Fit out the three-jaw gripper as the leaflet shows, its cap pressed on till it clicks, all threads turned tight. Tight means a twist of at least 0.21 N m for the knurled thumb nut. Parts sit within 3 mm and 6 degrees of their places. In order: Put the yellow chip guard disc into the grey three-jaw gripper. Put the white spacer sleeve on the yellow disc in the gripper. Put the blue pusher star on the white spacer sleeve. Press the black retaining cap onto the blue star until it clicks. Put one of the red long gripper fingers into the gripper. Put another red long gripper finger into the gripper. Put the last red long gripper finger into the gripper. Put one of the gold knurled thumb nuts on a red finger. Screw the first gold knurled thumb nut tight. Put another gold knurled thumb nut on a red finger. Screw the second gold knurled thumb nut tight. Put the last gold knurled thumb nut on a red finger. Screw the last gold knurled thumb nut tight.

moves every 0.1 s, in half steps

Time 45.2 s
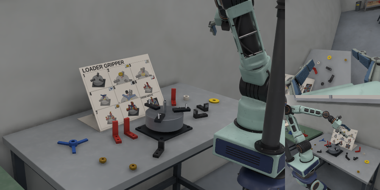C520 R598578650531563571590504457138e564520515

hold
hold
R496504503502502505500
R494508506502506513500
R492514511503512520500
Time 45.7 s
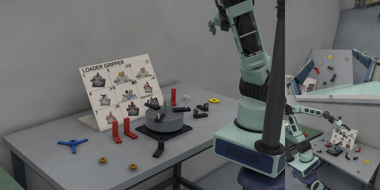C520 R598580651529564571588510454138e564520515

R487520516505516528500
R482524520507522538500
R479526523507526545500
R476530528507530554500
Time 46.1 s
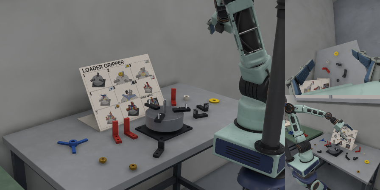C520 R593585656522568570572537441138e565518521

R472532530508536561500
R468530533507542567500
R470528529504538564500
R484526512494518536500e547480530
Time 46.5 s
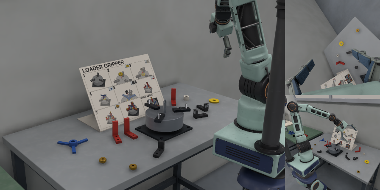C520 R588591662511573568533562429138e570514531

R501526494484496505500e565480524
R511528488481486490500e573480526
R518532492480484487500e573482533
R522536496481484485500e573486542
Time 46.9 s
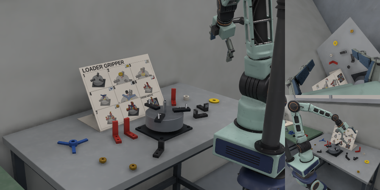C520 R589597660509581558538551423138e585510537

R527540501483486482500e569492549
R529540509485488478500
R532542517486488476500
R533542523488486475500e555508566
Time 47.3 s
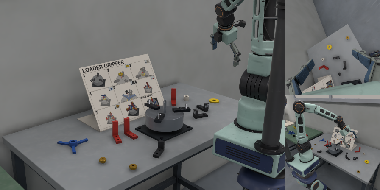C520 R597607662517586548555533423138e600509549

R529542530491486475500e543512567
R525542534494486474500
R523540542498486474500
R518540546501486473500
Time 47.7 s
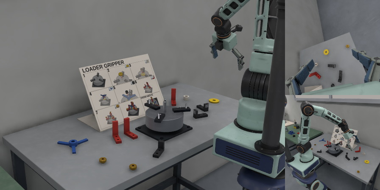C520 R603616671529583547567517428138e608513564

R507538549504486475500
R499536552506484476500e513528568
R493534551508484477500e508530566
R488530548509484480500e500530559
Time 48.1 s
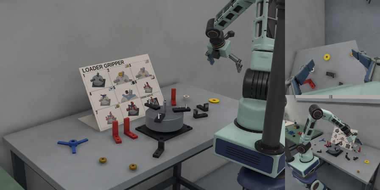C520 R602624682537576554577507437138e611519580

R480528546510484482500e495528552
R480524541510484485500e493528546
R477522538509486487500e492526539
R476520532508486489500e490524535
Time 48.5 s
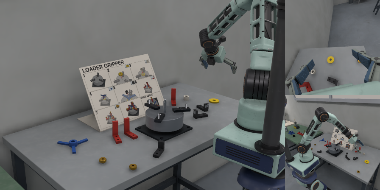C520 R598630691539568562584502446138e610526590

R477516526509488491500e492518527
R481514519507490495500
R486510513505494496500
R493506510502496496500
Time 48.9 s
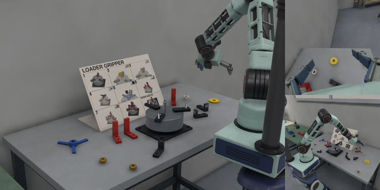C520 R594632695538563568587500451138e608529595

hold
hold
R503522504502496501489
R503546511502490501460
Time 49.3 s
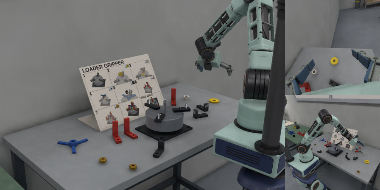C520 R594636696536563569589500454133e608530597

R505568516500482500460
R506576519500474500460e533540536
R506580522502472501460
R506578522502476501471
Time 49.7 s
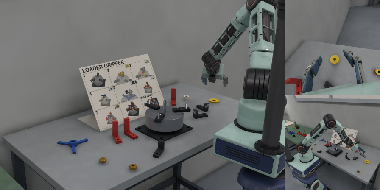C520 R595652700524562575595500470079e614539604

R504564518500484500500
R502546513500492500500
R501522507
hold
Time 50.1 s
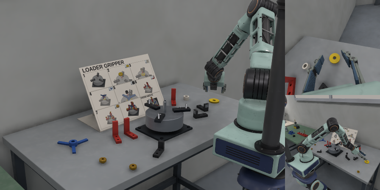C520 R596660703520562576597500475072e617546610

hold
R501500498
R502504501
R503518506
R504534514
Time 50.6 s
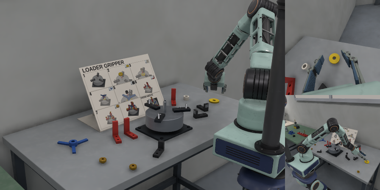C520 R596662703520562576597500475072e618547611

R505544516499500502500
R505544516e514542524
R504540514e511540522
R503532511
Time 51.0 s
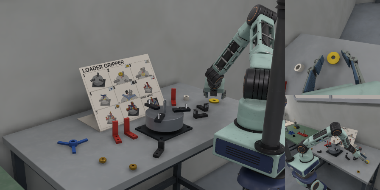C520 R597670706519563576597501475072e619556616

R501524507
R500516504
R501508503
hold
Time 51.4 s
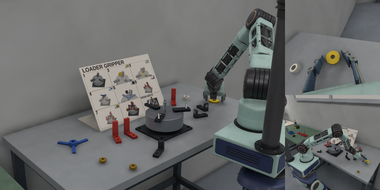C520 R597675708519563576597501475072e619559618

hold
R500500500500500500460
R500500500500500500460
R500500500500500500460
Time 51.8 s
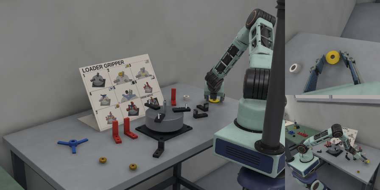C520 R597675708519562576597501475055e619559618

R500500500500500500460
R500500500500500500490
R500500500500500500490
R500500500500500500490
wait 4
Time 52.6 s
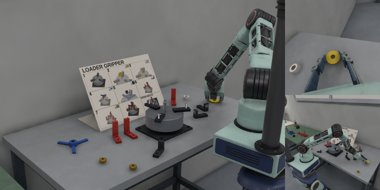C520 R597675708519562576597501475053e619559618

R500474500
R496446498
R478432481
R455432466e476444469
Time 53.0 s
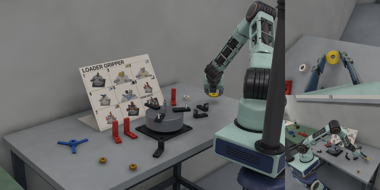C520 R594664705519562576597501475053e618551614

R435444451
R425458441500502500500
R418468437
R419472436e454474484
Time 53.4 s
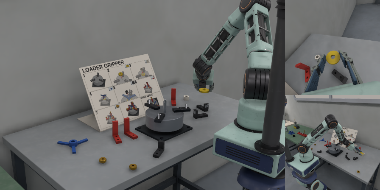C520 R578654693519562576597501475053e609542608

R420472434500502500500e457478483
R424472431e456478481
R424470427498502499500e455476478
R427468424498504499500e455476478
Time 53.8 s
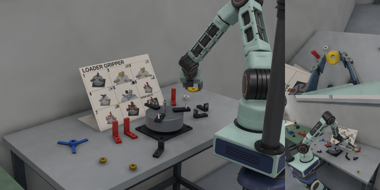C520 R562648677520563575596501473053e600536604

R430468423e456478476
R433470423500502500500e457480474
R434468421500502500500e458482473
R437468418500504500500e460484474
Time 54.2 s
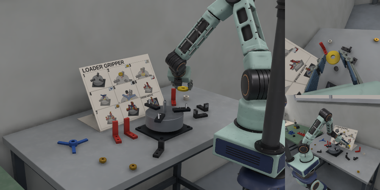C520 R547641660521563575596501472053e591531598

R440466417e461484472
R441466416e462484473
R444466415e463486471
R447466412500502500500e464488469
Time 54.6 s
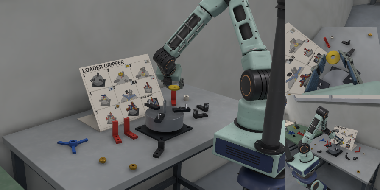C520 R535634642522563575596501471053e583528592

R451464410e467488468
R454466409498502499500
R461480413
R467496423500502500500
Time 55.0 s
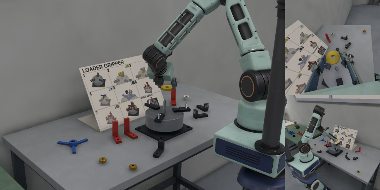C520 R527628625523563574595501470053e576525585

R478520452
R491538484
R497532501e484522521
hold
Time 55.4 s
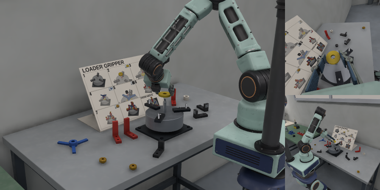C520 R524633618523562574595501469053e569530587

hold
hold
R502508501
R502516501
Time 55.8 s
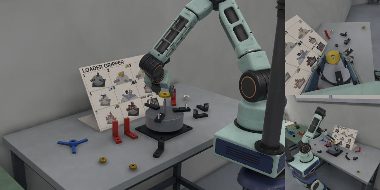C520 R524634619523563574595501469053e569530588

R502522501
R501524498
R500522500
R500522500
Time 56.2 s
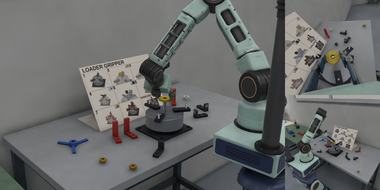C520 R524639619523563574595501469053e566533590

R500522500
R500520500
R500522500
R500524500
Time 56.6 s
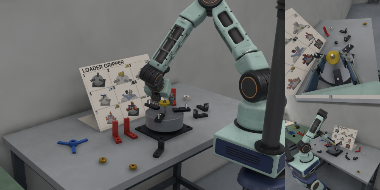C520 R524644619523563574595501469053e563536592

R500526500
R500526500e487522516
R501526498
R500526500
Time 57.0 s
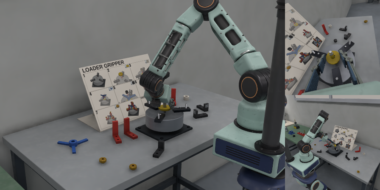C520 R524650619523563574595501469053e560540594

R498522499
R500518500
R500510500
R500506500
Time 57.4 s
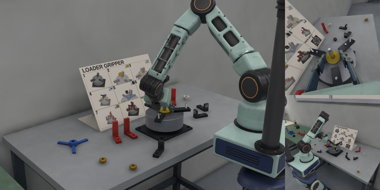C520 R524653619523563574595501469053e558543596

R500504500
hold
hold
hold
R500500500500500500510
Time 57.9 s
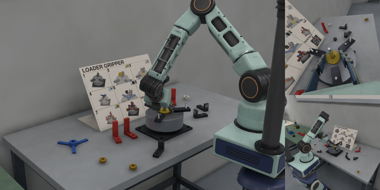C520 R524654619523563574595501470053e558543596

R500500500500500500506
hold
hold
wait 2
R498476492
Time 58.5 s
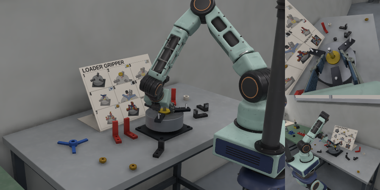C520 R524653618523563574595501469059e558543596

R495450488
R497428496e540452476
R499424518498498499500e554450479
R504442555498496499500e559460491
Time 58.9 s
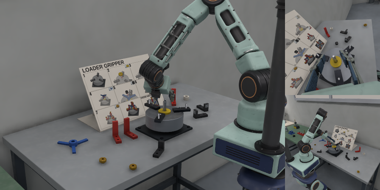C520 R524638620522563574596501471059e566534591

R508466586497496501497e557476504
R515484603497496501500e554488513
R519490604499494502495e551492514
R524492599499492502500e550494513
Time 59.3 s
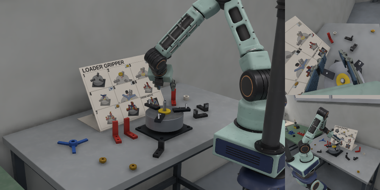C520 R527635641519565573597501474053e577530593

R528494599497492501500e550496513
R533498600497492501500e550498513
R533500598497490501495e547502514
R538502598499490502500e548504517
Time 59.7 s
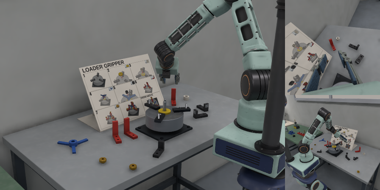C520 R534634663515567573598500480048e588530596

R539506596496490503500e545508518
R543510594496490503500e544512519
R546512591497490501500e542516523
R549516590497490501500e541522525
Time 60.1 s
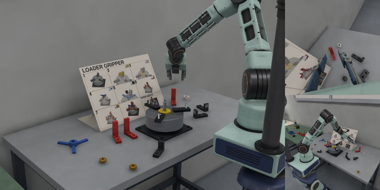C520 R544636684510569572599500487048e597533600

R550522588497492501497e538526527
R552528585499492502500e537530529
R554534581499494502500e535536532
R550546575499494502500e530544537
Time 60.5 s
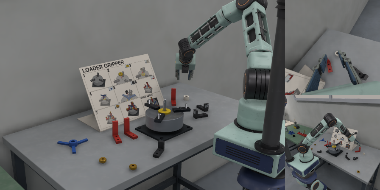C520 R554641700506570571600501491045e605539607

R542558569499494502500e522552539
R526576548e512558541
R513584527500496500500e505560541
R501574514e500550534
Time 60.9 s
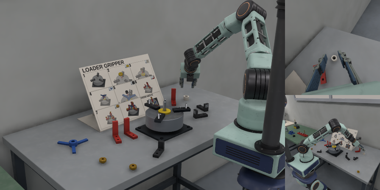C520 R561658712504571570600501494045e608551615

R498554508500498500500e498538524
R496530503
hold
hold
hold
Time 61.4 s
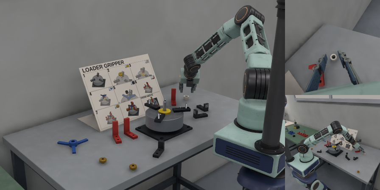C520 R560664712503571570600501495045e608556618

R500518504
R500536509
R501542512
R501534512
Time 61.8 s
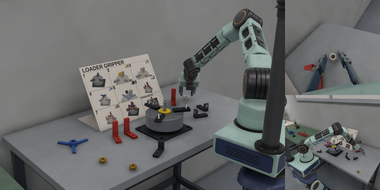C520 R561669714503571570600501495045e607561621

R501526507
R500518504
R499508502
R500502500
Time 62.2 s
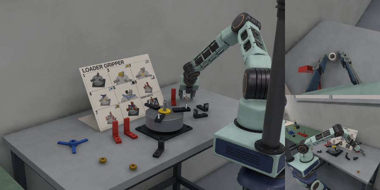C520 R561674715503571570600501495045e606564622

R500500500
R500500500500500500460
R500500500500500500460
R500500500500500500460
R500500500500500500462
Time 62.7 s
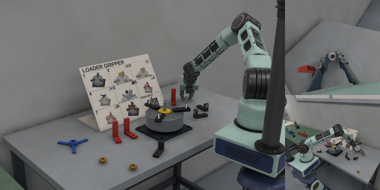C520 R561674715503571570600501495032e606564622

hold
hold
hold
hold
R500474500e507484492
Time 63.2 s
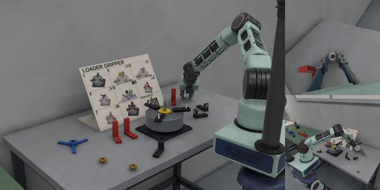C520 R561674715503571570600501495029e606564622

R500446500e507464483
R501422498e504446472
R496408495e503438465
R485406478e499434461
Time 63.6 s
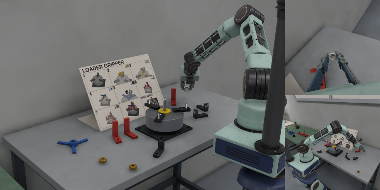C520 R560661715503571571600501495029e608554617

R473414458e493434458
R462428441e487440457
R455444428e482446458
R450456420e478452461
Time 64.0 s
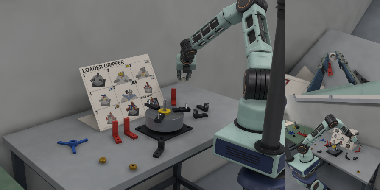C520 R553642703503571571600501495029e605541607

R447462417e475456462
R451470414e475462462
R453476411e475466462
R455482407e476468464
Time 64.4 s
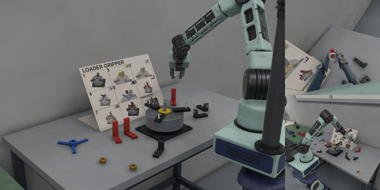C520 R542635684503571571600501495029e600532599

R458486405e475470466
R459490403e475474466
R462494402e474478468
R467496402e474480468
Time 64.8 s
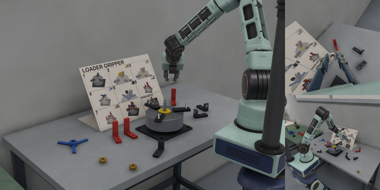C520 R534632663503571571600501495029e595526591

R467494400e475480466
R471490398e477480463
R476486398e479478459
R480482398e484476455
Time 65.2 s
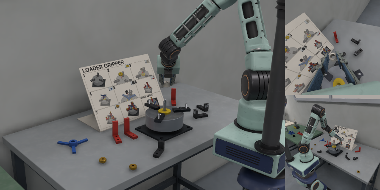C520 R527630641503571571600501495029e590521583

R485482401e486478454
R490494406
R491510420
R494528451
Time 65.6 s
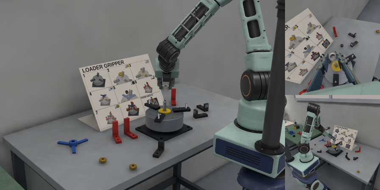C520 R525628621503571571600501495029e586518575

R497540485
R498530499
hold
hold
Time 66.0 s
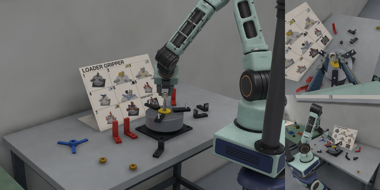C520 R525634619503571570600500495029e582520579

hold
R501506503
R501510503
R500514500
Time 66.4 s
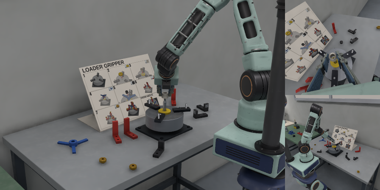C520 R525635619503571570600500495029e582521580

R500516500
R500518500
R500520500
R500520500
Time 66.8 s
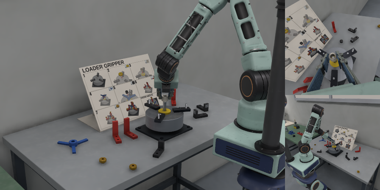C520 R525638619503571570600500495029e580523583

R500522500
R500526500e486520526
R500528500
R500528500
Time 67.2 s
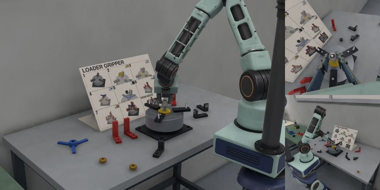C520 R525644620503571570600500495029e576527588

R501528498
R500524500
R500518500
R500512500
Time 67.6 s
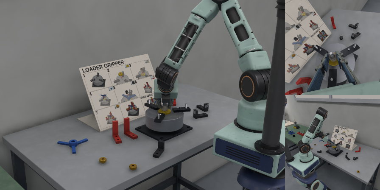C520 R525649620503571571600500495029e573531591

R500508500
hold
hold
R498502499500500500510
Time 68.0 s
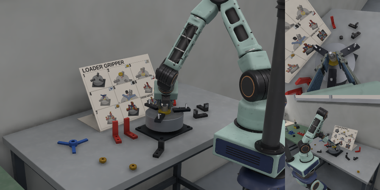C520 R525650620503571571600501495029e573531592

R498502499500500500508
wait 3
R500500500
hold
hold
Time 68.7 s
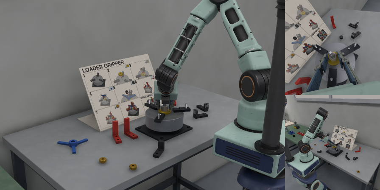C520 R525650619503571571600501495037e572531592

R501476494
R497452485500498500500
R486436476500494500500e533460456
R466438475500486500500
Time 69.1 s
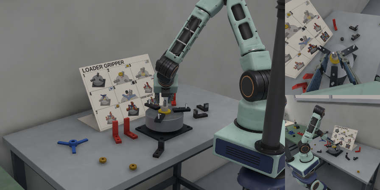C520 R522640616500571571600501499037e577525585

R435468481500480500500
R409500483500476500503
R398520483498472499500
R401520481500466500500e458534527
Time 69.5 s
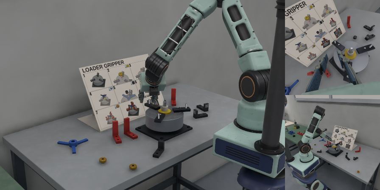C520 R503640612488571569598500518040e572527586

R410518476500464500500e467530523
R416518475499462502504e474524518
R423516474499462502500e482520516
R428514473499462502500e485520515
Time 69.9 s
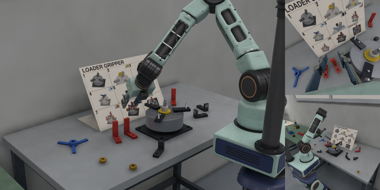C520 R488643607472571564592500540044e566533590

R430514474499462502500e490518515
R433514473499462502504e490518515
R434512471500462500500e490520515
R435514469500462500500
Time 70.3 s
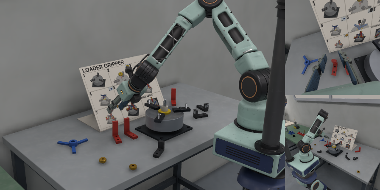C520 R471646601454572552575500566048e563537593

R431514467499462502500
R430514465499462502500
R424514459499464502500
R419516452499464502500e468536512
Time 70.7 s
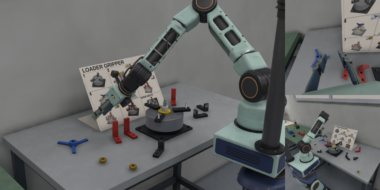C520 R457649594443572540557500582048e558542595

R417518448500466500500e463540510
R418522446500468500500e455542503
R424532452499474502500e453546499
R434542462499480502500e456550501
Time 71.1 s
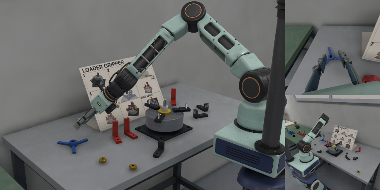C520 R438655582435572525536500593048e549551596

R458546482499486502500e468548508
R480540496499492502500e482538513
R494526503499496502500e493524512
Re499510506
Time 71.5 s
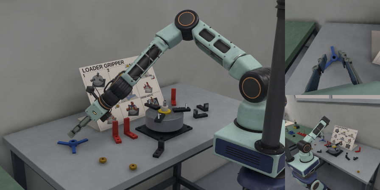C520 R433662581433571521530501595048e544559597

hold
hold
R495518502
R491536504
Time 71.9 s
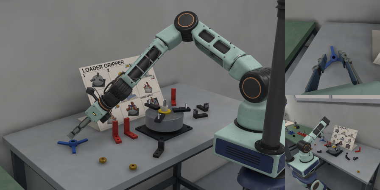C520 R433665581433571521530501595048e543560598

R489542503
R490534501500498500500
R493524501
R496518503
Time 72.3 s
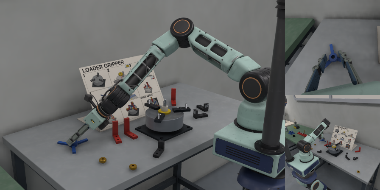C520 R431671581433571520529501596048e540567598

hold
R500502500
hold
R500500500500500500460
R500500500500500500460
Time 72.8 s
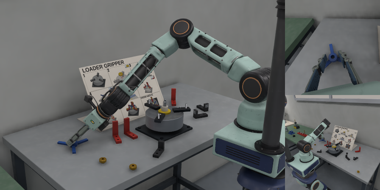C520 R431672582433571520530501596046e540567599

R500500500500500500460
R500500500500500500464
hold
hold
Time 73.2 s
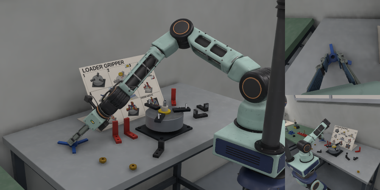C520 R431672582433571520530501596030e540567599

hold
hold
R500474500e508482498
R504446502500498500500e519460494
R522430514500496500500e539438499
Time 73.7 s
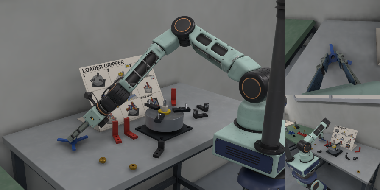C520 R431669582433571520529501596029e542563598

R543430530500494500500e559430509
R563442548500492500500e578434520
R577456555500490500500e587444524
R585466557500488500500e592452523
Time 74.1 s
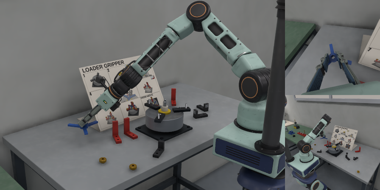C520 R444654591431571516524501597029e557550602

R586468556500486500500e593452516
R587470554498484499500e594454508
R588470552499484497500e594456499
R591468550500484500500e592456490
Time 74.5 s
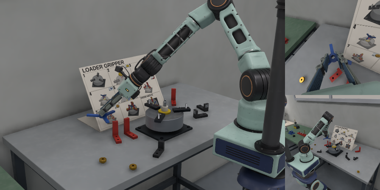C520 R462647602430571508513501599029e578540604

R593466543500482500500e587456481
R596468541500480500500e582460474
R593466539500480500500e574464468
R595464538500482500500
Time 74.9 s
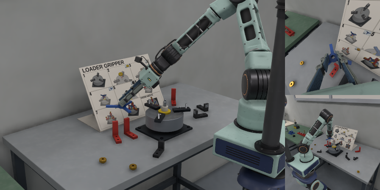C520 R482639612429571499499500600029e597531599

R598468533499484497500
R597466530498484499500
R598464528498486499500
R599462524500488500500
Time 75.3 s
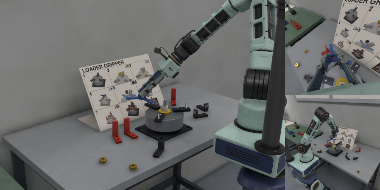C520 R503632618430571491488500599029e610525589

R599466519500488500500
R594478515498490499500
R584494513498492499500
R551520507500494500500
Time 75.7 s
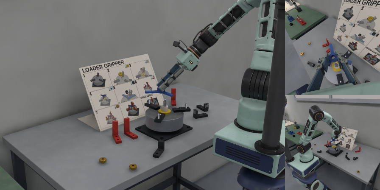C520 R521627621431571487482500598029e618521580

R519538503500496500500e506516526
R502530501e495510522
Re494502506
hold
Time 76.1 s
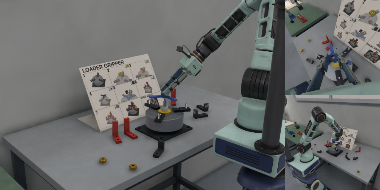C520 R526632622431571485479500598029e619523584

R501498498500500500500
R500500500
R502506501
R501510503
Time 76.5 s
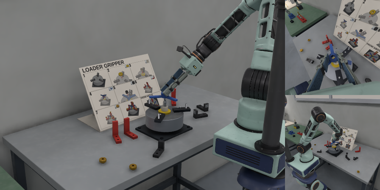C520 R526633622431571485479500598029e619523585

R501514503
R500516500
R500518500
R500518500
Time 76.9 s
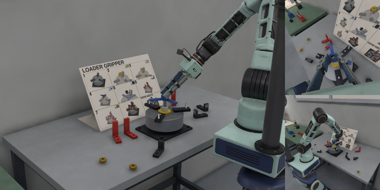C520 R526636622431571485479500598029e619525587

R500516500
R500514500
hold
hold
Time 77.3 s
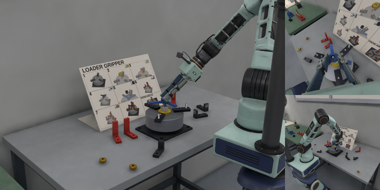C520 R526639622431571485479500598029e620527590

hold
R500506500
R500512500e496504507
R500514500e492502507
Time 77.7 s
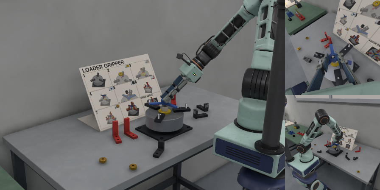C520 R526641622431571485479500598029e620528591

R500512500e491502504
R500510500e495502504
R500506500
R500504500
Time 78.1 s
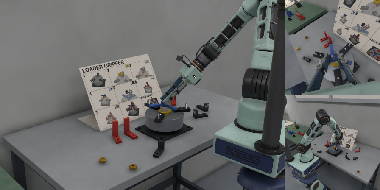C520 R526643622431571485479500598029e618528592

R500504500
hold
hold
R500502500500500500510
R500502500500500500508
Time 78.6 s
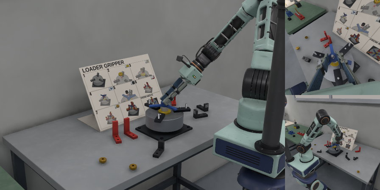C520 R526643622431571485479500598029e619529592

hold
R500500500
hold
hold
R506478501
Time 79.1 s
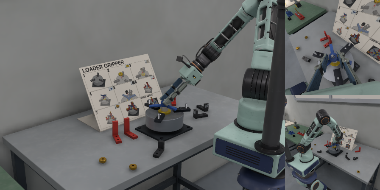C520 R526643622431571485479500598038e619529592

R515456506
R524446518501506498500
R531454535500512500500
R536488556500518500500
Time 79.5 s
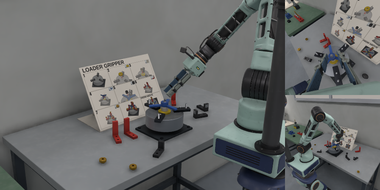C520 R531633626431572489484500599038e618522583

R540524574500524500503
R541538579498530499500
R543538576499532497500e527524526
R544536574502534496500
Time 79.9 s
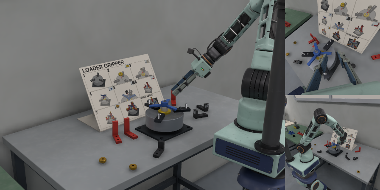C520 R539639640430572501501501600041e622527588

R546538570502534496500
R547544569501532498500
R543552564501530498500
R526564548501524498500
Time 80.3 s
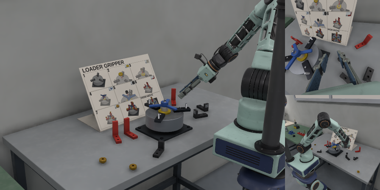C520 R550649657434573519528500596041e628533594

R508570527499518497500
R496562512501512498500
R493546505501506498500
R495524502
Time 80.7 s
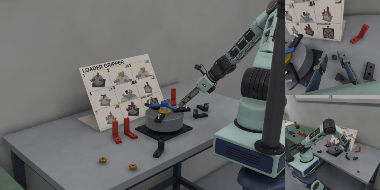C520 R550662661437574524537500593041e634544602

hold
hold
R503498499500502500500
hold
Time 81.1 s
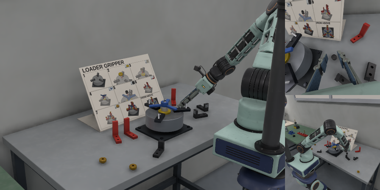C520 R550663661437574525537500593041e634545603

R500500500
R497504501
R495518502
R491534504
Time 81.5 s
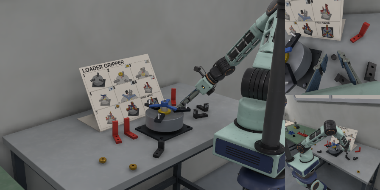C520 R550665661437574525537500593041e635546604

R490540506
R491536504
R493526501
R495516502
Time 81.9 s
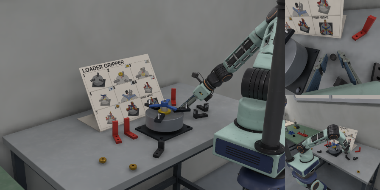C520 R548672662437574525537501593041e637554608

R499508502
hold
R500500500
R500500500500500500460
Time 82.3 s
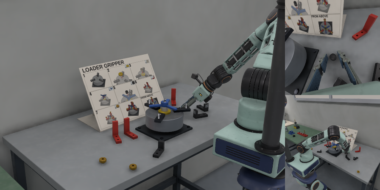C520 R548673662437574525537500593041e637555609

hold
R500500500
hold
hold
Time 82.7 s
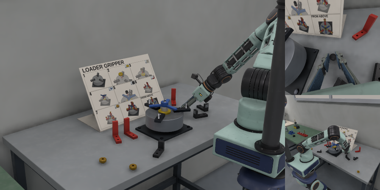C520 R547673662437574525537500593025e637555609

hold
hold
hold
R500474500500498500500
R500444500
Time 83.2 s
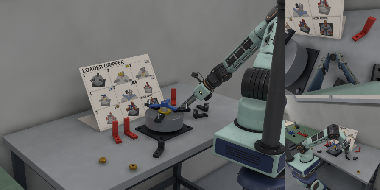C520 R548670663437574525537500593025e636553608

R499416497500494500500e457416458
R497402494500490500500e447410446
R491396484500488500500e443412437
R478400470500486500500e447422435
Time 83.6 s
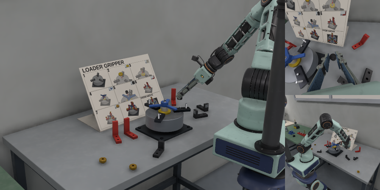C520 R546649660436574521530500595025e626535597

R467410452498484499500e455436437
R457422436497480501500e463446439
R452444421499480502500
R450462412499480502500
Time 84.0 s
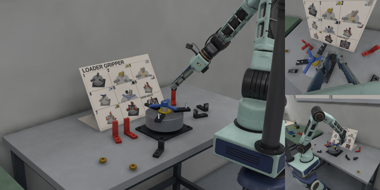C520 R537634645434574512517500599025e617522583

R451472405499482502500
R454476405500484500500
R460482410498488499500
R469490422497490501500e484482462
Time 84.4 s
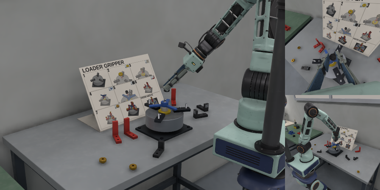C520 R527629625433574505507500600025e610516571

R482514454499492502500e506502501
R494534485e520516538
R500528500e517516536
R502512501e504506514
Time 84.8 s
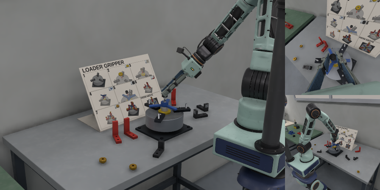C520 R526634622432574503504501600025e613517575

Re498502499
hold
hold
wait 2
R500504500
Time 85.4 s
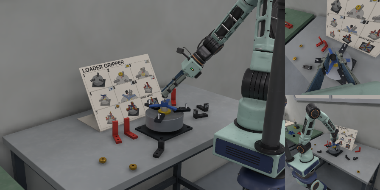C520 R526634622433574503504500600025e612517575

R499510502
R501512503
R502510501
R501512498
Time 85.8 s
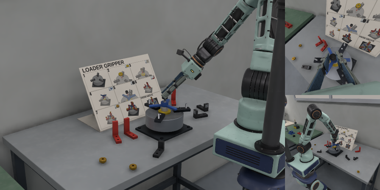C520 R526636622433574503504500600025e614519577

R498516499
R500512500
hold
hold
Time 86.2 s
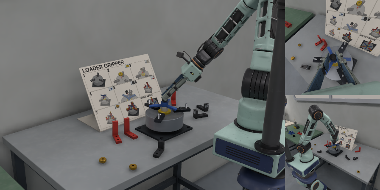C520 R526638622433574503504500600025e615520580

hold
R500504500
R500508500
R500510500
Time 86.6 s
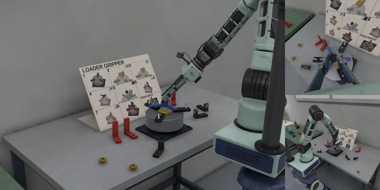C520 R526639622432574503504500600025e615520580

R500512500
R500514500
R498514499
hold
hold
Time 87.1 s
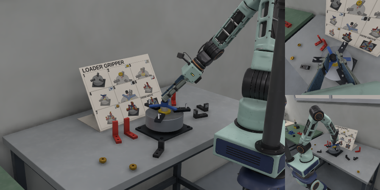C520 R526639622432573503504500600025e616521581

R498508499
R498500499
R498498499
R498494499
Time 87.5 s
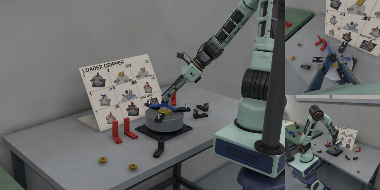C520 R526639622433574503505500600025e615520580

hold
hold
R500494500499500502510
R500494500499500502508
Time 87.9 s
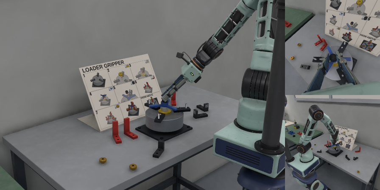C520 R526639622433574503504500600028e615520580

hold
hold
hold
hold
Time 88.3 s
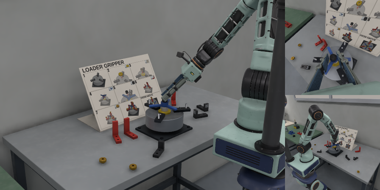C520 R526638622432574503505500600033e615520580

R505478498500498500500
R507458499
R483460493501494498500
R450478487500490500497
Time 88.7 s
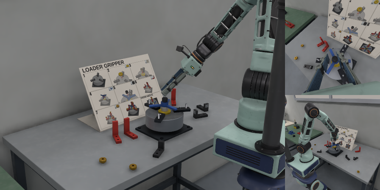C520 R524631621433574501501500600033e611516573

R424500484500488500500
R415518481500486500497
R409526478500484500500
R408526473499480502500
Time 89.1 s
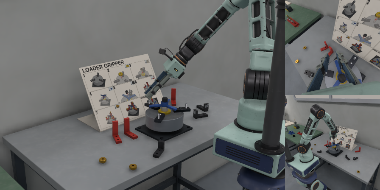C520 R508634617433574494492500600029e604520583

R410526469501480503500
R412526468502482501500
R413524464502482501500
R415526463502484501500
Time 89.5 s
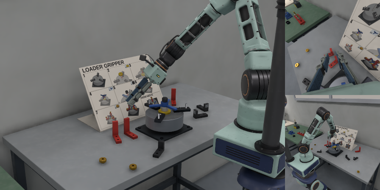C520 R486641609435574483475500597029e592528594

R430536469502490501500
R444546474499492502500
R465548485e473544542
R483540493502498501500e489536533
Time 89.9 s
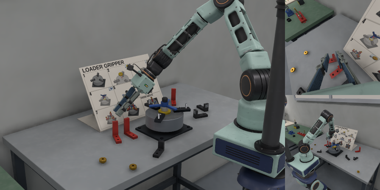C520 R475650604435573479470501595029e582536601

R495522497
hold
R502500501
hold
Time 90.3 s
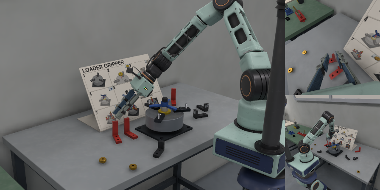C520 R475652604435573480470500595029e582539604

hold
hold
R494522499
R490542497
R488548498
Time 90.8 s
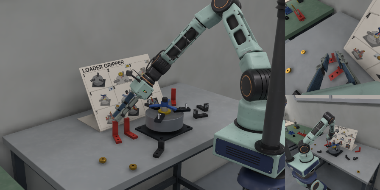C520 R474656603435573480470500595029e580542607

R488540496e482530520
R493530496e484522512
R494520499500502500500
R497508501
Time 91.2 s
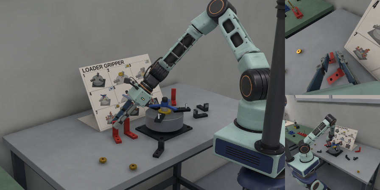C520 R472663603435573480470500595029e578548610

hold
hold
R500500500500500500471
hold
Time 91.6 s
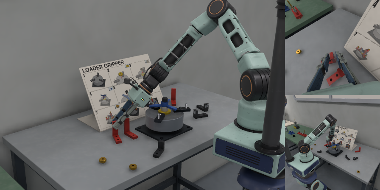C520 R472664603435573480471500596022e578548610

hold
hold
hold
hold
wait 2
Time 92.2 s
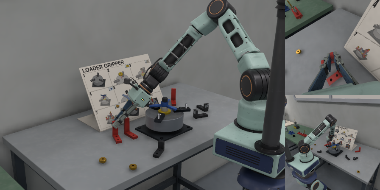C520 R472664603435573480470500596011e578548610

R500476500500506500500
R500450500500516500500
R500436500500526500500
R500438500500534500500
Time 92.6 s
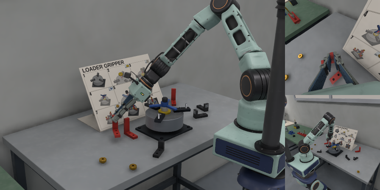C520 R472655603433573487481500598011e581541605

R501444503500538500500
R504448505500538500500
R506454506498536499500
R508458507497536501500
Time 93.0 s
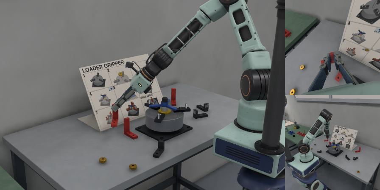C520 R473644604433574506509500600011e585533598

R509462509499538502500
R511466513502538501500
R512472511500538500500
R512474511500538500500
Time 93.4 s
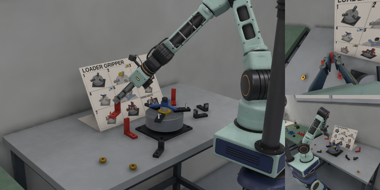C520 R475637606436573523534500594011e587528593

R514476512500538500500
R516476513500538500500
R517478514500538500500
R517480514500536500500
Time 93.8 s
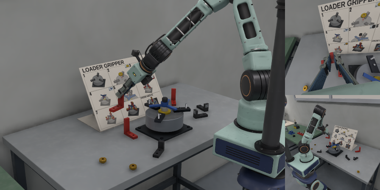C520 R479631609446573542562501578011e584524586

R517482514501538498500
R517484514501538498500
R519486515500538500500
R521486516500538500500
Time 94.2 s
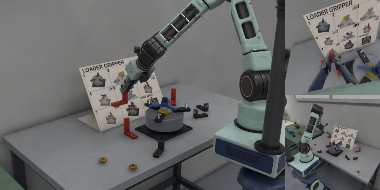C520 R483628612460574555581500558011e580522581

R521488516500538500500
R519490515500538500500
R522492514500538500500
R522492514500538500500
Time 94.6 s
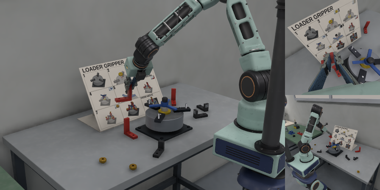C520 R488626615478574564595501532011e575523580

R524492515500538500500
R524496515500538500500e475516512
R525498516500538500500
R525498516500536500500
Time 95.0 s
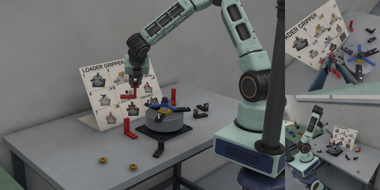C520 R493625618497574567600500504011e569526582

R527498517500536500500
R529500518500538500500
R529500518500538500500
R532498517501538498500
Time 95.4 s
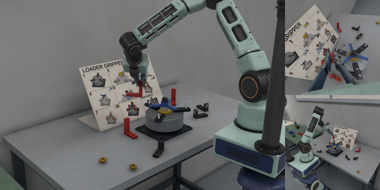C520 R499625622516574565597500476011e565529584

R534496516501538498500
R537496520502538501500e491514516
R540496522502538501500
R545496522500538500500
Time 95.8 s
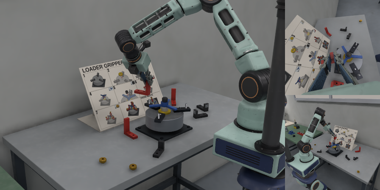C520 R507624626534574558586500449011e562532587

R543506521500536500500
R540520519500536500500
R526534512500530500500
R509540505501522498500
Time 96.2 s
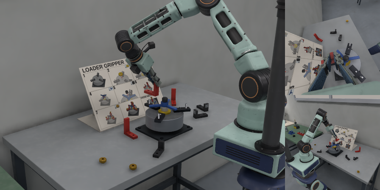C520 R515628630548574547570500429011e561536590

R500526500
R498510499
R501500498499500502500
hold
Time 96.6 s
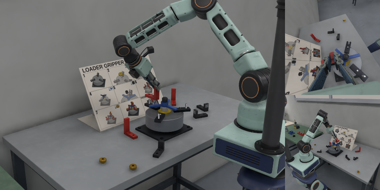C520 R515631629550574545567500426011e558539592

hold
R498504499
R498510499
R500512500
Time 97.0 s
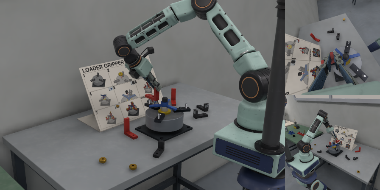C520 R515632629550574545567500426011e558539592

R500510500
R500510500
R500512500
R500508500
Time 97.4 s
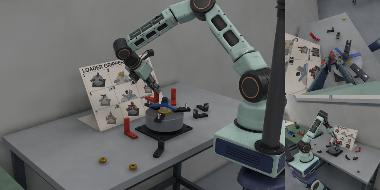C520 R515635629550574545567500426011e557540593

hold
hold
R500508500
R500516500e496514512
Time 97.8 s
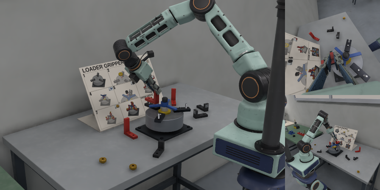C520 R515636629550574545567500426011e557541593

R500516500e494514511
R500512500
R500508500500500500500
R500508500
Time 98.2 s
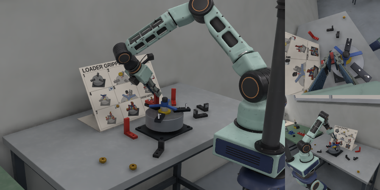C520 R515639630550574545567499426011e556543594

R500506500
hold
R500502500
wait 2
R500502500500500500510
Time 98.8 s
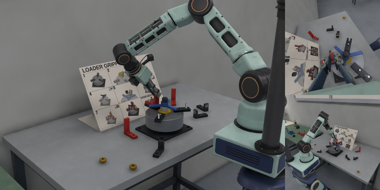C520 R515640630551574545567499425011e556543594

R500502500500500500508
hold
hold
hold
hold
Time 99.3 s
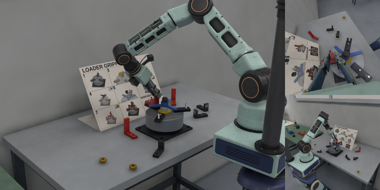C520 R515640629551574545567499426019e556543595

R496474495
R490448493
R488434505500494500500
R492440527500488500504
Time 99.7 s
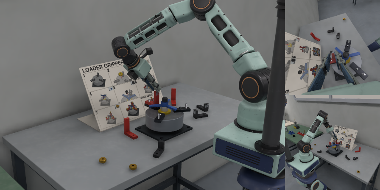C520 R513631629550574545568499427019e557539592

R507472563500484500500
R518506589501482498507e531502526
R525524605501476498500e537506532
R529526602502470501506e543498526
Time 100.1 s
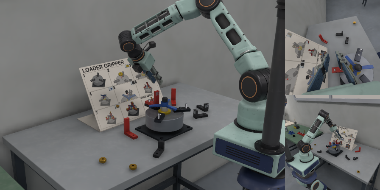C520 R516630647543574552578499437027e564538595

R533524598502466501500e550492520
R534524596502464501507e556490519
R536524597502462501500e558492518
R540524594502460501500e561492517
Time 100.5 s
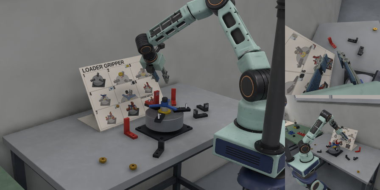C520 R524635668528573562591499459040e575537600

R544524595502462501500e561496517
R547524594502464501500e560502519
R550524593502468501500e558508522
R551526587502474501500e553514524
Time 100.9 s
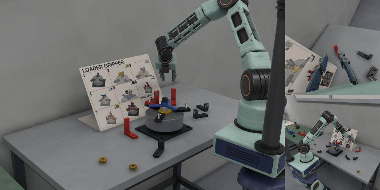C520 R534640689512573568599500483040e588538604

R547536580502478501500e544524528
R537546570502482501500
R520550547502488501500
R505546523501492503500
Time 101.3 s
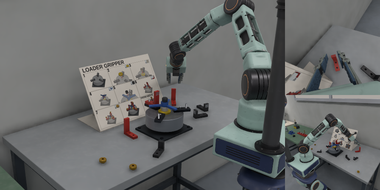C520 R542648703503572569600500496040e594544610

R498528508
hold
R498502499
hold
hold
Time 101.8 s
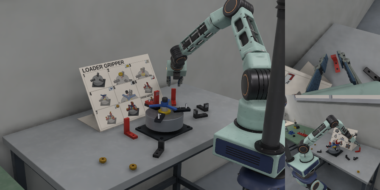C520 R542652704501572570600501498040e594546612

hold
R501520507
R501540512
R500548513
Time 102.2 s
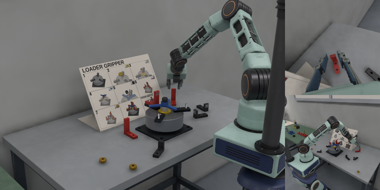C520 R542658706501572569600501497040e593549614

R499542511e498534521
R501530510
R502520508
hold
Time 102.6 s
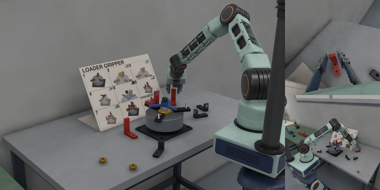C520 R542664708501572569600501497040e593555617

R500502500
R500500500
R500500500500500500460
hold
hold
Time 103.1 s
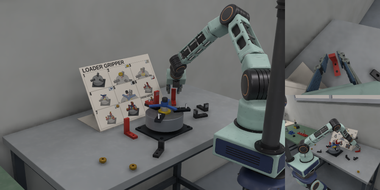C520 R542664708501572570600501497034e593555618

hold
hold
hold
hold
hold
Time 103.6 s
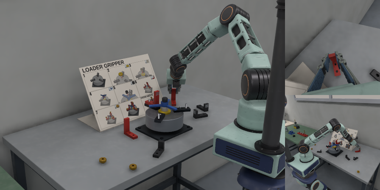C520 R542664708501572570600501497023e593555618

R500474500500496500500
R498446499500492500500
R499422490500482500500e530444466
R495412479500472500500e540436456
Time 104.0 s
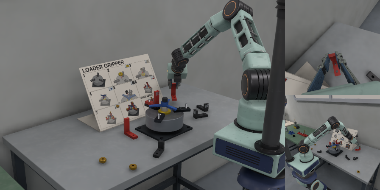C520 R542654707496572570600501505023e596548613

R492422459500468500500e539432448
R488436441500464500500e537436445
R487456436500464500500
R487466436500462500500
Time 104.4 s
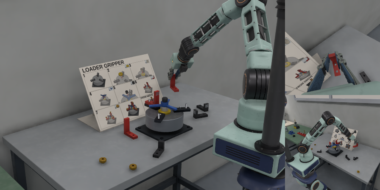C520 R540640698481571568596501527023e604534602

R488476439498462499500
R490480442498462499500
R493484446500464500500
R495486447500464500500
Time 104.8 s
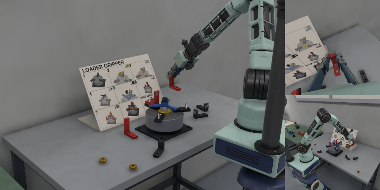C520 R537634684462571559584500555023e610528593

R495488447500462500500
R494488449497462501500
R495490450497462501500
R496492448500464500500
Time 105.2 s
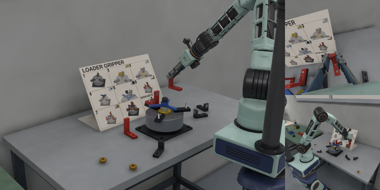C520 R536632673447571545565501576023e613524588

R498494449500464500500
R500494450500464500500
R499494447500462500500
R498492444500462500500
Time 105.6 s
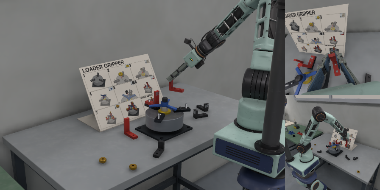C520 R535630662436571530542500591023e616523584

R499492443498464499500
R501490439498464499500
R503488436498462499500
R505486432499462502500
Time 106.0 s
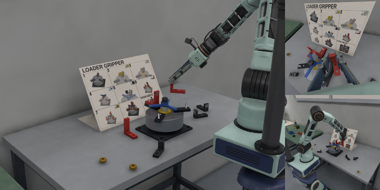C520 R535628650431571514519500598023e617521581

R507484424499464502500
R509482416498464499500
R512490415498466499500
R512506423498470499500
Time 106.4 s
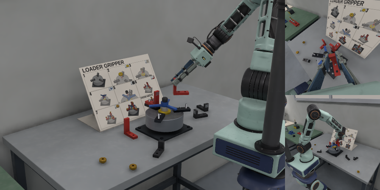C520 R537625633430572495492500600023e616518575

R507526454500478500500
R501536485500486500500
R498528499
hold
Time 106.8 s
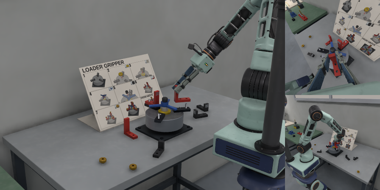C520 R538631625432571485478500598023e618521580

hold
hold
hold
hold
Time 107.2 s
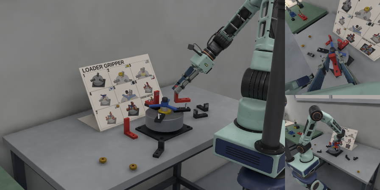C520 R538631625432572485478500598023e618520579

R502504501e510506507
R501510503
R501512503
R500512500
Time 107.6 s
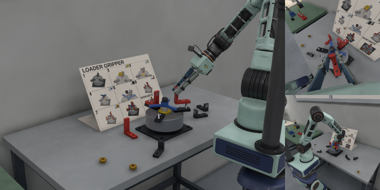C520 R538633625432572485478500598023e620522581

R501512498
R501512498
hold
R500502500
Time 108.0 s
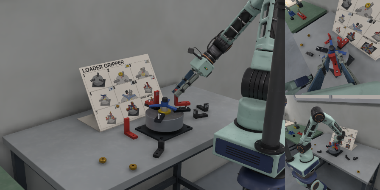C520 R538635625432572485478500598023e620523583

hold
hold
R500508500
R500516500
R500516500
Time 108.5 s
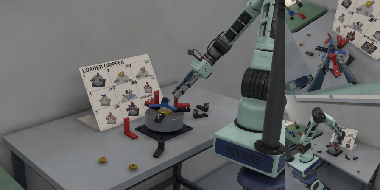C520 R538637625432572485478500598023e621524584

R500512500
R500510500
R500508500
R500504500
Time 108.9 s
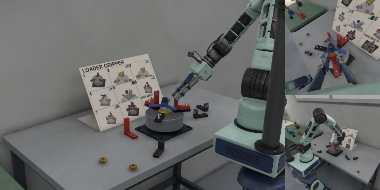C520 R538639625432572485479500598023e621525586

R500502500
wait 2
R500502500500500500510
R500502500500500500508
hold
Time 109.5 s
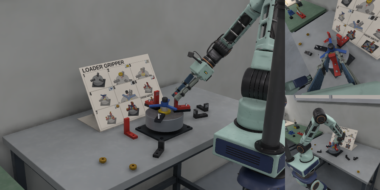C520 R539639625432572485479500598030e622525586

hold
hold
hold
R506474501
R512448504
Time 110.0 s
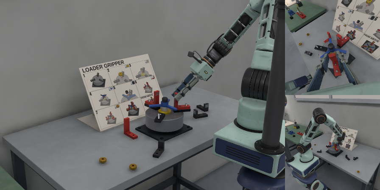C520 R539639625432572485478500598031e621524585

R501432510500506500500
R482434517500514500500
R444456524500522500500
R411484527500526500503
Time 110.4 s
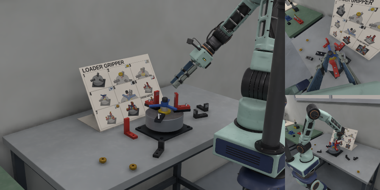C520 R534625628431572492488500599031e615518575

R397502522500532500500e471502512
R400504512500536500505e469500506
R408504498501538498500e464494494
R415504488501540498500
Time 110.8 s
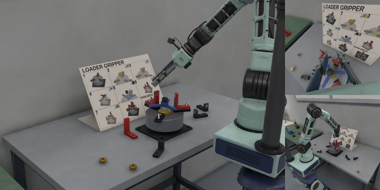C520 R513625631432572509513501599037e607517576

R424506477500540500500
R430506469500540500503
R435506460501538498500
R441506450501538498500
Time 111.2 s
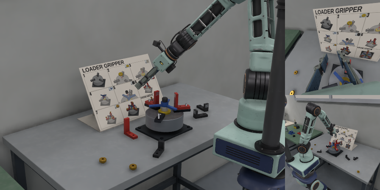C520 R497626625437573527541501591040e599516575

R451506435501538498500
R461512424500538500500
R468534428500536500500
R477564442500534500500
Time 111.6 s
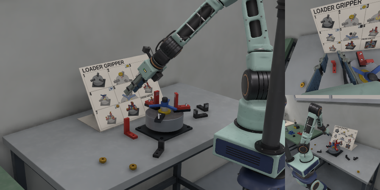C520 R489630609448574543565501576040e590519580

R486586472500528500500
R491592495500522500500
R494578506498514499500
R497554505498508499500
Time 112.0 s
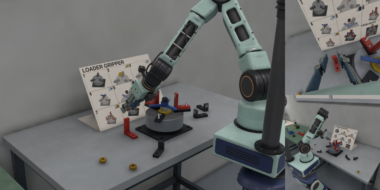C520 R486648606457574551577501564040e573533594

R499526502500504500500
R499508502
hold
hold
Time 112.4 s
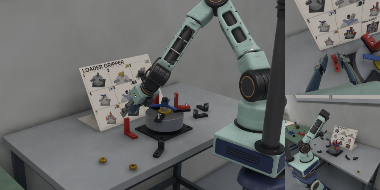C520 R486652607458574552578501563040e570536596

R497520505
R493542508
R492548511
R492540507e481538526
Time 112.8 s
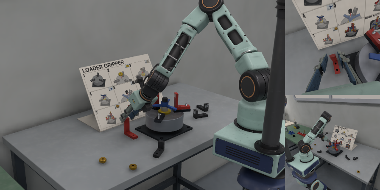C520 R484660608458574552578501563040e566542600

R494530506
R497522505
R499510502
hold
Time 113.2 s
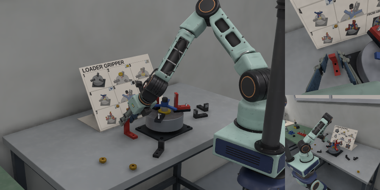C520 R484664609458574552578501563040e564546603

hold
R500500500500500500460
hold
hold
hold
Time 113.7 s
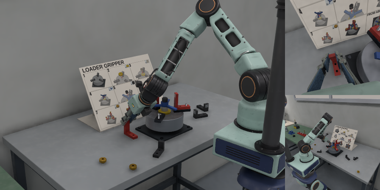C520 R484664609458574552578501563023e564546603

hold
hold
hold
hold
R500474500500502500500
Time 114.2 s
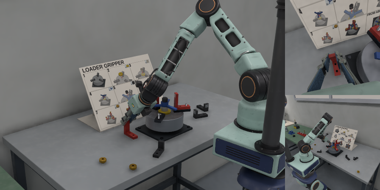C520 R484663609458574552578500562023e564546603

R500444500500508500500
R502418501500518500500e521444457
R504406502500528500500e519444451
R511406501500534500500e514448449
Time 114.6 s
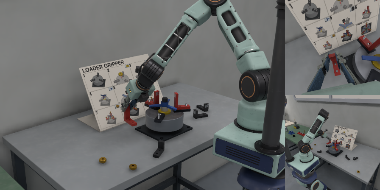C520 R484648609464574557585501553023e569535595

R518416501500536500500e510458453
R524428502500538500500e506468460
R531440501501538498500e505476466
R540450501501538498500e505480471
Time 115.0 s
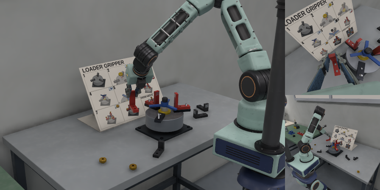C520 R491631609483575564597501525023e571528586

R547456501500538500500e507482474
R556466501502538501500
R564476500503540499500
R572488498501540498500
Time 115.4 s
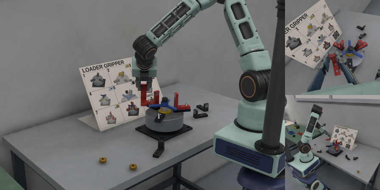C520 R503624609502574567600501496023e573523580

R580494495500538500500
R585504494500534500500
R577514492499530497500e512494495
R546530495499522497500e491512516
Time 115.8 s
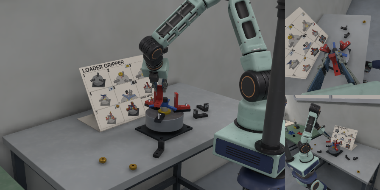C520 R520626607518574564596501473023e576520576

R516540500500512500500e476522528
R500530500500506500500e478518520
Re492506507
hold
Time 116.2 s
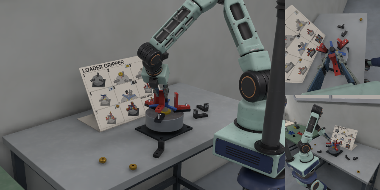C520 R521631607520574564595500469023e573524580

hold
R500504500
R500510500
R500512500
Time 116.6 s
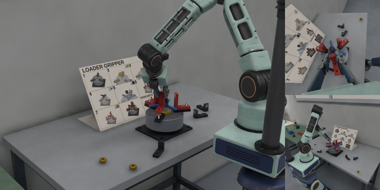C520 R521632607520574564595500469023e572524581

R500510500
R500512500
R500512500
R500508500
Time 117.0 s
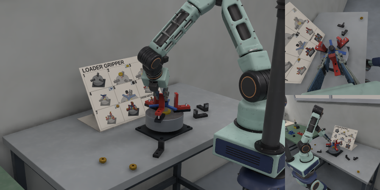C520 R521635607520574564595500469023e571525582

hold
hold
R500508500
R500516500
R500516500
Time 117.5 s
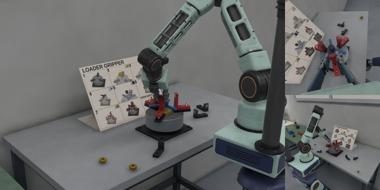C520 R521636607520574564595500469023e569526583

R500512500
R500510500
R500508500
R500504500
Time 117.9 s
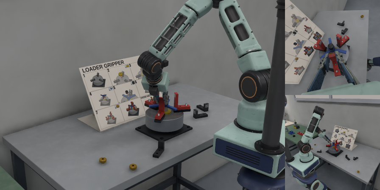C520 R521639607520574564595500469023e568528584

R500502500
hold
hold
R500500500500500500510
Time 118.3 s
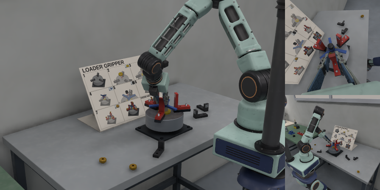C520 R521639607520574564595500469023e568528584

R500500500500500500508
hold
hold
hold
hold
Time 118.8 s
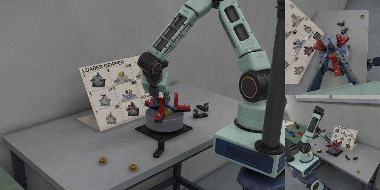C520 R521639607520574564595500469031e568528584

R498476492
R492450485
R481438472496498500500e523476474
R465446460490496501503e517484482
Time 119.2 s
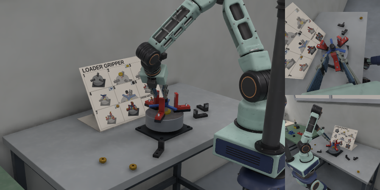C520 R518629603519576562596500470031e571524580

R441480454486496504500e486506501
R423518445484494505505e453530520
R418542442479492505500e444542529
R420544438476492507503e449542527
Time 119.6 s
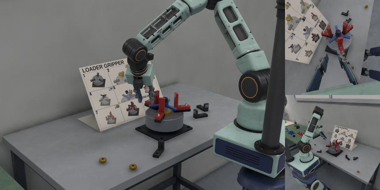C520 R502633591514584552597500475038e564529582

R423542433471490507500e458542527
R424542431467490507504e462544527
R424542430466488509500e464546528
R426540426466488509500e465548527
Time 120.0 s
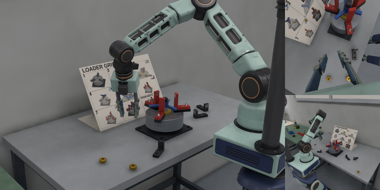C520 R485642576506595531598499482044e555538588

R430538423467490507500e461550522
R431538422469490506500e457554516
R435538419472490505500e453554507
R441540420475492505500e453554499
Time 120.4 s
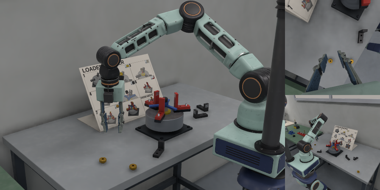C520 R471650559502599510599499489044e545550591

R446548428479494505500e451554494
R457556440485496503500e456554492
R475556466489496503500
R492548489
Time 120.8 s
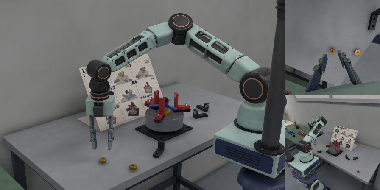C520 R463661548501600500600499493044e535561590

R500528500
hold
hold
hold
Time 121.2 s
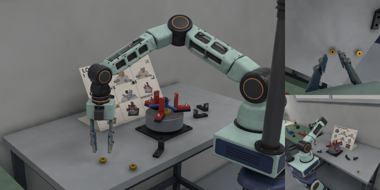C520 R463664548500600500600500493044e535563590

hold
hold
R502518501
R502538501
R500544500
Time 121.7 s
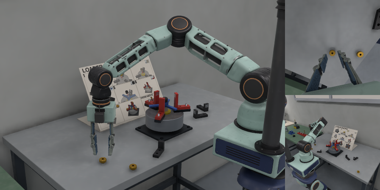C520 R464668548500600500600500493044e534564590

R500536500
R500526500
R500518500
R500510500
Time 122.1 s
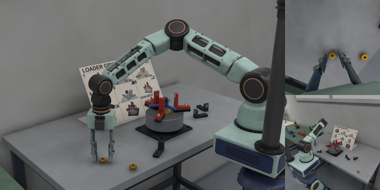C520 R464674548500600500600500493044e533567590

hold
hold
R500498500500500500460
R500500500500500500460
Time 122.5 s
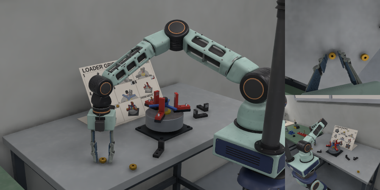C520 R464674548500600500600500493042e533567590

R500500500500500500460
R500500500500500500462
hold
hold
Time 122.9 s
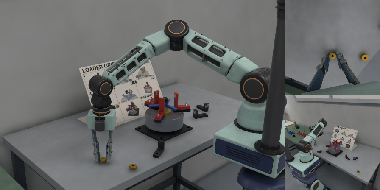C520 R464674548500600500600500493027e533567590

hold
hold
R500476500e506496506
R501452503500498500500
R512434516500494500500
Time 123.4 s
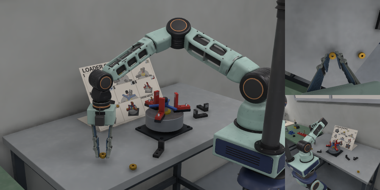C520 R464667549500600500600500494027e534566591

R526430532498492499500
R540440551498488499500
R552454567501486498500e565468544
R559464571501484498500
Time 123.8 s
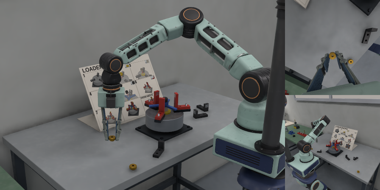C520 R473655561499600500600501503027e546557598

R562466570501482498500
R563466568501480498500
R566464567499478497500e580480537
R568464564499478497500e584484534
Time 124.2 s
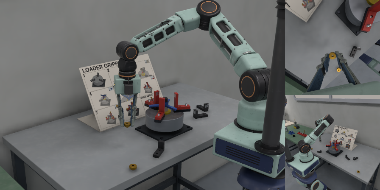C520 R487648575499600499598501519027e563551606

R569464562500478500500e586482526
R571464559501480498500e587482520
R572464557501482498500e587484515
R575462554501484498500e590484510
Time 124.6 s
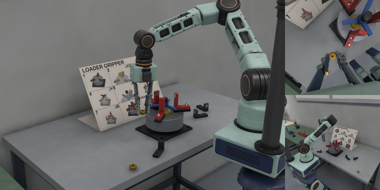C520 R503639588499600500594501533027e583547610

R577466551499486497500
R569482544499488497500
R560502537499490497500
R534522521501494498500
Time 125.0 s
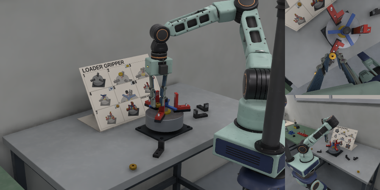C520 R517637597499600499591501541027e601545611

R512534507
R498526499500498500500
hold
R502500501500500500500
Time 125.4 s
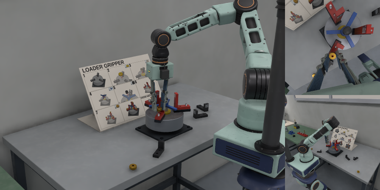C520 R517641597499600499591501542027e601547613

hold
hold
R500504500
R500510500
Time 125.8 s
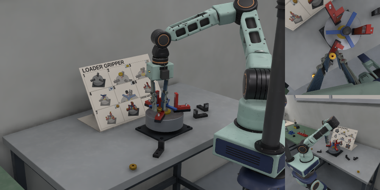C520 R517642597500600499591501542027e601547613

R500512500
R500510500
R500510500
R500510500
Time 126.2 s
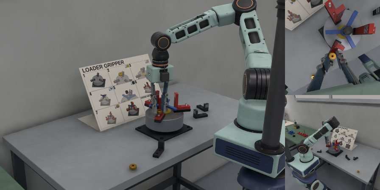C520 R517644597500600499591501542027e600547613

R500512500
R500510500
R500506500
hold
hold
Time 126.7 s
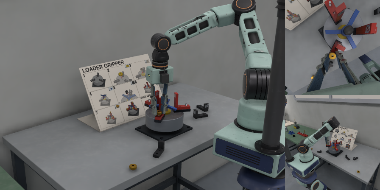C520 R517646597499600500591501542027e600548613

R500504500500546500500e498490492
R500504500500592500500
R500504500500608500500
R502504501500610500500
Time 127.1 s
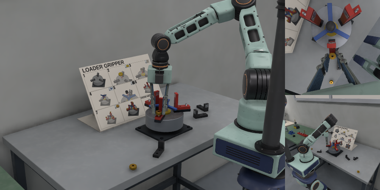C520 R517646597499600500598500480027e598542609

R502504501498610499500e487460466
R502504501498610499500
R502504501500610500500
R502504501500610500500e479464459
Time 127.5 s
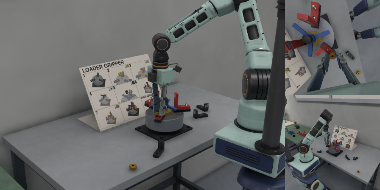C520 R517646597499600499561500421027e595533600

R501504503500610500500
R501504503500610500500
R501504503501610498500e475472457
R501504503498610499500
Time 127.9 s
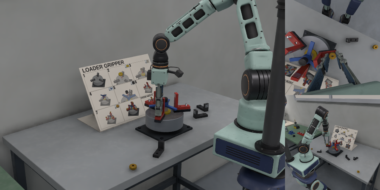C520 R517646597499600500484500401027e590526591

R501502503498610499500
R501502503500610500500
R501502503501610498500e478482465
R501502503500610500500
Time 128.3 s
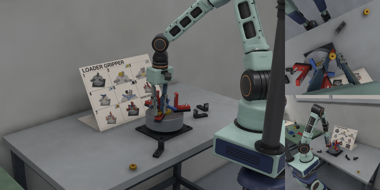C520 R517646597499600499418499443027e586522583

R503502504500612500500
R503502504500610500500
R502502505500610500500e484492475
R502502505500610500500
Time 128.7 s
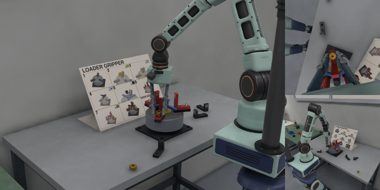C520 R517646597499600499405499531027e582519577

R503500504500610500500
R503500504501610498500
R503500504501610498500
R503500504500610500500e488498484
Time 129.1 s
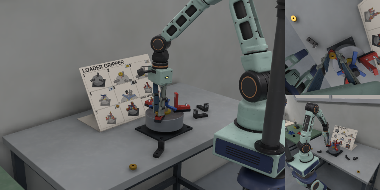C520 R517646597499600499458500591027e578518571

R503500504500610500500
R503500504498602499500
R503500504498564499500
R503500504501524498500
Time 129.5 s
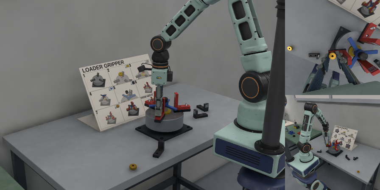C520 R517646597499600499515501599027e576517568

hold
hold
R503500504500500500510
R503500504500500500506
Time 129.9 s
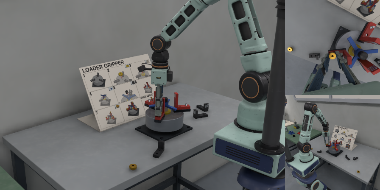C520 R517646597499600499516501599027e576517568

hold
hold
hold
hold
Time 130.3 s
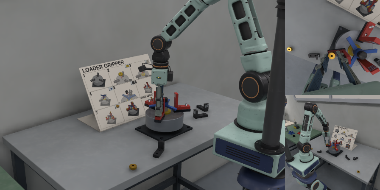C520 R517646597499600499516501599033e576517568

R500500500500498500500
R498500499500484500500
R497500496500466500500
R499500497501434498500
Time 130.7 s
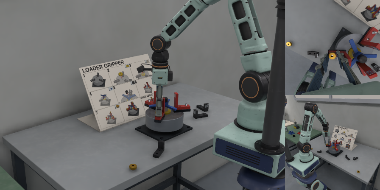C520 R517646597499600499503501600033e576517569

R500500500503406499500e513504518
R499500502502394501500
R500500500500392500500
R499500497500392500500
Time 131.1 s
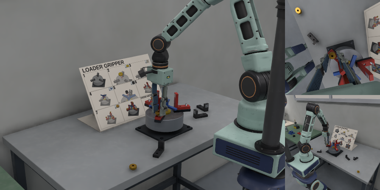C520 R517646597499600500427500568033e579518572

R500500500500392500500
R502500501500392500500e516510529
R500500500501392498500
R500502500501392498500
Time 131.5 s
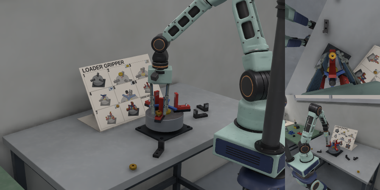C520 R517646597500600500400500494033e582519577

R498502499500392500500e519514533
R500500500500392500500
R500500500500392500500
R499500497500392500500e521520541
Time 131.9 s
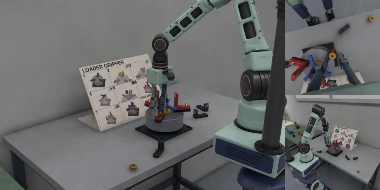C520 R517646597499600500436499423033e586522584

R500502500500390500500
R501502503500392500500
R500500500500392500500e520528543
R498500499501392498500
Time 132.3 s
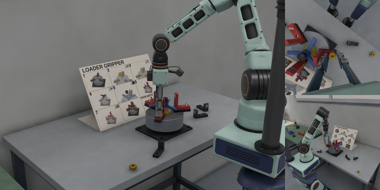C520 R517646597499600499513499401033e591528593

R500502500502394501500e519534544
R498502499500392500500
R500500500500392500500
R500500500500392500500e518540542
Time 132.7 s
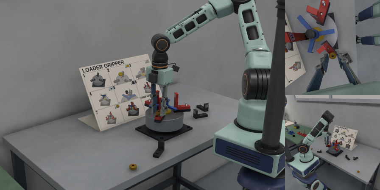C520 R517646597500600499581500441033e595535603

R501500498502394501500
R500502500502392501500e516546538
R501502498501392498500
R500500500501392498500
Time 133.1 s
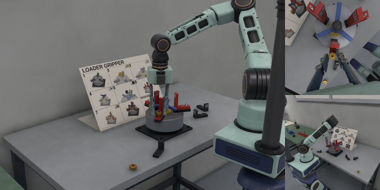C520 R517646597500600499598500518033e599545611

R498500499500400500500e508542532
R500500500500436500500
hold
hold
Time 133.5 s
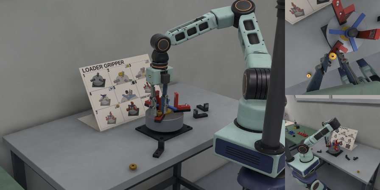C520 R517646597500600500585501553033e600550615

R500500500500500500467
R500500500
hold
hold
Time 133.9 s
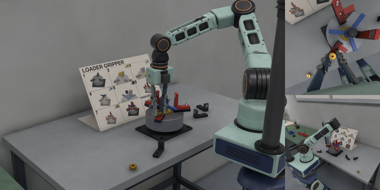C520 R517646597500600500584500554027e600550615

hold
hold
R498500499500508500500
R499500497500548500500
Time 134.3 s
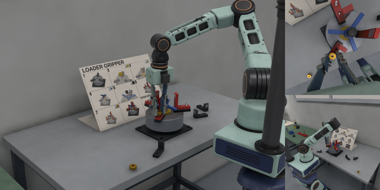C520 R517646597500600500586500552027e600550615

R499500497499588502500e495466477
R499500497499606502500
R498500499500610500500
R498500499500612500500e486458463
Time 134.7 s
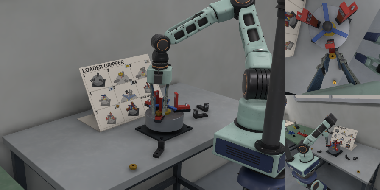C520 R517646597500600500596500471027e597541608

R498500499499612502500
R498500499499612502500
R498500499500612500500
R498500499500612500500e480464457
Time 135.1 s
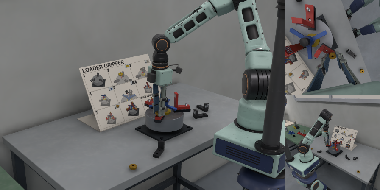C520 R517646597499600500542500409027e594532599

R498500499500610500500
R498498499498610499500
R500498500500612500500
R500498500499612502500e481474460
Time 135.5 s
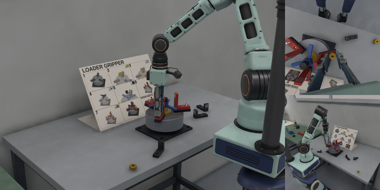C520 R517646597500600500461500408027e589525589

R500498500499612502500
R500498500500612500500
R500498500500610500500e482486465
R500498500500610500500
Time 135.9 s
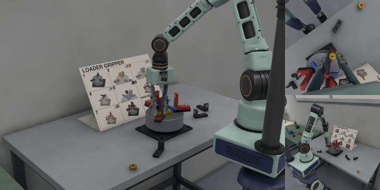C520 R517646597500600500406499467027e584521582

R500498500500610500500
R500498500500612500500
R499498502499612502500e487490475
R499496502499612502500
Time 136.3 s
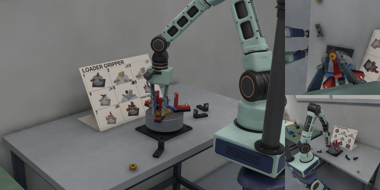C520 R517647597499600499412500548027e580519575

R499496502500610500500
R500496500500610500500
R500496500500612500500e491496479
R500496500500610500500
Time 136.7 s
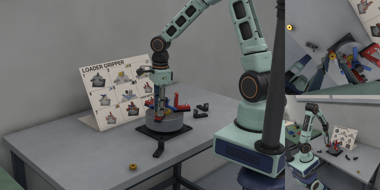C520 R517647597499600499477500597027e577518570

R499496502500602500500
R499496502500566500500
hold
hold
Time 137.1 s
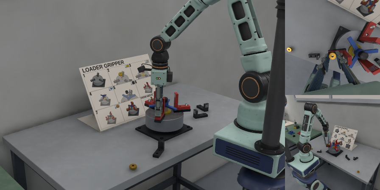C520 R517647597500600500516500599027e576517568

hold
R500496500500500500510
R500496500500500500506
R502498501
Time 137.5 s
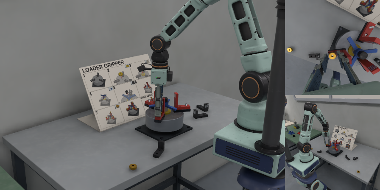C520 R517646597500600500516500599037e576517568

hold
hold
hold
hold
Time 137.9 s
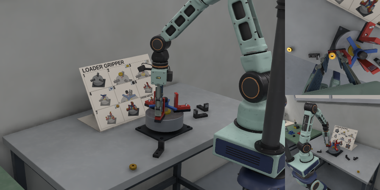C520 R517646597500600500516500599033e576517568

hold
R500500500500474500500
R500500500500430500500
R500500500500400500500e514504521
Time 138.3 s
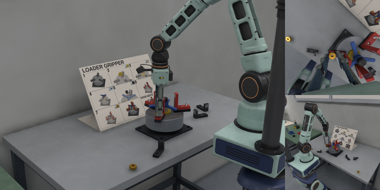C520 R517646597500600500482500598033e576517569

R500500500500390500500
R500500500500388500500
R500500500500388500500e514506524
R500500500500390500500
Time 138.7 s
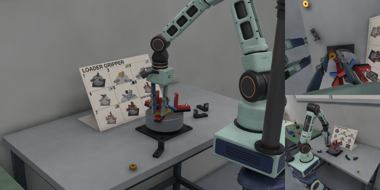C520 R517646597500600499415500553033e580518574

R500500500500390500500
R500500500502388501500e518508530
R500502500502388501500
R500502500500388500500
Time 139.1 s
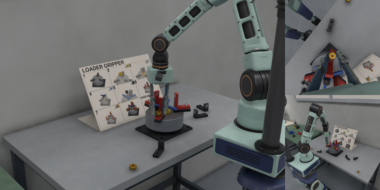C520 R517646597499600500404499473033e583520579

R501502498501388498500e518516535
R500500500501388498500
R500500500500390500500
R500500500500390500500e523524542
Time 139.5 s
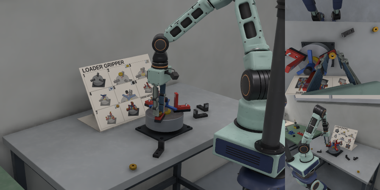C520 R517646597499600500447499415033e587523587

R500500500500390500500
R500500500500390500500
R498502499500388500500e521532545
R498502499500388500500
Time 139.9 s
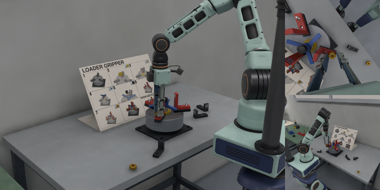C520 R517646597499600499538500407033e592530596

R500500500500390500500e521540545
R500500500502390501500
R500500500502390501500e518542542
R500500500501390498500
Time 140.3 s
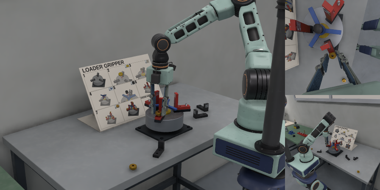C520 R517646597499600499594501465033e597538606

R500502500501388498500e512548541
R498502499500388500500
R500500500500388500500
R500500500502414501500e507534524
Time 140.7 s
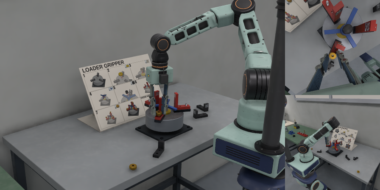C520 R517646597500600499589500545033e599548614

R500500500502460501500
R501500498500490500500
hold
R498500499500500500467
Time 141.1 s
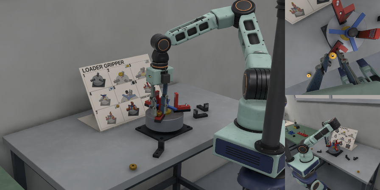C520 R517646597499600500584501553033e600550615

hold
hold
R498500499
hold
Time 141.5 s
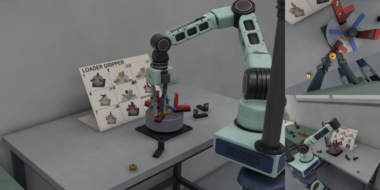C520 R517646597500600500584500554026e600550615

hold
R498500499500526500500
R498500499499570502500
R498500499499600502500e492462473
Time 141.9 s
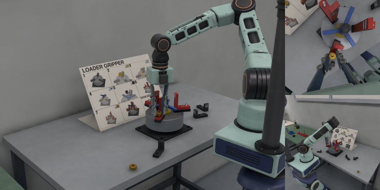C520 R517646597499600500597501523026e599547613

R498500499498610499500
R498500499498612499500
R498500499500612500500e485456460
R498500499500612500500
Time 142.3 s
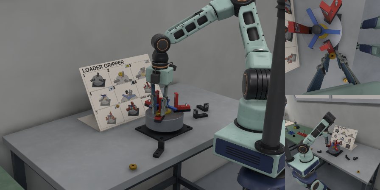C520 R517646597500600499582500443026e597538606

R500500500500612500500
R500500500500612500500e481460456
R500500500500612500500
R500500500500610500500
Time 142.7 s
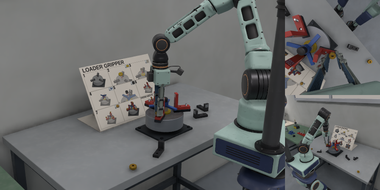C520 R517646597499600499513500401026e592529596

R500498500500610500500e477472458
R500498500498612499500
R500498500498612499500
R500498500500612500500
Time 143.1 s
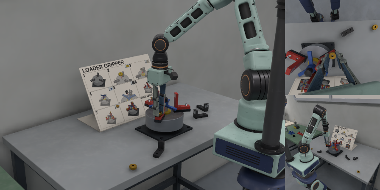C520 R517646597500600499434499425026e587524587

R500498500500612500500e482482463
R500498500500610500500
R500498500500610500500
R500498500500612500500e486488472
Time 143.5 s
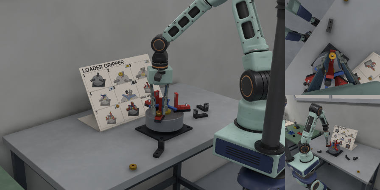C520 R517646597500600500400500498026e583520579

R500498500500610500500
R500498500499610502500
R500496500500610500500
R500496500500612500500
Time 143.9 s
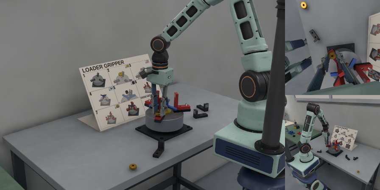C520 R517647597500600499431500573026e579518573

R500496500500612500500e491494479
R500496500500610500500
R499496502500610500500
R499496502500588500500
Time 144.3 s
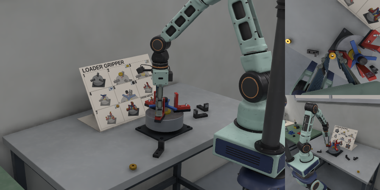C520 R517647597500600499505501600026e576517569

R499496502500542500500
R499496502500510500500
hold
hold
R499496502500500500510
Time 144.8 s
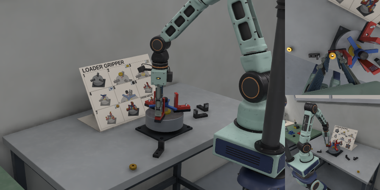C520 R517647597500600499516501599026e576517568

R499496502500500500506
hold
hold
R501502498500490500500
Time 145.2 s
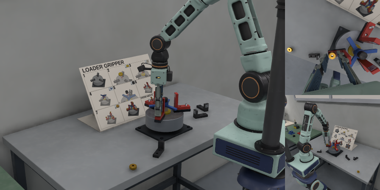C520 R517646597500600500516501599036e576517568

R501504498500476500500
R500504500500450500500
R500502500500418500500e512504520
R502500501500398500500
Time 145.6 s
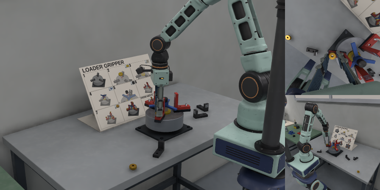C520 R517647597500600500479500598032e577518570

R502500501500392500500
R498502499500392500500
R498502499500390500500e516506525
R500500500500390500500
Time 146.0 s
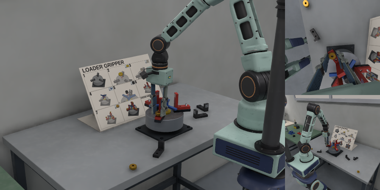C520 R517647597499600499414500552032e580519575

R503500499500392500500
R500500500502392501500e519510528
R500500500502392501500
R500500500500392500500
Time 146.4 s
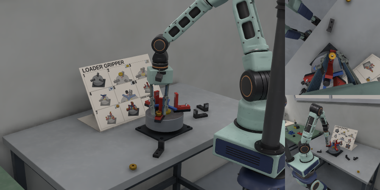C520 R517647597499600500404499473032e584521580

R500502500501392498500e518516537
R500502500501392498500
R500500500500394500500
R498500499500392500500e523524542
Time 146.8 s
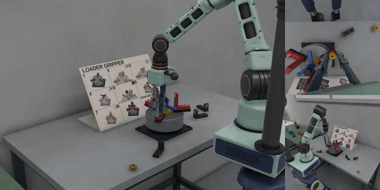C520 R517647597499600500454499411032e588524588

R501500498500392500500
R500502500500392500500
R500502500500390500500e521534545
R498500499501390498500
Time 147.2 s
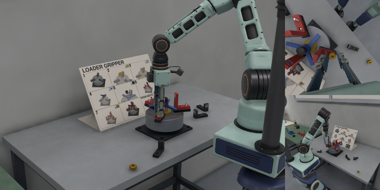C520 R517647597499600499533500406032e593531598

R500500500500392500500e519538544
R500500500502392501500
R500502500502392501500e518544542
R498502499500392500500
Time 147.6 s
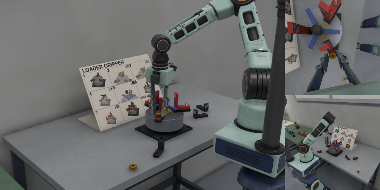C520 R517647597499600500587501451032e597539607

R500500500500392500500
R500500500501416498500
R501500498501460498500e501518514
R498500499
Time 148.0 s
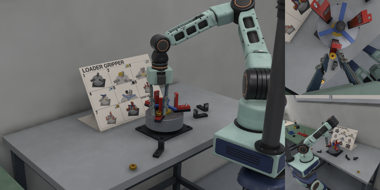C520 R517647597500600500599500517032e599546612

hold
R500500500500502500468
R500500500
hold
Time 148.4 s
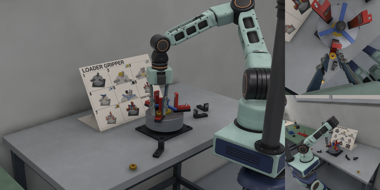C520 R517647597500600500599500517030e599546612

hold
hold
hold
R498500499499524502500
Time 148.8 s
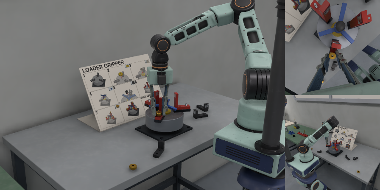C520 R517647597500600500599500517027e599546612

R498500499499564502500
R498500499500592500500e491464470
R498500499500602500500
R500500500500602500500
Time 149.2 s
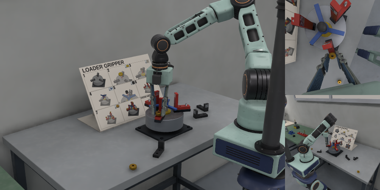C520 R517647597500600499591500458027e597539607

R500500500500604500500e484460462
R500500500500604500500
R500500500500604500500
R500500500500604500500e481468460
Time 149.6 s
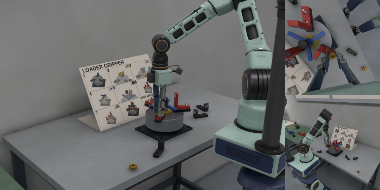C520 R517647597499600499535500406027e593531598

R500500500500604500500
R500500500500602500500
R500498500498602499500
R500498500498602499500e482480465
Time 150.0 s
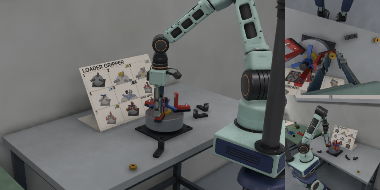C520 R517647597499600499459499409027e588525589

R500498500500602500500
R501498498500602500500
R501498498500604500500e485484469
R501498498500604500500
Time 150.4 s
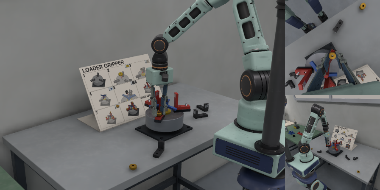C520 R517647597500600500407500463027e584521582

R500498500500602500500
R500498500500602500500
R500498500500604500500
R500498500500604500500e489492478
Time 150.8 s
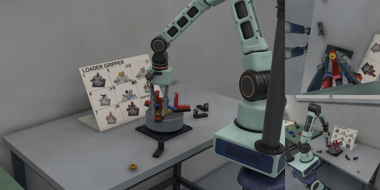C520 R517647597500600499408500539027e580519575

R500496500500602500500
R500496500499602502500
R498496499499604502500
R498496499500604500500
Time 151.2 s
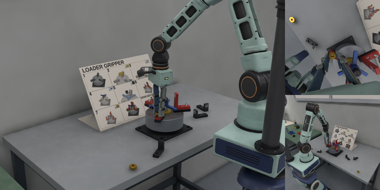C520 R517647597499600499461500592027e577518571

R497496501500604500500e491498484
R499496502500580500500
R499496502500538500500
hold
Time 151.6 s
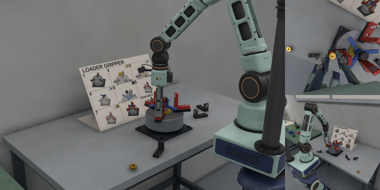C520 R517647597500600500516500599027e576517568

hold
R499496502500498500510
R499496502500498500506
hold
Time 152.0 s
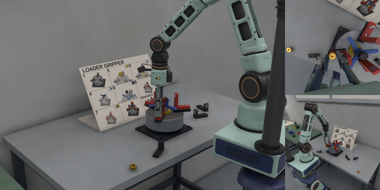C520 R517647597500600500516500599035e576517568

hold
R500500500500492500500
R500500500500456500500
R500502500500418500500
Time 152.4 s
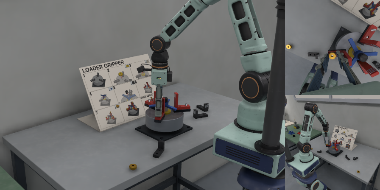C520 R517647597500600500502500600033e576517569

R500502500500400500500
R501500498500396500500e515504522
R501500498500396500500
R502500501500398500500
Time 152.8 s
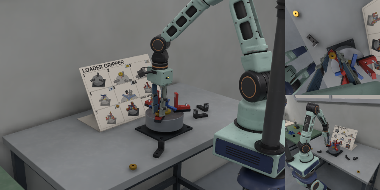C520 R517647597500600500440500580033e579518573

R500500500500396500500
R500500500500396500500e517508527
R500502500500396500500
R500502500500398500500
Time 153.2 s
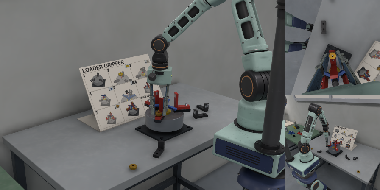C520 R517647597499600499400499505033e582520578

R499500497500396500500e518512530
R500500500500396500500
R499500502500396500500
R500500500500398500500e518518537
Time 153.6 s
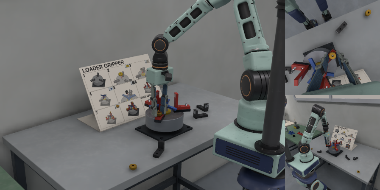C520 R517647597499600499426499433033e586523584

R501502498500398500500
R500502500502396501500e521524541
R500500500502396501500
R500500500500398500500
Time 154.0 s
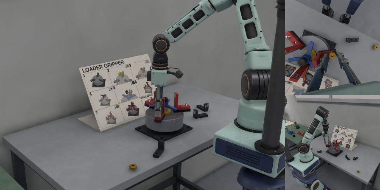C520 R517647597499600500484500401033e591527593

R500500500501396498500e518534542
R498502499501396498500
R500500500500396500500
R500500500500398500500e518538542
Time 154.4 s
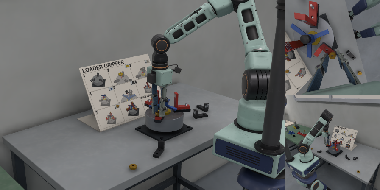C520 R517647597500600499566500425033e595535602

R500500500500396500500
R498502499500396500500
R500502500502396501500e512542536
R500500500502396501500
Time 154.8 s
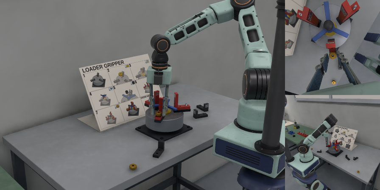C520 R517647597499600500600500493033e598544610

R500500500500398500500
R498500499500404500500e507542529
R500500500500438500500
hold
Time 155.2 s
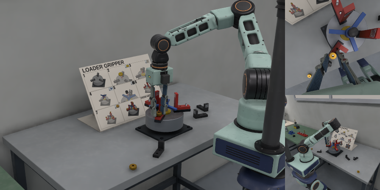C520 R517647597499600499584501555033e600551616

hold
R498500499500502500467
hold
hold
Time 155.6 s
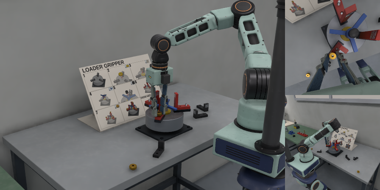C520 R517647597500600499583501555027e600551616

hold
R499500497500506500500
R499500497500542500500
R499500497500582500500
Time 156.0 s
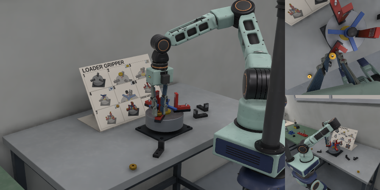C520 R517647597500600499590501544026e600550615

R499500497500600500500e490462472
R498500499500604500500
R498500499500604500500
R498500499500604500500e487460466
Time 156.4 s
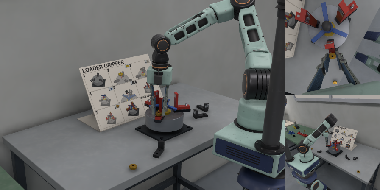C520 R517647597500600500598500480026e597541608

R498500499500604500500
R498500499500604500500
R498500499500604500500
R500500500499604502500e484468462
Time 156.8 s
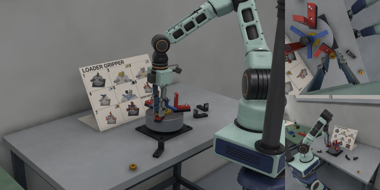C520 R517647597500600500547500412026e593532599

R500500500499602502500
R500498500500604500500
R500498500498604499500
R500498500498604499500e481478464
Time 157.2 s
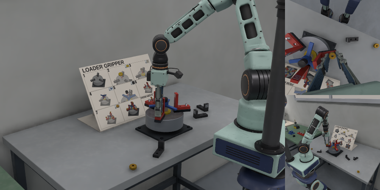C520 R517647597499600499471499404026e589526590

R500498500500602500500
R500498500500604500500
R500498500500602500500e483484468
R500498500500602500500
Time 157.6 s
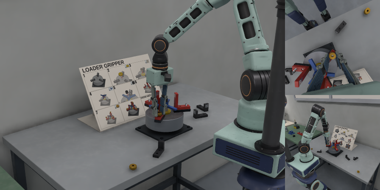C520 R517647597499600500413499451026e585522583

R500498500500602500500
R500498500500604500500
R500498500500604500500e487492475
R500496500500602500500
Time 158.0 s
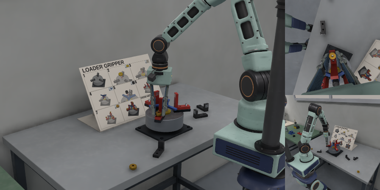C520 R517647597500600500404500527026e581519577

R500496500499602502500
R500496500499604502500
R500496500500604500500
R500498500500600500500e491496484
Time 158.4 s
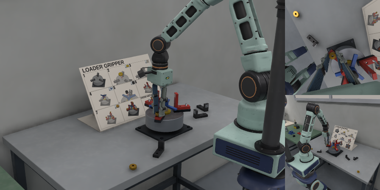C520 R517647597499600499440501580027e578518572

R500498500500562500500
R502498501500522500500
hold
hold
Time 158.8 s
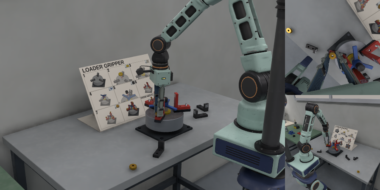C520 R517647597499600499473500596026e577518571

R500498500500502500510
R500498500500502500506
hold
hold
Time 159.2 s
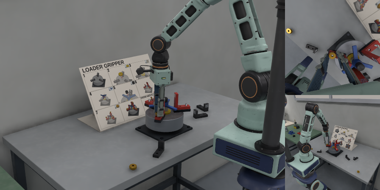C520 R517647597499600499474500597033e578518571

hold
hold
R500476500
R500450500
R499426497500496500500
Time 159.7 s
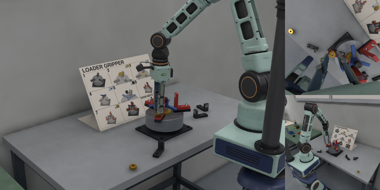C520 R517641597499600500474500597033e580516568

R494422490500492500500
R477456463501486498500
R459502432499480497504
R450530416498476499500
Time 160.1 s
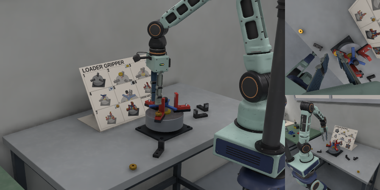C520 R512632589500600500465500594033e581514562

R454536416500472500507
R462536416500468500500
R464536419500464500503e466514513
R468534426498464499500
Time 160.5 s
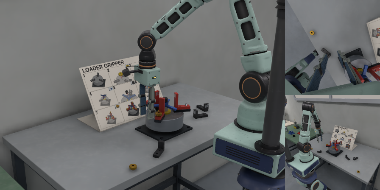C520 R503640571500600500444500583043e573517563

R469532427497466501500
R469532422499466502500
R471534416499466502500
R472536412499468502500
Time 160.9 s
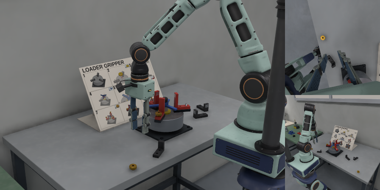C520 R497647554500600500424501565043e564521564

R475540411500472500500
R480548423500478500500
R484556441499482502500e446532498
R491554470499488502500
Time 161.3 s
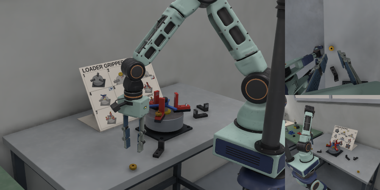C520 R492658538501600500414501551043e551527562

R498544492
R500524500
R502508501
hold
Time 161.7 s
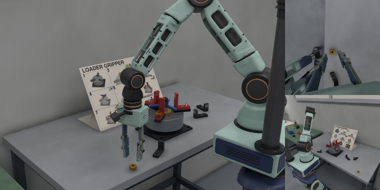C520 R492664537500600500413500549043e547530562

hold
R500518500500498500500
R500536500
R500542500
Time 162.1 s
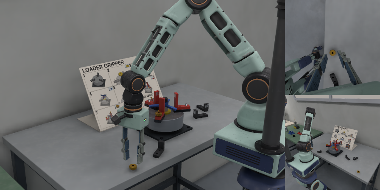C520 R492667536500600500412500548043e545532562

R500536500
R500526500
R500518500
hold
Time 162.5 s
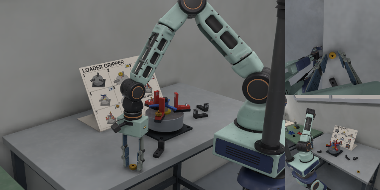C520 R492674537500600500412500548043e541535561

R500502500
hold
R500500500500500500460
R500500500500500500460
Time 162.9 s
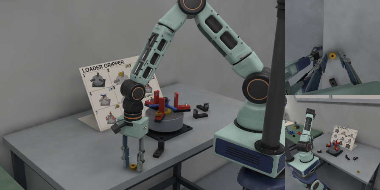C520 R492674536500600500412500548041e541535561

R500500500500500500460
R500500500500500500463
hold
hold
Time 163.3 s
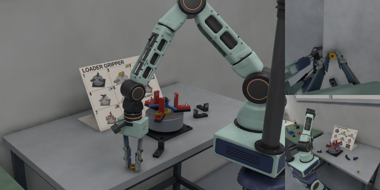C520 R492674536500600500412500548027e541535561

hold
hold
R500474500500498500500
R498446504500496500500
R487432525500490500500e539476525
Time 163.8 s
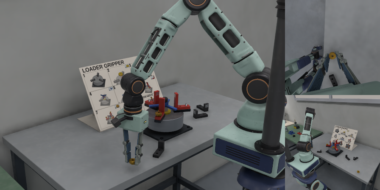C520 R492667537500600500411500546027e544532561

R473436549498484499500
R461450572498482499500
R456464585500478500500
R457472593500474500500
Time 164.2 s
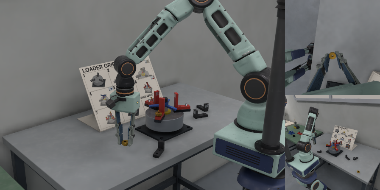C520 R483656553500600499405500532027e550531570

R463474598500472500500e508522552
R473474601502470501500e514520553
R481474601502466501500
R492476598502464501500
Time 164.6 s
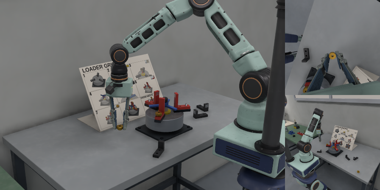C520 R478651575500600499400500508027e553535582

R499478595500462500500
R506476594500462500500
R512476591502464501500
R518478589502464501500e533512540
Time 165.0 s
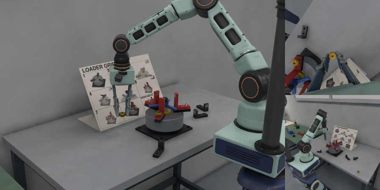C520 R480646595499600499402499480027e559537590

R523478592501462498500
R531476594501464498500
R538474593500464500500
R547474589502468501500e549502531
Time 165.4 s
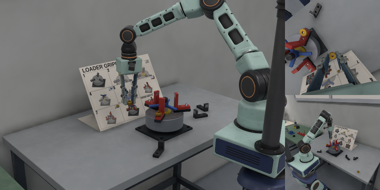C520 R487640615499600499411499455027e567539598

R557474588502470501500e553502529
R565474581500474500500e555496521
R570478577500478500500e555496516
R568490571501480498500e550500516
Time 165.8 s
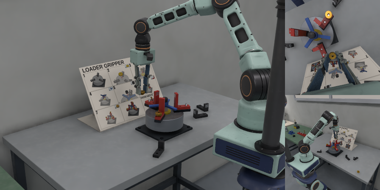C520 R499636631499600499420499440027e579539603

R561506560501484498500e541506517
R536526535501488498500
R512538511
R500530500500498500500
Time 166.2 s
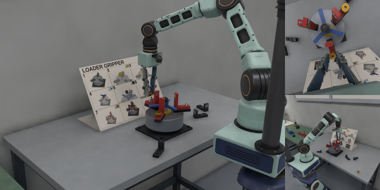C520 R508640639499600499426499433027e585541607

hold
hold
hold
R498506499
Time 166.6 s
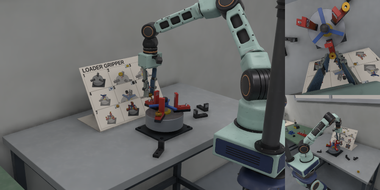C520 R508641639499600499426499433027e585541607

R500510500
R500512500
R500510500
R500510500
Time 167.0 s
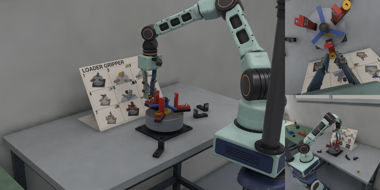C520 R508644639499600499426499433027e584542607

R500510500
R500512500
R500510500
R500506500
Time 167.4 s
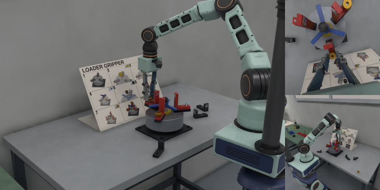C520 R508646639499600499426499433027e584543608

hold
hold
R500504500500542500500
R500504500500584500500e484486482
R500504500500602500500
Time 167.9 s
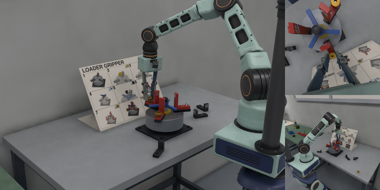C520 R508646639499600499409499458027e582541606

R500504500500604500500
R500504500500604500500e479484480
R499504502500604500500
R501504503498604499500
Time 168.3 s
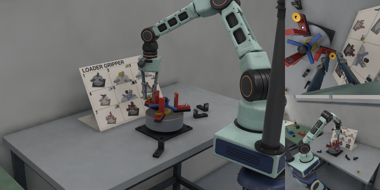C520 R508646639499600500406499533027e578538601

R501502503500604500500
R502502501500604500500e481488481
R502502501500604500500
R502502501500602500500
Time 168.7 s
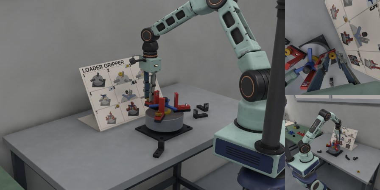C520 R508646639499600499447500585027e574535597

R501502503500604500500
R501502503499602497500e480494482
R501502503498596499500
R501502503500560500500
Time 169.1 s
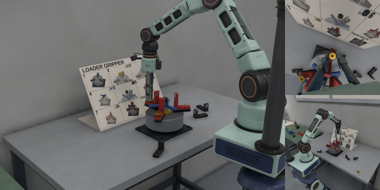C520 R508646639499600499529501596027e569533592

hold
R501502503500504500500
hold
hold
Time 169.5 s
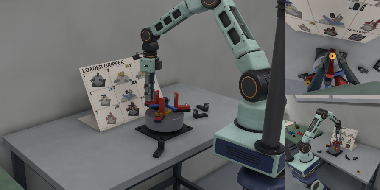C520 R508646639499600499539501592027e568533592

R501502503501498498510
R501502503501498498506
hold
hold
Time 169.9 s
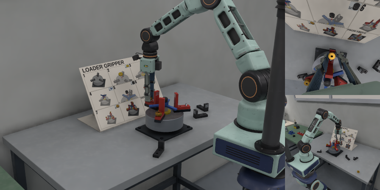C520 R508646640500600499538501592033e568533592

R499498497499498502500
R498498499500484500500
R500496500500464500500
R500498500500434500500
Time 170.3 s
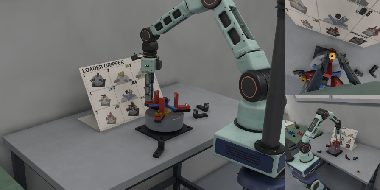C520 R508646639499600499520501598033e569533592

R501500498500406500500
R500502500500394500500
R500500500500392500500
R500500500500392500500e524512522
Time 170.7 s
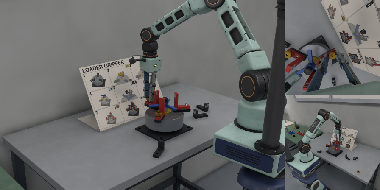C520 R508646639500600499445500583033e572534596

R500500500500392500500
R500500500500390500500
R498500499500390500500e522514526
R500502500500390500500
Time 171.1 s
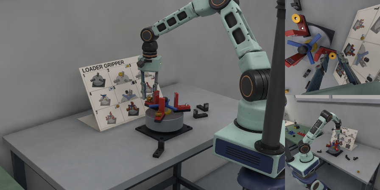C520 R508646639500600499403500526033e577537601

R502502501500392500500
R500500500500394500500e523518524
R498500499500392500500
R500502500500390500500
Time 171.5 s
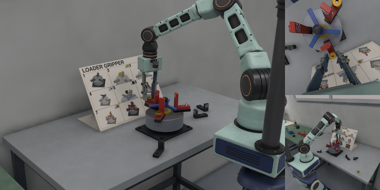C520 R508646639500600499420499439033e582541606

R498502499500392500500e521524525
R500500500500392500500
R500500500500392500500
R500500500500390500500e519528524
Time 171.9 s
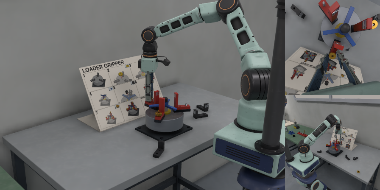C520 R508646639499600499490499400033e586546611

R500500500502390501500
R500502500502392501500
R498502499501392498500e514530521
R498500499501390498500
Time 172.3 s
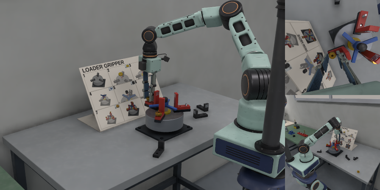C520 R508646639500600500566500425033e590552615

R502500501500392500500
R500500500500392500500e513530518
R498500499500390500500
R500502500500392500500e509532516
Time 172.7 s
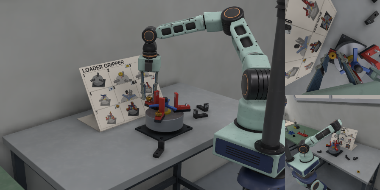C520 R508646639499600499599500487033e592558619

R500500500502392501500
R500500500502392501500e508528514
R500500500501392498500
R500502500501390498500e502528513
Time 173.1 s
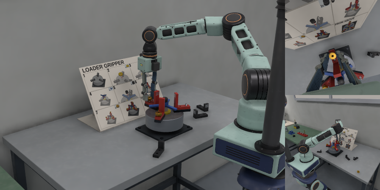C520 R508646639500600499571501571033e594564622

R498500499500398500500
R500500500500438500500
R500500500500478500500
hold
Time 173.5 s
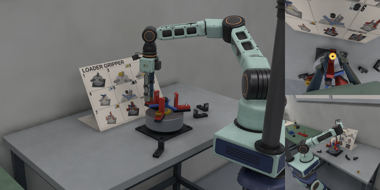C520 R508646639500600499539501592033e594567624

R500500500500502500467
hold
hold
hold
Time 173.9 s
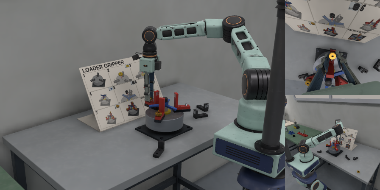C520 R508646639500600499540501592027e594567623

R498500499500506500500
R498500499499546502500e501494498
R498500499499588502500
R499500497500608500500e497476489
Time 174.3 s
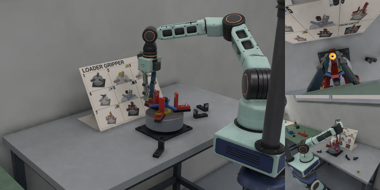C520 R508646639499600500575501567027e594565623

R499500497500612500500
R499500497499612502500
R499500497499612502500e493474487
R498500499497610501500
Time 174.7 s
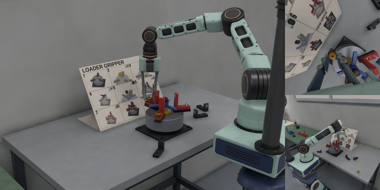C520 R508646639499600500599500489027e593559620

R498500499497612501500
R498500499500610500500e491472484
R498500499500610500500
R498500499500610500500
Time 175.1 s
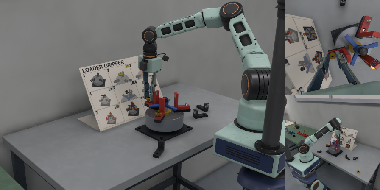C520 R508646639499600499559500419027e590553616

R498500499500612500500e486472479
R498498499500612500500
R498498499499610502500
R498498499499610502500e484476480
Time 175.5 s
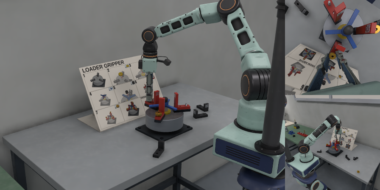C520 R508646639499600500480499402027e587547611

R497498501500612500500
R497498501500612500500
R499498502499612502500e482478479
R499498502499612502500
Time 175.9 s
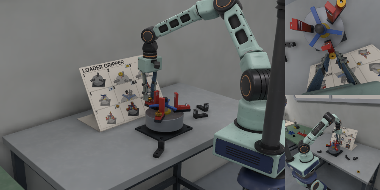C520 R508646639500600499413499450027e582542606

R499498502499610502500
R499498502500612500500e480482478
R501498503500612500500
R501498503500610500500
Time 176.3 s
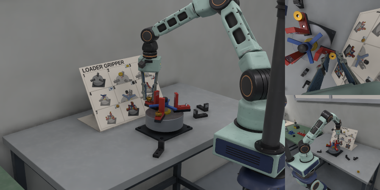C520 R508646639499600499402500520027e578538602

R501498503500612500500
R501496503500612500500e481486476
R502496501500612500500
R502496501501612498500
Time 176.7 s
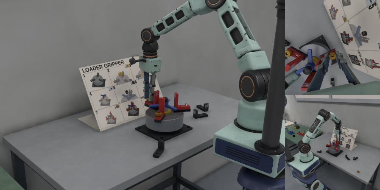C520 R507646639499600499459501591027e573535596

R502496501501612498500e478490477
R502496501501610498500
R504496502500604500500
R502496501500564500500
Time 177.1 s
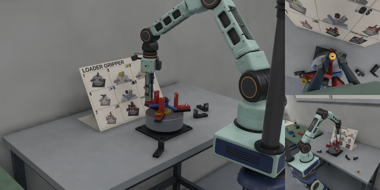C520 R507646639499600499534501594027e568533591

hold
hold
R502496501500500500500
R502496501500500500510
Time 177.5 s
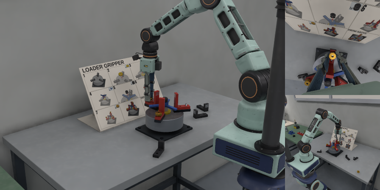C520 R507646639499600499538501593027e568533591

R502496501500500500506
hold
hold
R501502498500498500500
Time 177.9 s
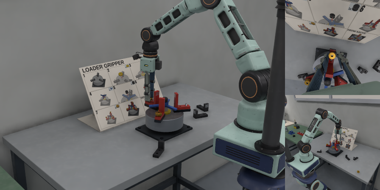C520 R508646639499600499538501592033e568532591

R501502498500484500500
R500502500501464498500
R500502500501434498500e515508519
R498502499500406500500
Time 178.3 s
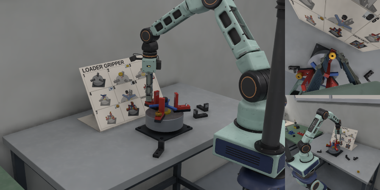C520 R508646639500600500511500599033e569533592

R502500501500394500500
R500500500500392500500
R498500499500392500500e522512526
R500500500500394500500
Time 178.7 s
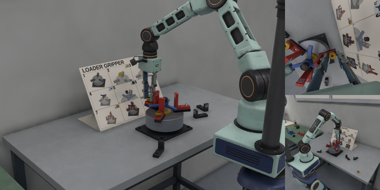C520 R508646639499600500429500570033e574535597

R500500500500392500500
R499502497500392500500e522518526
R500500500500392500500
R502500501500392500500
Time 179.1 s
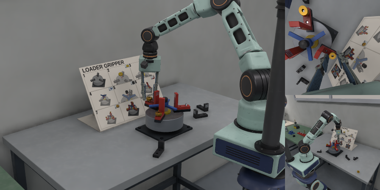C520 R508646639499600499400499496033e579538602

R500500500500390500500e521520525
R498502499501392498500
R499502502501392498500e521522525
R498500499500392500500
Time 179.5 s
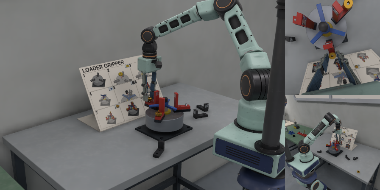C520 R508646639500600500434500425033e583543608

R500500500500392500500
R500500500500392500500e522526523
R500502500500392500500
R500502500500392500500
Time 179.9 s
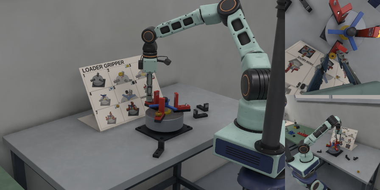C520 R508646639499600499509499400033e587548612

R498500499500392500500e515528522
R500500500500390500500
R500500500502390501500e516530520
R500500500502390501500
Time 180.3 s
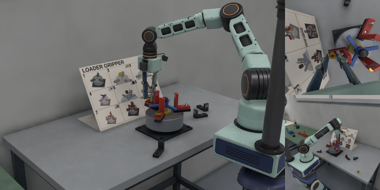C520 R508646639499600499573500431033e591554617

R500500500500392500500
R500502500500392500500e509530516
R500502500503392499500
R500500500503392499500e508530515
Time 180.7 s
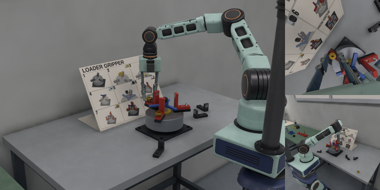C520 R508646639499600500600501506033e593560620

R498500499500392500500
R500500500500398500500
R500500500500436500500
R501500498500478500500
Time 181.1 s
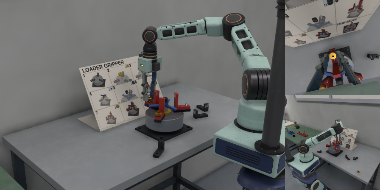C520 R508646639499600499573501568033e594565622

hold
R500500500500500500467
hold
hold
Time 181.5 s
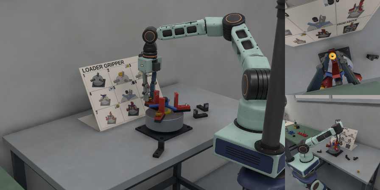C520 R508646639499600499573501568027e594565622

hold
hold
hold
R498500499500508500500
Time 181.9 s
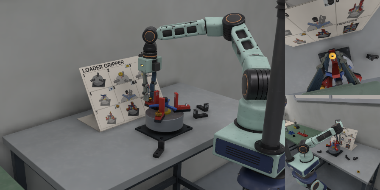C520 R508646639499600499573501568027e594565622

R498500499500548500500e496494498
R498500499500588500500
R498500499500606500500
R498500499500610500500e492474486
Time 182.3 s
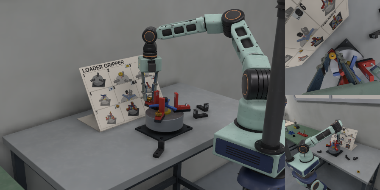C520 R508646639500600500599500510027e593561621

R498500499499612502500
R498500499499612502500
R498500499500612500500e488474484
R498500499500610500500
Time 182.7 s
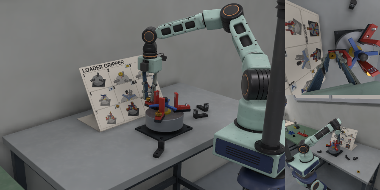C520 R508646639500600500574500433027e591555617

R498500499499610502500
R498500499499612502500e487472482
R498498499499612502500
R498498499500610500500
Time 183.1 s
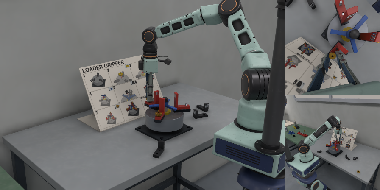C520 R508646639499600500500500400027e588549613

R498498499498610499500e482476479
R500498500497612501500
R500498500499612502500
R500498500500612500500e481478476
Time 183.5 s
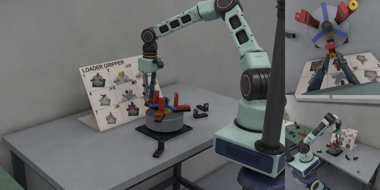C520 R508646639499600499433499426027e584543608

R500498500500612500500
R500498500500610500500
R500498500500610500500e480482478
R500498500500612500500
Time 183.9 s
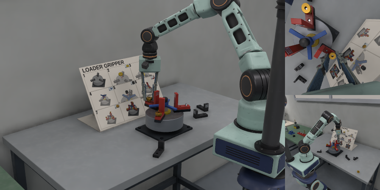C520 R508646639500600499400500500027e579539603

R500498500500610500500
R500498500500612500500e481484476
R500496500500612500500
R502496501500612500500
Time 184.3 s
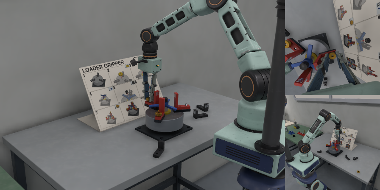C520 R508647639499600499441501581027e574536598

R502496501500610500500
R502496501500610500500e482490479
R502496501500612500500
R502496501500602500500
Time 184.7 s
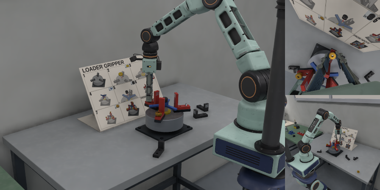C520 R508647639499600499520501598027e570533593

R502496501500564500500
hold
hold
hold
R502496501500500500510
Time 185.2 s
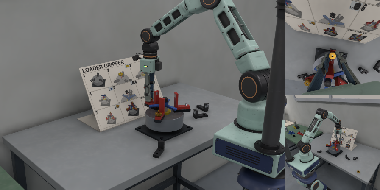C520 R508647639499600499538501592027e568533591

R502496501500500500506
hold
hold
R498502499500474500500
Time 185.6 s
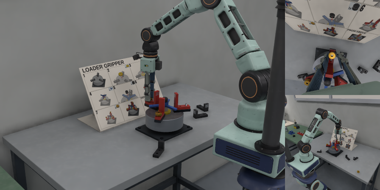C520 R508646639499600500538501592033e568533591

R498502499501432498500e516508518
R500500500501402498500
R502500501500392500500
R500500500500392500500
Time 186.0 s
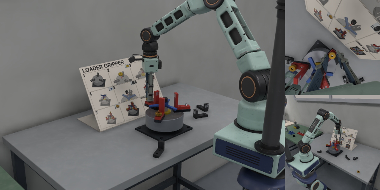C520 R508646639499600500476500597033e572534595

R499502497500390500500e522512526
R498500499500390500500
R500500500500392500500
R500500500500392500500e522516526
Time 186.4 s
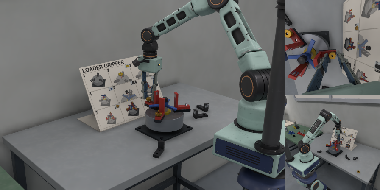C520 R508646639499600500418499558033e576536599

R500500500500390500500
R502500501500392500500
R500502500501392498500e522520526
R498502499501390498500
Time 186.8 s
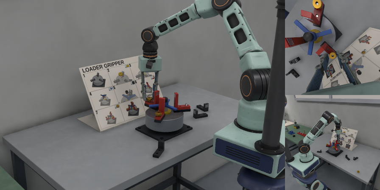C520 R508646639499600500405499470033e581540605

R500500500500392500500
R500500500500392500500e521524525
R500500500500392500500
R497502501500392500500
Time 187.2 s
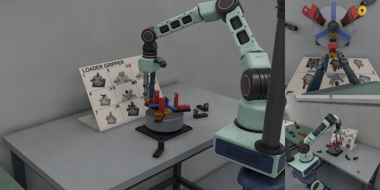C520 R508646639499600499448499415033e585545610

R498500499500392500500e517528523
R500500500500392500500
R502500501500392500500
R500500500502392501500e516528520
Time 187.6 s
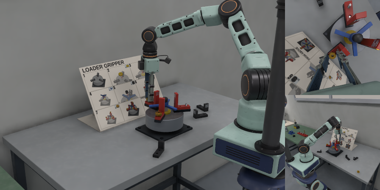C520 R508646639499600499536499407033e589551615

R498500499502392501500
R500502500501392498500e512530520
R500502500501390498500
R498502499500390500500
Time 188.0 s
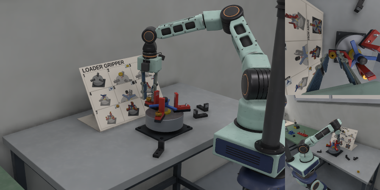C520 R508646639500600499593500462033e592557619

R500500500500390500500e512530516
R500498500502392501500
R500500500502394501500e508530514
R499500497500416500500
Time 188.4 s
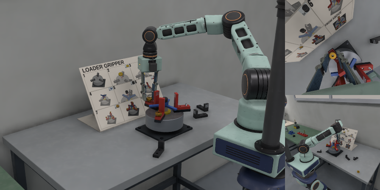C520 R508646639499600500595501532033e594563622

R500502500500458500500
hold
hold
R500500500500502500467
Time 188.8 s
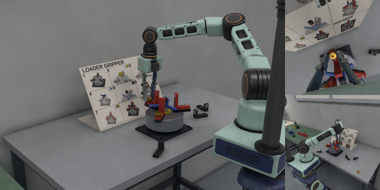C520 R508646639499600499582501558033e594565622

hold
hold
hold
hold
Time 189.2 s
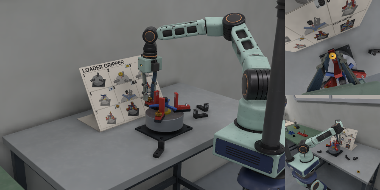C520 R508646639499600500582501557027e594565622

hold
R498500499500524500500
R498500499500568500500
R498500499498598499500e492478489
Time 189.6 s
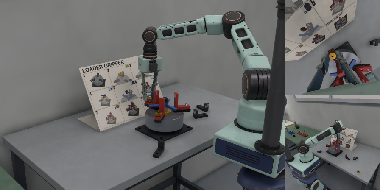C520 R508646639499600500596501527027e594562621

R498500499498606499500
R498500499500608500500e492474486
R498500499500610500500
R498500499499608502500
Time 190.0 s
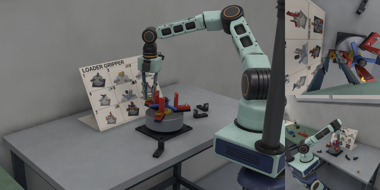C520 R508646639499600499586500449027e592557618

R498500499499608502500e491474484
R498498499500608500500
R498498499500608500500e487474482
R498498499500608500500
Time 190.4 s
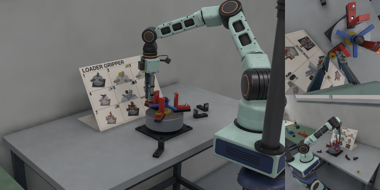C520 R508646639499600500523500403027e589551615

R498498499500610500500
R498498499500610500500e484474480
R498498499499608502500
R500498500499608502500
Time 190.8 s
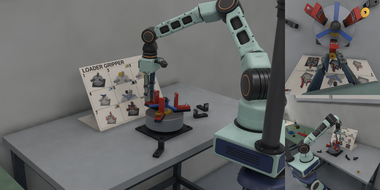C520 R508646639499600500453500412027e585545610

R499498502499610502500
R499498502498610499500e482482479
R499498502498610499500
R500498500500608500500
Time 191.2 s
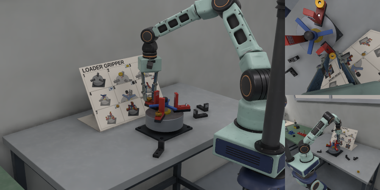C520 R508647639500600499401500485027e581541605

R500498500502608501500e484480475
R500496500502608501500
R500496500500608500500
R502496501500608500500
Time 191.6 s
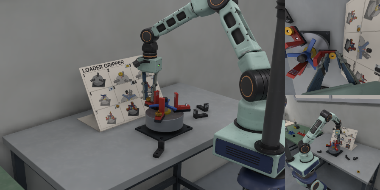C520 R508647639500600499415500553027e576537600

R502496501500608500500e482486479
R502496501500610500500
R502496501500608500500
R502496501500608500500e480490478
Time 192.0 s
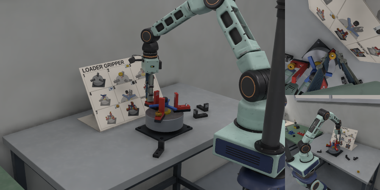C520 R508647639499600499480501598027e571534595

R502496501501608498500
R502496501500586500500
R502496501500542500500
hold
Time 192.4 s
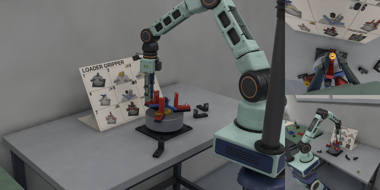C520 R508647639499600499539501592027e568533591

hold
R502496501500498500510
R502496501500498500506
hold
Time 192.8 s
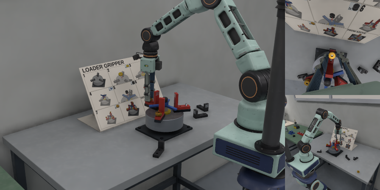C520 R508646639499600500538501592035e568533591

hold
R498502499498498499500
R500502500498484499500
R500504500500466500500
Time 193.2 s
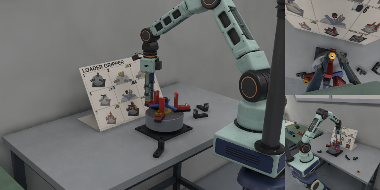C520 R508646639499600499530501595033e568533592

R500504500503436499500e516506516
R501502498501408498500
R500500500500396500500
R500500500500394500500
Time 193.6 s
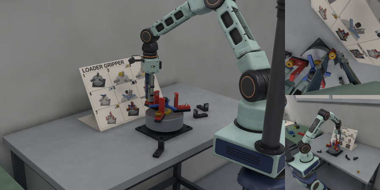C520 R508647639499600500464500593033e572535595

R500500500500392500500
R500500500500392500500e524514527
R500500500500394500500
R500502500500396500500
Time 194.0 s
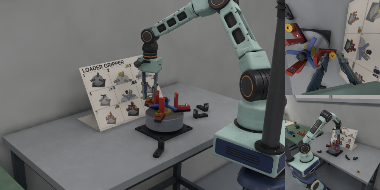C520 R508647639499600500408500539033e577537600

R498502499500394500500e522518526
R500502500500394500500
R502500501500394500500
R500500500500394500500e521520525
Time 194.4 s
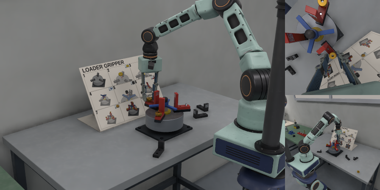C520 R508647639499600500408499461033e581541605

R498500499500394500500
R500500500500394500500e519524524
R500500500501394498500
R500500500502394501500e517526523
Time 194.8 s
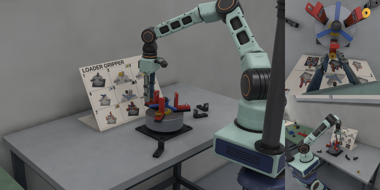C520 R508647639500600499464499407033e585545610

R498502499500394500500
R500502500500394500500e517528523
R498500499500394500500
R500500500500394500500e516528520
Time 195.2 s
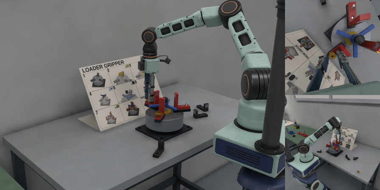C520 R508647639499600499542499409033e589551615

R500500500502394501500
R500500500503394499500e513530518
R501500498501394498500
R500502500500394500500
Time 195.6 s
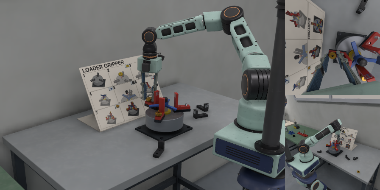C520 R508647639500600499594500466033e592557619

R500502500500394500500e510528515
R500500500500394500500
R498500499500394500500
R498500499502394501500e507528513
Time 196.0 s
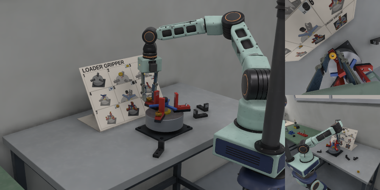C520 R508647639499600499594501535033e594563622

R500500500502394501500
R500500500501400498500
R500500500500438500500e501516507
R500502500500478500500
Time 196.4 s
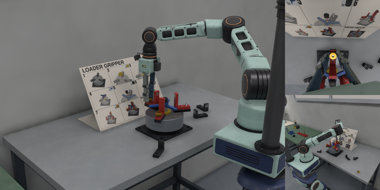C520 R508647639499600499551501586033e594568624

hold
R498500499500500500467
hold
hold
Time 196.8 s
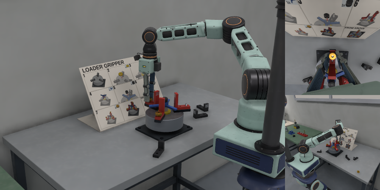C520 R508647640499600499551501586027e595568624

hold
hold
hold
R499498497500508500500
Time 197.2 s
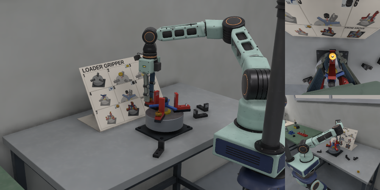C520 R508647640499600499551501586026e595568624

R501498498500546500500
R501498498500586500500e498480492
R499498497500606500500
R499498497500610500500
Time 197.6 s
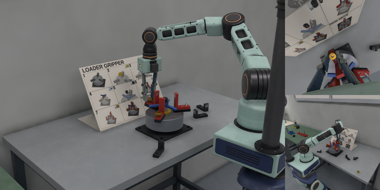C520 R508647640500600500592501539026e594564622

R499498497499608502500e495476488
R499498497499610502500
R499498497497610501500
R499498497497610501500e489474487
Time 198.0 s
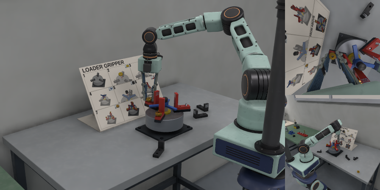C520 R508647640499600499591500459026e592558619

R499498497499608502500
R498498499500608500500
R496498498500610500500e484474482
R498498499500610500500
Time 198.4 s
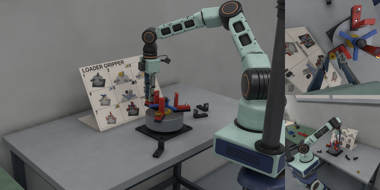C520 R508647639500600500533500406026e590552616

R498498499499610502500
R498498499499608502500e484474480
R497498501500608500500
R497498501500608500500e482478479
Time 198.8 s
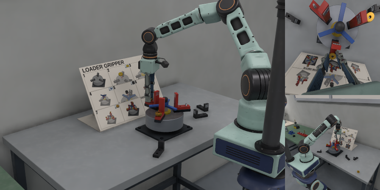C520 R508647639500600500463499407026e586546611

R497498501500610500500
R499498502499608502500
R499496502499608502500e483476477
R499496502500610500500
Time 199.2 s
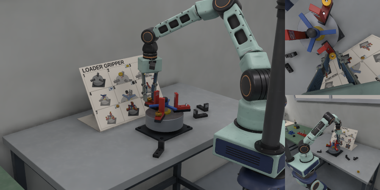C520 R508647639499600499404499473026e582542606

R499496502500608500500e481480476
R501496503500610500500
R501496503500608500500
R502496501500608500500e481484476
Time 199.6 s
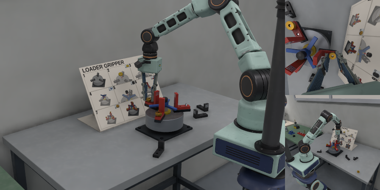C520 R508647639499600498409500542026e577538601

R502496501501610498500
R502496501501610498500
R502496501501610498500e480486478
R500496500500604500500
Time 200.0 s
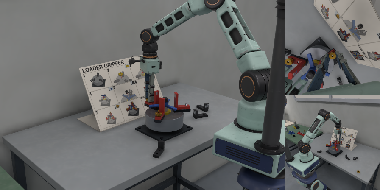C520 R508647639500600499478501597027e572535596

R499496502502566501500
R499498502500524500500
hold
hold
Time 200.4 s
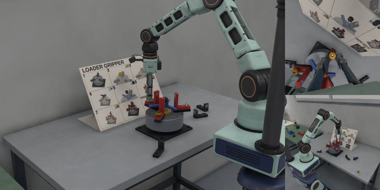C520 R508647639500600499497501600026e571534595

R499498502502502501510
R499498502502500501506
R502500501500500500500
R503502499
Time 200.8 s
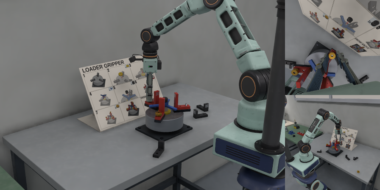C520 R508647639499600499497501600033e571534594

hold
hold
R501474498
R502446501
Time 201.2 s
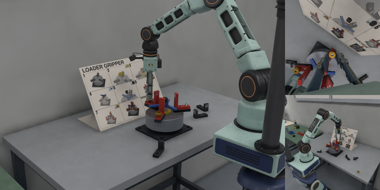C520 R508643639499600499497501600033e571533594

R505424507500496500500
R516422518500492500500
R539452542500488500500e531494505
R561488567498484499500e535510528
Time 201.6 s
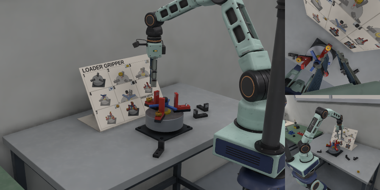C520 R514630645499600500490500600033e576529591

R574512581498482499500e534520539
R575520579500480500503
R577520571500476500500
R583520565501474498500
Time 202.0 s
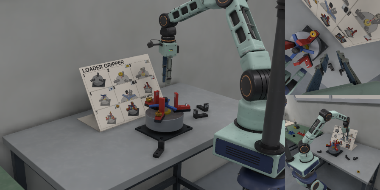C520 R530634662499600499474501596036e583533599

R588520559501472498500
R592522552500468500504e552514526
R597520548502466501500e557512522
R598520542502464501500e556510514
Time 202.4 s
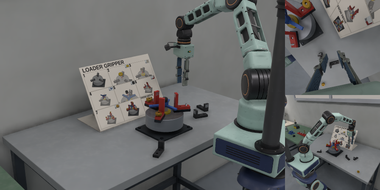C520 R551639673499600499451500587040e594536604

R598520533501462498500e553510511
R598520528501464498504
R599520524500464500500
R603520519500462500500
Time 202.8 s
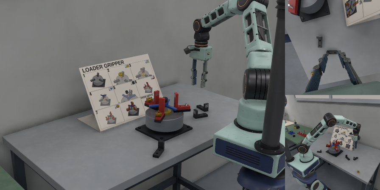C520 R572643679499600499429500570044e606539606

R604520513501464498500
R604520509501464498500
R606520501500466500500e563508493
R606520494500470500500e566506488
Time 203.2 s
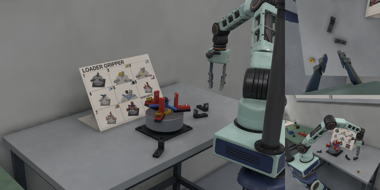C520 R596647681499600499413499549044e618540605

R604520484501474498500e560500482
R602520476501476498500
R603522469500478500500
R600524467500480500500
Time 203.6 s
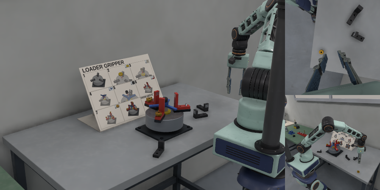C520 R618652675499600500406499533044e631540600

R590534469498482499500
R573544474498486499500
R542550486500490500500e530522500
R515546494501494498500e516522509
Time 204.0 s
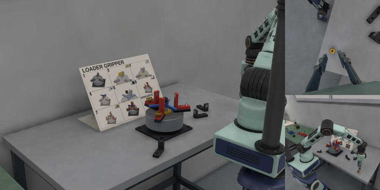C520 R631662671499600500403499524044e640542597

R501528498
R497508501
hold
hold
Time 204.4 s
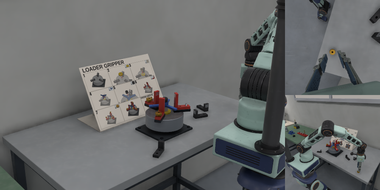C520 R630664671499600500403499523044e640544598

R500518500
R500538500
R500544500
R500536500
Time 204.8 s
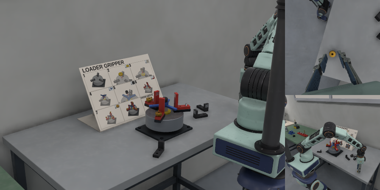C520 R630671671499600500403499523044e640547601

R500526500500500500500
R500518500
hold
hold
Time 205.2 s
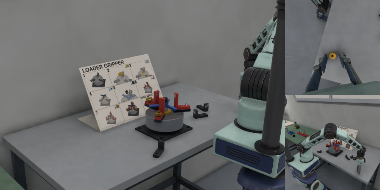C520 R630674671499600500403499523044e641549602

hold
R500500500500500500460
R500500500500500500460
R500500500500500500460
R500500500500500500466
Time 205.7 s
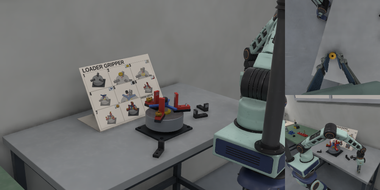C520 R630674671499600500403499523027e641549602

hold
hold
hold
hold
R500474500500498500500
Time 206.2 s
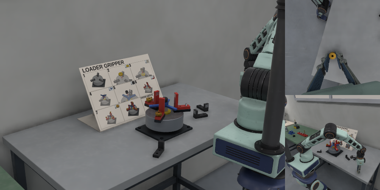C520 R630674671499600500403499523026e641549602

R496448500500494500500
R473430492500486500500e492462473
R448432483500480500500
R424444477500476500500
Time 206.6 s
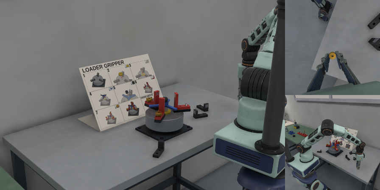C520 R625661669500600501401499514026e638541597

R409460471497472501500
R403470468497466501500
R408472468500464500500e474478488
R415474468500464500500
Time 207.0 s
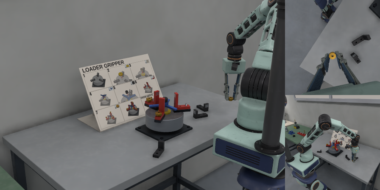C520 R605654662500600500401500490026e631534594

R425476466499462502500
R429478468499462502500
R431478467499462502500
R434478467498464499500
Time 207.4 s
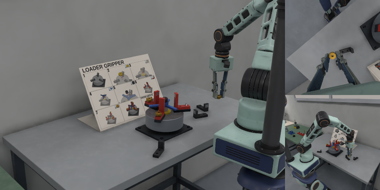C520 R589649655500600500407500462026e626530591

R435476465498464499500e485488490
R434476462500462500500e488488489
R433474457499462502500
R425472453499464502500
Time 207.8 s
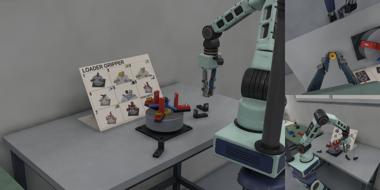C520 R575643647500600500422500438026e622527588

R422470446497464501500
R420468441498466499500e475484484
R423470436500470500500e477484483
R427482438499474502500
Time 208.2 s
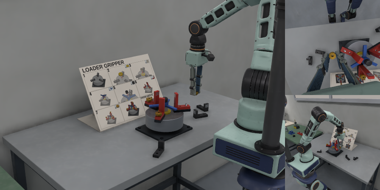C520 R558637634500600500440500420026e616523584

R437498443499478502500
R461522467499486502500
R486536488499492502500
R500528500
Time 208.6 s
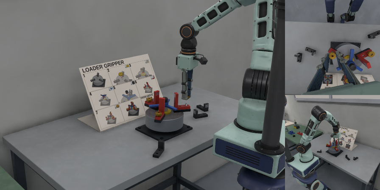C520 R549640626500600500450500414026e612523586

hold
hold
hold
hold
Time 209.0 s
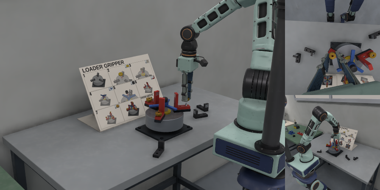C520 R549641626499600500450499414026e612523587

hold
R500506500
R500510500
R500512500
R500510500
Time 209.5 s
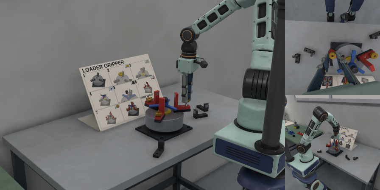C520 R549643626499600500450499414026e612524588

R500510500
R500510500
R500512500
R500510500
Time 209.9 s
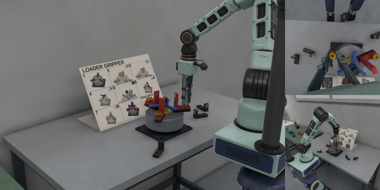C520 R549645626499600500450499414026e611525589

R500506500
hold
hold
R500504500500546500500e488494493
R500504500500592500500
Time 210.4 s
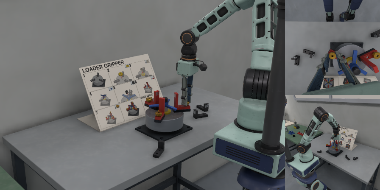C520 R549646626499600500439499420026e610524589

R500504500500610500500
R500504500500610500500
R502504501500610500500e471488482
R502504501500610500500
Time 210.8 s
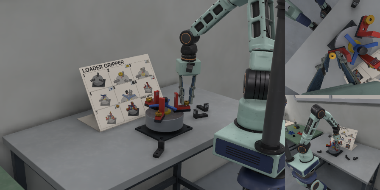C520 R549646626500600500401500489026e603521584

R502504501499612502500
R502504501499612502500
R502504501500612500500e476494485
R502502501500612500500
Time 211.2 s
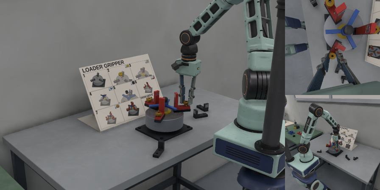C520 R549646626499600500425500566026e597519580

R502502501500612500500
R502502501500612500500
R502502501500612500500
R502502501500612500500e484498491
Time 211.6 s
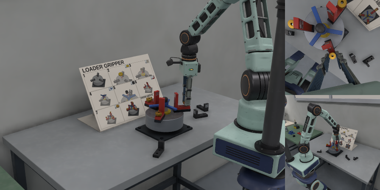C520 R549646626499600500498500600026e592517576

R502502501500610500500
R502502501500604500500
R502502501500566500500
hold
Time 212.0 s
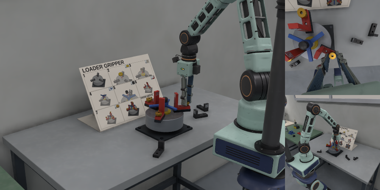C520 R549646626499600500562500579026e589517574

hold
hold
R502502501500500500510
R502502501500500500506
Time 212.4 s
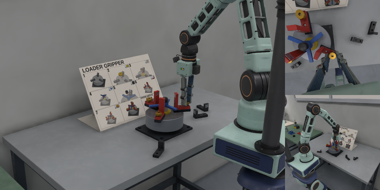C520 R549646626499600500563500578029e589517574

hold
hold
R498500499500474500500
R498500499500430500500
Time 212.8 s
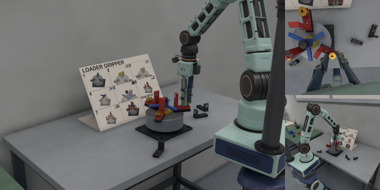C520 R549646626499600500551500586032e589517574

R500500500500400500500e519504515
R500500500500390500500
R501500503500388500500
R499500502501388498500
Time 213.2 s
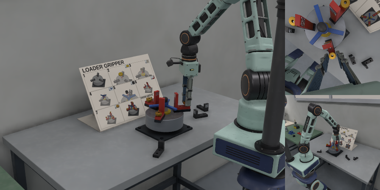C520 R549646626499600500472500596032e593518577

R500500500501390498500e524506515
R501500498500390500500
R500500500500388500500
R498500499500388500500
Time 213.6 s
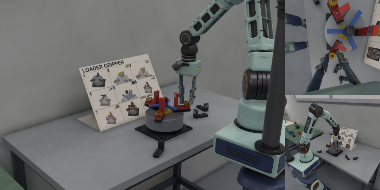C520 R549646626500600500415500553032e598519580

R500502500500388500500e529512522
R502502501500390500500
R502500501500388500500
R498500499500388500500e534518525
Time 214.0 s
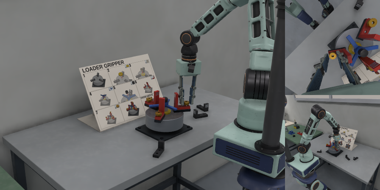C520 R549646626499600500404499472032e604521584

R498502499501390498500
R500502500501390498500e537522529
R500500500500388500500
R502500501498390499500
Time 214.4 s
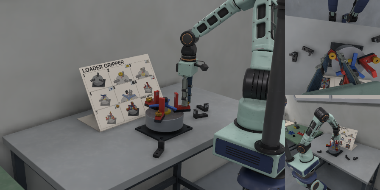C520 R549646626499600500456500410032e612526590

R500500500500390500500e537532532
R498502499500388500500
R500502500500390500500
R498500499500388500500e536540533
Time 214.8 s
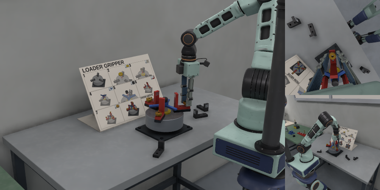C520 R549646626500600500546500411032e620533597

R498500499500388500500
R500500500500388500500e533544532
R500502500502388501500
R500502500502390501500e528546529
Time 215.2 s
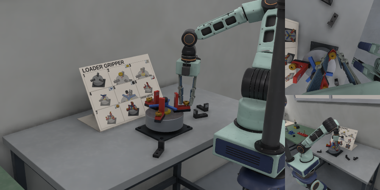C520 R549646626499600500594501465032e628542603

R500500500501390498500
R500500500501388498500e521548528
R500500500500414500500
R500502500500460500500
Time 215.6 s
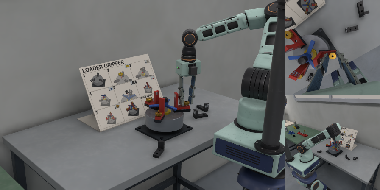C520 R549646626499600500590501543032e632552609

R498500499500490500500
hold
R500500500500500500468
hold
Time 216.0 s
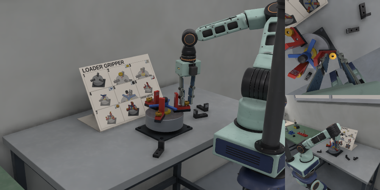C520 R549646626500600500590500545028e632552609

hold
hold
hold
hold
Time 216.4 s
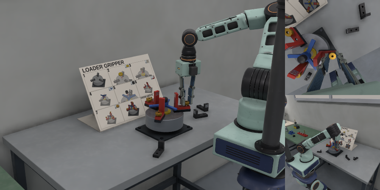C520 R549646626500600500590500544026e632552609

R498500499500526500500
R498500499499570502500
R498500499499600502500e482462479
R498500499500610500500
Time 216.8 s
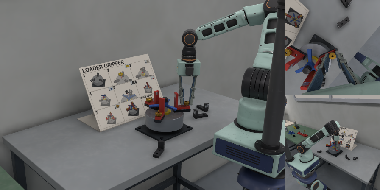C520 R549646626499600500600501492026e630547606

R498500499500612500500
R500500500500612500500e472458471
R500500500500610500500
R500500500500612500500
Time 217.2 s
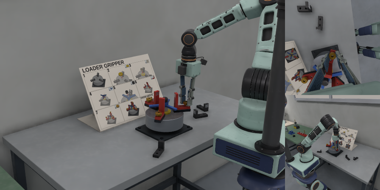C520 R549646626499600500561500420026e624537600

R500498500500612500500e466460470
R500498500500612500500
R500498500500612500500
R500498500500610500500
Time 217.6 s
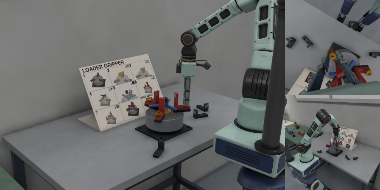C520 R549646626499600500481500402026e616529593

R500498500500610500500e463474471
R500498500498612499500
R500498500498612499500
R500498500500612500500e467480473
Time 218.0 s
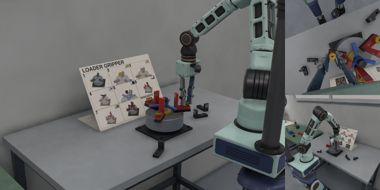C520 R549647626500600499414499448026e607523587

R500496500500612500500
R502496501500610500500
R502496501500610500500e471486478
R502496501500612500500
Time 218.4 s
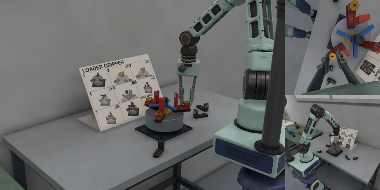C520 R549647626499600499404500529026e601520583

R502496501500612500500
R502496501500610500500e478490481
R502496501501610498500
R502496501501610498500
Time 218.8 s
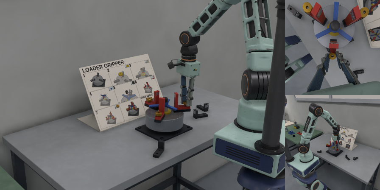C520 R549647626499600499448500585026e595518579

R502496501500612500500e482494483
R502494501500612500500
R502494501500610500500
R502494501501610498500
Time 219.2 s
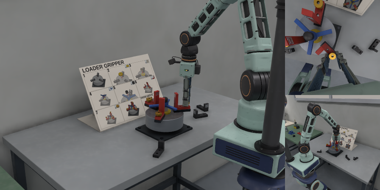C520 R549647626499600499538501593026e591517576

R502494501501586498500e490498493
R502494501500542500500
hold
hold
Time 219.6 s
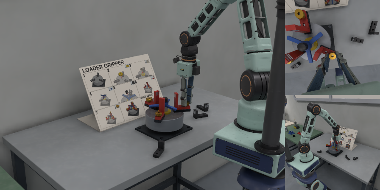C520 R549647626499600499563501578026e589517575

R502494501500500500510
R502494501500500500506
hold
hold
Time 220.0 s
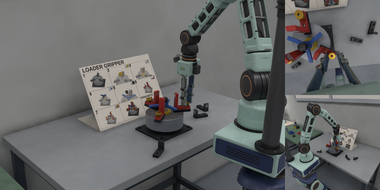C520 R549646626499600500563501577032e590517575

R498502499500490500500
R498502499501452498500
R501502498501412498500
R501500498500392500500
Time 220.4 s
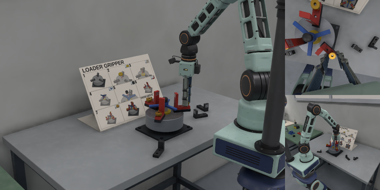C520 R549646626500600500524500597032e590517575

R500500500500388500500
R500500500500390500500e523506517
R500500500500388500500
R502500501500390500500
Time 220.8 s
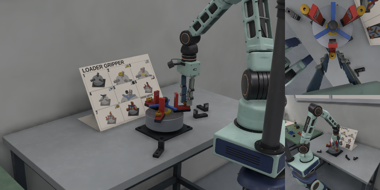C520 R549646626499600500444500583032e595518578

R500500500501390498500
R498502499501388498500e525510521
R500502500498388499500
R502500501498390499500
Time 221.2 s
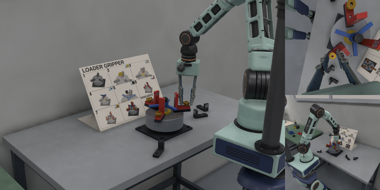C520 R549646626500600500401500514032e600520582

R500500500500390500500e530512521
R498500499500390500500
R500500500500390500500e536518526
R500500500500388500500
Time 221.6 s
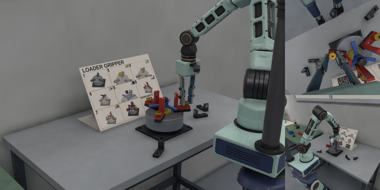C520 R549646626500600500423500436032e607523587

R500502500500388500500
R500502500500390500500e537526529
R498500499500390500500
R500500500500388500500e539534533
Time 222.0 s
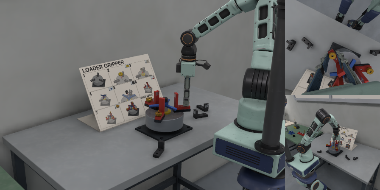C520 R549646626499600500486500401032e615528593

R500500500500388500500
R500502500500390500500e538540534
R498502499500390500500
R500500500500390500500e533544532
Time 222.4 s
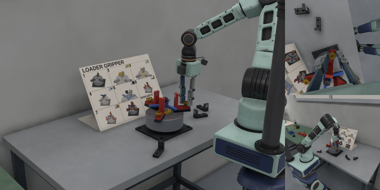C520 R549646626499600499572500430032e623536600

R500500500500388500500
R500500500502390501500e528546529
R498502499502388501500
R500502500501388498500
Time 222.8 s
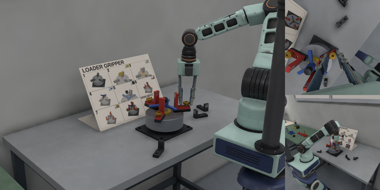C520 R549646626499600500600501506032e630546606

R500500500501396498500e519544524
R498500499500436500500
R500500500500478500500
R500500500
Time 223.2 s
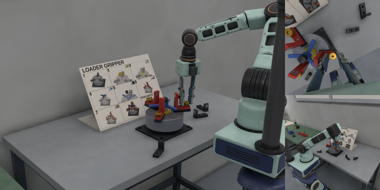C520 R549646626499600500590501544032e632552609

R500500500500500500468
hold
hold
hold
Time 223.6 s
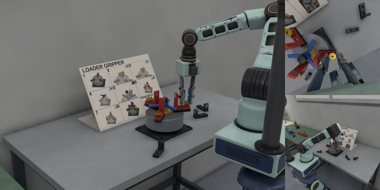C520 R549646627500600500590501544027e633552609

hold
hold
R498500499500508500500
R498500499500546500500
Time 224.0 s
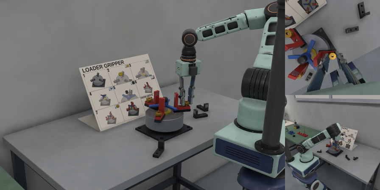C520 R549646627500600500592500539027e632552609

R498500499500588500500
R498500499500608500500e481458476
R498500499499612502500
R498500499499612502500
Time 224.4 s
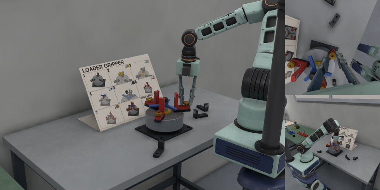C520 R549646626499600500592500461027e628543604

R498500499500612500500e470456472
R498500499500610500500
R498500499500610500500
R498498499500612500500e464462469
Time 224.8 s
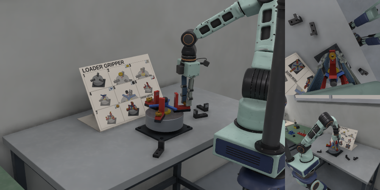C520 R549646626500600500533500406027e621534598

R500498500500612500500
R500498500500612500500
R500498500500612500500
R500498500500612500500e465474472
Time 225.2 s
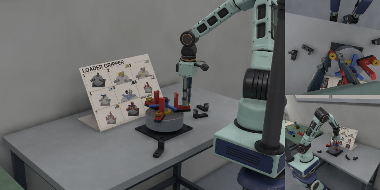C520 R549646626500600500461500408027e612526591

R500498500500612500500
R500498500500610500500
R500498500500610500500
R502498501499610502500e471486478
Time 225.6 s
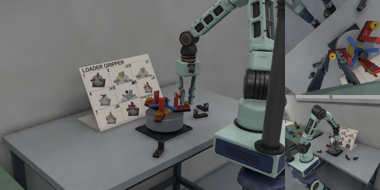C520 R549647626500600500406500467027e604522585

R502498501499612502500
R502496501500612500500
R502496501500612500500e476490482
R502496501500610500500
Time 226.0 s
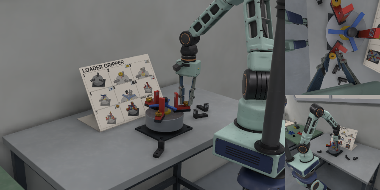C520 R549647626499600499418500557027e598519581

R502496501500610500500
R502496501501610498500
R502496501501612498500e481494485
R502496501500612500500
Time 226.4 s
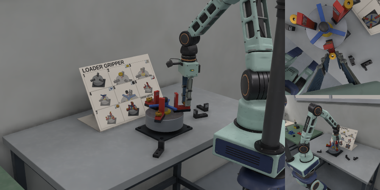C520 R549647626499600499487501599027e593518578

R502496501500610500500
R502496501500612500500
R502496501500604500500
R502496501500564500500
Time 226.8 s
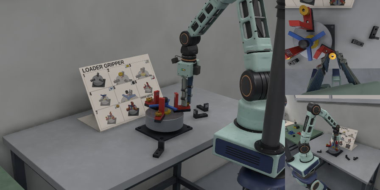C520 R549647626499600500560501580027e589517575

R502496501500524500500
hold
hold
R502494501500498500510
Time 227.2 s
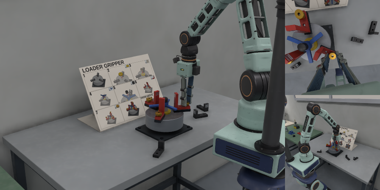C520 R549647626499600500563501577027e588517575

R502494501500498500506
hold
R501502498498500499500
R500502500498498499500
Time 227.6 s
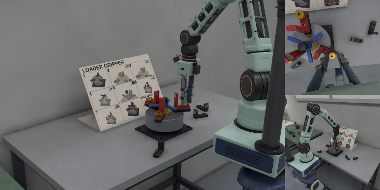C520 R549646626499600499563501578033e589517574

R500502500500484500500e508502507
R498504499500464500500
R499504497500436500500
R498500499500410500500
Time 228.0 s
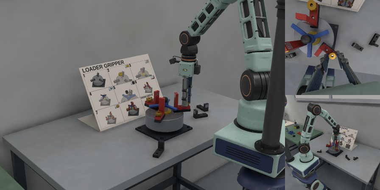C520 R549647626499600499532501595033e590517576

R500500500500398500500
R500500500500396500500e523504512
R500500500500396500500
R500500500500396500500
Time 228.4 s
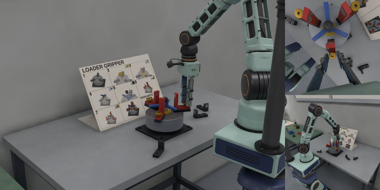C520 R549647626500600499456500590033e594518578

R500500500500396500500e524506515
R500500500500396500500
R500500500500396500500
R500502500500396500500e526508519
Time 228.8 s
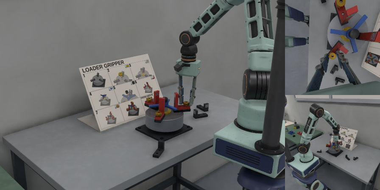C520 R549647626500600500405500532033e599519581

R500502500500396500500
R500500500500396500500
R500500500500396500500e532514522
R500500500500396500500
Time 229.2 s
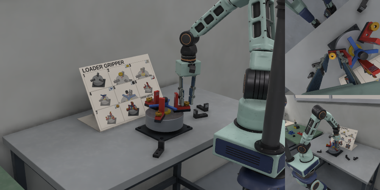C520 R549647626500600500410499456033e605522586

R500500500500398500500e534520525
R498500499500396500500
R500502500500396500500
R500502500500396500500e537526529
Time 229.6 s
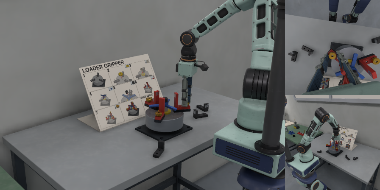C520 R549647626500600500468499405033e612526591

R500500500500396500500
R500500500500396500500e537532529
R498500499500396500500
R500502500500396500500e536538531
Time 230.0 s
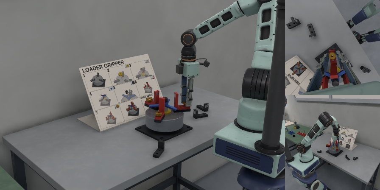C520 R549646626500600499535500406033e620533597

R500502500500396500500
R500502500500396500500e532540529
R498500499502396501500
R500500500502396501500e527542526
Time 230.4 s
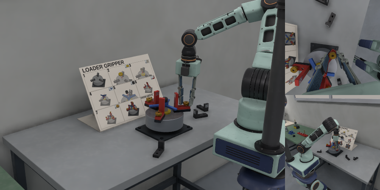C520 R549647626499600500594501467033e627542603

R500500500501396498500
R500502500501404498500e519542524
R498500499500440500500
R501500498
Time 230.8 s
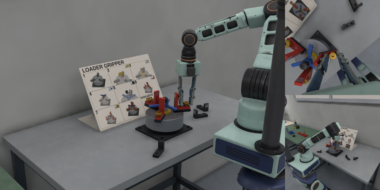C520 R549646626499600500597501523033e631550608

R500500500500498500500
R500500500500500500467
hold
hold
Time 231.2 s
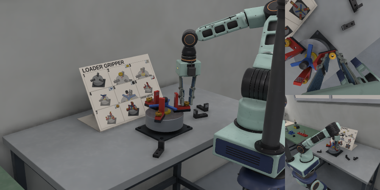C520 R549647626500600500597501523027e632550608

hold
R498500499500508500500
R498500499500544500500
R498500499500584500500
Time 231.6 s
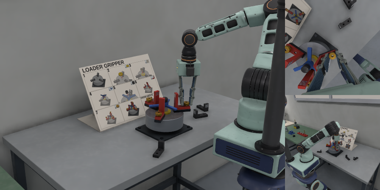C520 R549647626500600500600501501026e631548607

R498500499500604500500e477460479
R498500499500608500500
R498500499500606500500
R498500499500608500500
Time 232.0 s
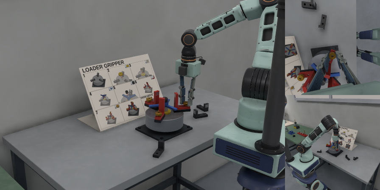C520 R549647626500600500570500429026e625539601

R500500500500606500500e470464472
R500500500500606500500
R500500500500608500500
R500500500500608500500e464466469
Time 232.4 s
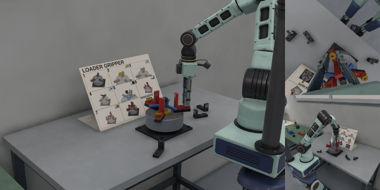C520 R549647626500600500497500400026e617530595

R500498500500608500500
R500498500500606500500
R500498500500606500500e467476473
R500498500500608500500
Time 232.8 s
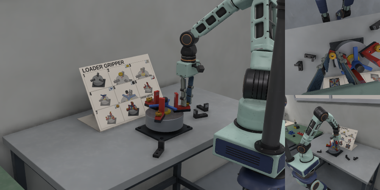C520 R549647626500600500426500433026e609525589

R500498500500606500500
R500498500500606500500e471484478
R500498500500608500500
R500498500500606500500
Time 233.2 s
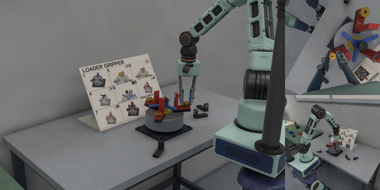C520 R549647626500600500400500507026e602521584

R500498500500608500500
R500496500500606500500e478490481
R500496500500606500500
R500496500502606501500
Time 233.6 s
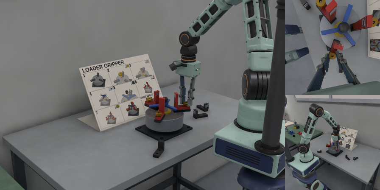C520 R549647626500600499435501576026e597519580

R500496500502606501500
R500496500500608500500e484494487
R500496500500606500500
R500496500500608500500
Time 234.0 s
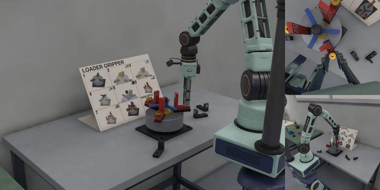C520 R549647626500600499510501599026e592518577

R500496500500608500500
R500496500500598500500
R500496500500562500500
R500496500500522500500
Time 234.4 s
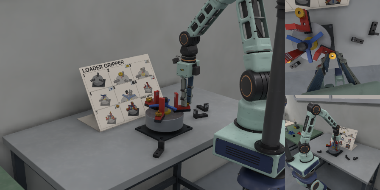C520 R549647626500600499563501578026e588517575

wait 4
R502494501
R502492501
hold
hold
R500492500500500500510
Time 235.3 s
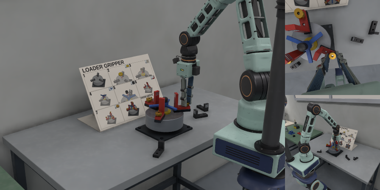C520 R549647626500600499563501578026e588517575

R500492500500500500506
R501496498500500500500
hold
R500502500500476500500e510502507
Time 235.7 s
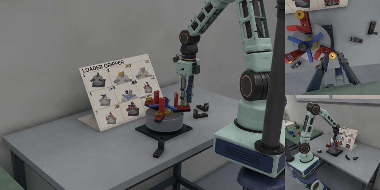C520 R549646626500600500563500578032e589517574

R500502500500434500500
R500502500500404500500
R501500498500392500500
R501500498500392500500e522504514
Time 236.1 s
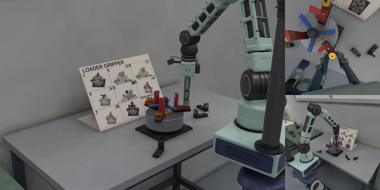C520 R549646626499600500505500600032e592517576

R500500500500394500500
R500500500500392500500
R498500499500392500500
R500500500501392498500e524508518
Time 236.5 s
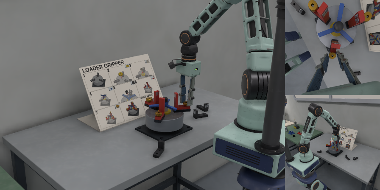C520 R549646626499600500439500580032e596518579

R500500500500394500500
R500500500500394500500
R500500500500392500500
R500502500500392500500e531514523
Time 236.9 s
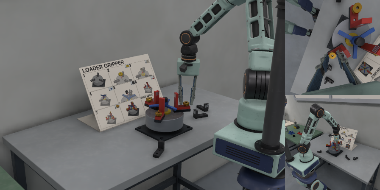C520 R549646626499600500400499501032e602520583

R500502500500392500500
R500500500500392500500e534518525
R500500500501394498500
R500500500500394500500e535524528
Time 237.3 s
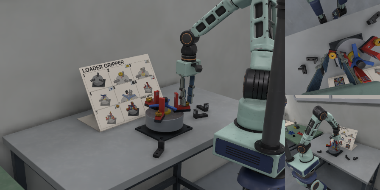C520 R549646626500600500430500428032e609524588

R498500499500394500500
R500500500500394500500e538530530
R500502500501394498500
R500502500500394500500
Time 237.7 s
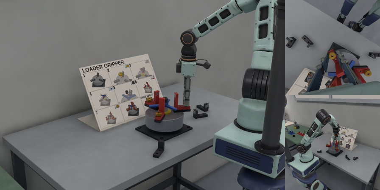C520 R549646626500600500503500400032e617530594

R500500500500392500500e538538534
R500500500500392500500
R500502500500394500500
R498502499500394500500e529542530
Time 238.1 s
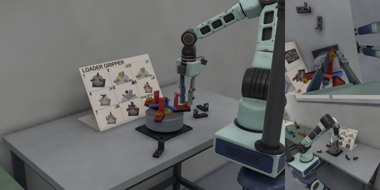C520 R549646626499600500567500426032e624538601

R498500499500392500500
R500500500500394500500e526546528
R498500499502394501500
R500500500502392501500
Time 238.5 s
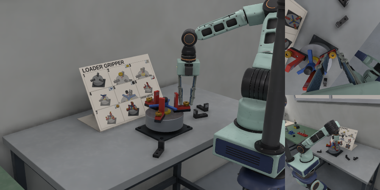C520 R549646626499600500600501507032e630547606

R500500500500394500500e519546524
R500502500500418500500
R499502502500460500500
R500500500501490498500
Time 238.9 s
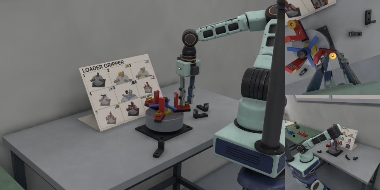C520 R549646626499600500580501560032e634554610

hold
R498500499500500500468
hold
hold
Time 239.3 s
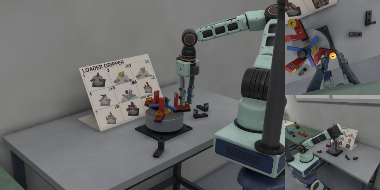C520 R549646626500600500579500561028e633554610

hold
hold
hold
R498500499500524500500
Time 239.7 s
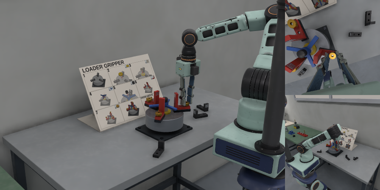C520 R549646626500600500579500561027e633554610

R498500499499568502500e491476488
R498500499499598502500
R498500499500608500500
R498500499500606500500e481458476
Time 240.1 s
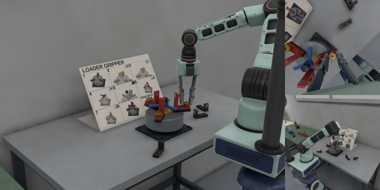C520 R549646627500600500599500512027e630546606

R498498499500606500500
R498498499499606502500
R498498499500606500500e474458472
R498498499500608500500
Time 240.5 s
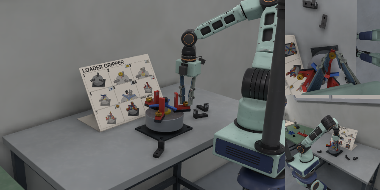C520 R549646626500600500572500430027e624538601

R498498499500608500500
R498498499500608500500e467464468
R498498499500606500500
R498498499500608500500
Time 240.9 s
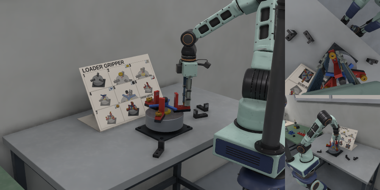C520 R549646626500600500499500400027e617530594

R500498500500608500500e463470471
R500498500500606500500
R500498500500606500500
R500496500500608500500e469480474
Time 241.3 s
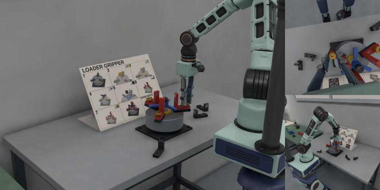C520 R549647626500600500427500432027e608524588

R500496500500606500500
R500496500500606500500
R500496500500608500500
R500496500500608500500e475488479
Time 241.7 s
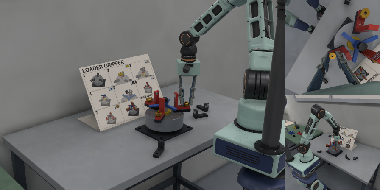C520 R549647626500600499400500505027e601520583

R500496500500606500500
R502496501500606500500
R502496501500606500500
R502496501500606500500e482492483
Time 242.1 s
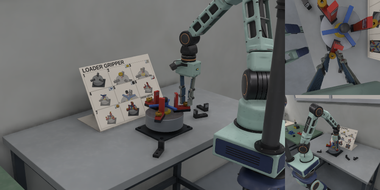C520 R549647626499600499434500575027e596519580

R502496501500608500500
R502496501500608500500
R500496500501608498500
R498496499501584498500e488496489
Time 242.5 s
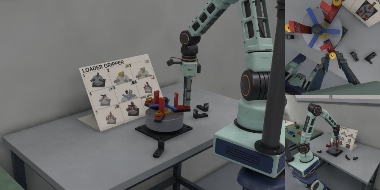C520 R549646626500600499507501600028e591518576

R500496500502544501500
R502498501
R502498501500502500500
hold
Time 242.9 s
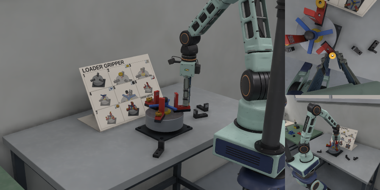C520 R549646626499600500526501597027e591517576

hold
R500498500500522500500
R500498500500540500500
R500498500500528500500
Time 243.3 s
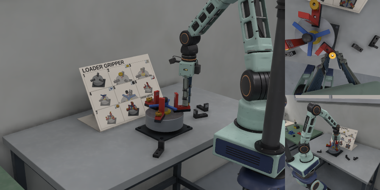C520 R549646626499600500539501592027e590517575

hold
R500498500500504500500
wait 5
R500500500
hold
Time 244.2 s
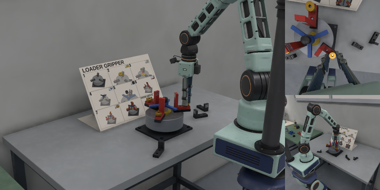C520 R549646626499600499543501590026e590517575

hold
R500500500500522500500
R500500500500540500500
R500500500500532500500
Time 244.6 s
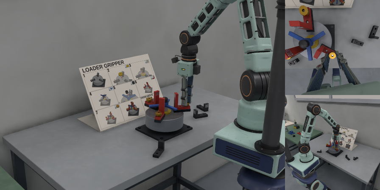C520 R549646626499600499555501583027e589517575

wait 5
R502502501
hold
hold
R502502501500502500510
R502502501500502500506
hold
hold
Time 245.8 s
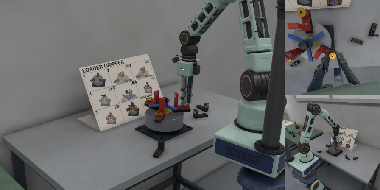C520 R549646626499600500559501580027e589517575

hold
hold
hold
hold
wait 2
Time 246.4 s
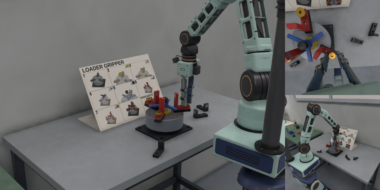C520 R549647626499600500560501580033e589517575

R500474500
R501448498500500500510
R502422496
R503410495500500500535
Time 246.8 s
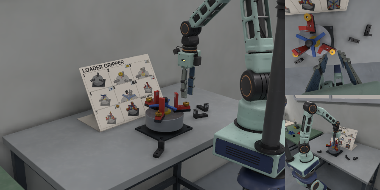C520 R549634626499600500560501580045e591514568

R508408486
R512414477498500499500
R512432477
R509452484
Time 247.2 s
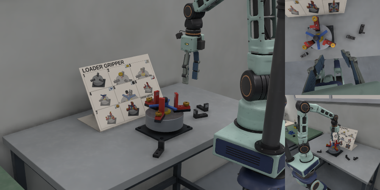C520 R551617622499600500560500580070e594511555

R505476491
hold
hold
hold
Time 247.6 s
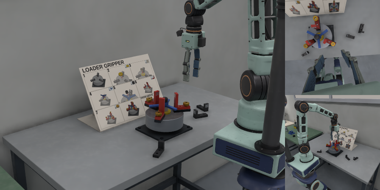C520 R552615621499600499560501580070e595510552

hold
hold
hold
hold
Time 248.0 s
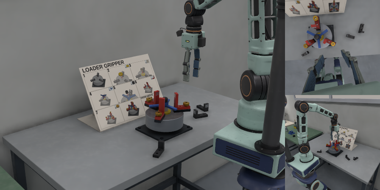C520 R552615621499600499560501580070e595510552

hold
hold
hold
hold
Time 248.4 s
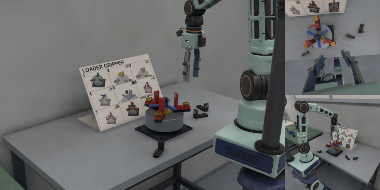C520 R552615621499600499560501580070e595510552

done
